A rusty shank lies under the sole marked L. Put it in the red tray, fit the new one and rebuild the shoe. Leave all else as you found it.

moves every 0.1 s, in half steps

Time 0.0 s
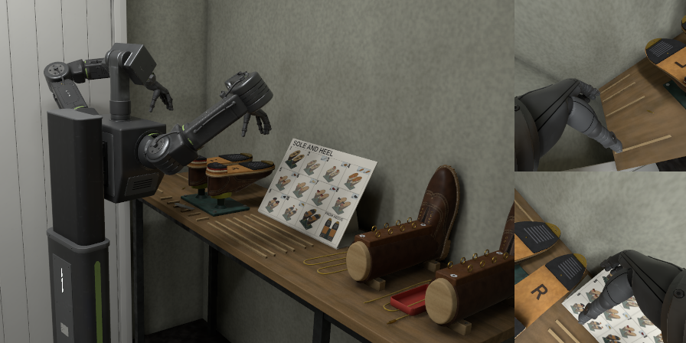C515 R500596747500600500570500572081t513490603i518589604m503590605r489590602l476588586e497550654 L408587810500600500430500428081t513510603i518411604m503410605r489410602l476412586e319557777

R500498498 L498498498
R500494498 L498494498
R500484498e500486502 L500484498e502484500
R498468496e500470500 L500468496e502466500
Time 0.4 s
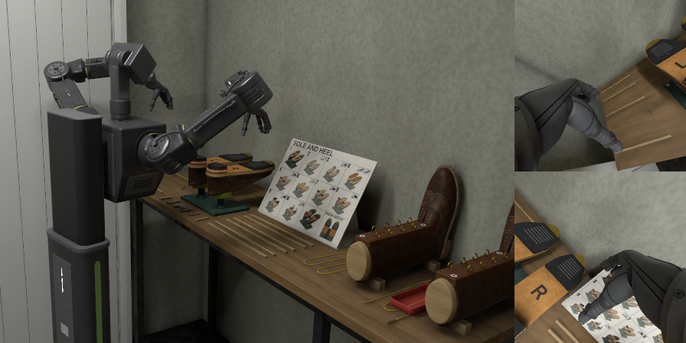C515 R500594747500600500570500572081t513490603i518589604m503590605r489590602l476588586e497549654 L408586810500600500430500428081t513510603i518411604m503410605r489410602l476412586e319557777

R498452496e500454500 L500450496e502452500
R498438496e500448500 L498438496e504444498
R498438498e500448502 L498438498e504444498
R500444498e500450502 L498444498e502446500
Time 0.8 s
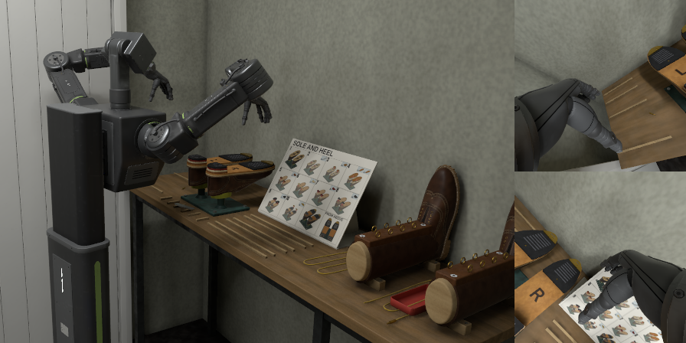C515 R500584747500600500570500572081t513490603i518589604m503590605r489590602l476588586e497541654 L407575810500600500430500428081t513510603i518411604m503410605r489410602l476412586e319548776

R500450498e500450502 L500450498e502450502
R500450498e500450500 L500448498e502448500
R498450496e500450500 L500450496e502448500
R498450496e502450502 L498448496e500448500
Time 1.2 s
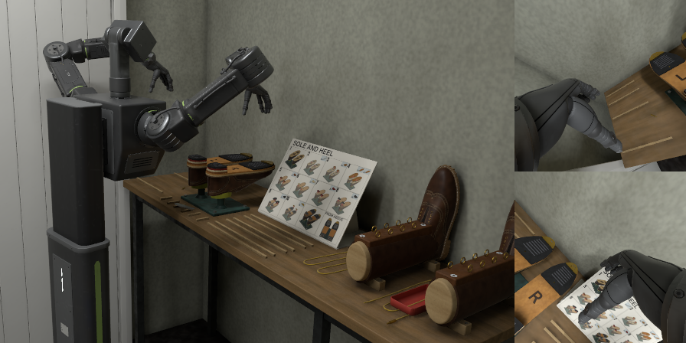C515 R500576747500600500570500572081t513490603i518589604m503590605r489590602l476588586e497532654 L408567810500600500430500428081t513510603i518411604m503410605r489410602l476412586e319539776

R498448496e502448502 L498448496e502448502
R498448498e502448502 L498448498e502448502
R500454498e502450502 L500456498e500450502
R500470498e502462502 L500470498e500462502
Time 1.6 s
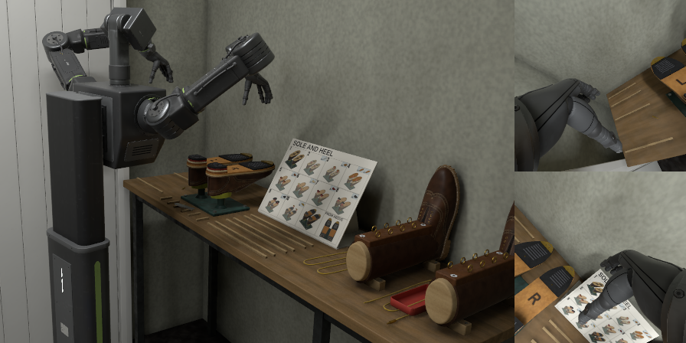C515 R500567747500600500570500572081t513490603i518589604m503590605r489590602l476588586e497523654 L408558810500600500430500428081t513510603i518411604m503410605r489410602l476412586e319530776

hold
hold
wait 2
L498496496
hold
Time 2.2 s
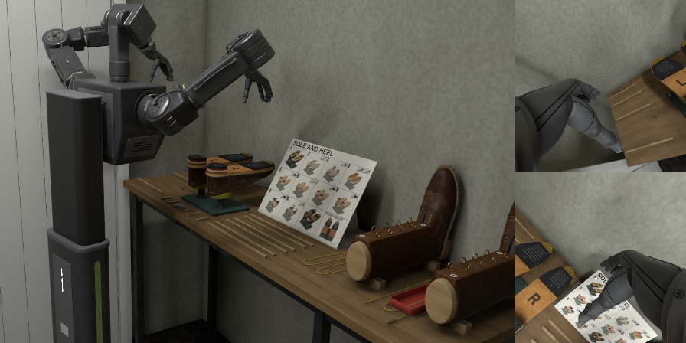C515 R500566747500600500570500572081t513490603i518589604m503590605r489590602l476588586e497520654 L408557810500600500430500428081t513510603i518411604m503410605r489410602l476412586e319528777

B501500496
B504502484
B509503466
B513505449
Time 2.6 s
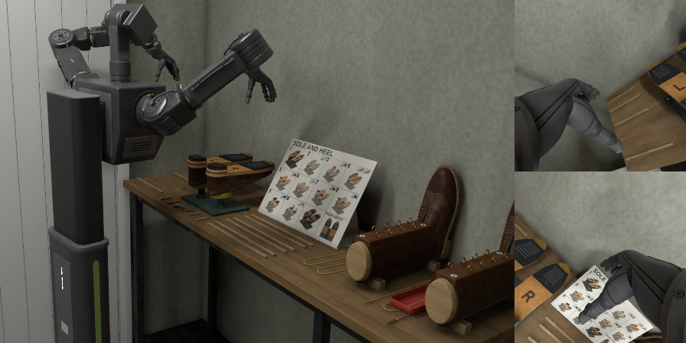C515 R504566741500600500574500567081t513490603i518589604m503590605r489590602l476588586e497520651 L416557811500600500426500433081t513510603i518411604m503410605r489410602l476412586e324528781

B516505439
B517506436
R498498496 B515505442
B512504455
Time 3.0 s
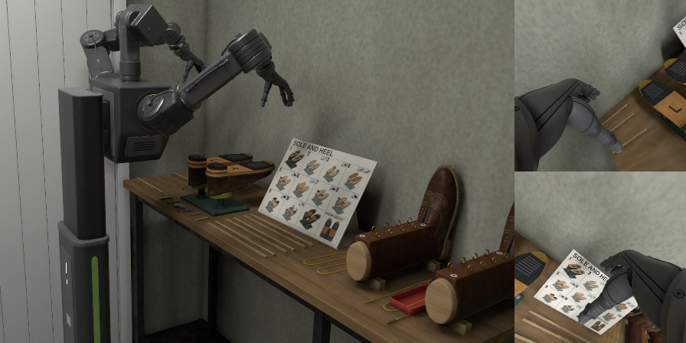C515 R518567727500600500585500553081t513490603i518589604m503590605r489590602l476588586e494520638 L444558810500600500415499447081t513510603i518411604m503410605r489410602l476412586e346528797

B507502473
hold
hold
hold
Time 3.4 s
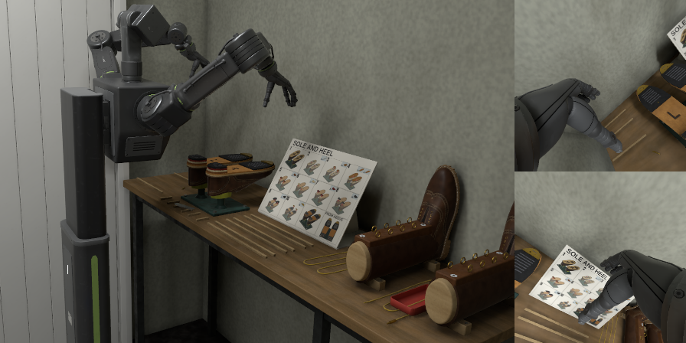C515 R519566723500600500586500551081t513490603i518589604m503590605r489590602l476588586e492520635 L447557809500600500414500449081t513510603i518411604m503410605r489410602l476412586e352528800

hold
hold
hold
hold
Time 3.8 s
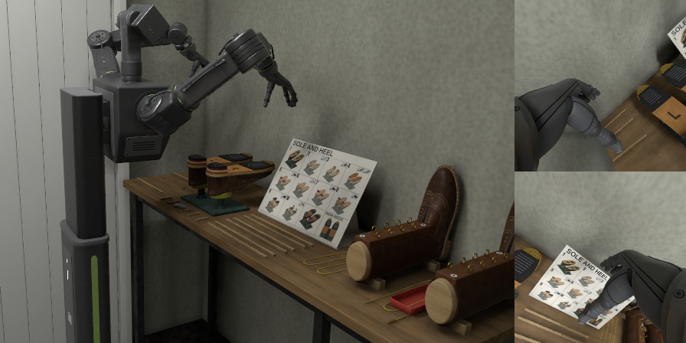C515 R520566724500600500586500551081t513490603i518589604m503590605r489590602l476588586e492520635 L448557809500600500414500449081t513510603i518411604m503410605r489410602l476412586e353528800

hold
hold
Ri499500500m500496500r500499500
Ri498500500m500476497r500485501l500495502
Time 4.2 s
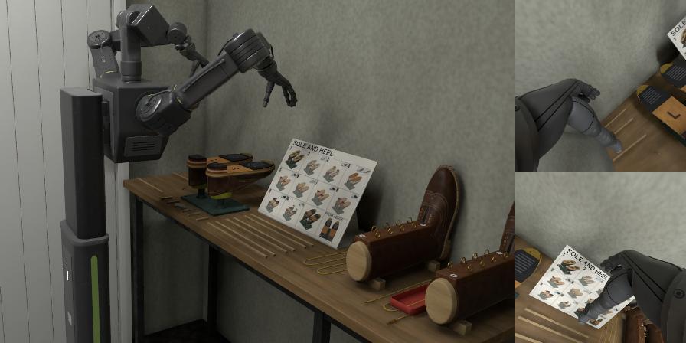C515 R519566723500600500586500551081t513490603i517589604m503587605r489589602l476588586e492520635 L447557809500600500414500449081t513510603i518411604m503410605r489410602l476412586e353528800

R500500498i496500500m501455480r500459492l503472506
Ri496500500m501455466r502447467l506450491
Rm501473462r502462457l506452467
Rm501490476r502485463l502473461
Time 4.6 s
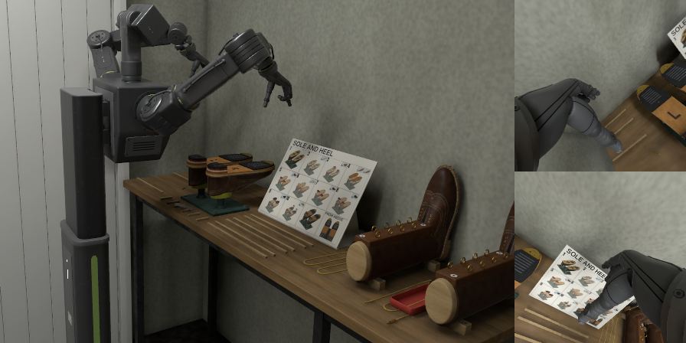C515 R519566723500600500586500551061t513490603i513588604m504538569r491534567l481532568e492520635 L447557809500600500414500449081t513510603i518411604m503410605r489410602l476412586e353528800

hold
Rm500499497l500501492
Rr500500498l501500498
Rm500500499l501500498 Li499500500m500504500r500501500
Li498500500m500524497r500515501l500505502
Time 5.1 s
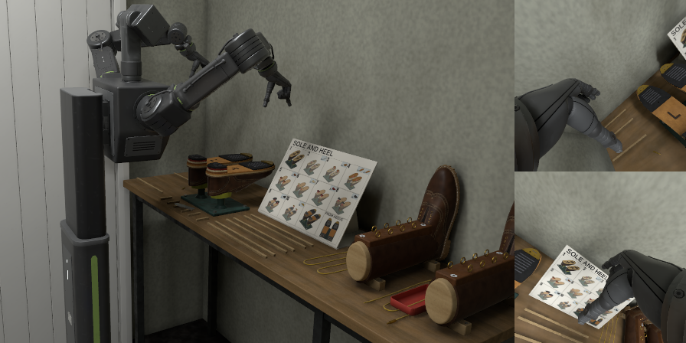C515 R519566723500600500586500551060t513489603i513588604m505536563r492534556l482532552e492520635 L447557809500600500414500449081t513510603i518411604m503411605r489410602l476412586e353528800

Li496500500m501545480r500540492l503528506
Li496500500m501545466r502553468l506550491
Lm501527462r502539454l506548467
Lm501510476l502527462
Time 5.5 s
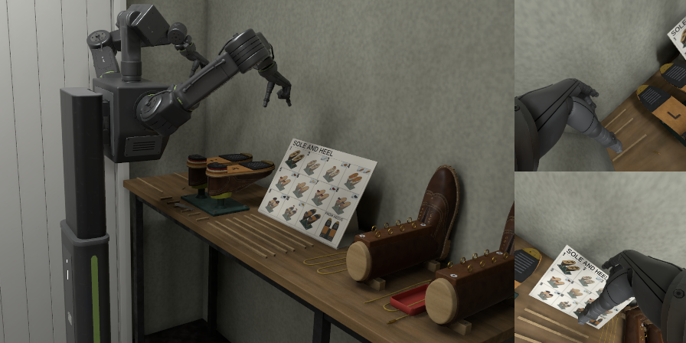C515 R519566723500600500586500551060t513489603i513588604m505537563r492534556l482532551e492520635 L447557809500600500414500449062t513510603i514412604m504461574r491465574l481462578e353528800

Ll501505473
Lm500501497l500499492
R498500498t500502501i500498501 L498500498t500498501i500502501r500500498l501499496
R489508507502500500500t500507501i500492501 L500516496498500498500t500493501i500508501m500500499
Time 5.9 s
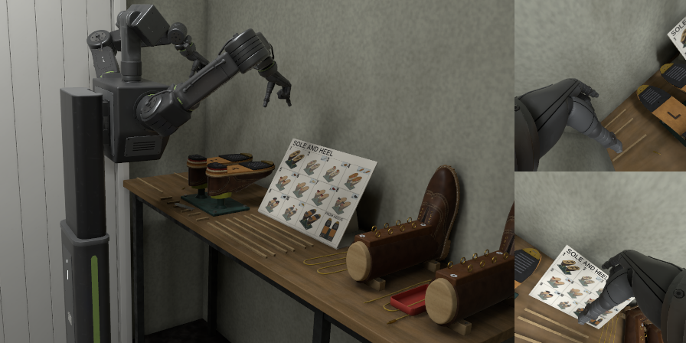C515 R519566723500600500586500551060t513490603i513587604m505537563r492534556l482532551e492520635 L447557809500600500414500449060t513510603i513413604m505464563r491467556l482467552e353528800

R478520518504498502500t500512501i500488501 L501536494494498495500t500489501i500512501
R463536532508498505500t500512501i500488500 L501564492491498493500t500488501i500512500
R451550545509498507500i500489500 L501584490489496493500i500511500
R440560554511496507500t500504499i500489500 L503604488485496490500i500511500
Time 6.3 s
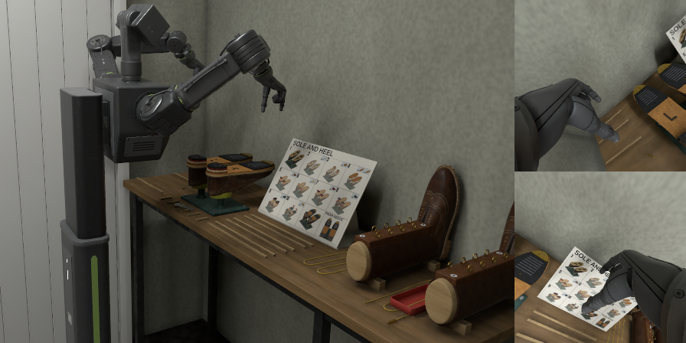C515 R514572728498600503586500552039t513503606i513573605m505537563r492534556l482532551e494521639 L448567808503600495415500448039t513497606i513427605m505464563r491467555l482467550e351533803

R435566562511496507500t500503498i500489500e510504557 L503614486483496490500t500496498i500511500
R431570563513496507500t500508499i500496500e509504565 L503620486481496488500t500492499i500504500
R429572565513496507500t500510500i500496500e509508571 L503622486483496488500t500490500i500504500
R429572565513496509500t500506500i500499500e511516573 L503622486483494488500t500494500i500501500
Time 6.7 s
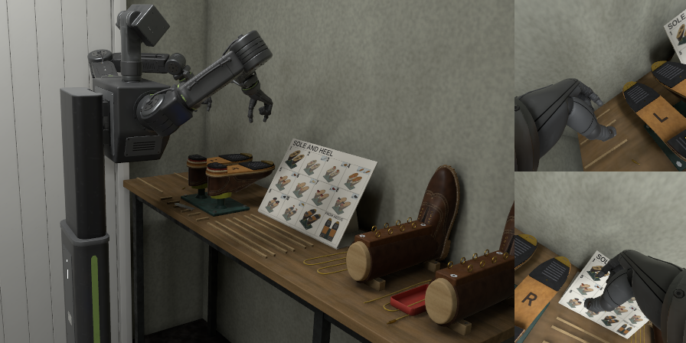C515 R502584740493599510584500554028t513510604i513564606m505536563r492534556l482532551e495521649 L449587806510598485416500446027t513490605i513436606m505464563r491467555l482467550e349547808

R429572565513496509500t500511499i501484497m500500499r500500499l500501499e510522577 L504622484483494488500t500489499i501516497m500500499r500499499l500500499
R431574563515496510500t499500500i500499500m500501500r500500499e510528581 L506610482485496490500t499500500i500501500m500499500r500499500l500501500
R429572563515496508500t500502500i500499500m500501500r500500501 L506598482489496491500t500498500i500501500m500499500l500501500
R431572563515496508500t500501500i499507501m500500501r500500501 L506574484492498495500i499493501m500500501r500500501
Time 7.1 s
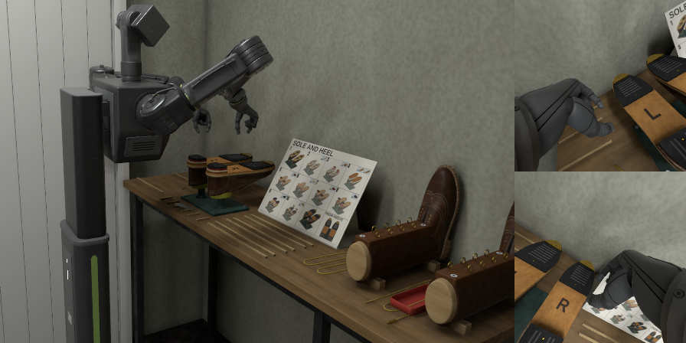C515 R490597752488598517583500556020t513515604i513558605m505537562r492534555l482533550e497526664 L451608804516596476418500443020t513485604i513442605m505463562r491466555l482468550e349560811

R433570562513496507500t500502500 L506554484t500498500
R440568556511496507500 L503530488l500499500
R449562547509496507500
R465554533508498505500
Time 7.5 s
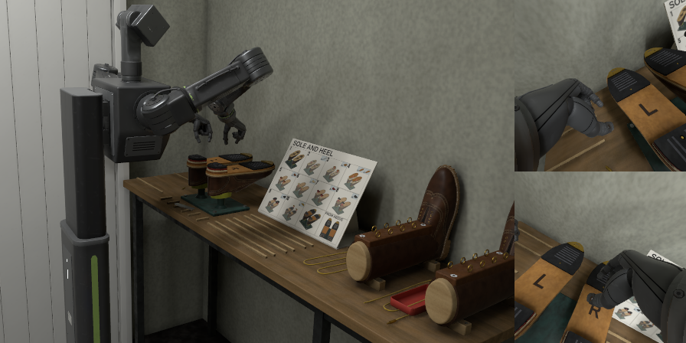C515 R479609763483596523582500558020t513517604i513562605m505537563r492534556l482533550e497534677 L452615802517595475418500443020t513483604i513438605m505463563r491466556l482467550e351558811

R478542520e511554531
R491526507e510542517
R496512502e510526505
hold
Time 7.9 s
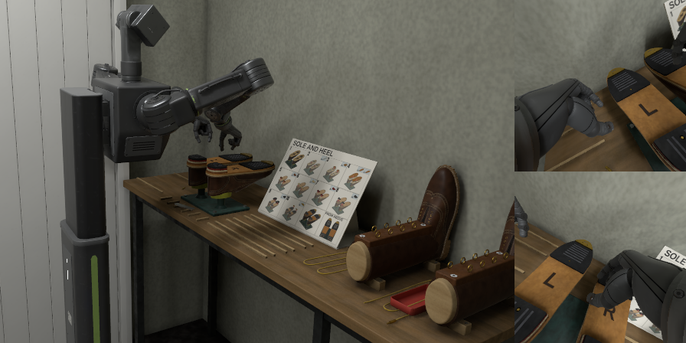C515 R476615766482595525582500558020t513517604i513562605m505537563r492534556l482533550e499541681 L452615802518595475418500443020t513483604i513438605m505463563r491466556l482467550e351558811

hold
L498498498
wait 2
R501498494
hold
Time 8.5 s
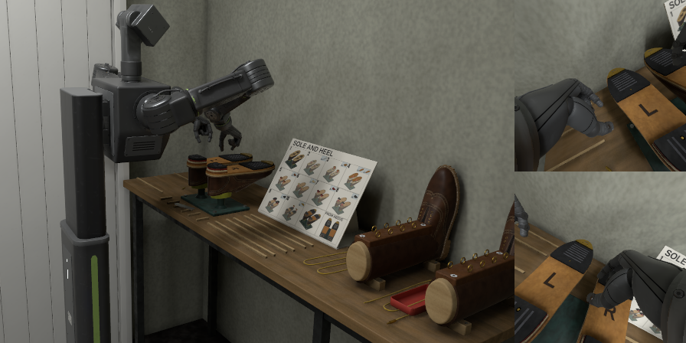C515 R476615766482595525582500558020t513517604i513562605m505537563r492534556l482533550e499542681 L452615802518595475418500443020t513483604i513438605m505463563r491466556l482467550e351558811

hold
R498498496
R498498496
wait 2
R511504507 L512504505
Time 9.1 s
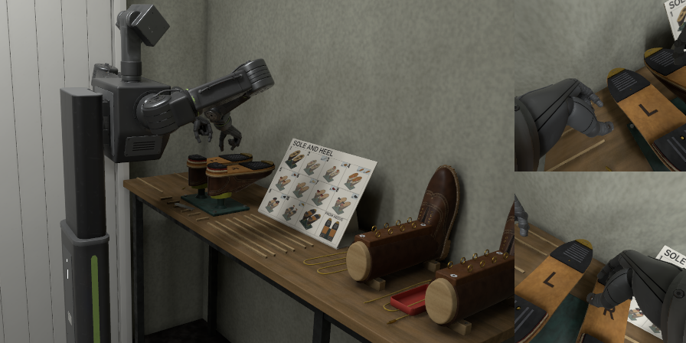C515 R476615766482595525582500558020t513517604i513562605m505537563r492534556l482533550e499541681 L452615802518595475418500443020t513483604i513438605m505463563r491466556l482467550e351558811

R524512523 L529510513
R542522540 L552520523
R555528552 L572526527
R558532558e501550528 L578532528
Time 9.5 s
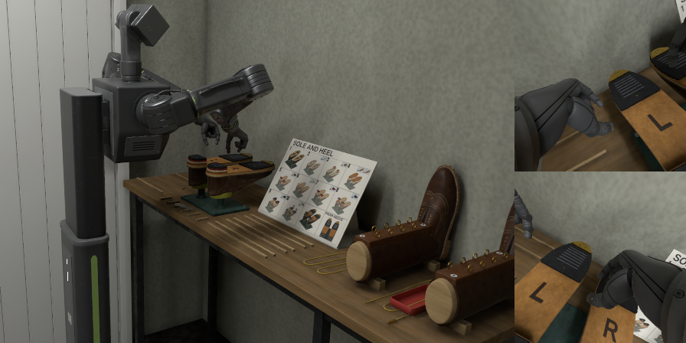C515 R484619773482595525581501558020t513517604i513562605m505537563r492534556l482533550e499545684 L461619806517595475418499443020t513483604i513438605m505463563r491466556l482467550e363548813

R551534553e501558528 L572536521
R530542541 L551542509
R509546529 L531546495
R496544516 L513542489
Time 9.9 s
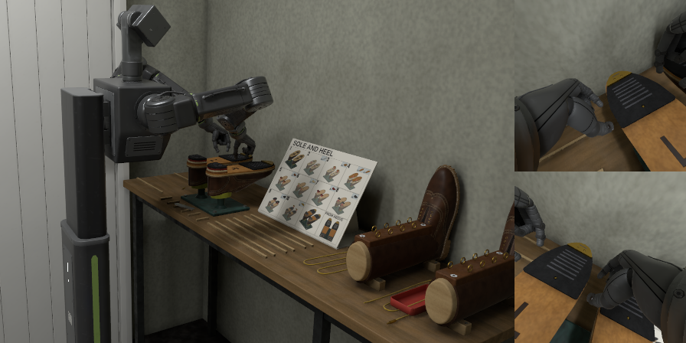C515 R489626781481595525581501558020t513517604i513562605m505537563r492534556l482533550e499555689 L470627808517595474418499443020t513483604i513438605m505463563r491466556l482467550e377547815

R491536509 L505534488
R493522507 L505520488
R491510507 L507508487e522502500
R491502509 L510500485e522492498
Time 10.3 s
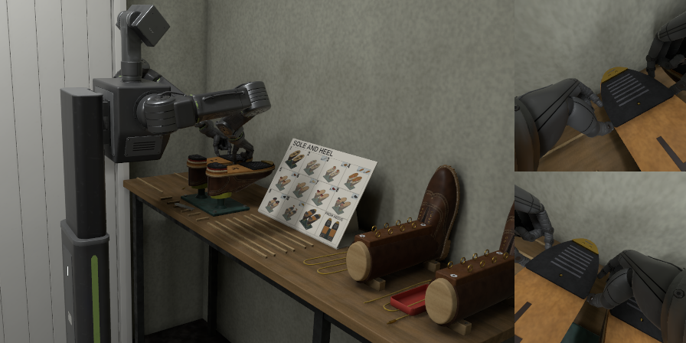C515 R488630783482595525582500558020t512517604i513562605m505537563r492534556l482533550e498559691 L471631807517595475418500443020t512483604i513438605m505463563r491466556l482467550e380550815

R489498511 L510498483e524488496
R489498511 L508498483e518494498
R489498511t503500500 L510498481t503500500e514498499
R487498511t505500501 L510498481t504500500e514500499
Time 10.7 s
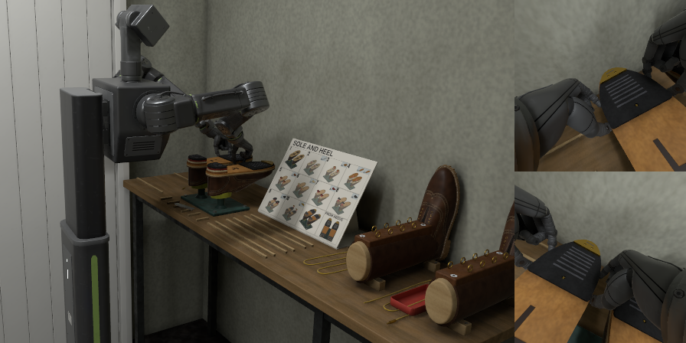C515 R487630784483595525582500557020t508517604i511562605m505537563r492534556l482533550e497559693 L472631806517595476419500442020t509483604i511438605m505463563r491466556l482467550e382548815

R487498513502498500500t506500501 L512498479t505500500i502501500e514500499
Rt508501501i502499500 Le514500499
Rt509501500 Lt506500500
R487500511t510501500 Lt507500501
Rt511501500 Lt508500501
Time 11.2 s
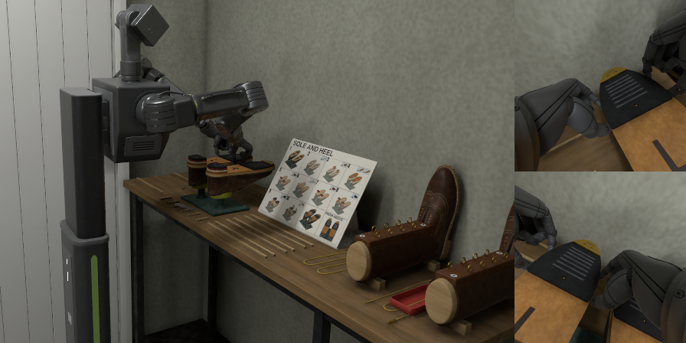C515 R487630784484596524583500556021t508516604i511562605m505537563r492534556l482533550e497559693 L472631806517596476419500441020t509483604i511438605m505463563r491466556l482467550e383548815

Rt512502500i503498500 Lt505497500i502504500m500500499r500500499
Rt513502500 Lt505496500i502505500m500500497r500500498l501500498
R487498511t514502500 L510496481t504496500
R485496511t515503500 Lt504496500m500500497r500500497
R485494511t508504500i502496500m500500499r500500499 L510494481m500500497l500500498
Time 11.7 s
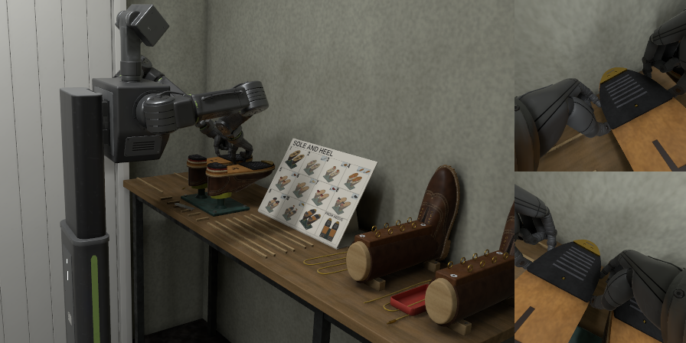C515 R487630784484596524583500556021t508516604i512562605m505537563r492534556l482533550e497559693 L472630806517596476420500441019t509482604i511438605m505463559r491466553l482467548e383548815

R485492511t506505500m500500497r500500498l500500499 L510492481t504498500m500500498
R485490511t505505500r500500497l500500498 L510490481i501504500
R487488511i501495499m500500497 L510486481t504499500i501503500m500500501
R487486511m500500497r500500498l500500498 Lr500500501l500500501
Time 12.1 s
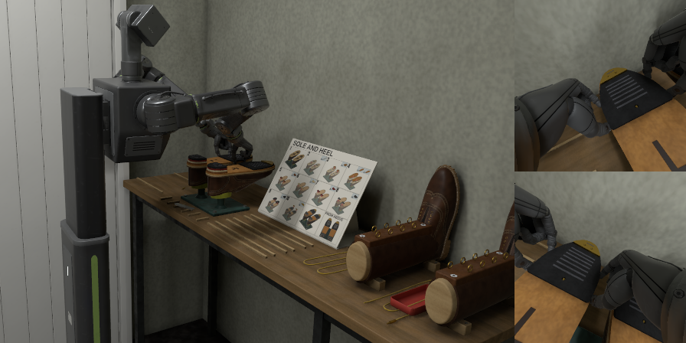C515 R487630785483596524583500556020t507517604i511563605m505537559r492534553l482533548e497559693 L472630806517596476420499441019t508482604i511437606m505463558r491466552l482467547e383548815

R487486511r500501498 L510484481
R485486509t506504500 Lm500500501
L508484481i502503499
R485488507t506504500 L508484481t505499500m500500501
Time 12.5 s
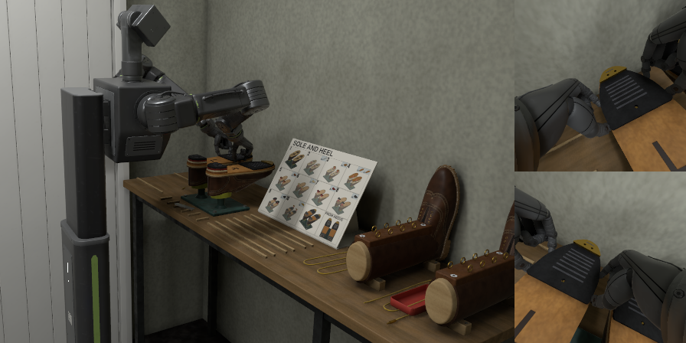C515 R487629785484596524583500556019t506518604i511564605m505537558r492535551l482533547e497558693 L472629806517596476419499441020t508482604i511437605m505463559r492466553l482467548e383547815

Ri502493500 Lm500500501r500500501
Lt505497500i502505500
Lt505496500i502507500r500500499
Lm500500499r500499498l501500499
Rt506502500i502494499 Lm500500498
R487498505t507501500m500500501 L505498486
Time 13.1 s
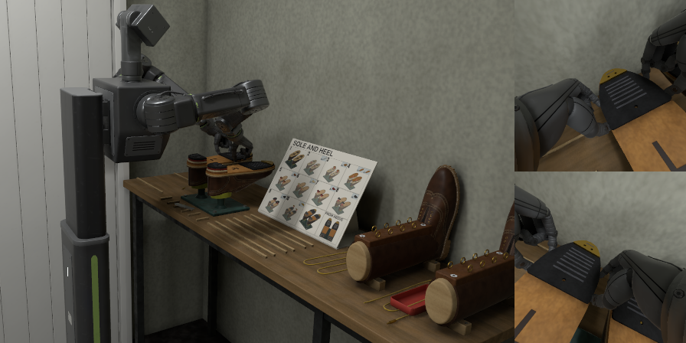C515 R487628785484596525583500556019t506519604i511564606m505537558r492535551l482533547e497558693 L472628806517596476419500441019t508481604i511437605m505463559r492466552l482467547e382547815

R490500503i502495500r500500501 L503500490
R490502503i502494500l500500501 L503502490t505498500i502505499
R490504503t506503500i502493499 L503502490
R490504501i502493499l501500500 L501504488t504499501i501504500m500500501
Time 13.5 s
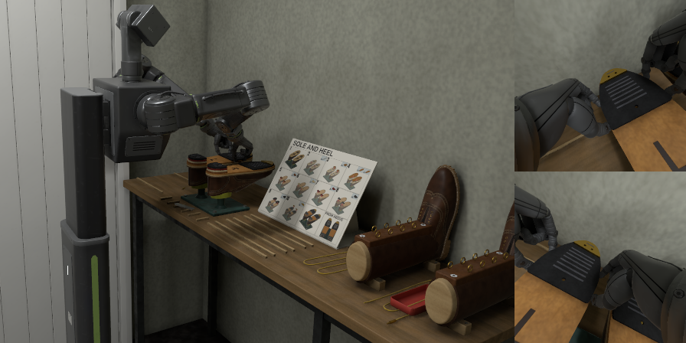C515 R487629785483595525583500556019t507519603i511564605m505537558r492535552l482533547e497558693 L472629806517595475419500442019t508482604i511437605m505464558r492465552l482467547e382547815

R490504501m500500499r500500499 L503504488t504498500r500500501
R490504501l500500499 L503504488t504496500i501506500
R492504501 L503502490t505497500i502505499r500500499
R497504494 L498500496t504498500r500500499
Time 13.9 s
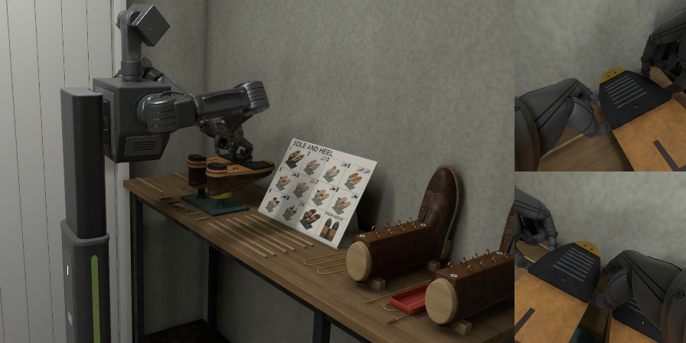C515 R487629784483595525582500557018t507520603i511564605m505537558r492535551l482533547e497559693 L472630806517595475419500442018t508481604i511437605m505464559r492466552l482467547e382548815

R504504484e505498492 L494500503t504499500i501504499
R508504477 L487500513i501503500r500500501
R513502473 L484500517t503500500l500500501
R510498479t501497501i500502501 L487498513m500500501
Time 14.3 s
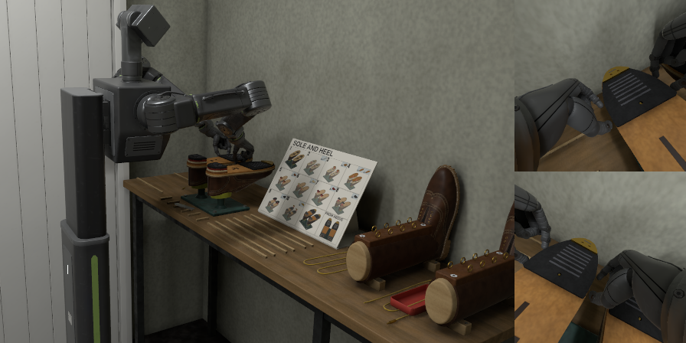C515 R489630782482595525582500558013t512522603i513558605m505537557r492535551l482533547e499558690 L470630808518595475418500443016t512481604i513440605m505464559r492466552l482467547e380548815

Rt500495501i499504501m500500505r500500502l500500501 Lt500502500i500498500m500500503r500501503l500500503
Rt500496501 Lm500500502l500500501
Lm500500502r500500502l500500502
Rr500500502l500500501
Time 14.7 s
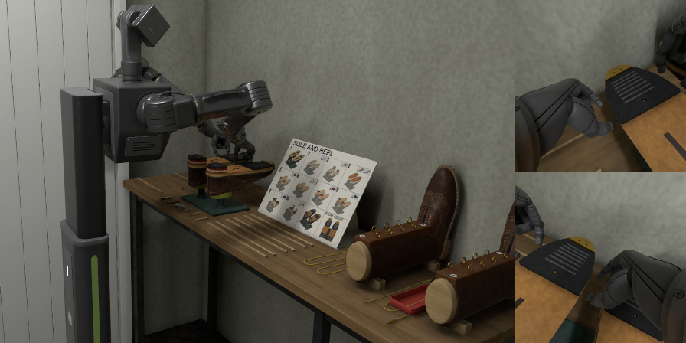C515 R489630781482595525582500558019t512517604i512562606m505536562r492534553l482533548e499558689 L470630809518595475418500443019t512482604i513438605m505464561r492466555l482467550e380548815

R498496496t500498500i500502500l500500501 L498496498t500504500i500496500
R499488492t500492500i500508500l500500501 L494488497t500510500i500491500
R495480489t500487500i500513500r500499501l501500502 L490480497500498500500t500515500i500486500
R484480482500504500500t500485500i500514500 L479480486500496500500t500514500i500487500
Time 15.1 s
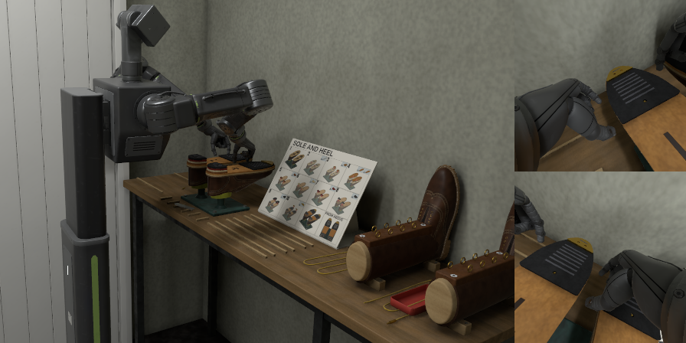C515 R489628780482595525582500558033t512508605i512572606m505537562r492534555l482533549e500557689 L469628809518595475418500442036t512493604i512427605m505464562r492466555l482467550e379547815

R466488476500506500500 L468486475500494500500
R451494471500510500500 L458492462500492500500
R443496468500512500500e493492509 L452496455500490500500
R441496468500512502500e491492513 L450496453500488500500
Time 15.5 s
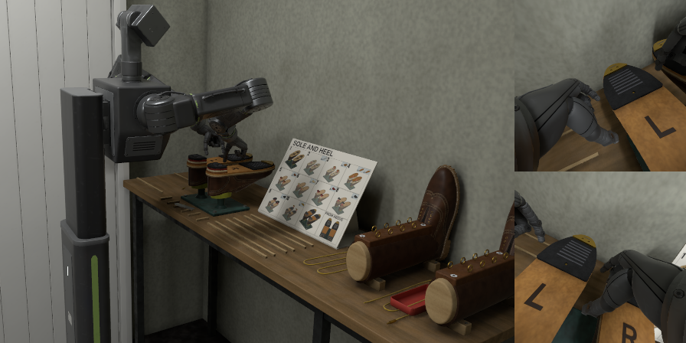C515 R481627775484595526585500553045t512500605i512578606m505537562r492533555l482533550e499556688 L462627803519595476421500438045t512500604i512422605m505464562r492466555l482467550e371550815

R443496468500510502500e491492513 L452496453500488500500
R452496473500508500500 L460496460500490502500
R464498478500508500500 L469496469500494502500
R479498486 L482498482
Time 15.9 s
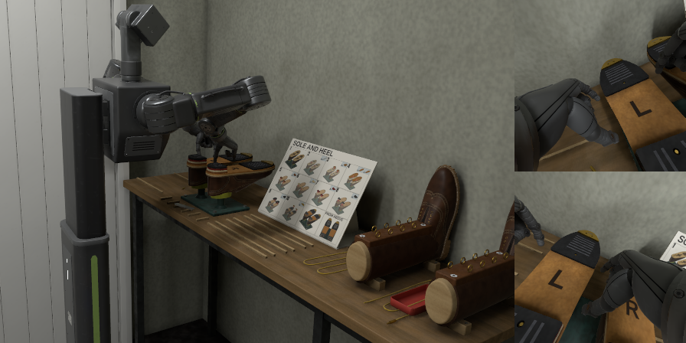C515 R474627771485595527588500548045t512500605i512578606m505537562r492533555l482533550e498554690 L455627797520595477425500434045t512500604i512422605m505464562r492466555l482467550e364554815

hold
hold
L500498496
hold
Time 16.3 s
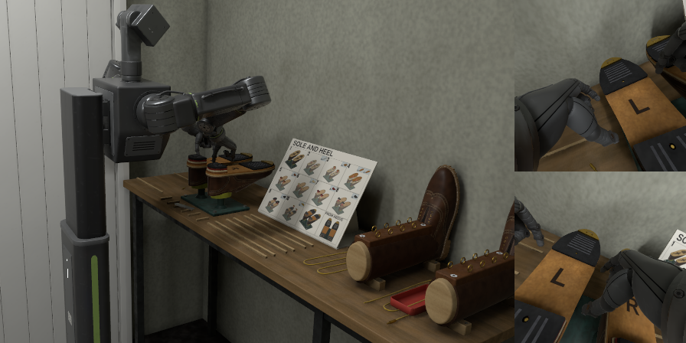C515 R473627771485595527588500547045t512500605i512578606m505537562r492533555l482533550e498554690 L455627796520595477425499434045t512500604i512422605m505464562r492466555l482467550e363555814

R498500498 L500500496
R496510500 L501508494500498500500
R494518501 L501518492
R494522501 L503522492
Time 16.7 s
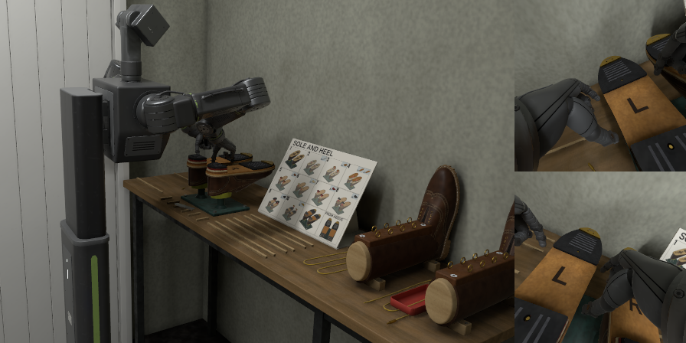C515 R472629771485595527588500548045t512500605i512578606m505537562r492533555l482533550e498556691 L455629796520595477426499433045t512500604i512422605m505464562r492466555l482467550e364555815

R496520502 L503520492
R496512502 L503510492
R496504504500498500500 L503504490
R493500505 L505498486
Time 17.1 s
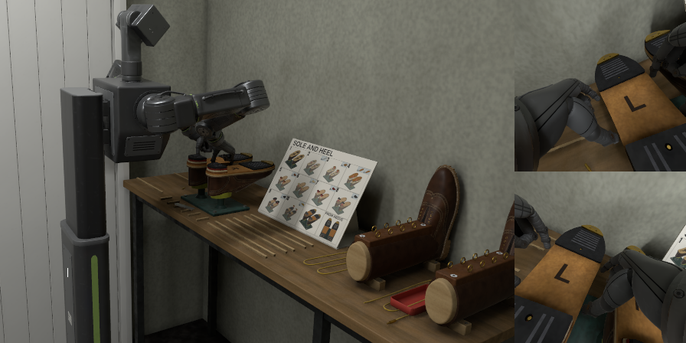C515 R471631772485595527588500548045t512500605i512578606m505537562r492533555l482533550e497558692 L456631795520595477426499433045t512500604i512422605m505464562r492466555l482467550e367555815

R491498509 L508498485
R489498509500500500500 L508498485
R489498509t502500500 L508498485
R491494505i502500500 L503494486t505500501
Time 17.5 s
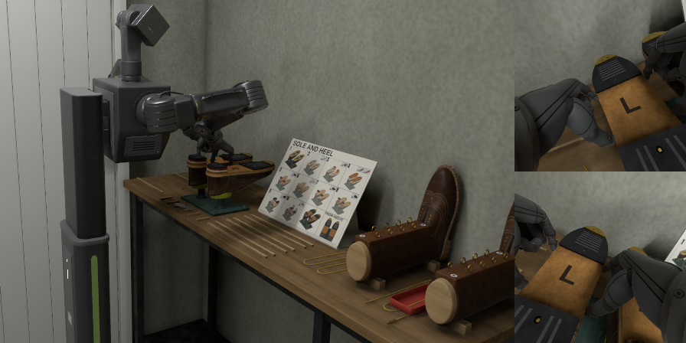C515 R470631774485595526588501548045t507501604i510579605m505537562r492533555l482533550e496558694 L457631793520595477426499433044t507499604i510421605m505464562r492466555l482467550e369554816

R492490503t506499500 L501490488t507501501i503500501
R494486501t508499500i504499500e493488505 L501486490498502498500t509501501i504501501
R494482501t510499501i505499501 L501482490t510502501i505501501
R492476501t511498501 L501476490t511502500
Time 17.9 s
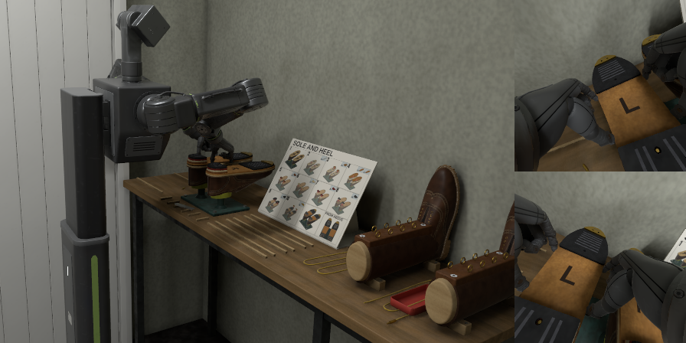C515 R470629774485595526588501548045t507501604i510580605m505537562r492533555l482533550e496556694 L457629793520595477426499433044t507499604i510420605m505464562r492466555l482467550e368554815

R492470501t512498501i506498501 L501468490t512502500i506502501
R494464501t513498500 L501464490t510502500i505503501
R494460501t508502501i504495501m500500499 L501460490t507497501i504507501m500500499r500500499l500500499
R494458503t506504500i503495501m500500498r500500498l500500498 L501458490t506497501i503507501m500500498r500500497l500500498
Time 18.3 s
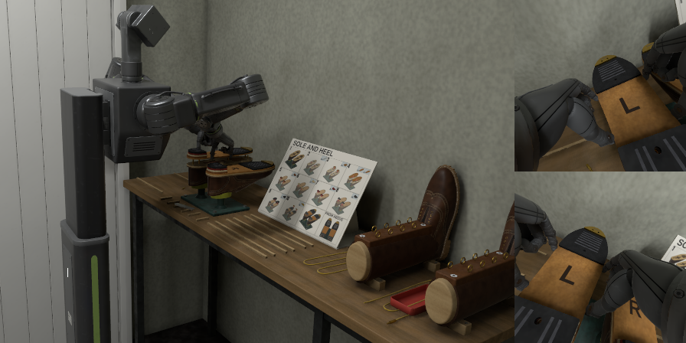C515 R470623774485595526588501548044t508501604i510579605m505537562r492533555l482533550e496553693 L456623793520595477426499433043t507498604i510421605m505464561r492466555l482467550e366552815

R492460503t505504501i503495501m500500497 L501460490t506498501i503506501m500500497
R494472503i503495501m500500497r500500497l500500498 L501472492i503504501l500500498
R494484501t506502501l500500498
Rt506501500i503496501r500501499 L503494492t506500500i503503501
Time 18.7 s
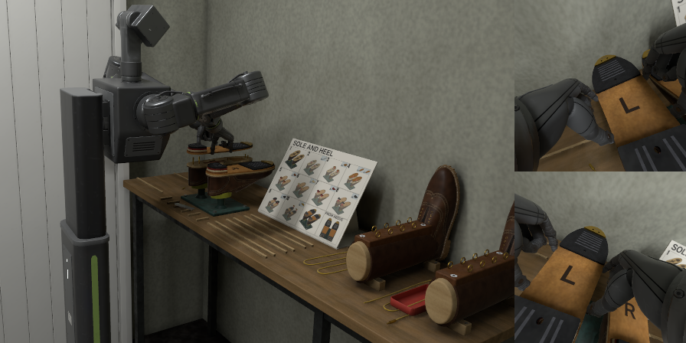C515 R470619774485595526588501548043t507503604i510579605m505537559r492533552l482533547e496551692 L456619793520595477426499433043t506497604i510421605m506464559r492466552l482467548e364551814

Rt506500500i503497501
Rl500500501 Li503503501m500500501r500500501l501500501
R496498498m500500501 L503496488i503503501
R503498488t506500501i503497501r500500501e505492490 L510496477t506501501
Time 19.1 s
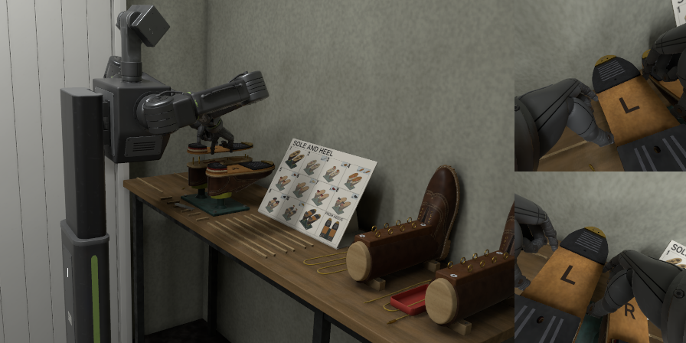C515 R470619774485595526588501547043t507503604i509580605m505537559r492534552l482533548e496551692 L457619793520595476426499433043t506498604i509420605m505464560r492466553l482467548e364551814

R513498473500498502500t506499501 L522496462500502500500m500500501
R529498455m500500501 L538496442500502502500i503503501
R540496438500498504500 L550496425
R547496428t506502500i503494501e534492427 L557496413498502502500t506498501i503505501
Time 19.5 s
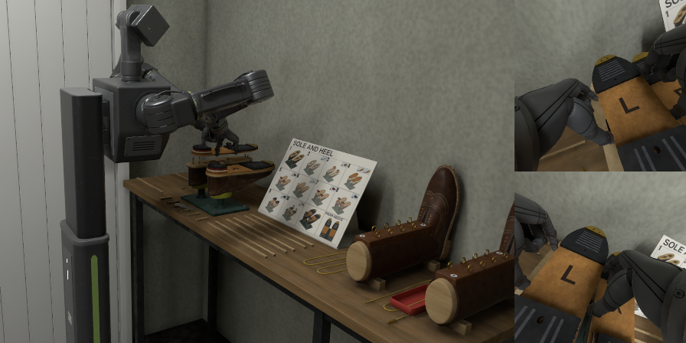C515 R476619765484595526588502547043t506502604i509580605m505537560r492534553l482533548e500549685 L463619785519595477426498433043t506498604i509420605m505464560r492466553l482467548e376545814

R548496422500500504500m500500499r500500499l500500499e532490419 L559496410498502502500t506497501i503506501m500500499r500500499l500500499
R548498422500498504500t506502501i503493501m500500498e529492414 L557498409498502502500m500500498
R546498424500498504500i503494501e525496412 L555498411498502502500r500499498l500500498
R543498430500498504500t506500501i503495501 L553498417496502502500m500500498
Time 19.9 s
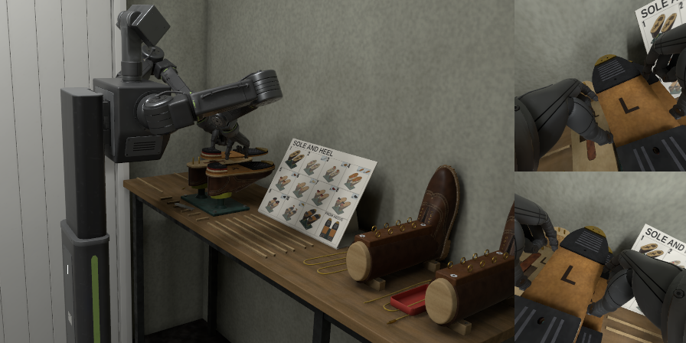C515 R486619752482595525588504547043t506503604i509580605m505537558r492534552l482533547e506548670 L472619771517596476426496432042t505497604i509420605m505464559r492466552l482467547e396539810

R536502439500498504500 L545502428
R524514460498498504500i503496501m500500501 L533512447496504502500
R510524481498498504500 L519524468496504502500
R498526496498498504500l500500501 L508526483
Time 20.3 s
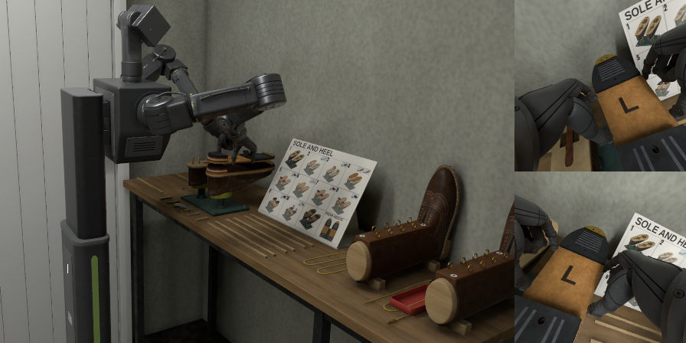C515 R491622744480595524588507546043t506503604i509580604m505537559r492534552l482533547e508549659 L478622763515595474426493433042t505496604i509420604m506464558r492465551l482467546e408539806

R494522501t507499500r500500501 L501522492498502500500
R498512496i503496501m500500501 L496512502498502500500
R505506486 L489504509
R513500475e503496472 L484500518
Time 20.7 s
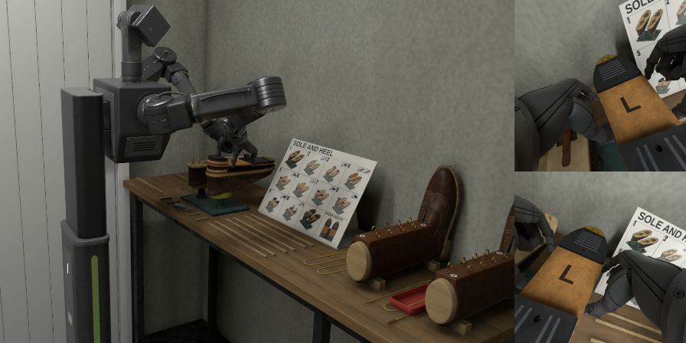C515 R492624743479595524588508547042t510502604i511578605m505537560r492534553l482533548e509551658 L477624764514595473426492433039t509496605i511424605m506464558r492465551l482467546e409541807

R515500471 L480498522t505499500
R512498479t502498500i501501500m500500503r500500502l501499502 L484498518t503501500i501500500
R505500488t500498500 Lt501505499i500496499m500500505r500501504l500500504
Rt500498500m500500502l500500501 L498500502i500496500
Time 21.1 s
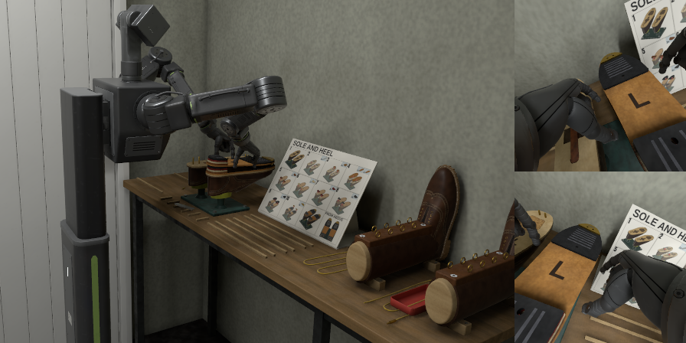C515 R493624740479595524588508547044t513501604i513578605m505536562r492534555l482532550e509551654 L474624767515595473426493434041t513498605i513424605m506464560r492466553l482467548e404541809

Ri500501500l500500501 Lr500501503
Ll500500501
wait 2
Rt500498500i500502500
Rt500496500i500505500
Rt500494500i500506500
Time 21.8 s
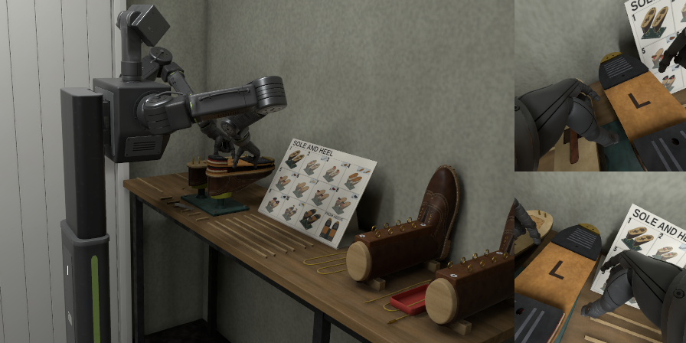C515 R494624740479595524588508547050t512497604i513583605m505536563r492534555l482532550e509551654 L475624767515595473426492434045t513500604i512422606m505464563r492466555l482467550e405541809

Rt500493500i500507499
Rt500494499i500505499
Rt500496499
hold
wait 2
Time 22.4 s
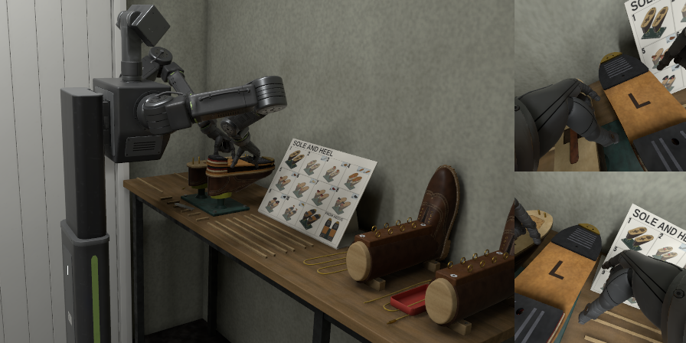C515 R494624740479595524588508547060t512490603i513587604m505536563r492534555l482532550e509551654 L475624767515595473426492434045t513500604i512422606m505464563r492466555l482467550e405541809

R498484498t500505501i500494501 L498482498t500506500i500494499
R498464498t500509500i500489495 L498464500
R496442502500496500500t500511495i500488491 L496442502500504500500
R491430505500492498500t500513488i500491488 L491430507502508500500i500498500
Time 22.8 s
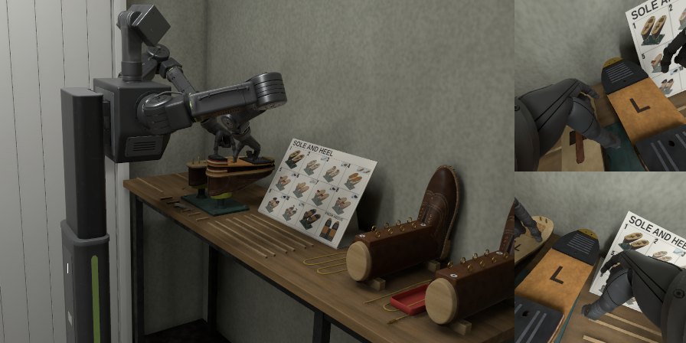C515 R493618740479595523587508548042t512501602i513573599m505536563r492534555l482532550e508548653 L474618768514595473425492434054t513506604i512416605m505464563r492466555l482467550e402538808

R486438515500484496500t500511487i500492489e488460499 L484438515504516498500
R482456520501476494500t501511491i501490494e489468507 L477456526508524499500
R479478530501468494500t501511496i501490497 L470478535510532499500
R476492534501462492500t501510499i501490500 L468490543510536499500
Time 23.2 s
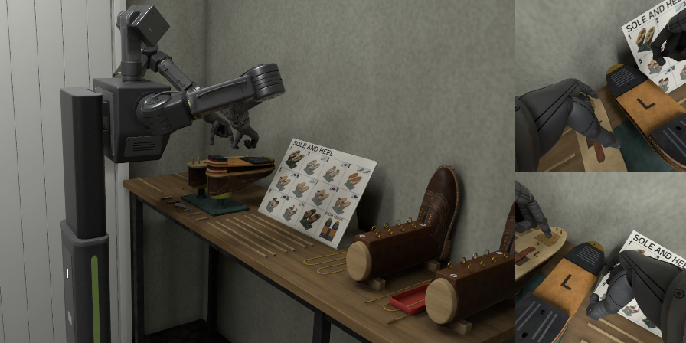C515 R491611744479596520579505561022t513515591i514562591m505536563r492534555l482532550e506542653 L470610772511596475416496446054t513506604i512415605m505464563r492466555l482467550e391533809

R474498538501458490500t501510499i501495500 L463498545510540499500
R472500537501458490500i501495500 L461500544512542499500
R472498537501458490500t499497499i500498499m500500499l500500499 L459500544512544499500
R470500537501458492500t499494500i500498500m499500500l500501500 L461498544514542499500
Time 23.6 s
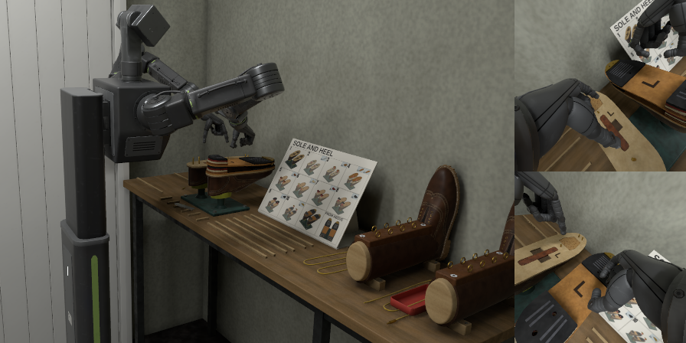C515 R486611751480597515561500579014t514520590i514557591m505537562r492534555l482533550e506542658 L464611781506598480405499469054t513506604i512415605m505464563r492466555l482467550e378535810

R472500537501456492500t500500501m499500500e492492537 L461498544512542499500
R472500537501456492500t501503500m500500501 L463500547514542499500e450502495
R472500537501456490500t501504500m501500500 L463500547514544499500e450512497
R472500537501456490500t500500499i500499500l500499500 L463500547514544499500
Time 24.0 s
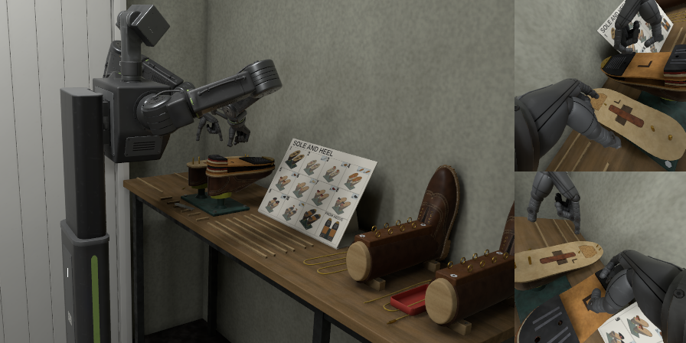C515 R481611758482598510538498592013t514521590i514556592m505536562r492534555l482533550e504541665 L457611790502599486400501494054t513506604i512415605m505464563r492466555l482467550e367536810

R472500537501458490500t500501499i500497499m500500498r500500499l500500498 L461498544514544499500
R472498537501458490500t500501500i500499500m499500500r500500501l500499500 L459498544512544499500
R470500537501458490500t500502500i500498499m500500499r500500499l500500499 L459498544512544499500
R470500535501456490500t500501501i500501501m500500501r500500501l500500501 L462500542512542499500
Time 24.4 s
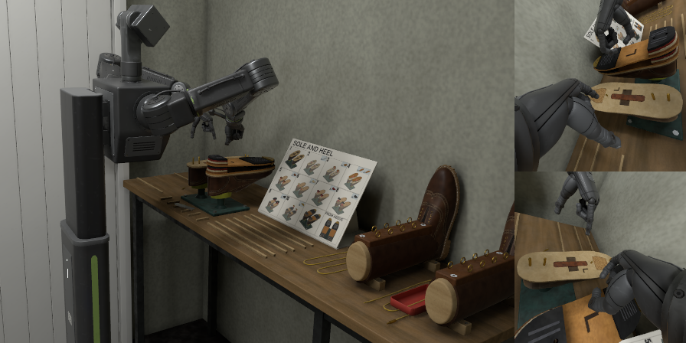C515 R476611765486599506513496599010t514522590i515554591m505536561r492534555l482533549e502540672 L450611798500600493402502520054t513506604i512415605m505464563r492466555l482467550e357548811

R472500535501456492500i500501500 L466500537512538499500
R472500535501456492500e496526540 L471498531510534499500
R472500535501456492500 L475498524508528501500
R472500535501456490500 L480498518508522501500
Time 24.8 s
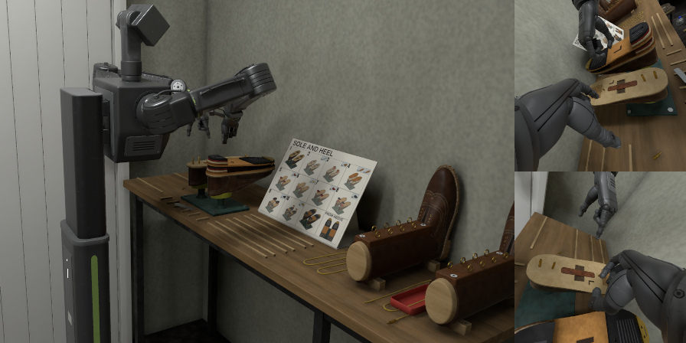C515 R471612772490599502486496599011t514523591i515556591m505536562r492534556l482533550e501544679 L446611804500600498408501539054t513506604i512415605m505464563r492466555l482467550e352557811

R470500535501456490500 L487500511
R470500535501456490500
R472500533501458490500 L496498498
R472502533501458490500
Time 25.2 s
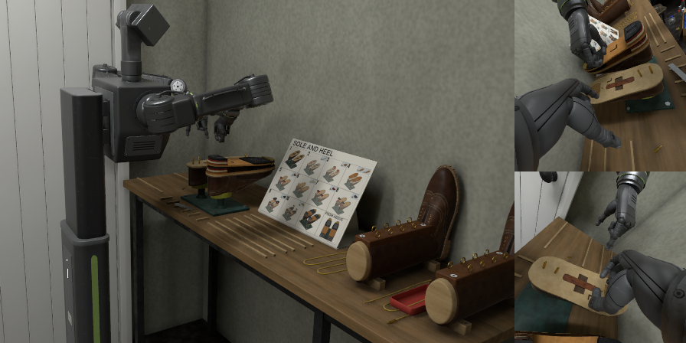C515 R467612778496600500461498592011t514523591i515556591m505536562r492534556l482533550e500553686 L445611806500600500409500542054t513506604i512415605m505464563r492466555l482467550e351558811

R475510530501462492500
R477520526501468494500
R484544517501478494500
R491562511502486496500e487540525
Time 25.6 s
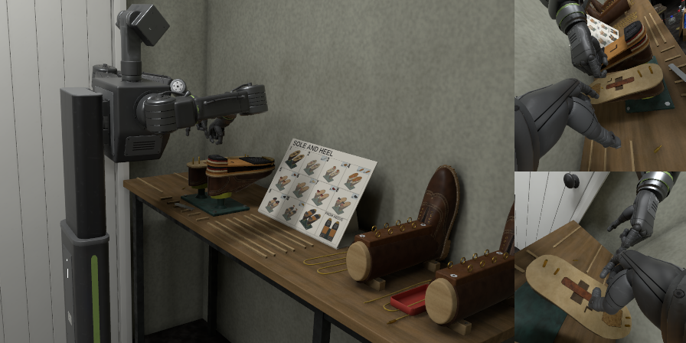C515 R463617783500600499445500583011t514523591i515556591m505536562r492534556l482533550e497560693 L444611806500600500409500542054t513506604i512415605m505464563r492466555l482467550e351558811

R496566504502492498500
R498554500
R498532496
hold
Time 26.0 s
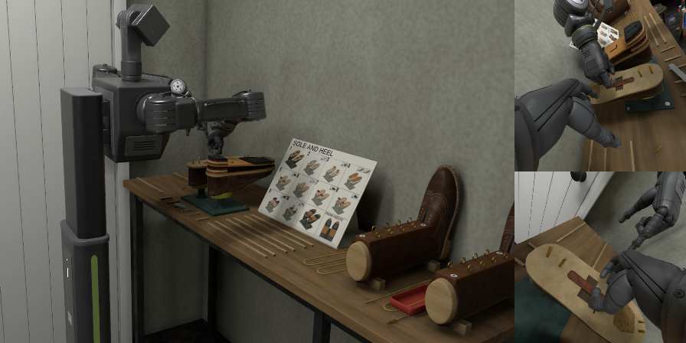C515 R463626784500600500442500582011t514523591i515556591m505536562r492534556l482533550e496566695 L445611806500600500409500542054t513506604i512415605m505464563r492466555l482467550e351558811

hold
hold
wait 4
L497496494
hold
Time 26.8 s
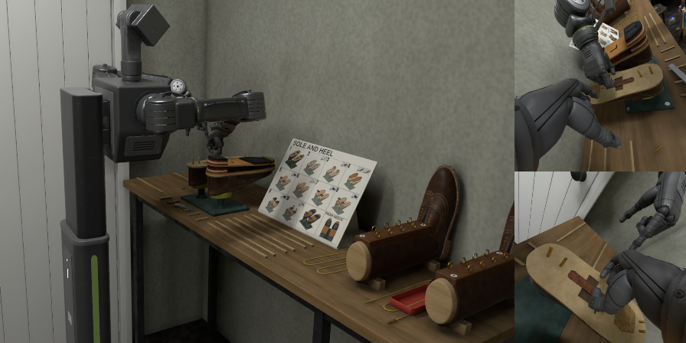C515 R463626784500600500442500582011t514523591i515556591m505536562r492534556l482533550e496566695 L444611805500600500409500542054t513506604i512415605m505464563r492466555l482467550e351558811

hold
hold
hold
R500518498
R500536498
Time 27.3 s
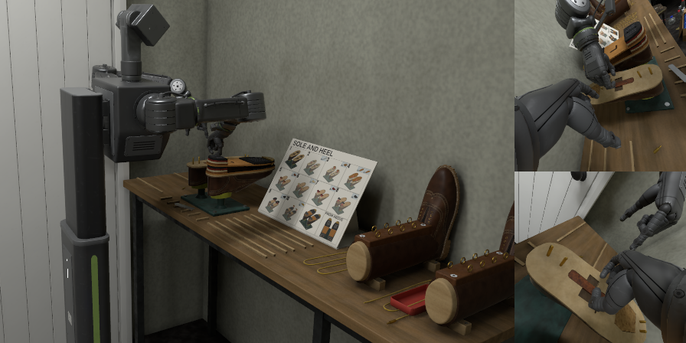C515 R463627784500600500442500582011t514523591i515556591m505536562r492534556l482533550e496566695 L444611805500600500409500542054t513506604i512415605m505464563r492466555l482467550e351559811

R500548496
R498544496
R498528496
R498512496500500498500
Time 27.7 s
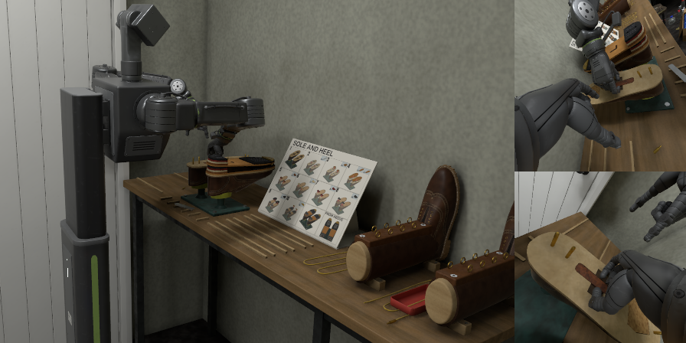C515 R463634784500600500442500582010t514523590i515556591m505536562r492534556l482533550e496571696 L444611805500600500409500542054t513506604i512415605m505464563r492466555l482467550e351559811

hold
hold
hold
Rt501504501i500496501
hold
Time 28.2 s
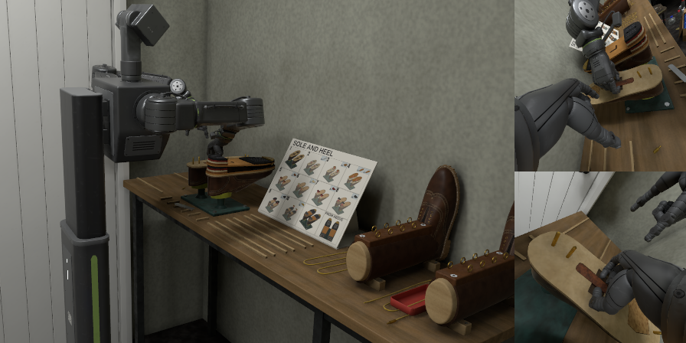C515 R463634783501600500442500582009t514524590i515555591m505536562r492534556l482533550e496571696 L444611805500600500409500542054t513506604i512415605m505464563r492466555l482467550e351559811

Ri501495500
Rt501502500i501495500
Rt501500500i501495500
Rt500498499i500498499
Rt500502498i500496497m500500499r500500498l500500499
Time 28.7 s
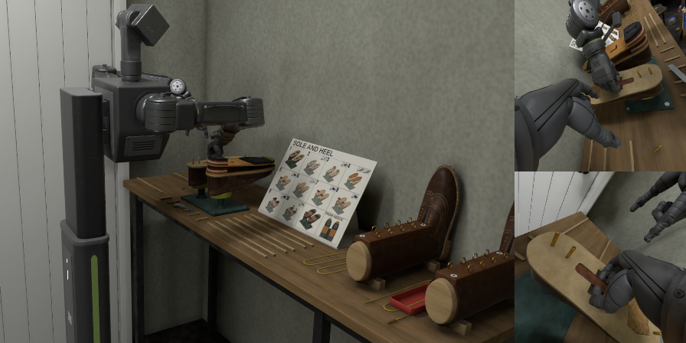C515 R463634784500600501442500582005t515526590i515551592m505536562r492534556l482533550e496571696 L444611805500600500409500542054t513506604i512415605m505464563r492466555l482467550e351559811

Rm500500497l501500498
Rt500504499i501496499r500500497
Ri501495499m500500497l501500498
Rt500505498i501494498m500500497r499500498l500500498
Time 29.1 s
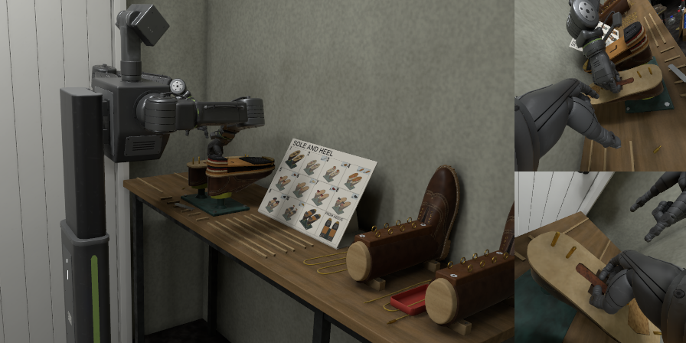C515 R463634784500600501442500582005t515526590i515551591m505536559r492534553l483533548e496571696 L444611805500600500409500542054t513506604i512415605m505464563r492466555l482467550e351559811

Rr499500498l500500498
Rt500506498m500500497r500500498l500500498
Rr500500498
R500494496m500500497r500500498l500501498
R500480496
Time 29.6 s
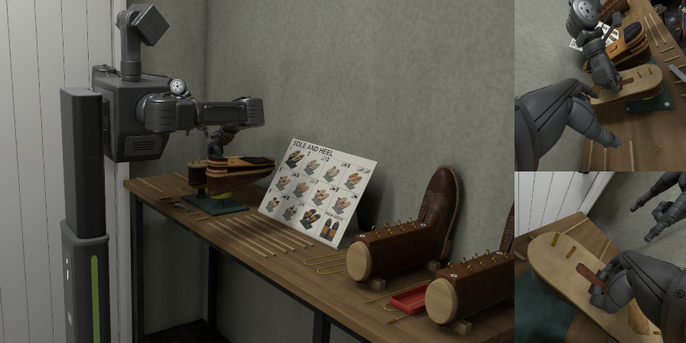C515 R463634784500600500442500582005t515527590i515551592m505536555r492534550l482534545e496571696 L444611805500600500409500542054t513506604i512415605m505464563r492466555l482467550e351559811

R500458496i501493497m500501498r500501498l500501498e502474500
R500432496e502458496
R498416496e500450500
R498408498
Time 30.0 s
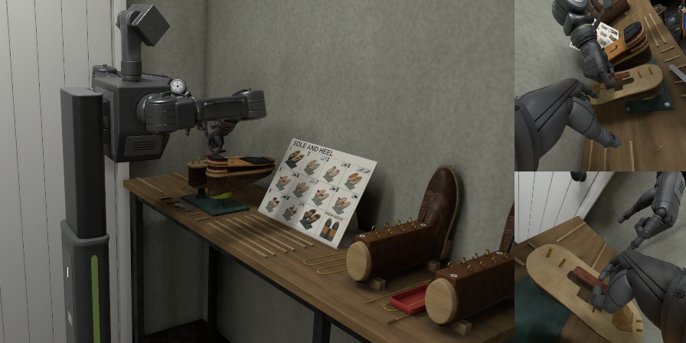C515 R463623783501600500442500582005t514526591i515550592m505537553r492535548l482534543e496565695 L444611805500600500409500542054t513506604i512415605m505464563r492466555l482467550e351559811

R498414498t501506497r500501499l500501499
R498430498
R498452496
R498474496
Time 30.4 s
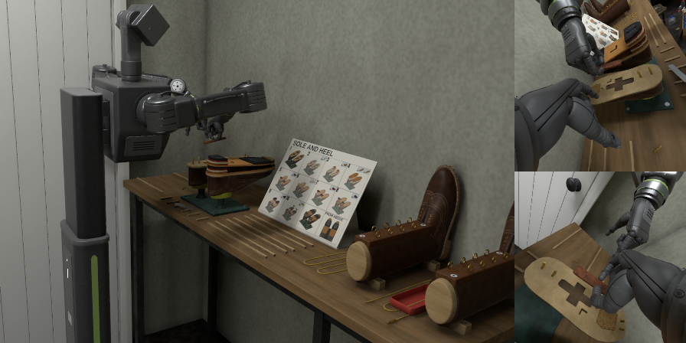C515 R463611784501600500442500582005t515526591i515550592m505537553r492536547l482535543e496558694 L444611805500600500409500542054t513506604i512415605m505464563r492466555l482467550e351559811

hold
hold
hold
R510496481500504500500
R522490460500510500500
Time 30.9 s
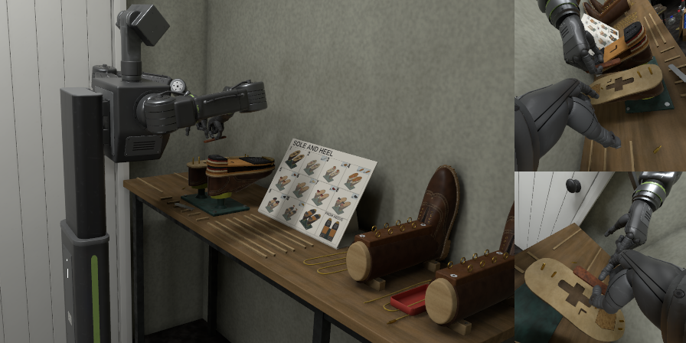C515 R463611783501600500443500582005t515526591i515550592m505537553r492536547l482535543e497558693 L444611805500600500409500542054t513506604i512415605m505464563r492466555l482467550e351559811

R537484435500516500500e533472437
R547480416500520500500e537464417 L498498496
R556476401500522500500e536458403
R561474392498526502500e533462389
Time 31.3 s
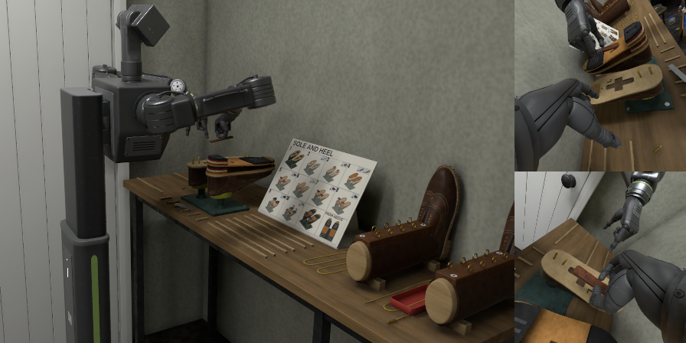C515 R471608771501600501452500588005t515526591i515550592m505537553r492536547l482535543e503552680 L444611805500600500409500542054t513506604i512415605m505464563r492466555l482467550e351559811

R566474388498526502500e528466382
R566474388498528502500
R566474386498528500500
R566474386498528500500
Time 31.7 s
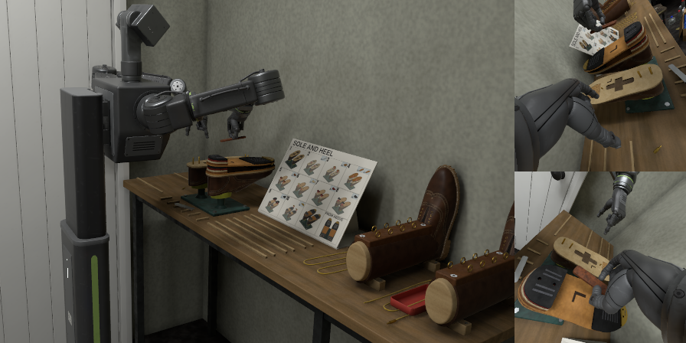C515 R483603752500600500467500595005t515526591i515550592m505537553r492536547l482535543e507546658 L444611805500600500409500542054t513506604i512415605m505464563r492466555l482467550e351559811

R566474386498528500500e497490375
R568474386500528500500e488494376
R570474388500528500500e482502380
R570474388498528500500e476508383
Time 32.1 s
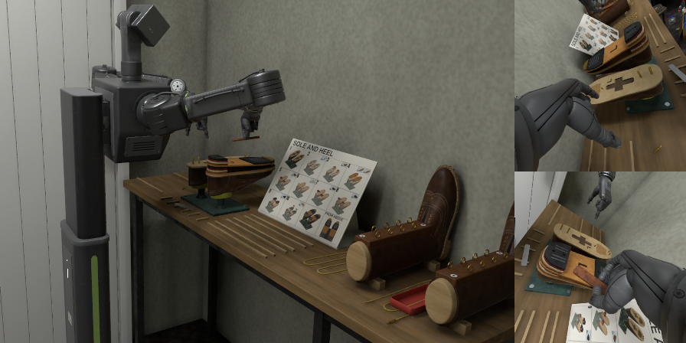C515 R495599733500600501484499599005t515526591i515550592m505537553r492536547l482535543e506545636 L444611805500600500409500542054t513506604i512415605m505464563r492466555l482467550e351559811

R571476391498528500500e471514391
R573476391498530500500
R575476391498532498500
R577476393496532498500
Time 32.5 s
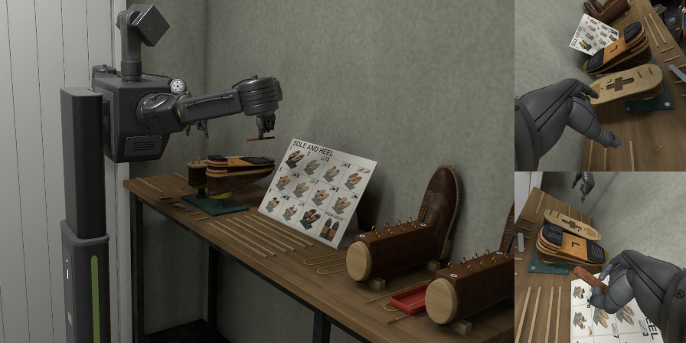C515 R508595714500600501502499600005t515526591i515550592m505537553r492536547l482535543e500549616 L444611805500600500409500542054t513506604i512415605m505464563r492466555l482467550e351559811

R577478393496532498500
R579478395496532498500
R581478396498532498500e460526438
R583480396498534498500e463518450
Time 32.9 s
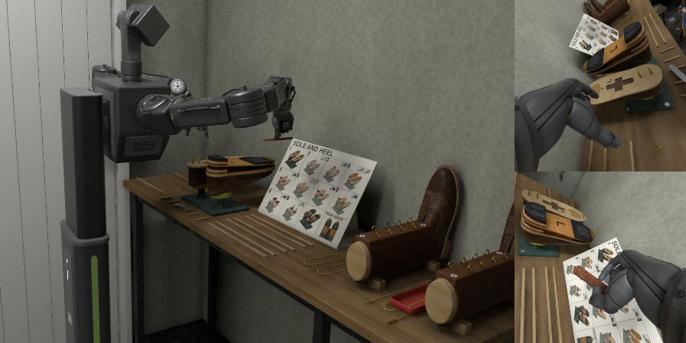C515 R522591696501600499521500598005t515526591i515550592m505537553r492536547l482535543e493554603 L444611805500600500409500542054t513506604i512415605m505464563r492466555l482467550e351559811

R585480398498534498500
R585480398496534498500
R584480400496534496500
R584480400496536496500
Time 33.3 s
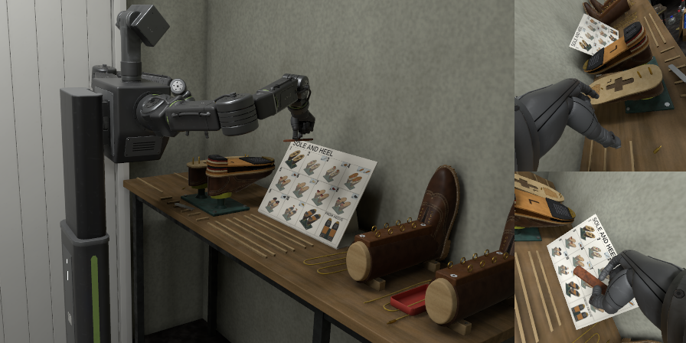C515 R536588679502600498540501592005t515526591i515550592m505537553r492536547l482535543e488558596 L444611805500600500409500542054t513506604i512415605m505464563r492466555l482467550e351559811

R584480400496536496500
R585480398496536496500
R585480398496534496500
R585480398496534496500
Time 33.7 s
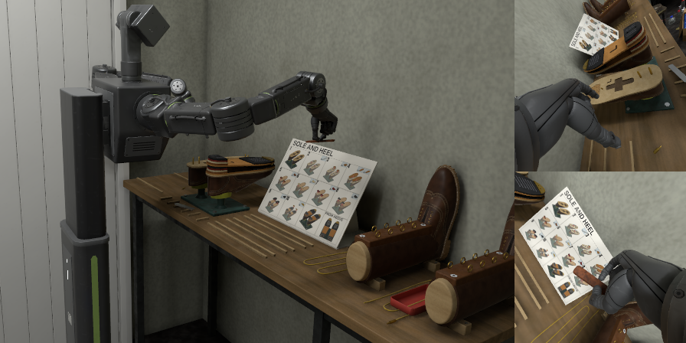C515 R552585662504600497558501581005t515526591i515550592m505537553r492536547l482535543e486560594 L444611805500600500409500542054t513506604i512415605m505464563r492466555l482467550e351559811

R584480400498534498500
R584478400498536496500e507486509
R584480402496536496500e509480513
R582480402496534496500
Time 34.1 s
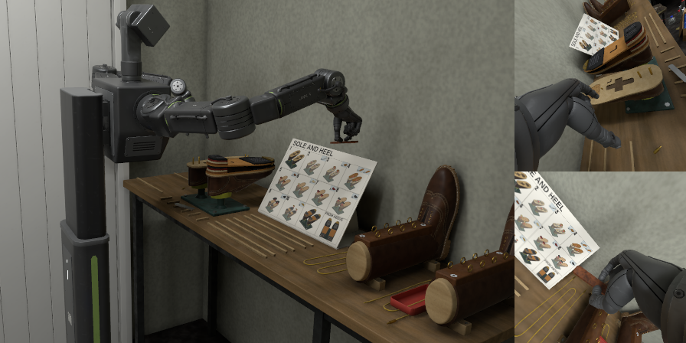C515 R567582644504600495574500567005t515526591i515550592m505537553r492536547l482535543e486558595 L444611805500600500409500542054t513506604i512415605m505464563r492466555l482467550e351559811

R573480411496532496500
R564482420496528496500t500507496i501495498
R553486437498522496500
R539488452498516498500
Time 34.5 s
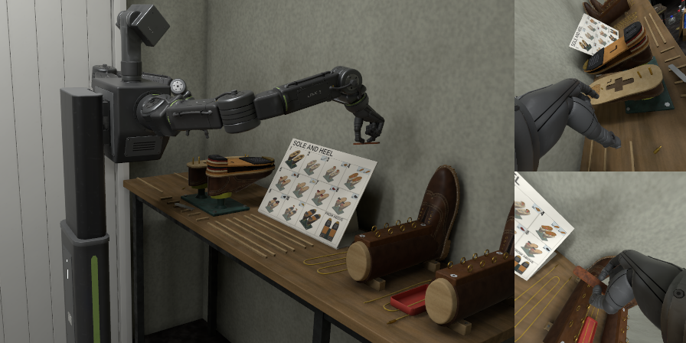C515 R579579630504600494584500554005t515526590i515551592m505537553r492536547l482535543e490555598 L445611805500600500409500542054t513506604i512415605m505464563r492466555l482467550e351559811

R523492472498510498500
R509494487
hold
hold
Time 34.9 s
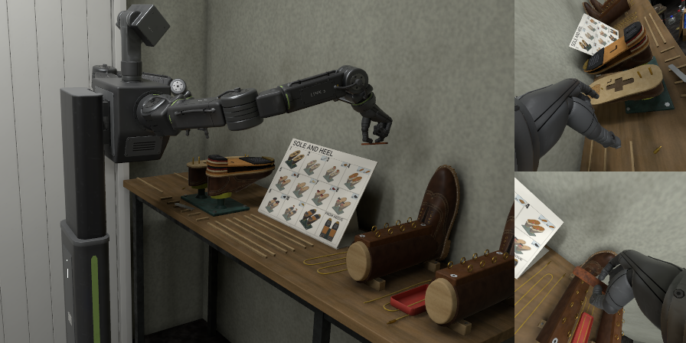C515 R582578627505600493587499550005t515527590i515551593m505537553r492536547l482535543e491554600 L444611805500600500409500542054t513506604i512415605m505464563r492466555l482467550e351559811

hold
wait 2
R496498504
Rt500505497i501493496
hold
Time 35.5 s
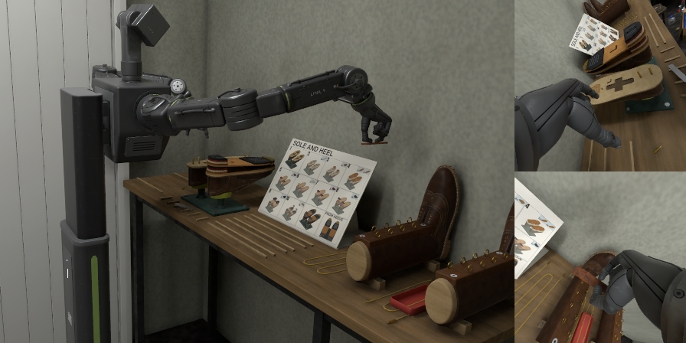C515 R582578627505600493586499550005t515526590i515551592m505537553r492536547l482535543e491554600 L444611805500600500409500542054t513506604i512415605m505464563r492466555l482467550e351559811

hold
hold
B500497500
B501489500
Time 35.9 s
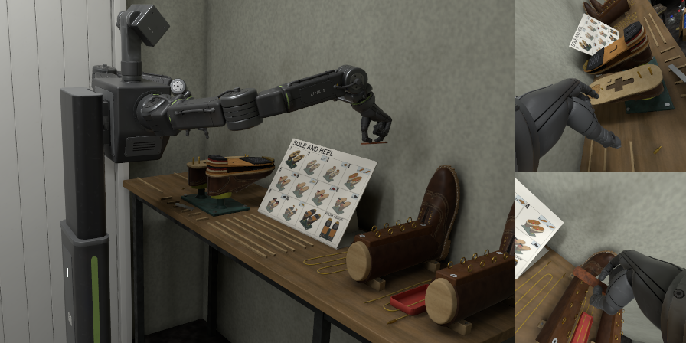C515 R582578627505600492587499550005t514526590i515550592m505537553r492536547l482535543e491554600 L445611805500600500409500542054t513506604i512415605m505464563r492466555l482467550e351559811

B502476499
B503463499
B503453499
B504445499
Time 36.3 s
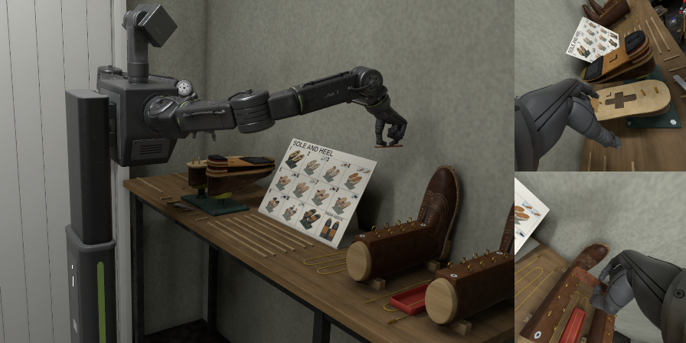C515 R591578613505600493587499550005t514526590i515550592m505537553r492536547l482535543e499554589 L454611791500600500409500542054t513506604i512415605m505464563r492466555l482467550e359558800

B504441499
B504440499
B504442499
B504447498
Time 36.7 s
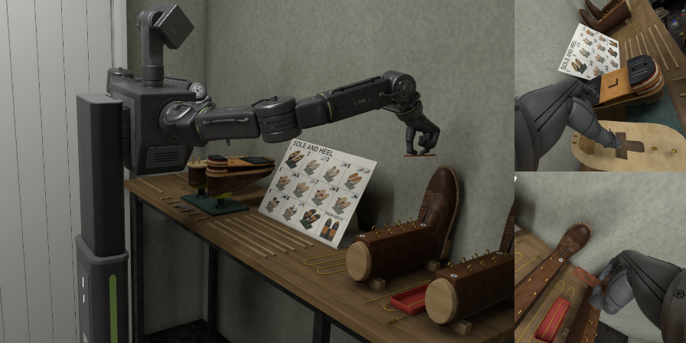C515 R605578592505600493587499550005t514526590i515550592m505537553r492536547l482535543e512554568 L469610770500600500409500542054t513506604i512415605m505464563r492466555l482467550e373559780

L496500502 B504455499
B503466499
B502478500
B500491500
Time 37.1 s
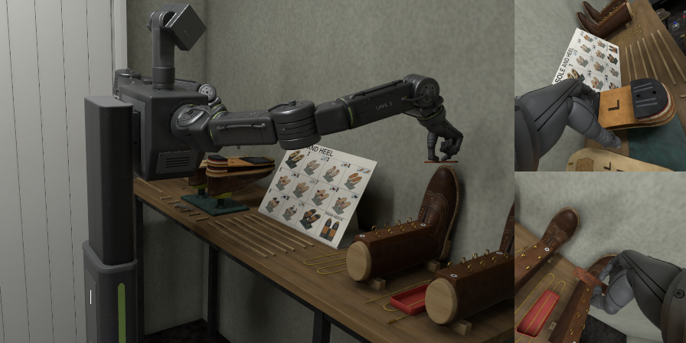C515 R613579580505600493587499550005t514526590i515550592m505537553r492536547l482535543e521554555 L477610759500600501410499543054t513506604i512415605m505464563r492466555l482467550e382559767

hold
hold
hold
hold
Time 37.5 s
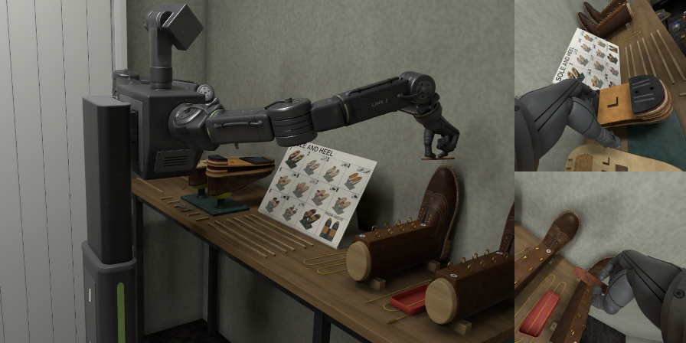C515 R611578582505600492587499549005t514526590i515550592m505537553r492536547l482535543e521554555 L475611761500600500410500543054t513506604i512415605m505464563r492466555l482467550e382559767

hold
hold
hold
hold
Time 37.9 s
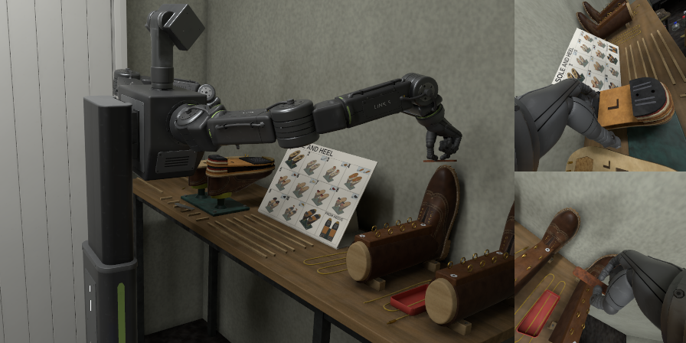C515 R612578581505600493587499549005t514526590i515550592m505537553r492536547l482535543e521554555 L476611760500600500410500543054t513506604i512415605m505464563r492466555l482467550e382559767

hold
hold
hold
R496506498502506500500
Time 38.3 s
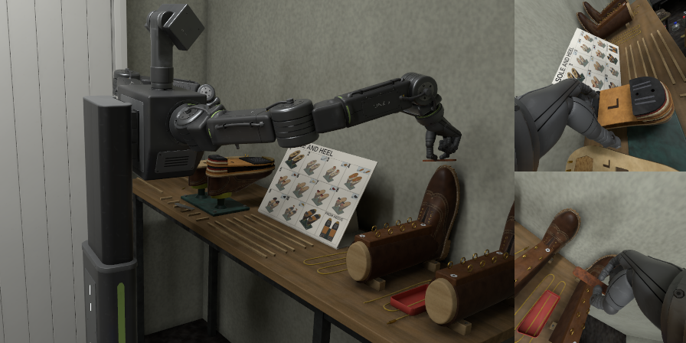C515 R612578581505600493587499549005t514526590i515550592m505537553r492536547l482535543e521554555 L476611760500600500410500543054t513506604i512415605m505464563r492466555l482467550e382559767

R494512495504514500500
R493522493508524503500
R491528491510530503500
R491534491512534505500
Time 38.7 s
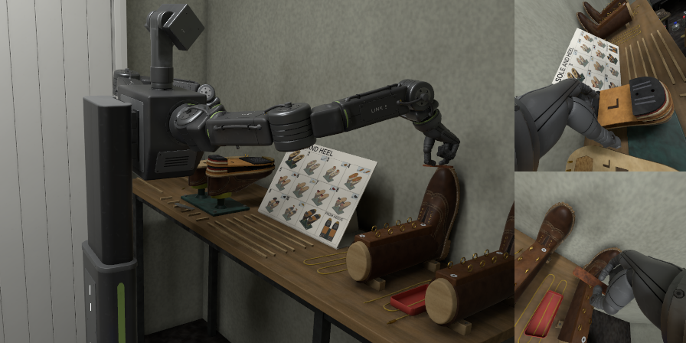C515 R611582580503600497593499537005t514526590i515550592m505537553r492536547l482535543e519556553 L476611760500600500410500543054t513506604i512415605m505464563r492466555l482467550e382559767

R489538491512538505500
R489540489514540505500
R487542489514540503500
R489542489514540503500
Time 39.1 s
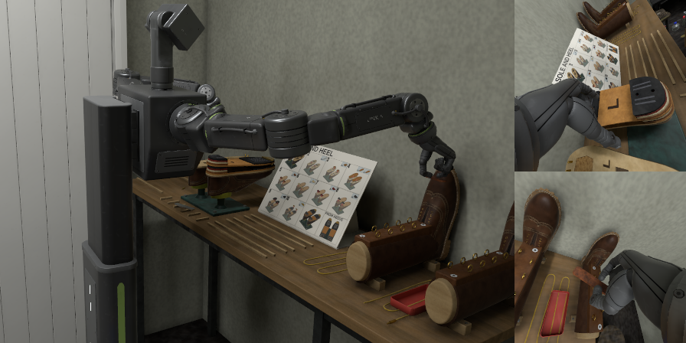C515 R610590579500600504599500513005t514526590i515550592m505537553r492536547l482535543e517559550 L476611760500600500410500543054t513506604i512415605m505464563r492466555l482467550e382559767

R487542489514542505500
R489542489514542505500
R489542489512542505500
R489540489512540505500
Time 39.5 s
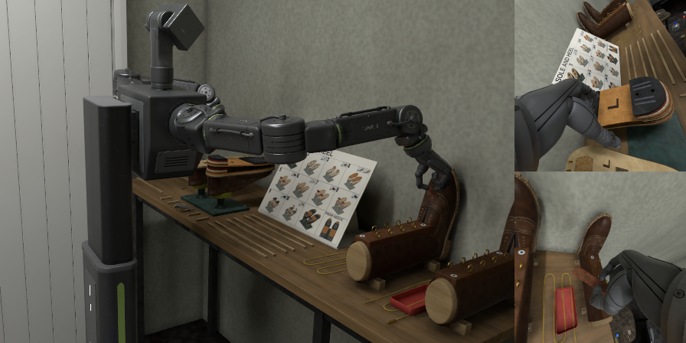C515 R608598577499599512599503488005t514526590i515550592m505537553r492536547l482535543e515562548 L476611760500600500410500543054t513506604i512415605m505464563r492466555l482467550e382559767

R487540491512540505500
R487540489514540505500
R487542489514542503500
R487542489514542503500
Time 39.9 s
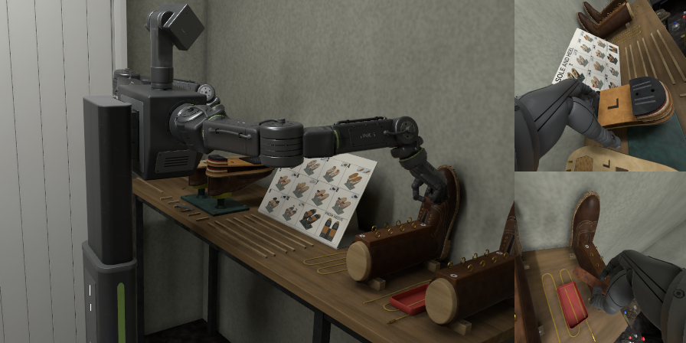C515 R606605575500598521593508464005t514526590i515550592m505537553r492536547l482535543e514564546 L476611760500600500410500543054t513506604i512415605m505464563r492466555l482467550e382559767

R487544491514542503500
R487552489514540505500
R489566489512540505500
R491588491510534505500
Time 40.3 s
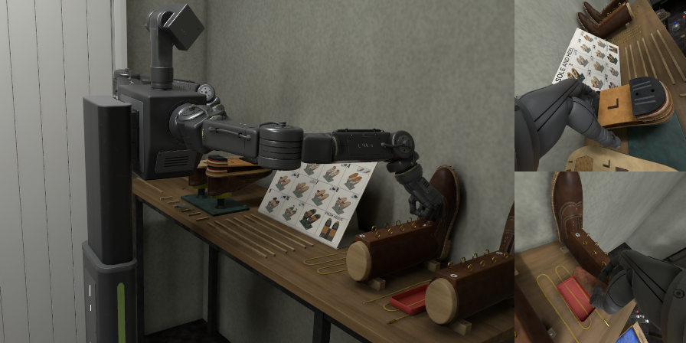C515 R605615574503596528581514443005t514526590i515550592m505537553r492536547l482535543e513566546 L476611760500600500410500543054t513506604i512415605m505464563r492466555l482467550e382559767

R493608493508526503500t501506498
R492620495506516503500
R494622495
R496612498
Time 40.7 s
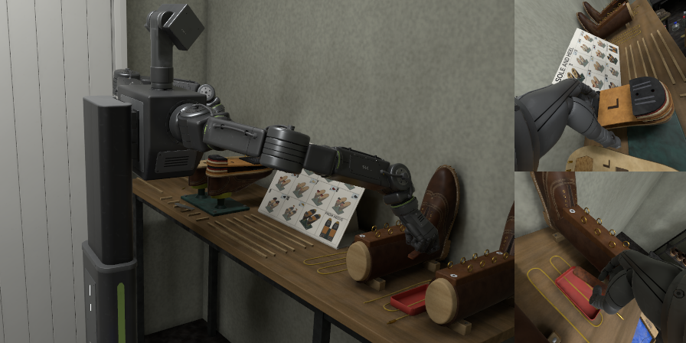C515 R604636573504595531575517436005t515526590i515550592m505537553r492536547l482535543e516568548 L476611760500600500410500543054t513506604i512415605m505464563r492466555l482467550e382559767

R496598500
R496574500
R498554500
R498530500
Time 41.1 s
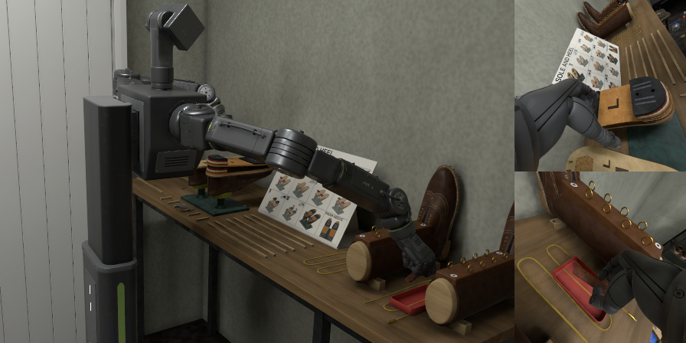C515 R604650573504595531575517437005t515526590i515550592m505537553r492536547l482535543e519571552 L476611760500600500410500543054t513506604i512415605m505464563r492466555l482467550e382559767

hold
hold
hold
R504510500
R510524503500502498500
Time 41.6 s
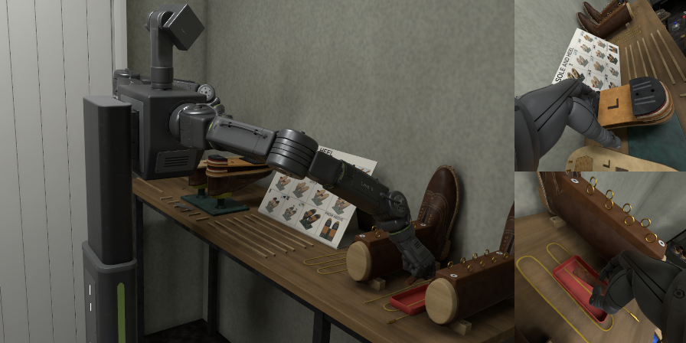C515 R604651573504595531575517437005t515526590i515550592m505537553r492536547l482535543e520571553 L476611760500600500410500543054t513506604i512415605m505464563r492466555l482467550e382559767

R516544506
R515554508
R510554505
R502546502
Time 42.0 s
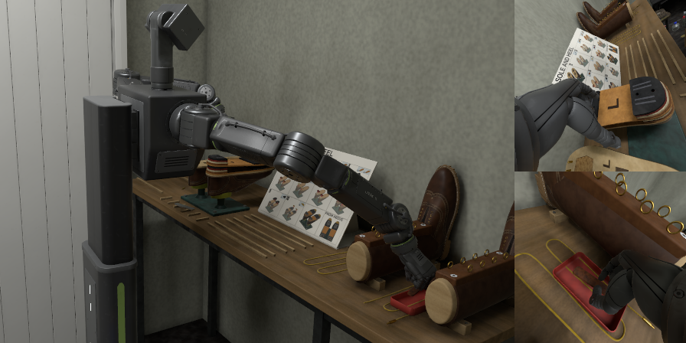C515 R607660574505595531575517436005t515526590i515550592m505537553r492536547l482535543e525574558 L476611760500600500410500543054t513506604i512415605m505464563r492466555l482467550e382559767

R498526500
hold
hold
R498498500
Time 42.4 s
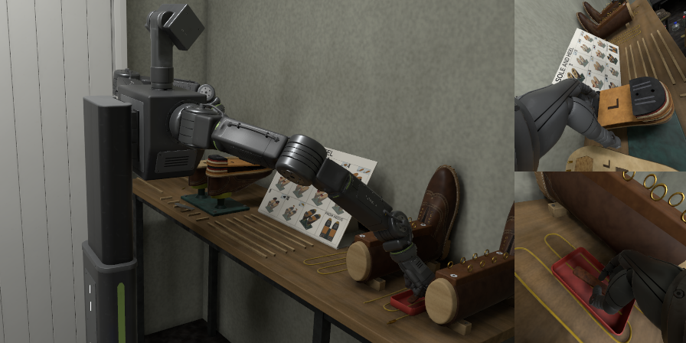C515 R607663574505595531575517436005t515526590i515550592m505537553r492536547l482535543e526576560 L476611760500600500410500543054t513506604i512415605m505464563r492466555l482467550e382559767

hold
R498500500
R498504500
R498508500
R498510502
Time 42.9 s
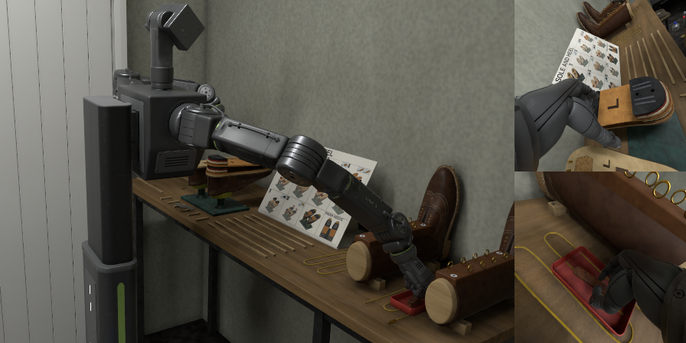C515 R607665575505595531575517436005t515526590i515550592m505537553r492536547l482535543e526577560 L476611760500600500410500543054t513506604i512415605m505464563r492466555l482467550e382559767

R498510500498500500500
R496512500
R496512500
R498512500
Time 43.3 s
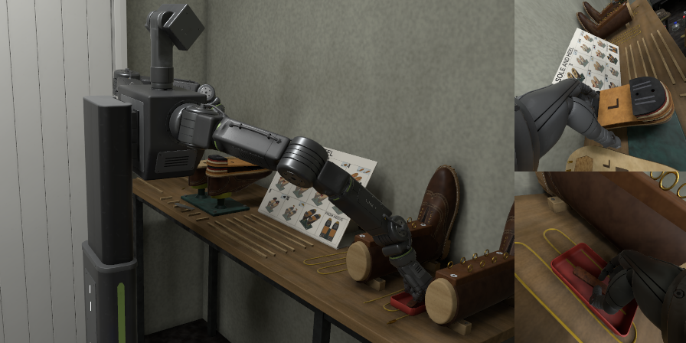C515 R607667575505595530575516436005t515526591i515550592m505537553r492536547l482535543e527578562 L476611760500600500410500543054t513506604i512415605m505464563r492466555l482467550e382559767

R498510500
R498508500
R498498500
hold
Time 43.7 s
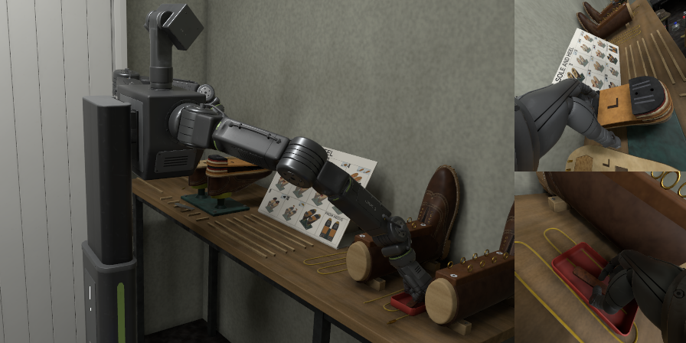C515 R607667575505595530575516436005t515526591i515550592m505537553r492536547l482535543e527578562 L476611760500600500410500543054t513506604i512415605m505464563r492466555l482467550e382559767

hold
hold
hold
hold
R498500500t500504498i501496497
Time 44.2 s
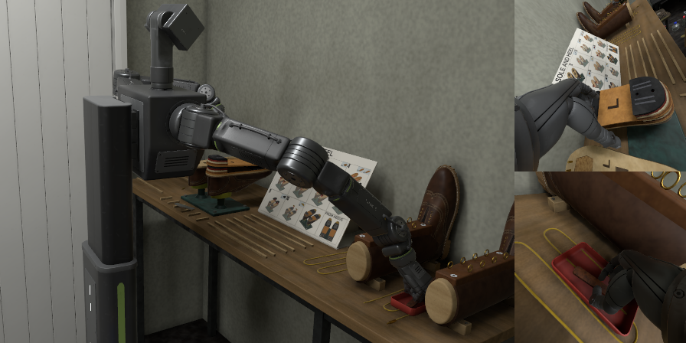C515 R607667575505595530575516436005t515526591i515550592m505537553r492536547l482535543e527578562 L476611760500600500410500543054t513506604i512415605m505464563r492466555l482467550e382559767

Rt500501499i500499499
Rt500499500i500501500
Rt500498500i500502500
Rt500497500i500503500
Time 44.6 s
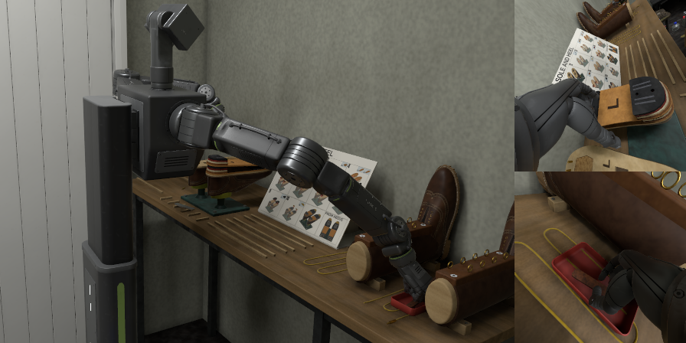C515 R607667575505595530575516436007t515524590i515550591m505537553r492536547l482535543e527578562 L476611760500600500410500543054t513506604i512415605m505464563r492466555l482467550e382559767

Rt500497500i500504500
Rt500497500i499504501
R498500498t500497501i499504501
R498498498t500497501i499504501
R498484498i499504501
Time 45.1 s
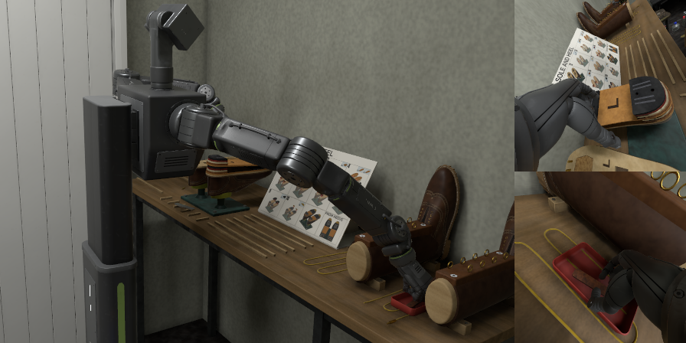C515 R607667575505595530575516436012t515521591i515553592m505537553r492536547l482535543e527578562 L476611760500600500410500543054t513506604i512415605m505464563r492466555l482467550e382559767

R498466498i499504501
R498442498t499500500
R498420498t500502500i500500499m500499504r500498502l500499501
R498400500t500503499m500499506r500499505l500498504
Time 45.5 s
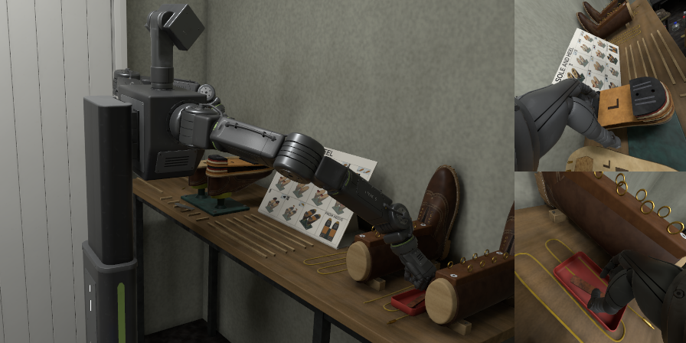C515 R607657574505595530575516436013t515521591i514556592m505537555r492534548l482535543e524574558 L476611760500600500410500543054t513506604i512415605m505464563r492466555l482467550e382559767

R498386502m500499506r500499504l500499503
R498378502m500500505r500500503l501499505
R498376502500496502500t500501500r500500502
R498376502498492502500m500500502l501499503
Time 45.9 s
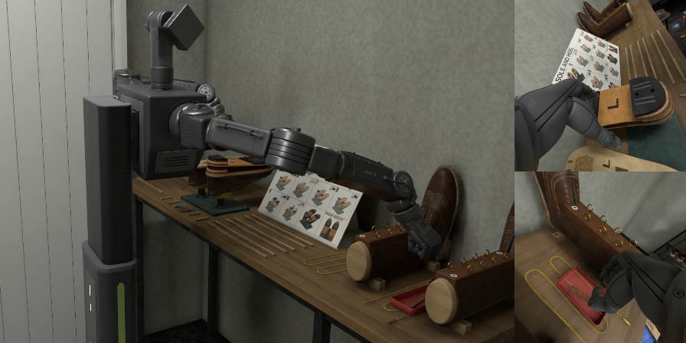C515 R607636575505595530576516436010t515523590i514556591m505536561r492534553l482533548e519569551 L476611760500600500410500543054t513506604i512415605m505464563r492466555l482467550e382559767

R498378504494486499500r500500502
R497388508490476499500m500500501l500500501
R497402510486470499500r500500502l500500501
R497420512486468499500
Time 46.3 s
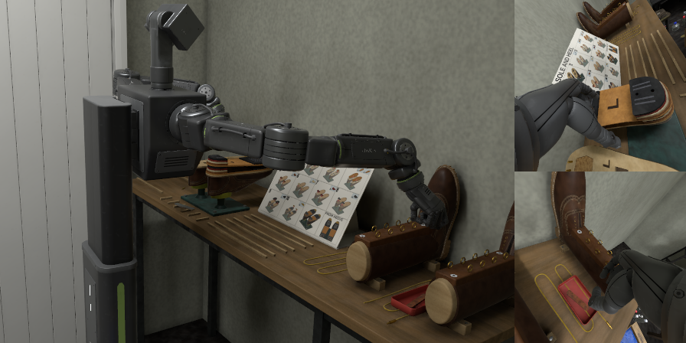C515 R607617576502597524584512447010t515524590i514556591m505536562r492534555l482533550e516567548 L476611760500600500410500543054t513506604i512415605m505464563r492466555l482467550e382559767

R497436510486472497500
R497454508490478497500
R498468504492484499500
R498482502496490500500
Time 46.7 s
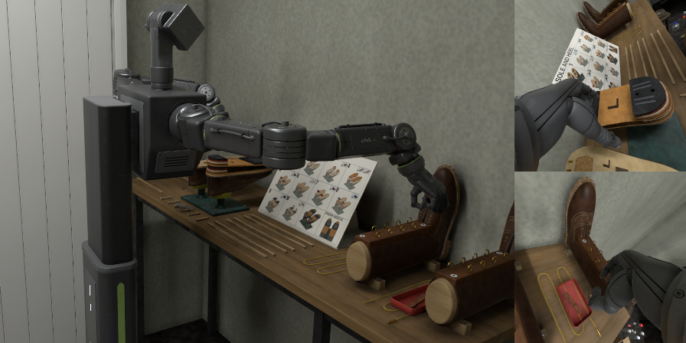C515 R607609577500598518590508458010t515524590i514556591m505536562r492534555l482533550e515566548 L476611760500600500410500543054t513506604i512415605m505464563r492466555l482467550e382559767

hold
hold
hold
B500501500
B499508500
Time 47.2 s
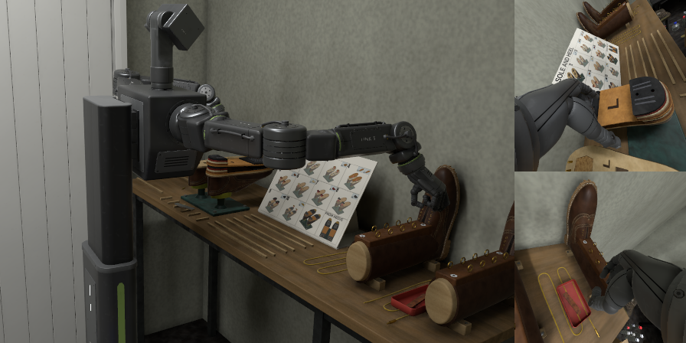C515 R607609577500598518591507459010t515524590i514556591m505536562r492534555l482533550e515566548 L476611760500600500410500543054t513506604i512415605m505464563r492466555l482467550e382559767

B498520500
B497535500
B497547500
B496555500
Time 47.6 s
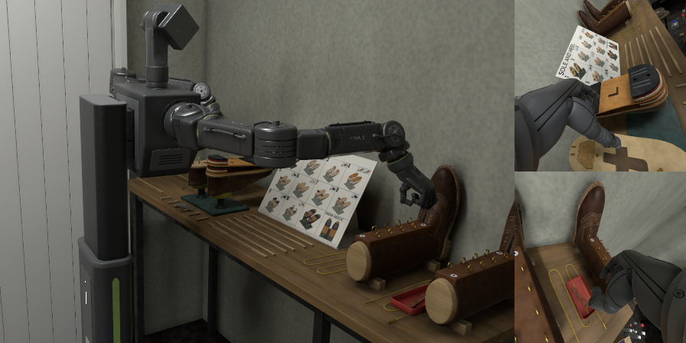C515 R600609586500598518591508459010t515524590i514556591m505536562r492534555l482533550e508566558 L469610770500600501410500543054t513506604i512415605m505464563r492466555l482467550e375560777

B496560501
B495562501
B495561500
B496555500
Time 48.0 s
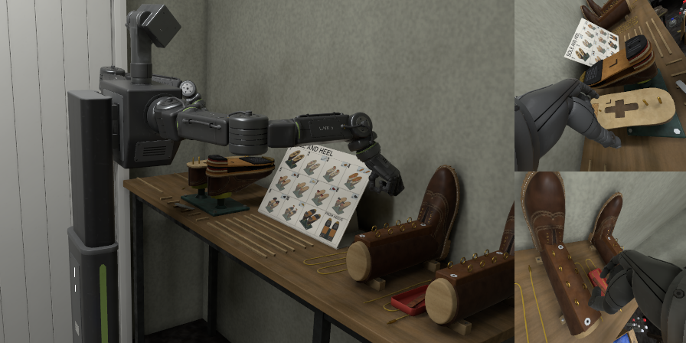C515 R585609609500598517591507459010t515524590i514556591m505536562r492534555l482533550e494566579 L454611792500600500409500543054t513506604i512415605m505464563r492466555l482467550e361559798

B497546500
B497534500
B498521500
hold
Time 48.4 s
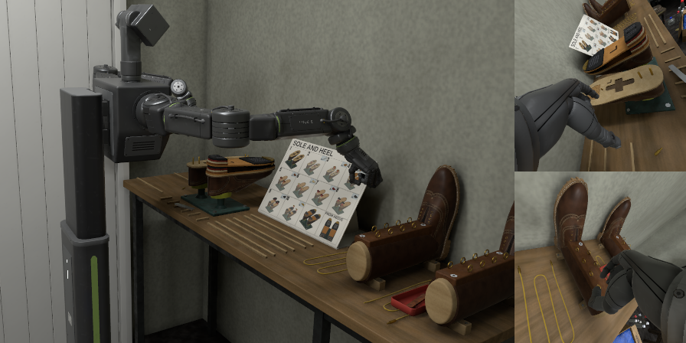C515 R576608622500599517591507459010t515524590i514556591m505536562r492534555l482533550e485566592 L445611805500600500409500542054t513506604i512415605m505464563r492466555l482467550e352558811

hold
hold
hold
hold
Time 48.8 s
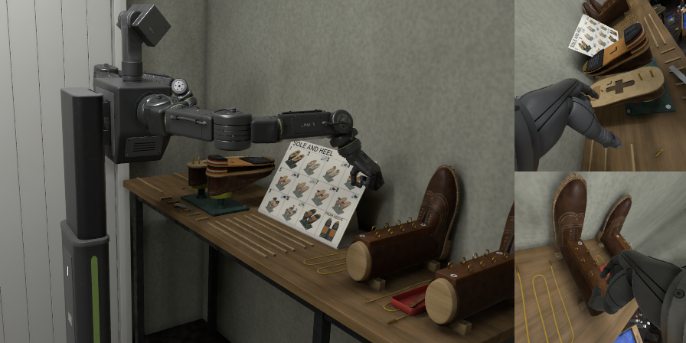C515 R577609620500598518591508459010t515524590i514556591m505536562r492534555l482533550e485566592 L446610803500600500409499543054t513506604i512415605m505464563r492466555l482467550e352559811

hold
hold
hold
hold
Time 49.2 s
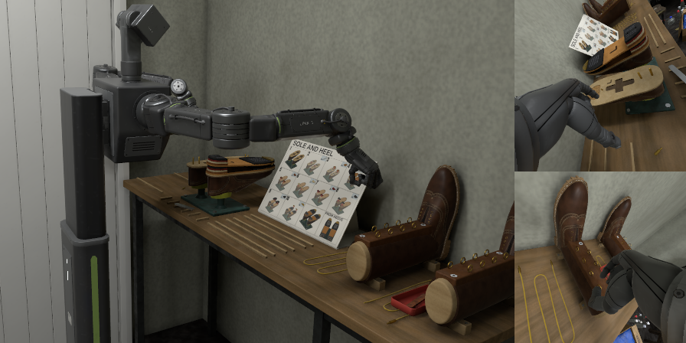C515 R576608621500598517591507459010t515524590i514556591m505536562r492534555l482533550e485566592 L445611804500600500409500542054t513506604i512415605m505464563r492466555l482467550e352559811

R488498517498494500500t499496500i499503500
R474494540496488498500
R455492568494478497500i500502500
R443490585492472497500t500499500
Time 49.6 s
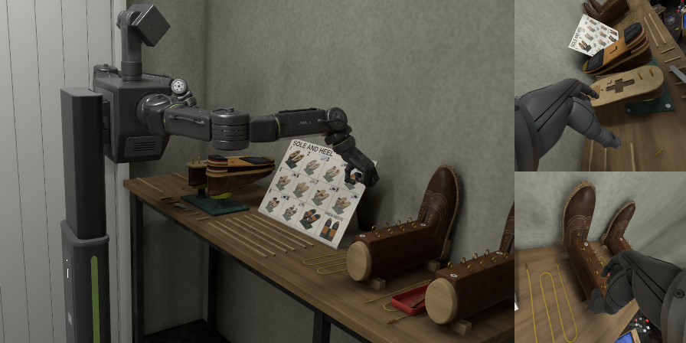C515 R573608627500599516593506464015t514520590i514559591m505536562r492534555l482533550e484566591 L446611804500600500409500542054t513506604i512415605m505464563r492466555l482467550e352559811

R433490602492466497500
R429488609492464497500
R426488615492462497500
R424488617492462499500
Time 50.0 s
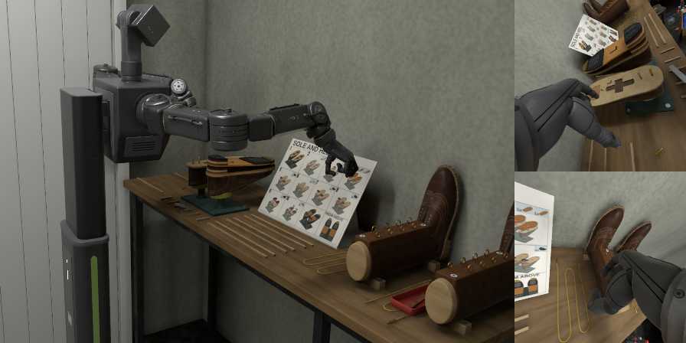C515 R561607645499599510599502484015t514520590i514559591m505536562r492534555l482533550e484566591 L445611804500600500409500542054t513506604i512415605m505464563r492466555l482467550e352559811

R422490617492462499500
R420492615492462499500
R418492612492462497500e527484529
R416492612494462497500e531480531
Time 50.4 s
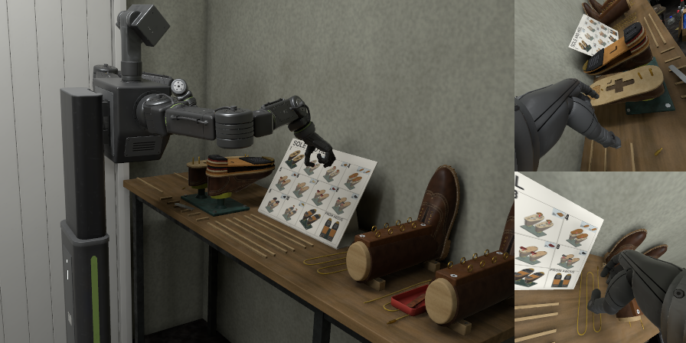C515 R548605665499600504600500506015t514520590i514559591m505536562r492534555l482533550e487565594 L445611804500600500409500542054t513506604i512415605m505464563r492466555l482467550e352559811

R415492610496464500500
R413494610496464500500
R411496608496466500500
R411496606498466500500e544472565
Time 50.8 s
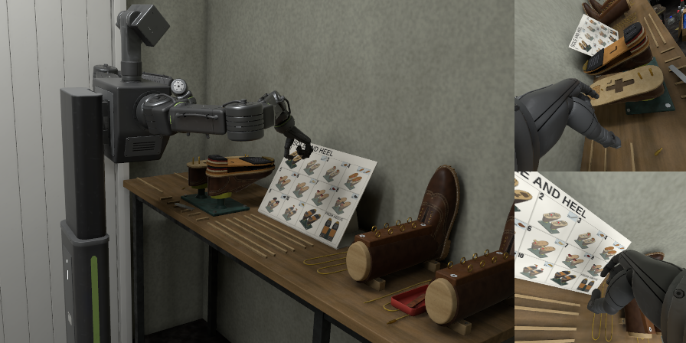C515 R533604684500600501596500527015t514520590i514559591m505536562r492534555l482533550e494561602 L445611804500600500409500542054t513506604i512415605m505464563r492466555l482467550e352559811

R409496605498466500500e542452567
R407498601500466500500e536436578
R404498599500468500500e534434586
R404500597500470502500e531440594
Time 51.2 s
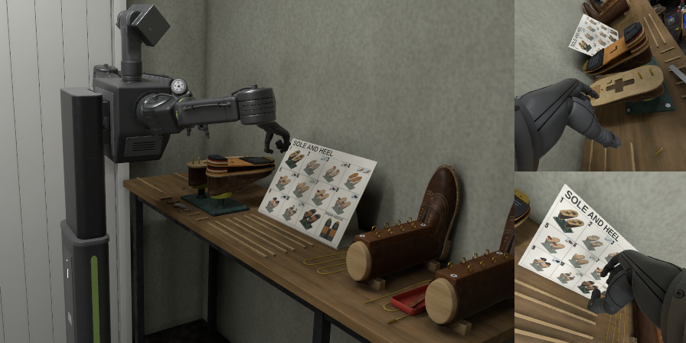C515 R517604702501600500589499546015t514520590i514559591m505536562r492534555l482533550e501552615 L445611804500600500409500542054t513506604i512415605m505464563r492466555l482467550e352559811

R404500597500470502500e526440603
R404500595500470502500e521448611
R400500592502470500500e517460612
R397502588502472500500e510468618
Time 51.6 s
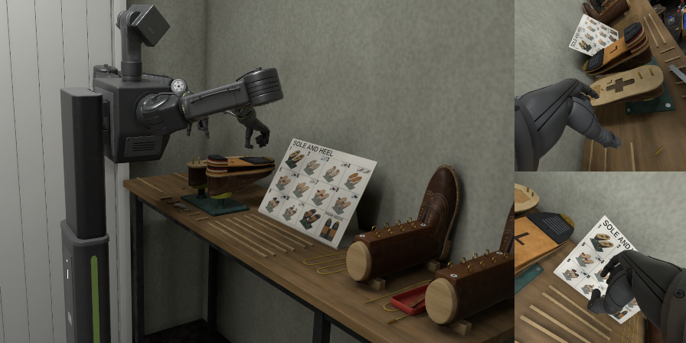C515 R500604719500600499579500561015t514520590i514559591m505536562r492534555l482533550e505543634 L445611804500600500409500542054t513506604i512415605m505464563r492466555l482467550e352559811

R391504581502476500500e498458622
R386508575502478502500e487458625
R381510566502482502500e473452628
R376512558500486502500e463456631
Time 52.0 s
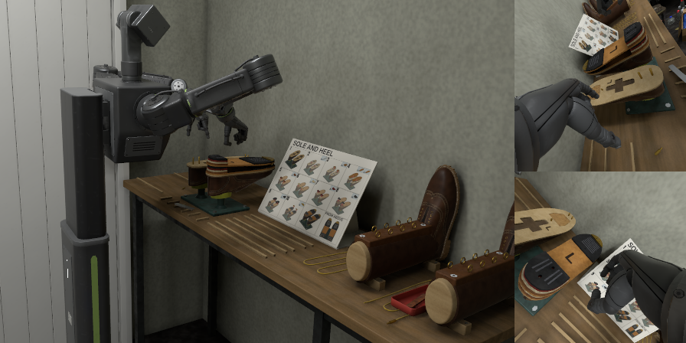C515 R481606733500600500570500571015t514520590i514559591m505536562r492534555l482533550e503535656 L445611804500600500409500542054t513506604i512415605m505464563r492466555l482467550e352559811

R373512547500490500500e447452631
R371516539500492500500e435458630
R372520533502494502500e431474624
R374530530500494502500e442508621
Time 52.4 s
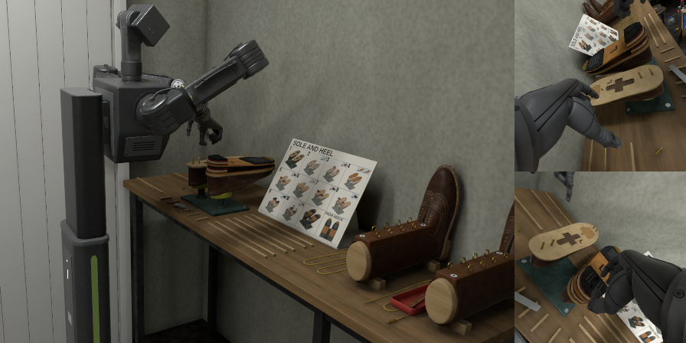C515 R458609741500600499566500575015t514520590i514559591m505536562r492534555l482533550e492528679 L445611805500600500409500542054t513506604i512415605m505464563r492466555l482467550e352559811

R387550525e460556619
R405576521500496502500e479604610
R438602514e493626590
R467620507e497624566
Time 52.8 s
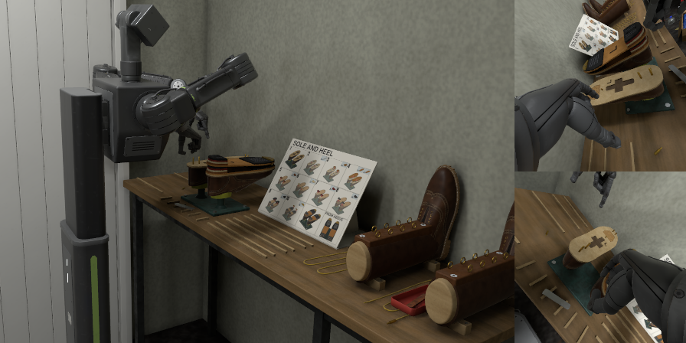C515 R441620745500600498565501576015t514520590i514559591m505536562r492534555l482533550e487541698 L445611805500600500409500542054t513506604i512415605m505464563r492466555l482467550e352558811

R488630499e495614548
R494632495e497610534
R498624496e498606522
R498612496e496598516
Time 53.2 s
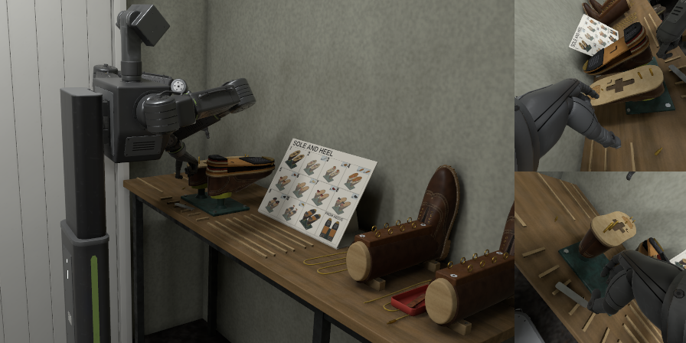C515 R439643746499600499564501576015t514520590i514559591m505536562r492534555l482533550e486561706 L445611804500600500409500543054t513506604i512415605m505464563r492466555l482467550e352559811

R500588496e500580504
R500564496e496562502
R500536496
hold
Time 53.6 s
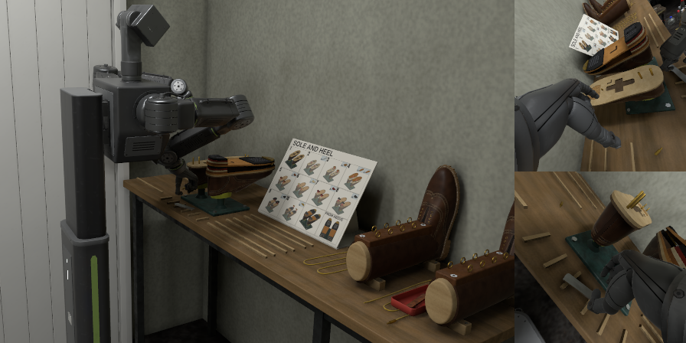C515 R439656745499600499564501577015t514520590i514559591m505536562r492534555l482533550e485573706 L445611805500600500409500542054t513506604i512415605m505464563r492466555l482467550e352559811

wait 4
R500498496
hold
R500500496
R500500496
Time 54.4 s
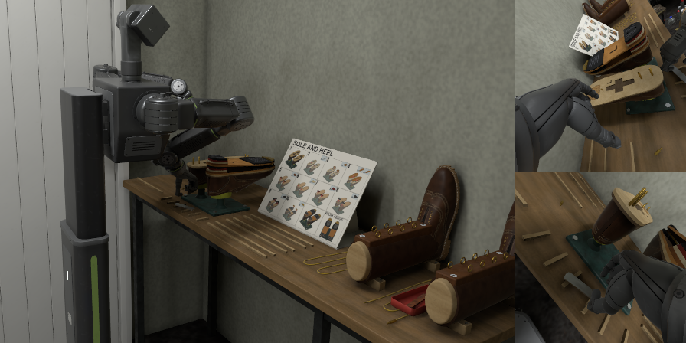C515 R440657745499600499564501577015t514520590i514559591m505536562r492534555l482533550e486573706 L445611804500600500409500542054t513506604i512415605m505464563r492466555l482467550e352558811

hold
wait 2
R498512498
R498528498502500498500
R496544498e496544498
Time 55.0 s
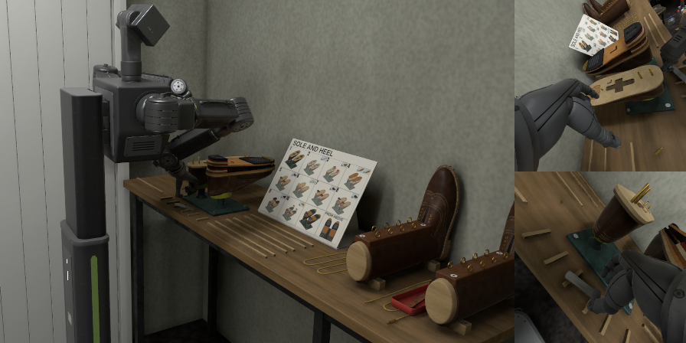C515 R440659745500600499564501576015t514520590i514559591m505536562r492534555l482533550e485575706 L445611804500600500409500542054t513506604i512415605m505464563r492466555l482467550e352558811

R496550496e497554494
R498546496e499552490
R498536496e501540490
R498522496500498500500
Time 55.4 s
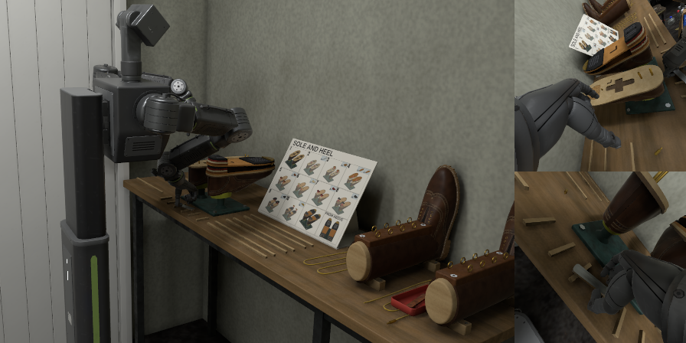C515 R439667745500600500564500576015t514520590i514559591m505536562r492534555l482533550e485583705 L445611804500600500409500542054t513506604i512415605m505464563r492466555l482467550e352559811

hold
hold
hold
Rt500503500i500497500
R500498498t500505500i500495500
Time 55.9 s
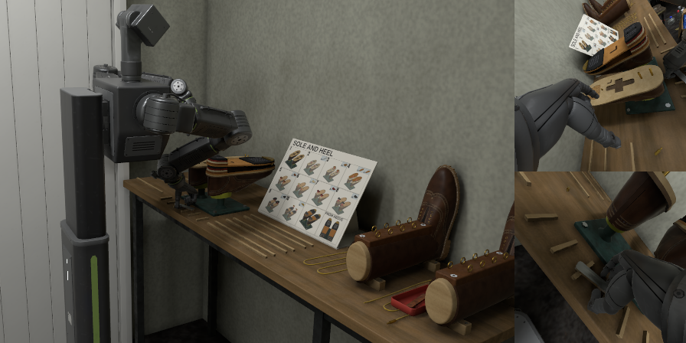C515 R439668745500600499564500577014t514520590i514558591m505536562r492534555l482533550e485585705 L445611804500600500409500542054t513506604i512415605m505464563r492466555l482467550e352559811

hold
Ri501495500
Ri501495500
R498498498t500502500i500495500
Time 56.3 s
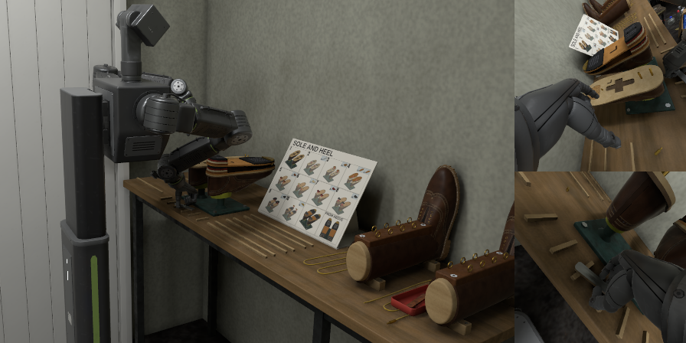C515 R439668745500600499564500577007t514525590i515552592m505536562r492534555l482533550e485585705 L445611804500600500409500542054t513506604i512415605m505464563r492466555l482467550e352559811

Ri500497500
Rt500500499i500499499
Rt501502498i501496497m500500498r500500498l500500498
Rt501504498i501495497m500500497
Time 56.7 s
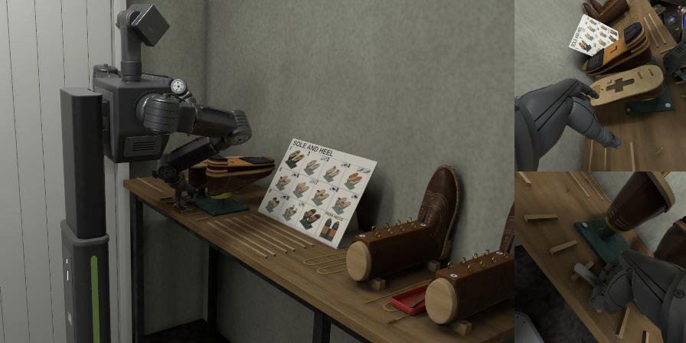C515 R439668745500600500564500577005t514525590i515550591m505536561r492534554l482533549e485585705 L445611804500600500409500542054t513506604i512415605m505464563r492466555l482467550e352559811

Rr500500498l501500498
Rt501506498i501494498m500500497r500500498l501500498
Rm500500497r500500498
Rr500500498l500500498
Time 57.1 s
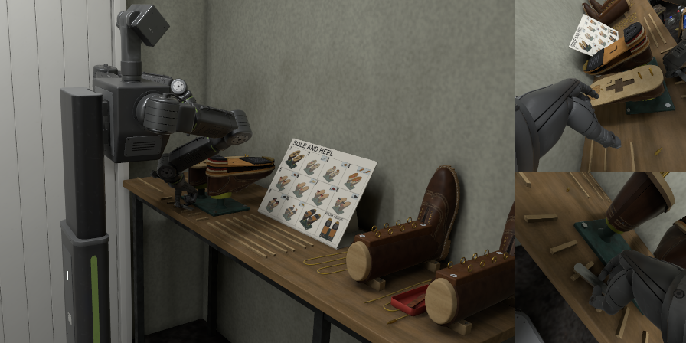C515 R439668745500600500564500577005t515525590i515550591m505536557r492534552l483533547e485585705 L445611804500600500409500542054t513506604i512415605m505464563r492466555l482467550e352559811

Rt500506498m500500497r500500498l500500498
hold
R500498498m500500498r500500498l500500498
R500486498e500486504
R500470498m500501498r499501498l500501499e499470508
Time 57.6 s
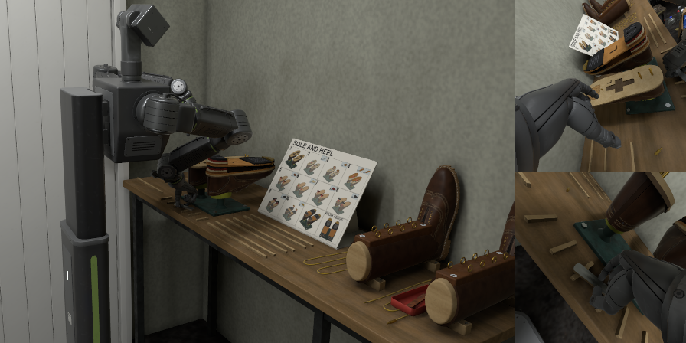C515 R439668745500600499564500577005t514525590i515550592m505536555r492534549l482533544e485584705 L445611804500600500409500542054t513506604i512415605m505464563r492466555l482467550e352559811

R498452498e501452510
R498440498500498500500e503442508
R498426498500492500500e515442495
R498414498500482500500r500501499l500501499e526446481
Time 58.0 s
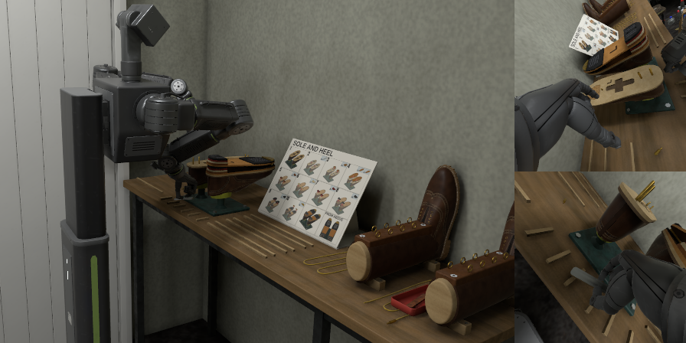C515 R439658745500600500563500578005t514525591i515550592m505537553r491535548l482534544e486575706 L445611805500600500409500542054t513506604i512415605m505464563r492466555l482467550e352559811

R498396498500472500500e544450460
R500382498500464500500e554460445
R500372498500460500500e552452439 Le500500500
R500370498500458500500e544432440
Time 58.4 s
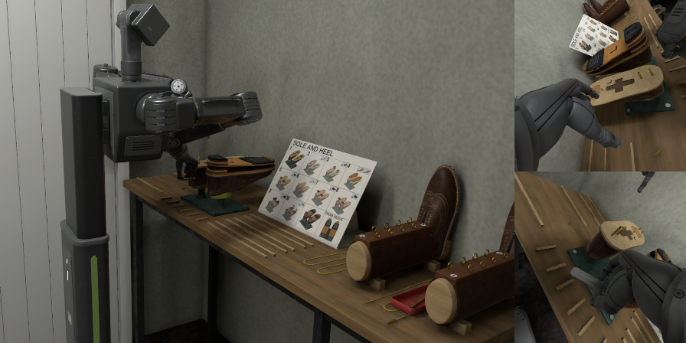C515 R439639745500600499547501588005t514525591i515550592m505537553r491536547l482535543e494567698 L445611804500600500409500542054t513506604i512415605m505464563r492466555l482467550e352558811

R502374500500456500500e532416443
R505382507502456500500e526414440
R512402519502456500500
R521424532500456502500
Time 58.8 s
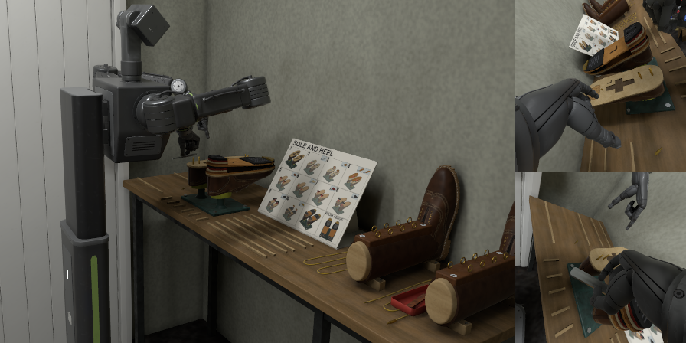C515 R440618747500600500522500598005t514525591i515550592m505537553r491536547l482535543e499553688 L445611804500600500409500542054t513506604i512415605m505464563r492466555l482467550e352559811

R531454547500454502500
R540478558500454502500
R545498567502454500500
R547508571502456500500
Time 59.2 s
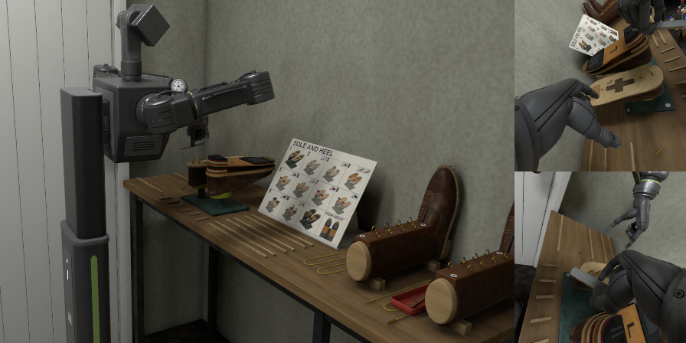C515 R446612756500600499494501600005t514525591i515550592m505537553r491536547l482535543e501550682 L445611804500600500409500542054t513506604i512415605m505464563r492466555l482467550e352559811

R547512573502456500500
R549512573502456500500
R549510573502454500500
R549510571502456500500
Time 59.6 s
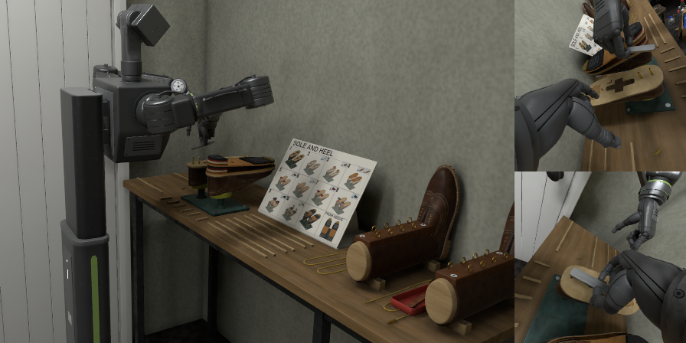C515 R455614770500600499468501595005t514525591i515550592m505537553r491536547l482535543e501554685 L445611805500600500409500542054t513506604i512415605m505464563r492466555l482467550e352559811

R544510567502458498500
R538510558502464498500
R530508545502470498500
R521506530502478500500
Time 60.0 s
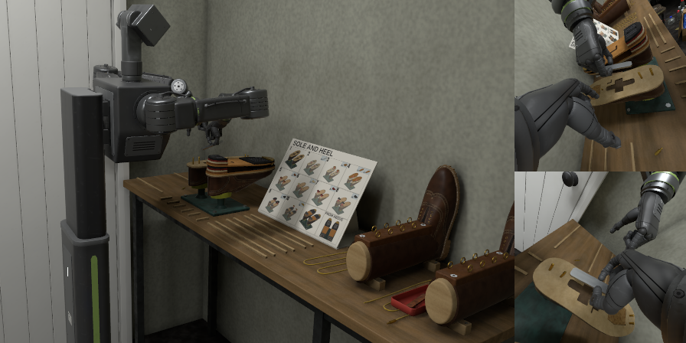C515 R462616781500600500447500585005t514525591i515550592m505537553r491536547l482535543e498564692 L445611805500600500409500542054t513506604i512415605m505464563r492466555l482467550e352559811

R511502515
R504500504
hold
hold
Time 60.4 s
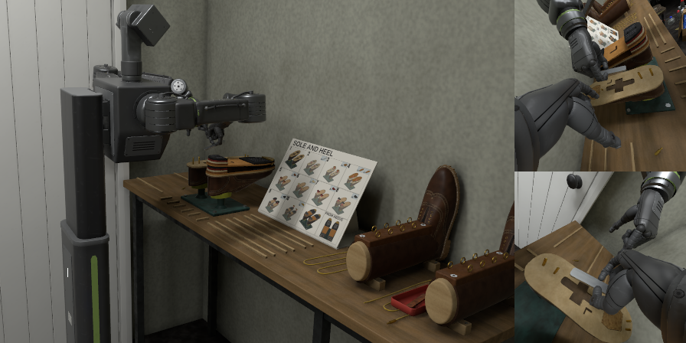C515 R463617784500600500443500582005t514525591i515550592m505537553r491536547l482535543e497566694 L445611804500600500409500543054t513506604i512415605m505464563r492466555l482467550e352559811

R500508496498500502500e495500508
R500520498493502505500
R500536500491502511500
R500546500488504517500e488554515
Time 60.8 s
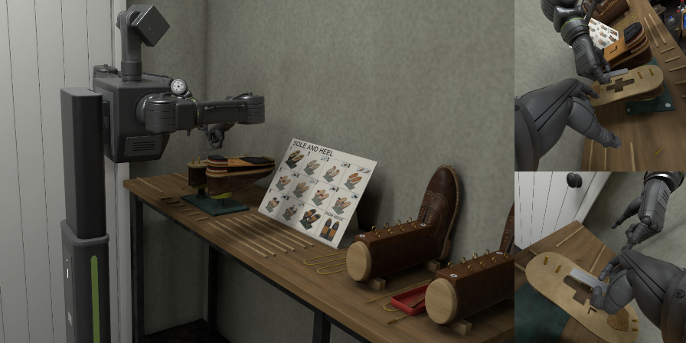C515 R463621784495600496443501582005t514525591i515550592m505537553r491536547l482535543e496568695 L445611805500600500409500542054t513506604i512415605m505464563r492466555l482467550e352559811

R500550500486504519500e484564515
R502550500486504517500e480564518
R500540500489504513500e480546518
R500532498491502511500e482532514
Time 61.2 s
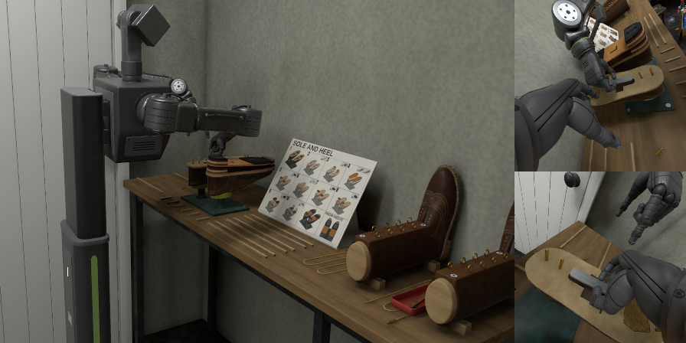C515 R463629784485598488445502584005t514525591i515550592m505537553r491536547l482535543e493578697 L445611805500600500409500542054t513506604i512415605m505464563r492466555l482467550e352559811

R498518498e489514509
hold
hold
hold
R500502496498500502500
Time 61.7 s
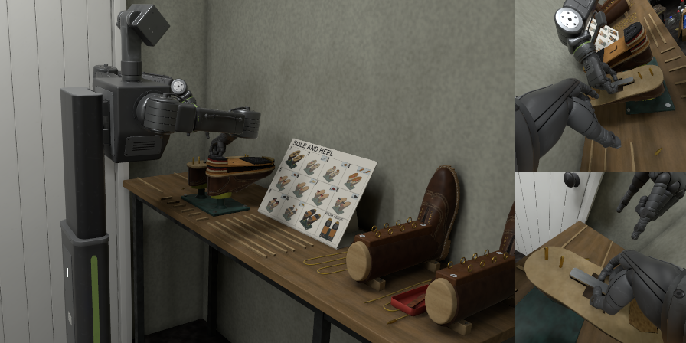C515 R463631784483598487445502584005t514525591i515550592m505537553r491536547l482535543e492580698 L445611804500600500409500542054t513506604i512415605m505464563r492466555l482467550e352559811

R500508498
R500508500496500502500
R500506500
hold
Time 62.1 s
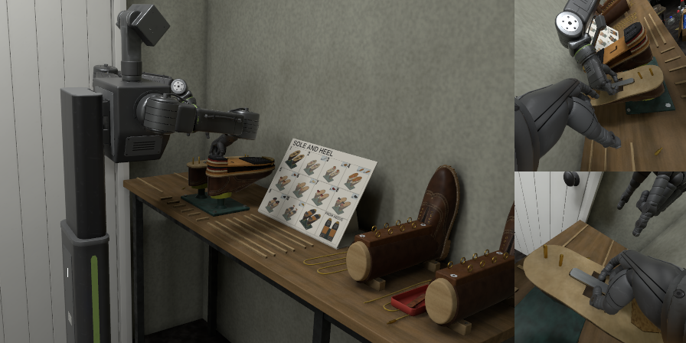C515 R463632785482597485445503584005t514525591i515550592m505537553r491536547l482535543e491581699 L445611805500600500409500542054t513506604i512415605m505464563r492466555l482467550e352559811

R498500496
R499500494
R499500492
R499502494
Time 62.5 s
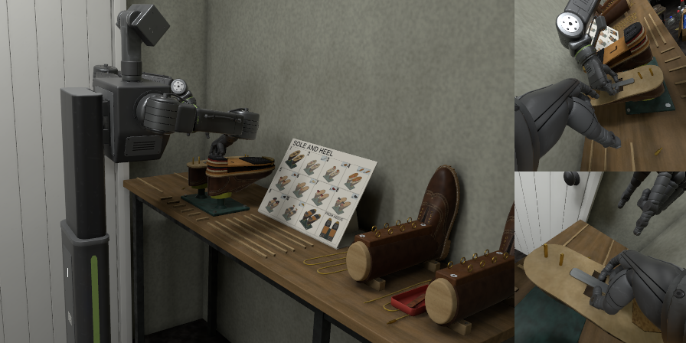C515 R463633784482597484445503584005t514525591i515550592m505537553r491536547l482535543e491581699 L445611804500600500409500542054t513506604i512415605m505464563r492466555l482467550e352559811

R498502498
R500504498
hold
R500502498
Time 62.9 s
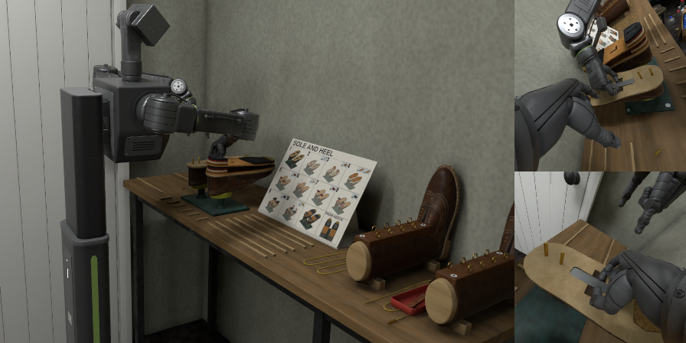C515 R463634784482597484445503584005t514526591i515550592m505537553r491536547l482535543e491581699 L445611804500600500409500542054t513506604i512415605m505464563r492466555l482467550e352559811

hold
hold
Rt501505498i500496498
Rt500502499i500499499
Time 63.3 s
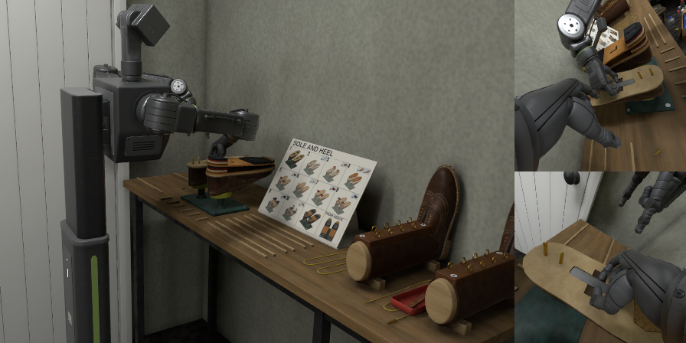C515 R464634784482597484445503584005t514525591i515550592m505537553r491536547l482535543e491582699 L445611804500600500409500542054t513506604i512415605m505464563r492466555l482467550e352559811

Rt500499500i500501500
Rt500498500
Rt500497500i500502500
Rt500497500i499506500m500499503r500500501l500500502
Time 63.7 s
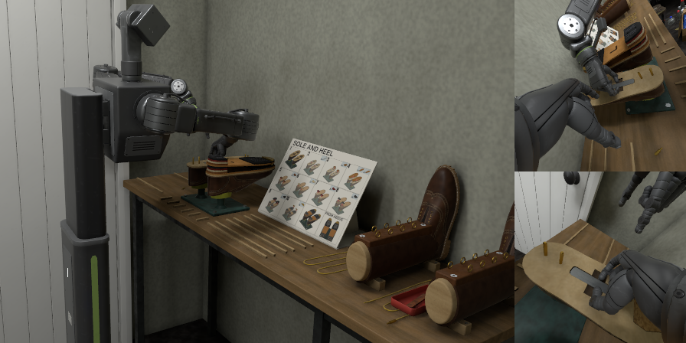C515 R464634784482597484445503584008t514524590i515551592m505537553r491536547l482535543e491582699 L445611805500600500409500542054t513506604i512415605m505464563r492466555l482467550e352559811

Rt500499500i499505500m500500505r500499505l500499503
Rm500500505l501498503
R498496496m500500505l501499504
R498482496i500501500r500500502
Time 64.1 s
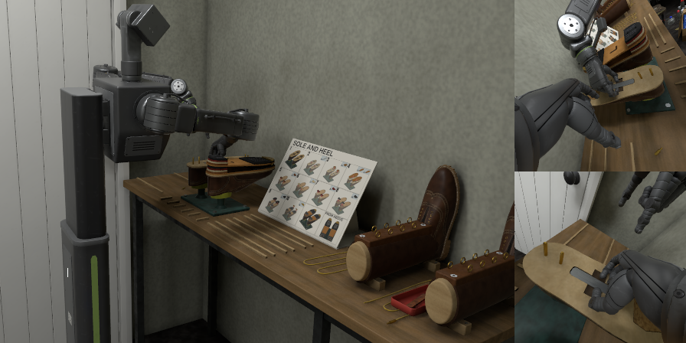C515 R464634784482597485445503584011t514523590i514555592m505537559r492534552l482533547e491582699 L445611804500600500409500542054t513506604i512415605m505464563r492466555l482467550e352559811

R498464496502502500500r500500502
R501442494502504500500m500500502l500500502
R505432488500508502500r500500501
R510442481500516502500r500500501
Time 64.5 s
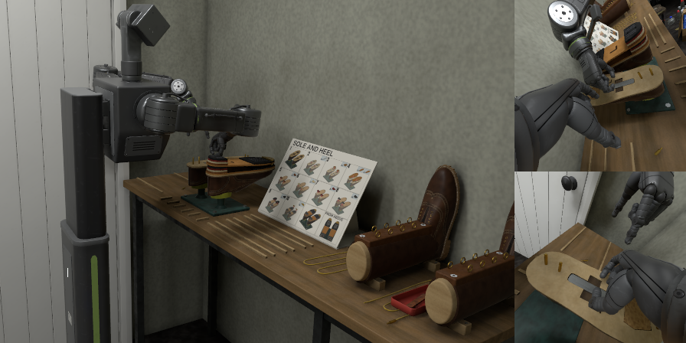C515 R464626784482597486447503585011t514523590i514556592m505536561r492534554l482533549e493577698 L445611805500600500409500542054t513506604i512415605m505464563r492466555l482467550e352559811

R515458471500524502500m500500501
R524476464500534502500e537472453
R526484458500540502500r500499501e537470448
R529488457500542504500e536462443
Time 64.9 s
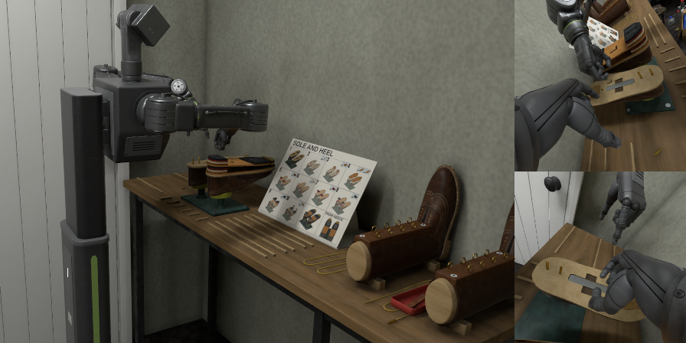C515 R467620779478597489464503593011t514523590i514556592m505536562r492534555l482533550e499572689 L445611804500600500409500542054t513506604i512415605m505464563r492466555l482467550e352559811

R529490455500544504500e532462443
R529490453500544504500e528464445
R529488453500546502500
R529488453500546502500
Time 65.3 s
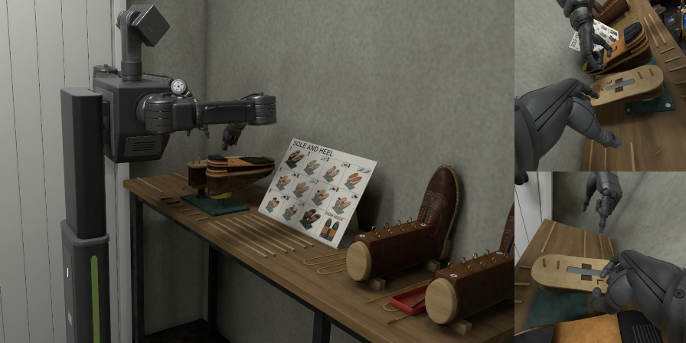C515 R472618772474597495490502599011t514523590i514556592m505536562r492534556l482533550e505565679 L445611805500600500409500542054t513506604i512415605m505464563r492466555l482467550e352559811

R529488453500546504500
R529490453500546504500
R529490453500546504500
R529490455498546502500
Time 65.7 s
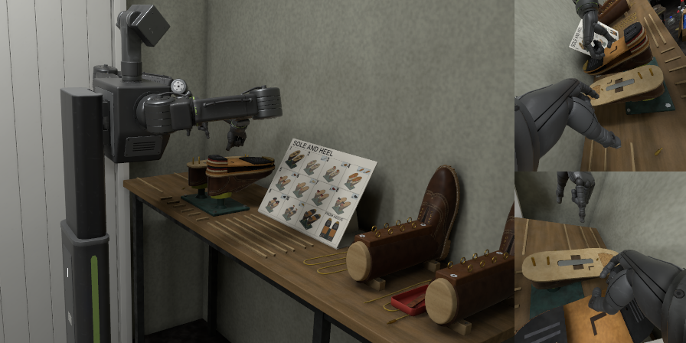C515 R478617764472596503518502598011t514523590i514556592m505536562r492534556l482533550e508559669 L445611804500600500409500542054t513506604i512415605m505464563r492466555l482467550e352559811

R529488455498546504500
R527488454500546504500e506482456
R529488453500546502500e504484460
R529490453500544502500e504488460
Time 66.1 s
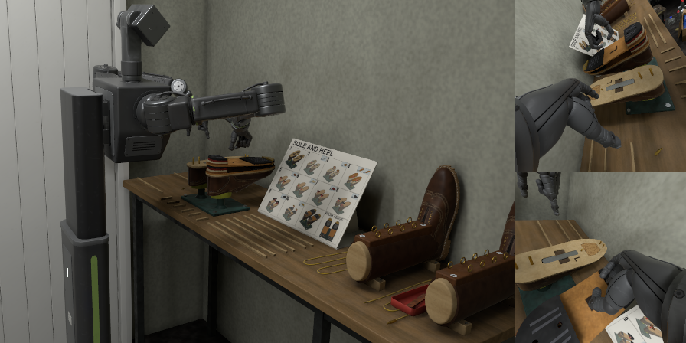C515 R483615757472596510544503590011t514523590i514556592m505536562r492534556l482533550e509555661 L445611804500600500409500542054t513506604i512415605m505464563r492466555l482467550e352559811

R529492453498544502500e504494462
R527490454500546504500e501494466
R527490454500546502500e501496468
R527490454500546502500e501496470
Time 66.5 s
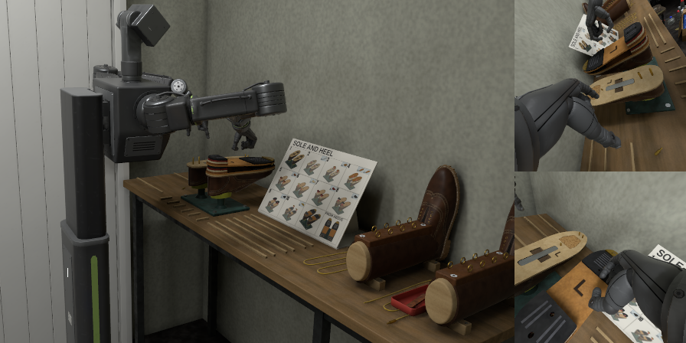C515 R488613749475595517567504574011t514523590i514556592m505536562r492534556l482533550e509554654 L445611804500600500409500543054t513506604i512415605m505464563r492466555l482467550e352559811

R527490454498542502500
R524490460498538502500
R522492466498534502500
R515494471500528502500
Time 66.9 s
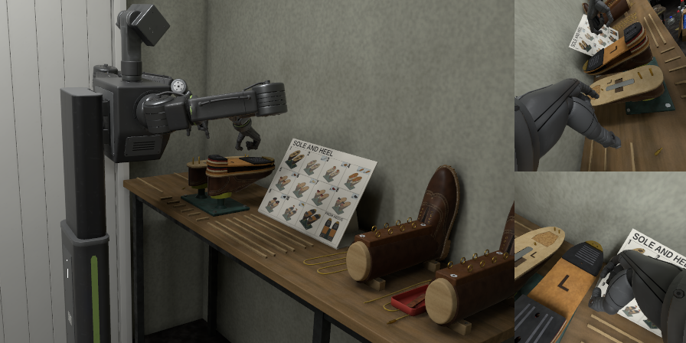C515 R493612743478595522583506556011t514523590i514556592m505536562r492534556l482533550e510554650 L445611804500600500409500542054t513506604i512415605m505464563r492466555l482467550e352559811

R513494475500522502500
R508496483500514500500
hold
hold
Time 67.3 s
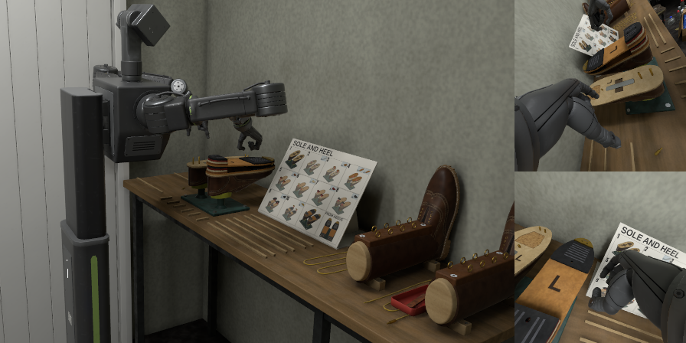C515 R495611740480595525588506547011t514523590i514556592m505536562r492534556l482533550e510554648 L445611804500600500409500542054t513506604i512415605m505464563r492466555l482467550e352559811

hold
hold
Rt501498504i499503505
Rt501489511i498513512
Rt501476513i498525512
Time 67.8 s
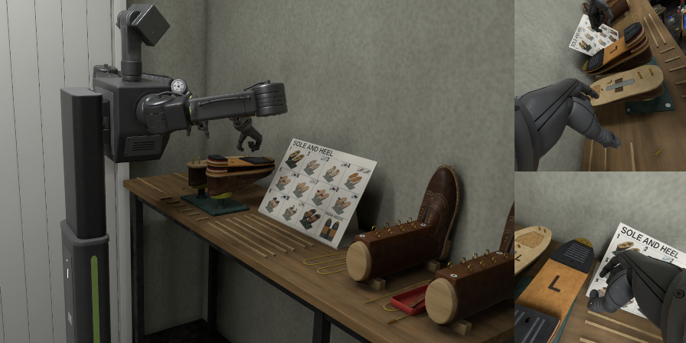C515 R495611740480595525588506547022t515517598i513565601m505536562r492534556l482533550e510554648 L445611804500600500409500542054t513506604i512415605m505464563r492466555l482467550e352559811

Rt500472509i499525507
Rt498478502i500519500
Rt498488499i501509499
hold
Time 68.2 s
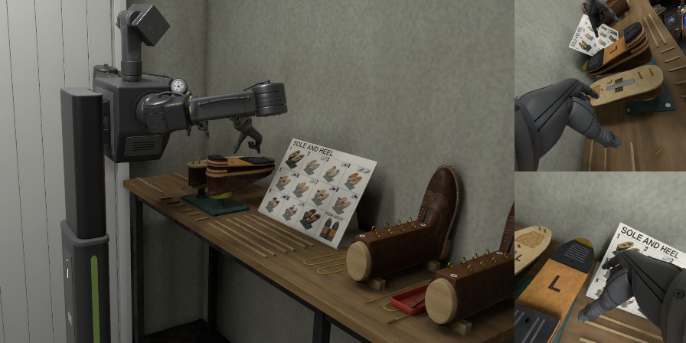C515 R495611740480595524588506547059t513490603i513588604m505536562r492534556l482533550e510554648 L445611804500600500409500542054t513506604i512415605m505464563r492466555l482467550e352559811

hold
R496516500t500507501i500498501 L505498488498492500500t500496500i500504500
R494534503t500511501i500492501 L512498481496484500500t500496501i500503501
R491544505t500508501i500491502 L521498470494474501500t500494501i500506501m500500498r500500499l500500498
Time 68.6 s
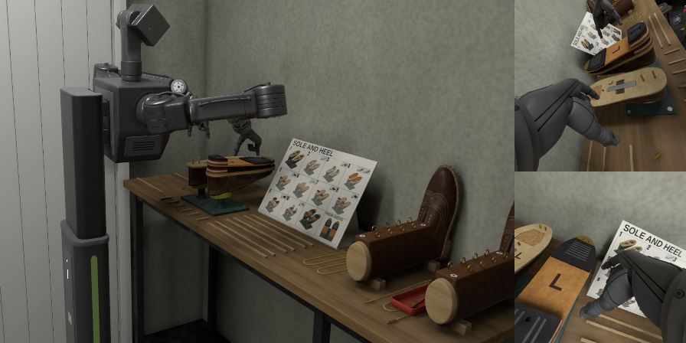C515 R494615741480595524588506547050t513498605i513583605m505536562r492534556l482533550e510555649 L447611803500600499407500537050t513503605i512418606m505464563r492466555l482467550e352557811

R494542503t500504500e502518518 L528498465492468501500t500498500i500502500m499500500r499500500l501500500
R496526502t500504501i500496501e501508512 L532498457490462501500t500496500i500504500m500500499l500500499
R496512498500500500500t500509501i500492501m500500498r500500498l500500499e499504510 L535498453488458499500m500500498r500499498l500500499
Rt499500500i500501500m499500500r500501500l500500501 L537498451488456499500t500501500i500499500m500500501r500500501l500500501
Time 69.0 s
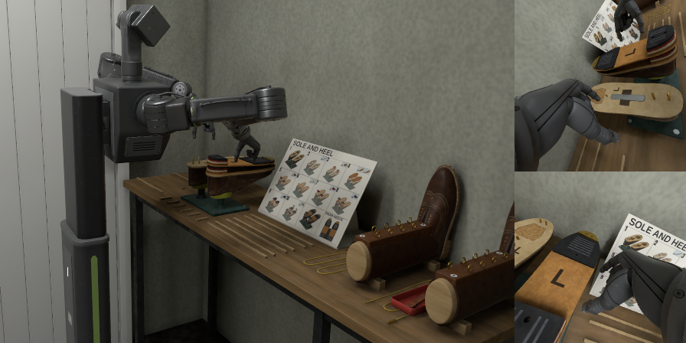C515 R494619742480595524588506547039t513504605i513576606m505537561r492534555l482533549e510558651 L453611796500600493401501515043t513499605i512422606m505464561r492466554l482467549e358547811

Rt500503500i500499500m500500499r500500499l501500500 L537498451488456499500t500497500i500503500m500499500r500499500l501500500
Rt500496499i500503499m500500501r500500501l500500501 L537500449486456501500t500501500i500499500m500500502r500500502l500500501
Rt500501500i500500499 L537500448486456501500t500497500i500503500m500500499r500500499e569448489
Rt500505500i500495500m500500499r500500499l500500499 L537500449486454499500t500502500i500498500m500500501r500500501
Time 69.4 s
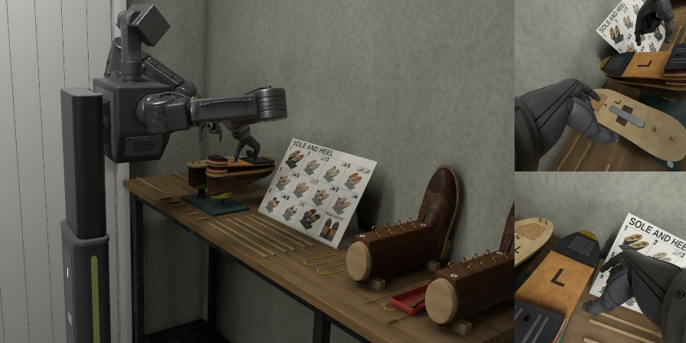C515 R494619741480595524588506547042t513503605i513577606m505536562r492534555l482533550e510558651 L460611787502599486401500489042t513498605i512423606m505464562r492466555l482467550e370533808

Rt500498500i500501500m500500501r500500501l501500500 L537498449486454499500
Rr500500501 L537498451486454497500
Rm500500501r500500501 L537498451486454499500
L537498451486454499500
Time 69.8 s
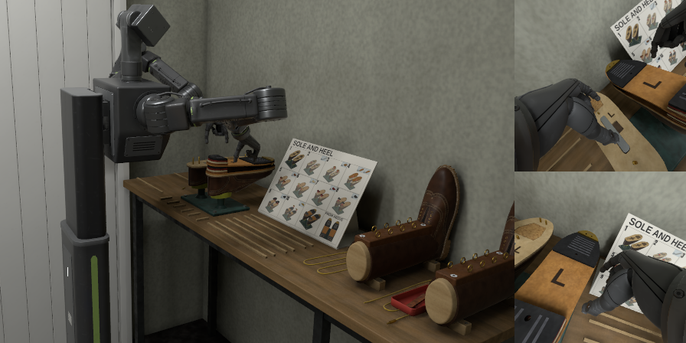C515 R494619741480595524588506547044t513501605i513578606m505536563r492534556l483533550e510558651 L466611779507598479408499462046t513500605i512421606m505463563r492466556l482467550e379534809

L539498452486454499500
L535500453488458499500
L532504457490462499500
L526516462490470499500
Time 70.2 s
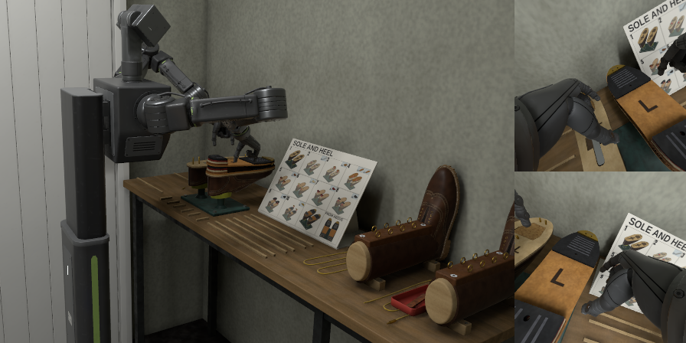C515 R494619741480595524588506547044t513500605i513578606m505536563r492534556l483533550e510558651 L473611771513596475420496440046t513500605i512421606m505463563r492466556l482467550e392533808

L519530468492476499500
L512540477
L506542484498494500500
L501530492500498500500
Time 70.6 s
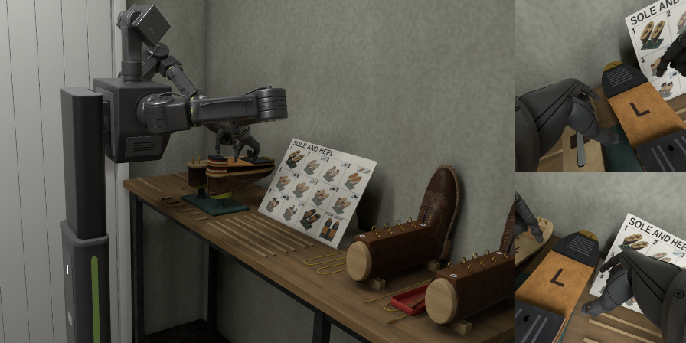C515 R494619741480595524588506547044t513500605i513578606m505536563r492534556l483533550e510558651 L476618767515595473425494434046t513500605i512421606m505463563r492466556l482467550e402536807

hold
L498502498
hold
hold
R498516502498500504500 L500516496498500502500
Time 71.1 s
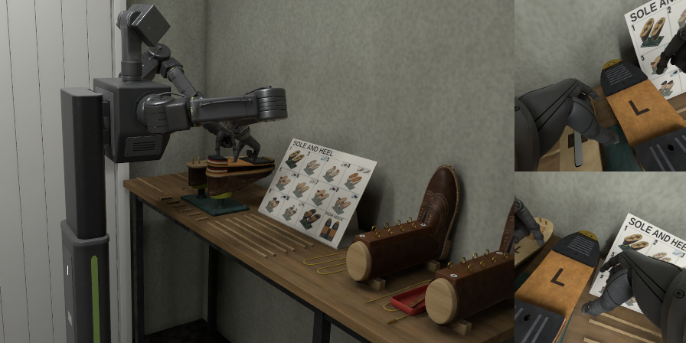C515 R494619741480595524588506547044t513500605i513578606m505536563r492534556l483533550e510558651 L476619767515595474425494434046t513500605i512421606m505463563r492466556l482467550e403537807

R495530506497500506500 L501530494495500506500
R493534505 L501534492
R494526503 L501526494
R494514503 L501514492
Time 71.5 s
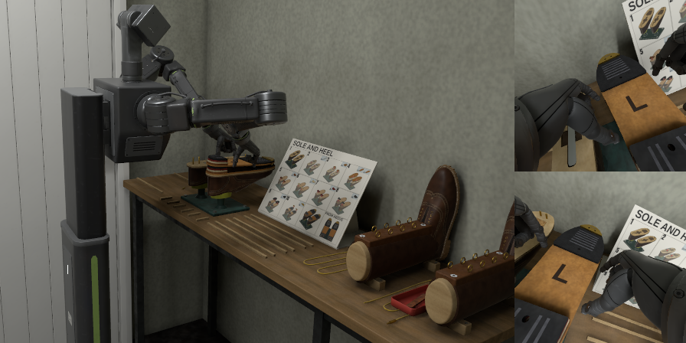C515 R493624742478595523588509547044t513500605i513578606m505536563r492534556l483533550e510561653 L476624766513595472425491434046t513500605i512421606m505463563r492466556l482467550e407540807

R494504503 L501506492
R491500507 L503500488
R489498511 L507498487
R489500513 L510498485
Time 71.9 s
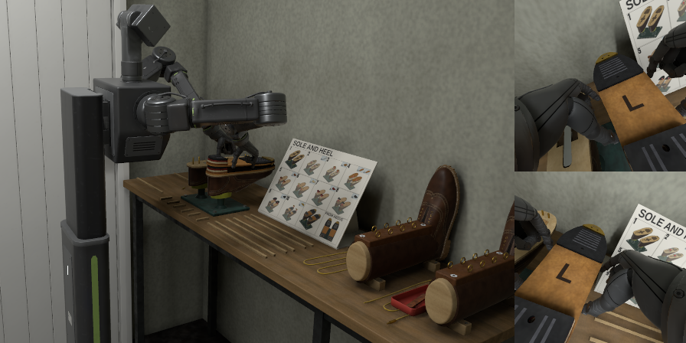C515 R492625743478595523588509547044t511501605i513579606m505536563r492534556l483533550e510562655 L477625765513595472425491434046t511500605i512421606m505463563r492466556l482467550e409541807

R489500513 L510498485
R491498509500500500500t503503501i501496501m500500498r500500498l500500499 Lt503498500i501502500m500500499r500500499
Rm500500497l500500498 L503496490t505497501i502503501m500500497r500500498l501500498
R493494505t506503501i503496501r500500497 L503494492t506497501
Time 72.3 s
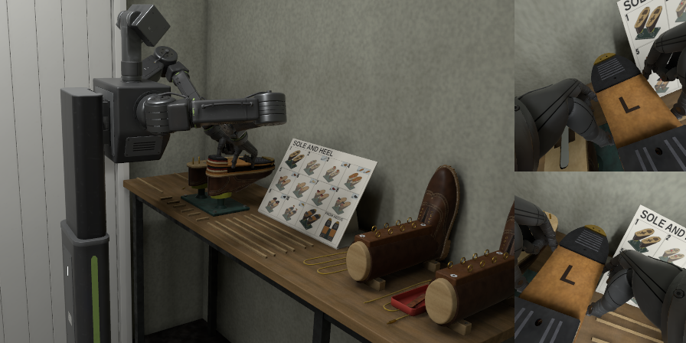C515 R491625744478595523588509546043t506502605i510579605m505537561r492534554l482533549e510562656 L478625764513595472426490434045t506499604i509421605m505463561r492466555l482467550e410540806

R493490505502498498500m500500497l500500498 L503488492500502496500t506497501i503504501m500500497r500500497
R494484503 L503482492m500500498l500500498
R494478503502498496500r500501498l500500498e497484506 L501478492500502496500
R494474503502498496500e498482504 L499476490500500496500
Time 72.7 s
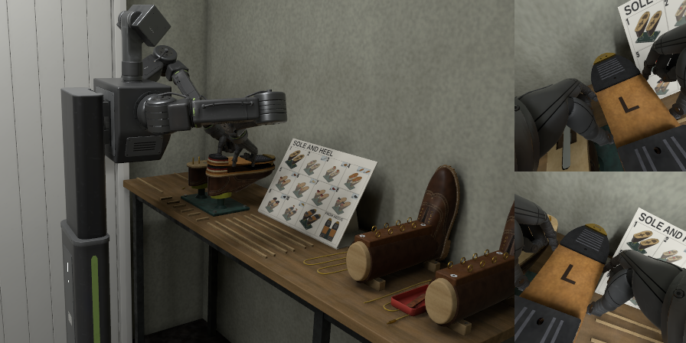C515 R491623745479595523588509546042t506503605i509580605m505537558r492534552l482533547e510560656 L478623764514595473426492434044t506498604i509420605m505463558r492466552l482467547e409539806

R492474503504498496500e498484502 L499476492502500496500
L501482492
R494490503
Lm500500499r500499499l500499499
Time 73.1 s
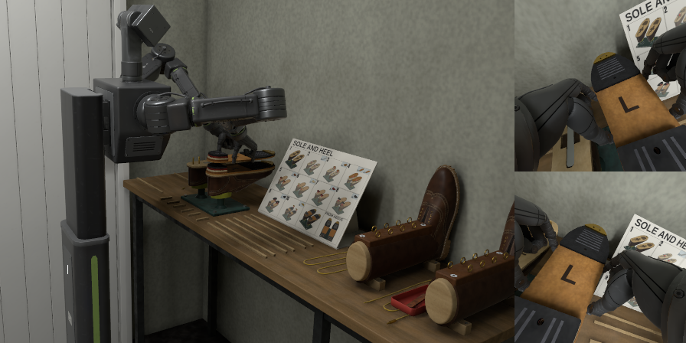C515 R491620745480595524588507546042t506503605i509580605m505537558r492534551l482533546e510558656 L478620764515595474426493433043t506497604i509420605m505463558r492466552l482467547e408538805

hold
hold
R485496513 L494496501
R475496526 L484496515
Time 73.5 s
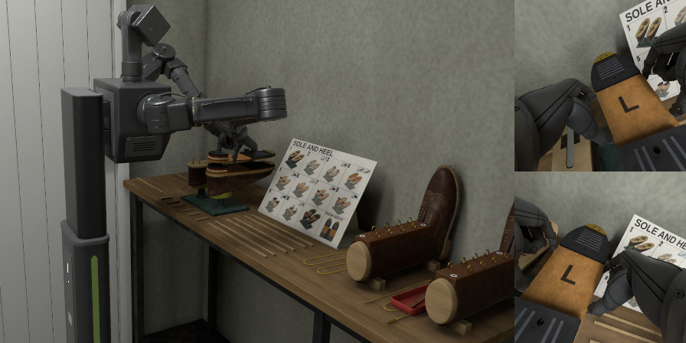C515 R491620745480595524588507546042t506503605i509580605m505537558r492534551l482533546e510558656 L478620764515595474426493433043t506497604i509420605m505463557r492465551l482466546e408537806

R463496545 L473496531
R454496560 L463496545
R447496569500498498500e484500583 L456496554498502496500
R442496573e477496590 L452496559
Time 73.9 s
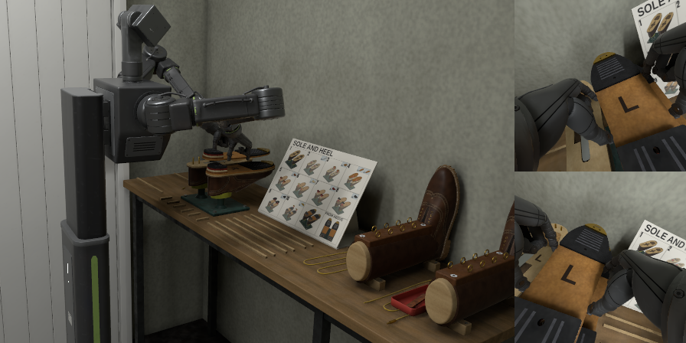C515 R485620753481595524588507546042t505503605i509580605m505537558r492534551l482533546e508559667 L472620772516595474426494433043t506497604i509420605m505463557r492465551l482466546e397539810

R440496574e468480593 L450496561
R440496572e463476591 L450496561
R443496571e461486585 L452496559
R445494567504498498500e462500577 L454498556
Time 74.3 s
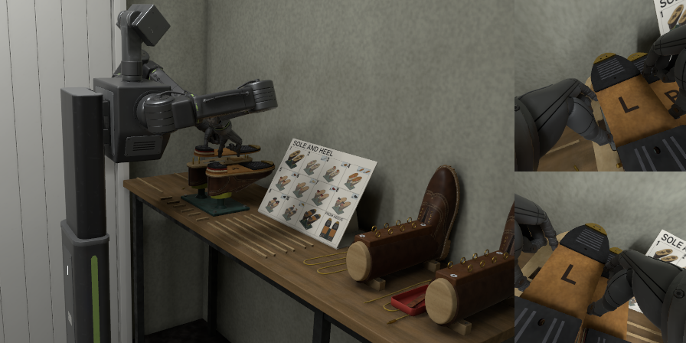C515 R476620765481595523588506546042t506503605i509580605m505537558r492534551l482533546e503555682 L463620784517595473426494433043t506497604i509420605m505463557r492465551l482466546e379543813

R452498557e468504561 L461500544
R461504544 L471504531
R475510530 L482510516
R484514517 L494514503
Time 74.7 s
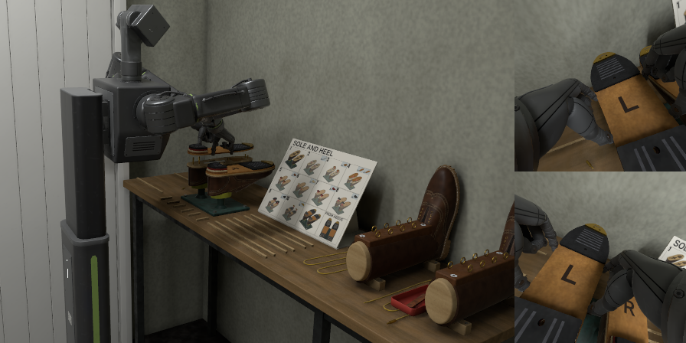C515 R470621773482595524589505546042t505503605i509580605m505537558r492534551l482533546e498556691 L457621792517595473426494433043t505497604i509420605m505463557r492465551l482466546e367548813

R491512507 L499512494
hold
L501500490500502498500
hold
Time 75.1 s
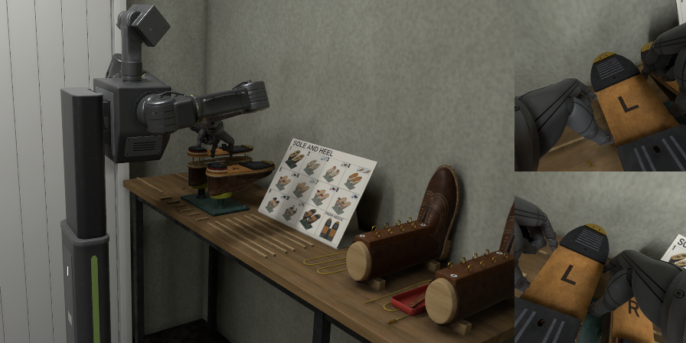C515 R470622774482595524588505546042t505503605i509580605m505537558r492534551l482533546e497558691 L456623793516595474426494433043t506497604i509419605m505463557r492465551l482466546e367549814

hold
R492500503 L501500490
R494504503500496500500 L503502490
R494504503 L503504490
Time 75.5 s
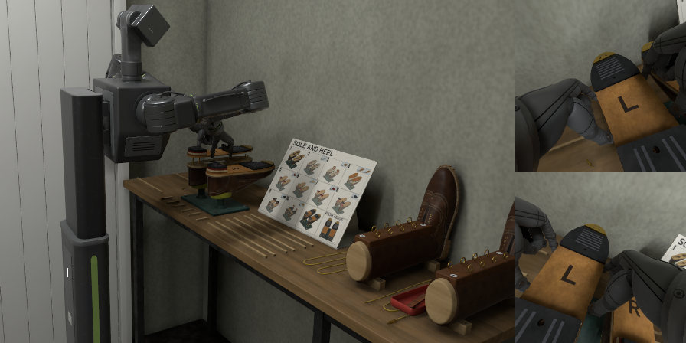C515 R470623774482595524588505547042t505503605i509580605m505537558r492534551l482533546e497558692 L456623793517595474426494433043t506497604i509419605m505463557r492465551l482466546e367549814

R494504503 L503504492
R492502503 L501504490
R492502501
R492502501 L501500488
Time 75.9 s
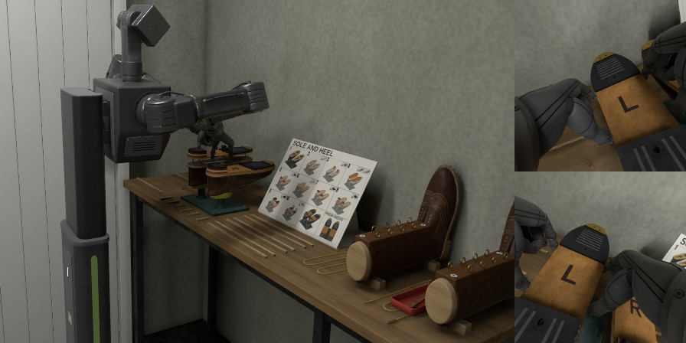C515 R470624774482596523588505547042t505504605i509580605m505537558r492534551l482533546e497559692 L456624793517595474426494433043t506497604i509419605m505463557r492465551l482466546e367550814

R494502499 L503500488
R494502501 L503502488
R494502503 L503502490
hold
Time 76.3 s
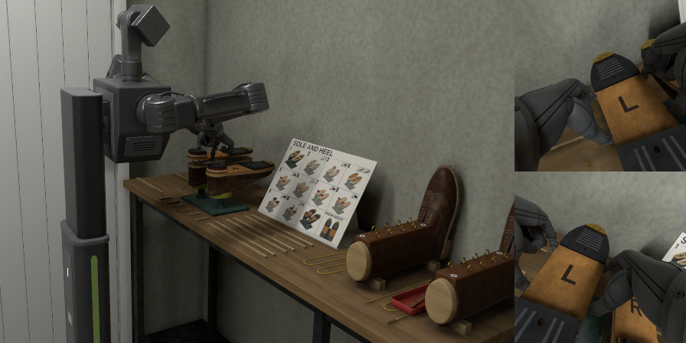C515 R470625774482596523588505547042t505504605i509580605m505537558r492534551l482533546e497559692 L456625793517595474426494433043t506497604i509419605m505463557r492465551l482466546e368550814

hold
hold
R494500503 L503502490
R494504503500498502500 L503506490498504500500
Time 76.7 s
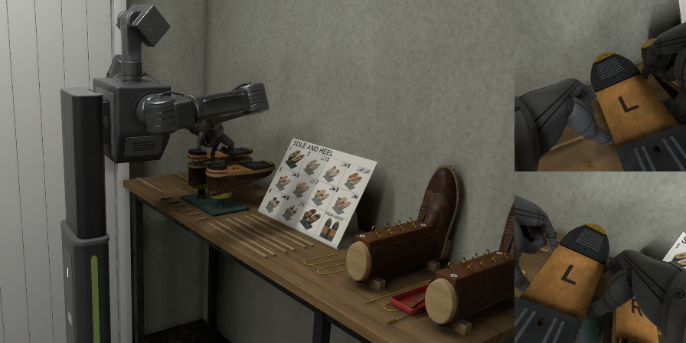C515 R470625774482596523588505547042t505503605i509580605m505537558r492534551l482533546e497559692 L456625793517595474426494433043t506497604i509420605m505463557r492465551l482466546e368550814

R492506501 L501508490
R492506501 L501508490
R492508501502498500500 L501506490498502498500
R494508501 L503506488
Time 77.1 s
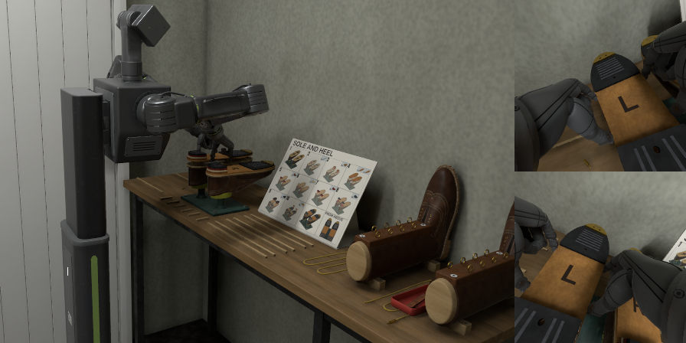C515 R470627774481596523588506547042t505504605i509580605m505537558r492534551l482533546e497560692 L456627793516595473426494433043t506497604i509420605m505463557r492465551l482466546e369551814

R494508501 L503506490
R494506503 L503506490
R494504503 L503504492
R492504503 L501504490
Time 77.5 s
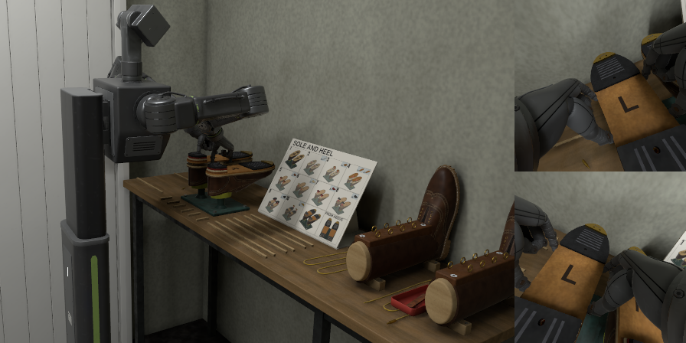C515 R470628774481596523588506547042t505504605i509580605m505537558r492534551l482533546e497561692 L456629793517595473426494433043t506497604i509420605m505463557r492465551l482466546e369551814

R494504501 L501504490
R494506501 L501506488
R494506501 L503506490
R494506503 L503506490
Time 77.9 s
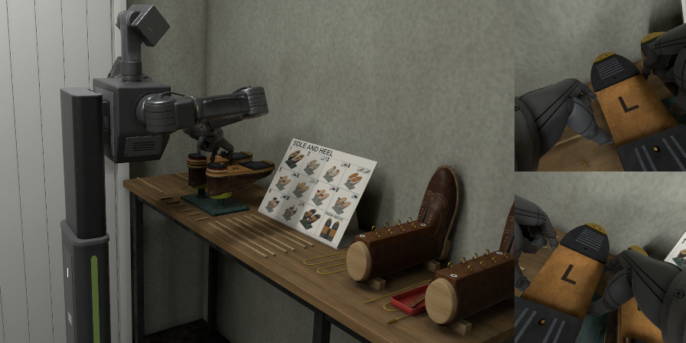C515 R470630774482596523588506547042t505504605i509580605m505537558r492534551l482533546e497562693 L456630793517595473426494433043t506497604i509419605m505463557r492465551l482466546e369552815

R494506503 L503508492
R496508502 L503510492
R500508496 L498510500
R507508489 L493510509
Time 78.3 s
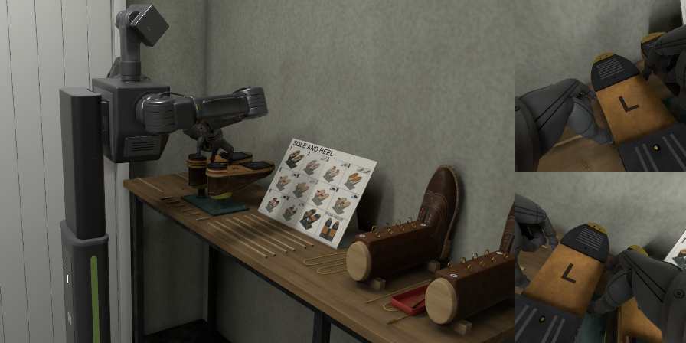C515 R470630773482596523588505547041t507505605i510579605m505537558r492534551l482533546e497563693 L456630793518595474426496433043t507497605i510420605m505463557r492465551l482466546e369553815

R514506479e512494481 L486508519
R517500474m500500499l500501500 L482508522
R513496475 L484500515t502499500
L487498505i500501500
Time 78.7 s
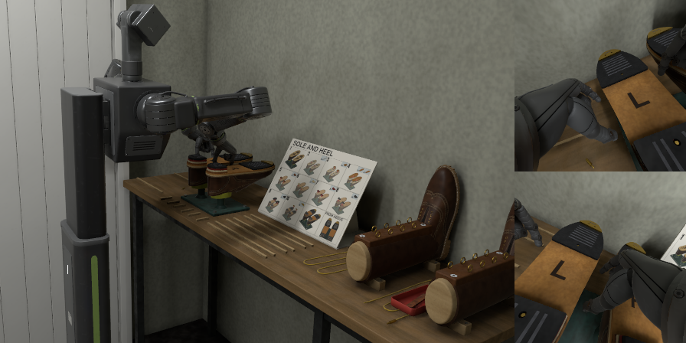C515 R472631770481595523588506547039t512504605i512575606m505537557r492535551l482534546e500562689 L454631797517595472425494434040t512496605i512425606m505463557r492465551l482466546e365554814

Lt500504499i500497499m500500505r500500502l500501502
L498498498
hold
R500496498t500496499i500504499m500500505r500499504l500499504 L500496498r500500502l500500501
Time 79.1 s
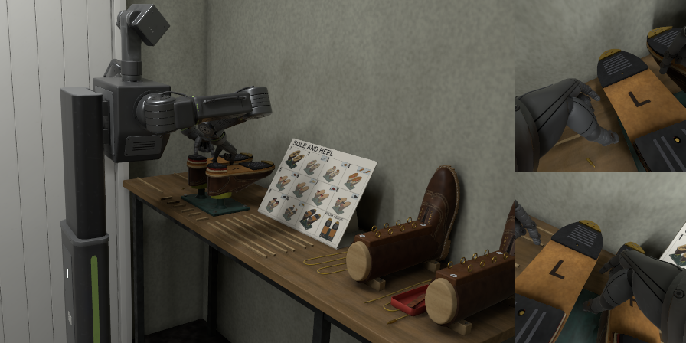C515 R472631770481595523588506547039t513504605i513575606m505537557r492535551l482534546e500562689 L453631797517595472425494434045t512500604i512422605m505463562r492465553l482467548e364554814

R498480496t500500499i500499500m500500504r500499503l500499503 L498484498l500500501
R496462496t500496499i500503499m500500504r500499504 L496468496l501500501
R496440496500498498500l500500501 L496448498r500500501l501500501
R492430497498494498500r500500501 L494436503r500501501
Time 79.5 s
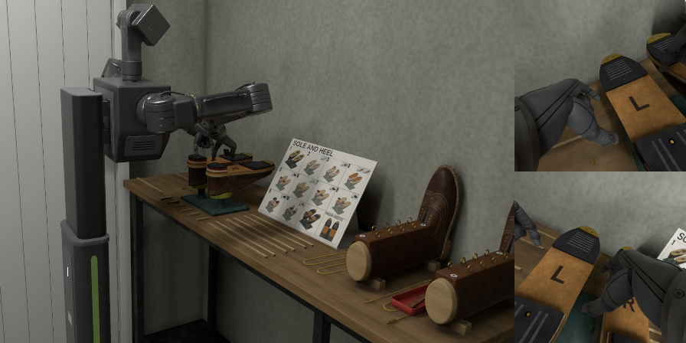C515 R472624769481595523588505548044t513501604i512578605m505536562r492533556l482533549e500559688 L453625797517595472425494434046t512500604i512422605m505463562r492465555l482467549e362553813

R484436498498486496500e494454495 L486434523502500498500l500500501
R474454501497480494500e489462505 L474442540504498496500e425576482
R466474503495474489500 L469462547506500497500e422672476
R460486502493470489500 L467480545504502496500e437700467
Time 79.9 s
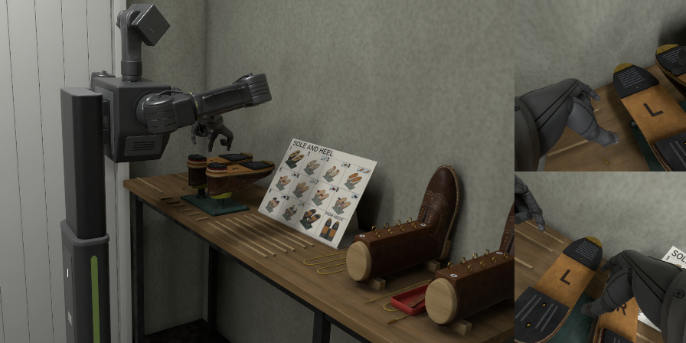C515 R468616770483597519581503558045t513500604i512579605m505536562r492533555l482533550e499552688 L449616804519595475426497433046t512500604i512422605m505463562r492466555l482467550e349565811

R456492502491466487500 L470492541504502498500e463658466
R454492499491462487500 L470496535504500498500e475584469
R452492499491460485500 L479496524e484532482
R450492501491458485500
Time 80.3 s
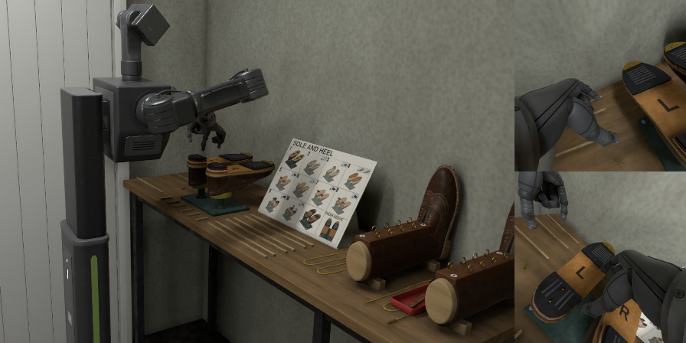C515 R460615770488599510566500575045t513500604i512579605m505536562r492533555l482533550e496549691 L445615810520595476425499434046t512500604i512422605m505463562r492466555l482467550e344586805

R447492503491458485500
R445492503491460487500e484494520 L498498500
R450492501491462487500e488510521
R456492500493466487500e494524518
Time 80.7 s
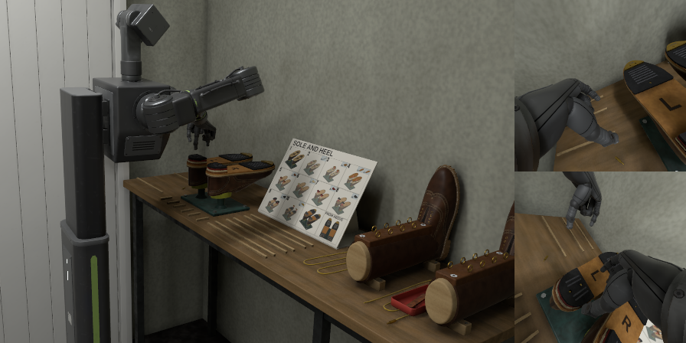C515 R451614771496600502546500589045t513500604i512579605m505536562r492533555l482533550e493547695 L445616810520595476425499434046t512500604i512422605m505463562r492466555l482467550e344586805

R464494498495472489500e499528514
R472496499497478494500e499528512
R482496498498486496500e499518508
hold
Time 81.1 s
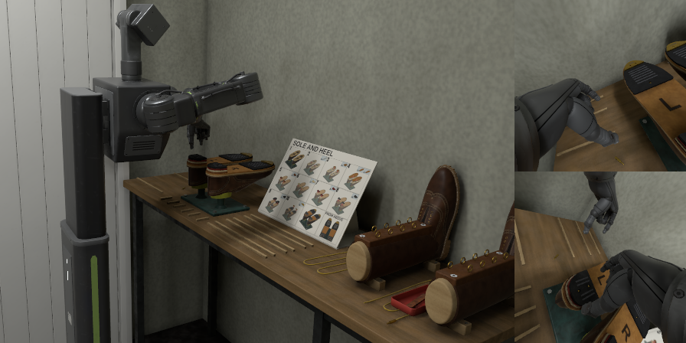C515 R447613771500600500535500594045t513500604i512579605m505536562r492533555l482533550e492552697 L445615810520595476425499434046t512500604i512422605m505463562r492466555l482467550e344586805

hold
hold
Rt501501500i500501500
Rt519511501i501509498m500500508r500500502
Rt541533493i504525491m498513531r499502518l500499508
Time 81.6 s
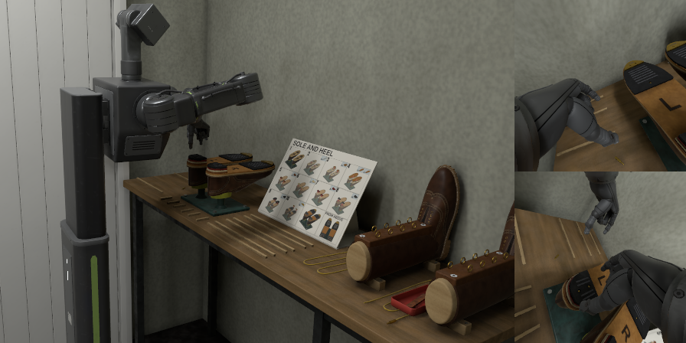C515 R447613771500600500534500594042t523505605i513584604m505536567r492533557l482533550e492552697 L445616810520595476425499434046t512500604i512422605m505463562r492466555l482467550e344586805

Rt546554478i507533484m498553542r496528543l496509528
Rt526567464i507529481m499588516r494573535l488542536
Rt498559463i506517486r494586506l484568514
Rt484537476m501541483r497562483l485557497
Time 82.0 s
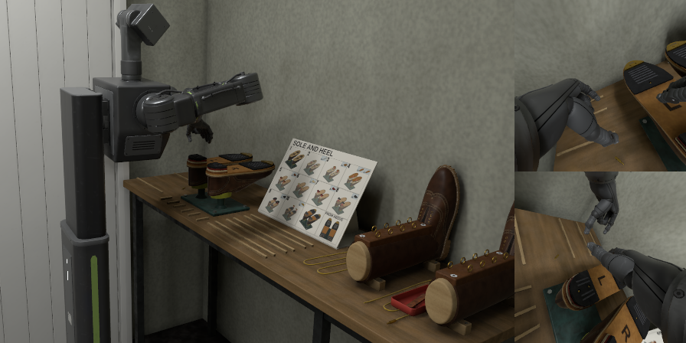C515 R447613771500600500534500594028t560578566i521617585m504620594r485609594l468584585e492552697 L445616810520595476425499434046t512500604i512422605m505463562r492466555l482467550e344586805

Rt488513493i502503497m500513490r500518489l494529488
Rt495499503i497489510m500495504l500507494
Rt496486510i492463522m499455516r501476513l502494504
Rt487474511i492437522m500420498r504436507l508461511
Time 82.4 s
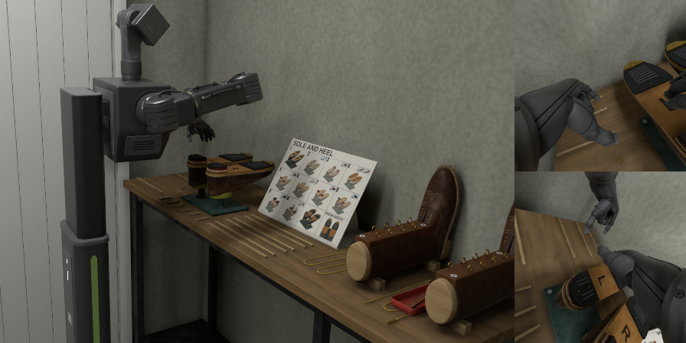C515 R447613771500600500534500594007t548577571i516597600m503598604r486603596l467594579e492552697 L445616810520595476425499434046t512500604i512422605m505463562r492466555l482467550e344586805

Rt477465505i497436511m502425469r505422475l513437491
Rt474467496i500457500m503457461r505443460l513446471
Rt482478493i500482497r502479464l511473467
Rt490488496i500494498l505495482
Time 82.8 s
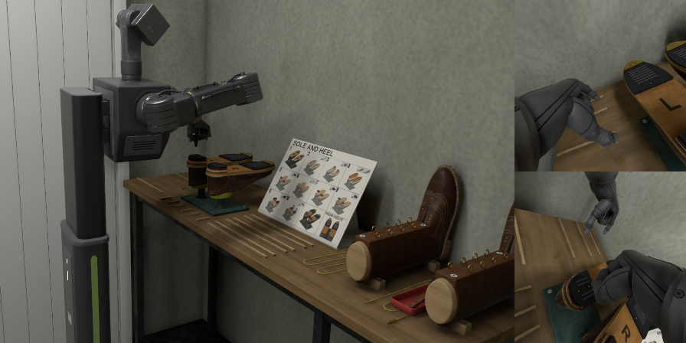C515 R447613771500600500534500594000t524541572i514542605m505537567r492534560l481533556e492552697 L445616810520595476425499434046t512500604i512422605m505463562r492466555l482467550e344586805

Rt494494498m500499495r500499494l502500492
R500506498t497499497r500500496l501500496
R498524496t499499499l500500497e504534504
R498544496t499500498e508560505
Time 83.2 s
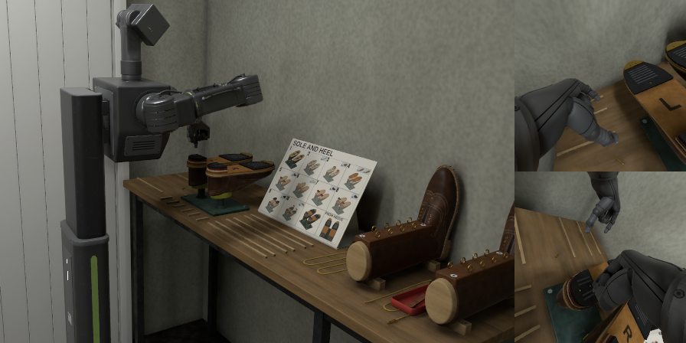C515 R446616771500600500534500594000t519537570i515539604m505536563r492534555l481533551e493553697 L445616810520595476425499434046t512500604i512422605m505463562r492466555l482467550e344586805

R498550496e508576505
R500546496500500500500i500501501e506572503
R498536496t499501498e504562502
R498528496e502550498
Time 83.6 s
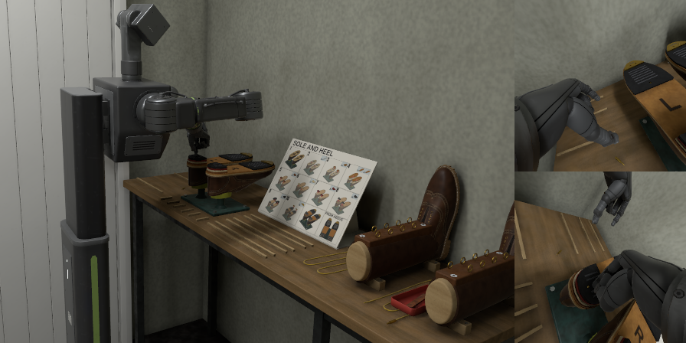C515 R447623771500600500534500594000t518537568i515539604m505536563r491534555l481532550e494566697 L445615810520595476425499434046t512500604i512422605m505463562r492466555l482467550e344586805

R498528496i500501500e498542502
R499532494i500499500e500540498
R497532494
Ri500501501
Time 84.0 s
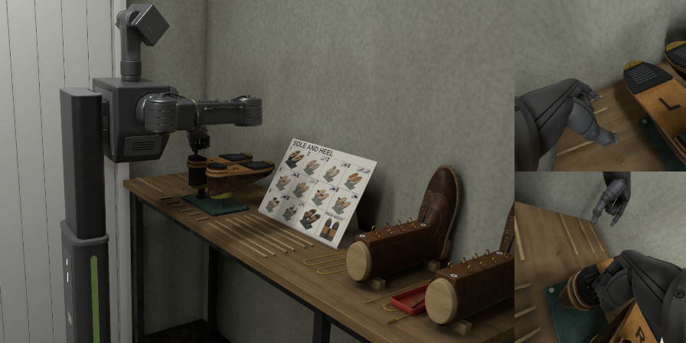C515 R447623771500600502534498594000t518537567i515536603m505536563r491534555l481532550e494570697 L445615810520595477425499434046t512500604i512422605m505463562r492466555l482467550e344586805

Ri499504502
Ri499503501
Ri499504501
R497524492i499506502
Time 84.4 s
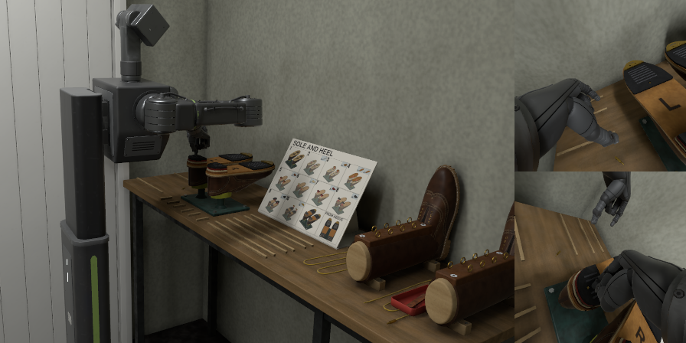C515 R447623772500600502534498594000t518537567i515537603m505536563r491534555l481532550e494571697 L445616810520595477425499434046t512500604i512422605m505463562r492466555l482467550e344586805

R497506492i499507502
R502488496
R517476508i499506502
R540468524i498508502
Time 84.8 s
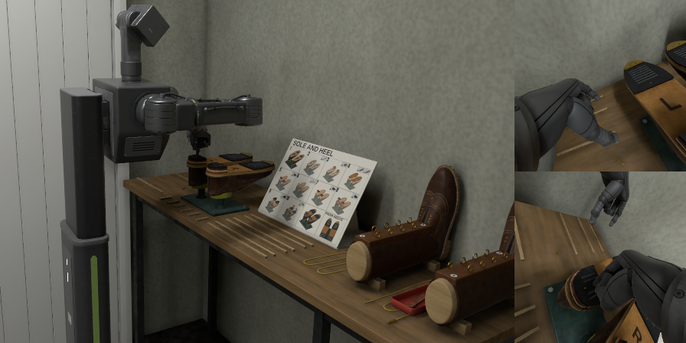C515 R448621772500600500534500594000t518537567i514543605m505536563r491534555l481532550e495570696 L445616810520595476425499434046t512500604i512422605m505463562r492466555l482467550e344587805

R560476538i500500501e502472496
R575490550e502476496
R587498557i501495499
R590500561i500497499e498522504 Le500498500
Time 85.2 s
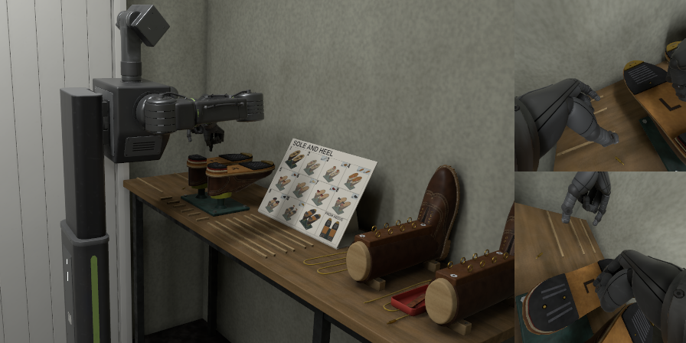C515 R462619782500600499534501594000t518537567i514542605m505536563r491534555l481532550e495566696 L445615810520595477425499434046t512500604i512422605m505463562r492466555l482467550e344587805

R592502562i500497499e493546507
R589504557e489546513
R581506550e484530520
R568510543
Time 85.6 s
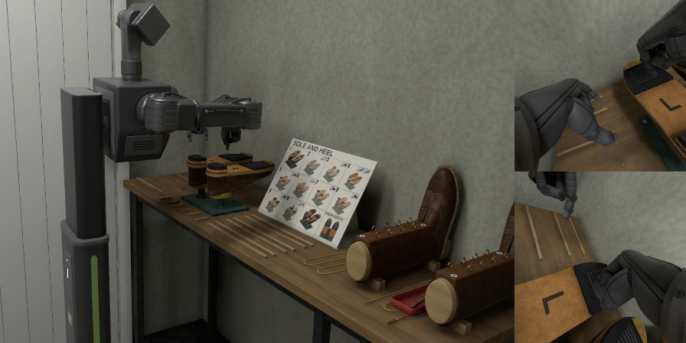C515 R477620792499600499534501594000t518537567i514540604m505536563r492534555l481532550e494572697 L445616810520595476425499434046t512500604i512422605m505463562r492466555l482467550e344586805

R547524531
R526536517
R512540505
R502536498
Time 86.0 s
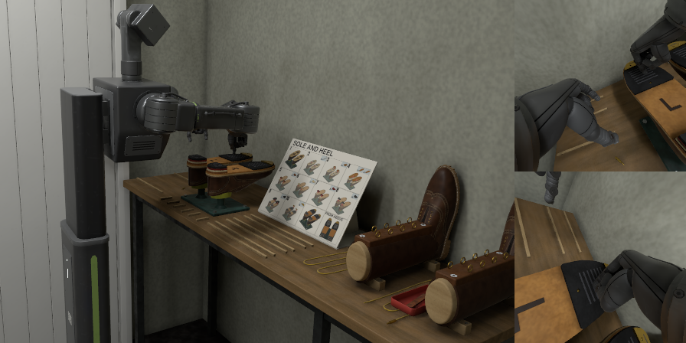C515 R482626796500600500534500594000t518537567i514540604m505536563r491534555l481532550e492576699 L445615810520595476425499434046t512500604i512422605m505463562r492466555l482467550e344586805

R498528496
R498524496
R498528496
R498534496
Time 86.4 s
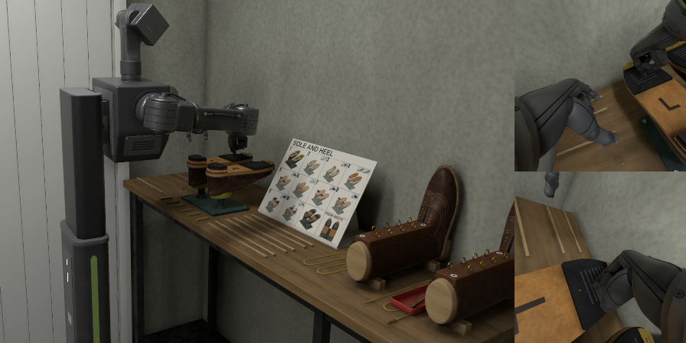C515 R482628796500600501534499594000t518537567i515538604m505536563r491534555l481532550e491578699 L445615810520595477425499434046t512500604i512422605m505463562r492466555l482467550e344586805

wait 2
Ri499503501
hold
Ri499504502
R497526494i499505502
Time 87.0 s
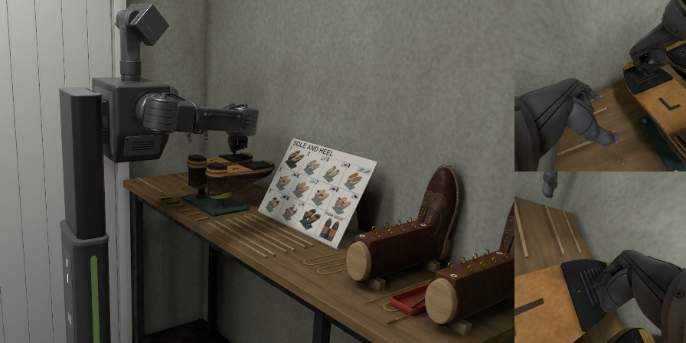C515 R482628796500600502534498594000t518537567i515537603m505536563r491534555l481532550e491578700 L445615810520595477425499434046t512500604i512422605m505463562r492466555l482467550e344586805

R497508494
R502490498
R517474510i499505502
R536464522i499506502
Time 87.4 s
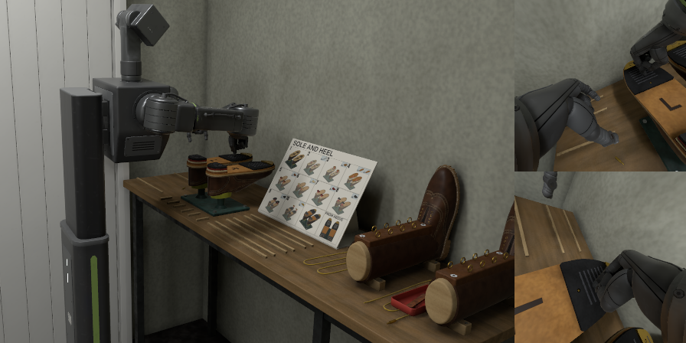C515 R483627797500600500534500594000t518537567i514541605m505536563r491534555l481532550e491577700 L445616810520595476425499434046t512500604i512422605m505463562r492466555l482467550e344586805

R551468531i500501500
R557482534i500499500
R549498531
R536510524
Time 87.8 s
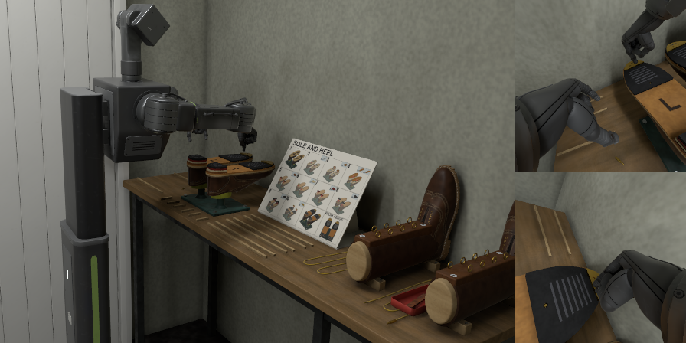C515 R492623803500600500534501594000t518537567i514541605m505536563r491534555l481532550e486576705 L445615810520595477425499434046t512500604i512422605m505463562r492466555l482467550e344586805

R519520512i500499500
R508524503
R500524498
R500522496e493504505
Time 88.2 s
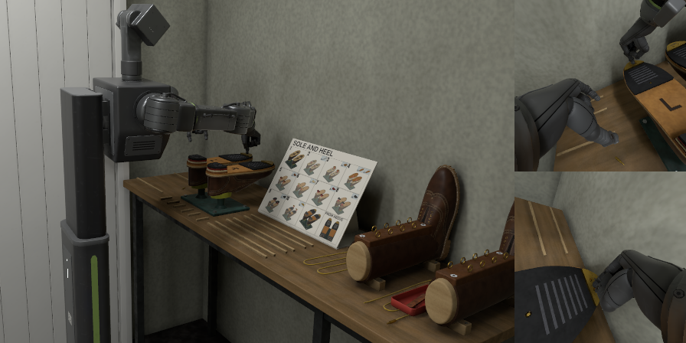C515 R495626805500600500534500594000t518537567i515540604m505536563r491534555l481532550e484578707 L445615810520595476425499434046t512500604i512422605m505463562r492466555l482467550e344586805

R499528494e493510505
R499534494e493514505
hold
Ri500502501
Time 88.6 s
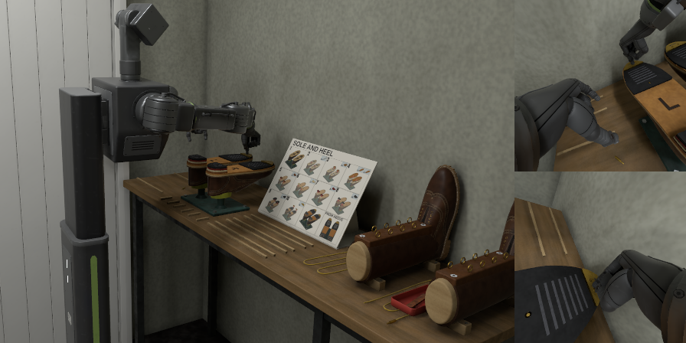C515 R495626805500600502534498594000t518537567i515539604m505536563r491534555l481532550e483578708 L444615810520595477425499434046t512500604i512422605m505463562r492466555l482467550e344586805

hold
hold
R499514494
R499494494
R497466492
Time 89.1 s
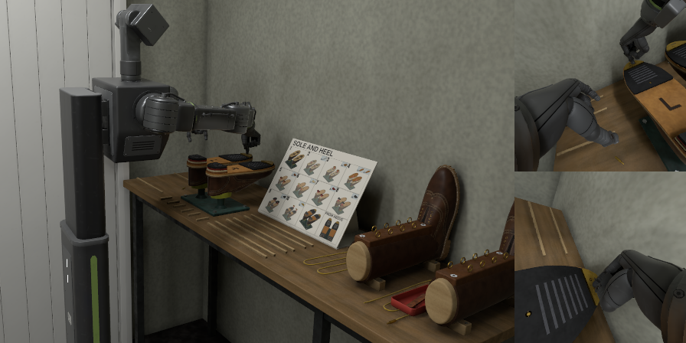C515 R495626805500600500534500594000t518537567i515541605m505536563r492534555l481532550e484577707 L445616810520595476425499434046t512500604i512422605m505463562r492466555l482467550e344586805

R495436485
R488422465
R478430439i500499500e553460449
R468448414
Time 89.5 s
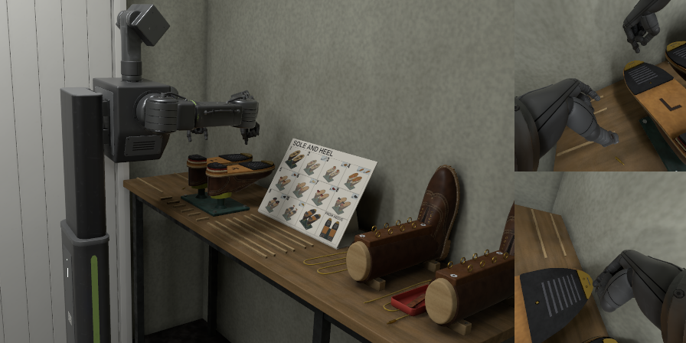C515 R493614799501600501534499594000t518537567i515541605m505536563r491534555l481532550e490572702 L445615810520595476425499434046t512500604i512422605m505463562r492466555l482467550e344587805

R466464400
R466474400
R469478410
R473482429
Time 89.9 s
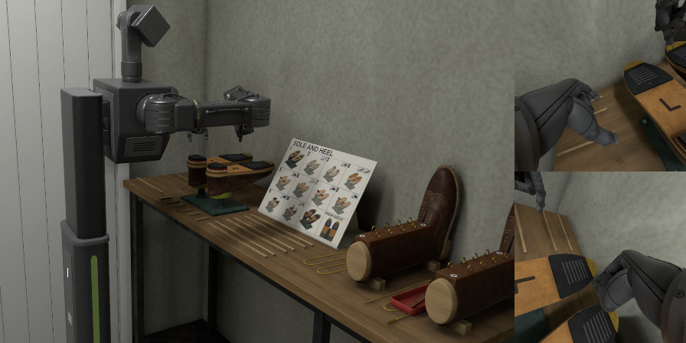C515 R488610783501600501534499594000t518537567i515540604m505536563r492534555l481532550e500568688 L445615810520595476425499434046t512500604i512422605m505463562r492466555l482467550e344587805

R479488446
R487494467
hold
hold
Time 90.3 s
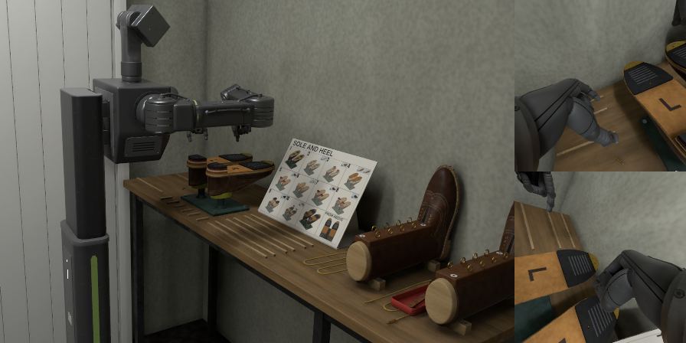C515 R485609778500600500534500594000t518537567i515540604m505536563r492534555l481532550e503567683 L445615810520595476425499434046t512500604i512422605m505463562r492466555l482467550e344587805

hold
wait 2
Rt500500506i499508502m500500503r500500501
Rt498494523i499523504m499501516r500498511l501499504
Rt496474536i499538502m498524537r499508532l500501522
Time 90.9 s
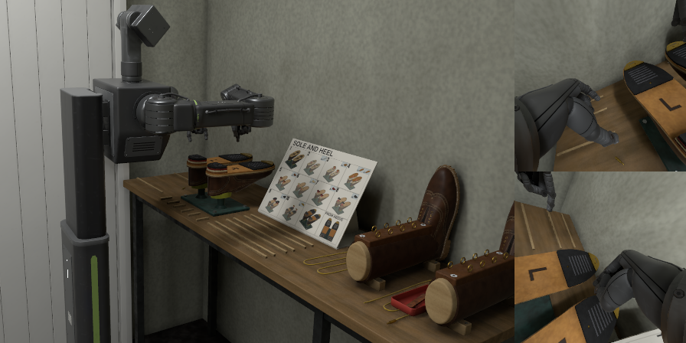C515 R486609778500600500534500594000t517537575i514547606m505536568r492533558l481532551e503567684 L445615810520595476425499434046t512500604i512422605m505463562r492466555l482467550e344587805

Rt495455529i503541498m498544538r498538545l498521539
Rt497459514m499545524r498553535l493549533
Rt499474501i502514497l495550515
Rt500491499i502507498m500512500r500521501l498535497
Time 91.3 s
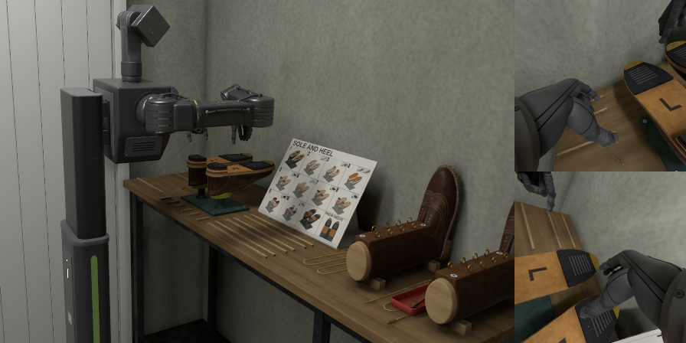C515 R486609778500600500534500594076t513493604i516584606m503581605r489579604l476572592e503567684 L445615810520595476425499434046t512500604i512422605m505463562r492466555l482467550e344587805

Rt500497499i501506498m500509500r500511498l501512496
Rt500498500l501506497
Rl500504498
hold
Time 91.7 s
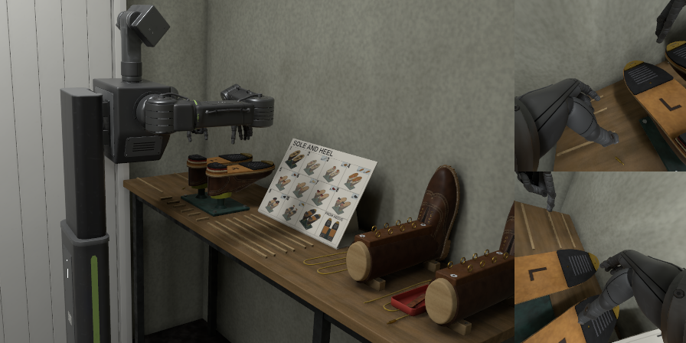C515 R486609778500600500534500594081t513489603i517587605m503589605r489590602l477587587e503567684 L445615810520595476425499434046t512500604i512422605m505463562r492466555l482467550e344587805

hold
hold
hold
hold
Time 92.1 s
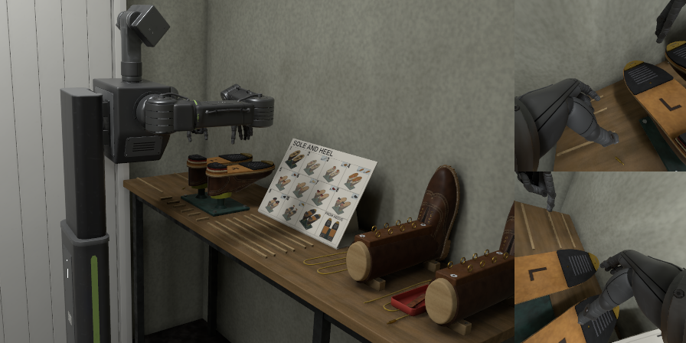C515 R486609778500600500534500594081t513489603i517587605m503590605r489590602l476588586e503567684 L445615810520595476425499434046t512500604i512422605m505463562r492466555l482467550e344587805

hold
hold
hold
hold
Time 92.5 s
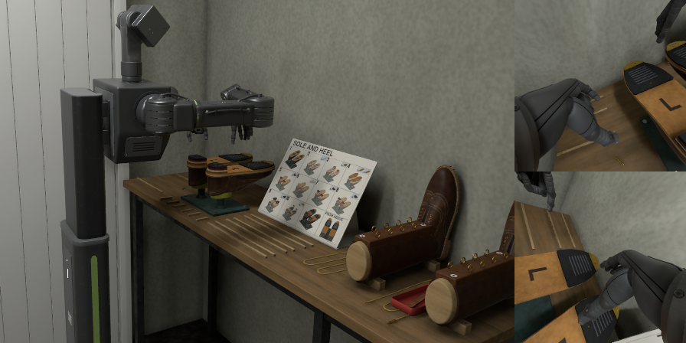C515 R486609778500600500534500594081t513489603i517587605m503590605r489590602l476588586e503567684 L445616810520595476425499434046t512500604i512422605m505463562r492466555l482467550e344587805

done
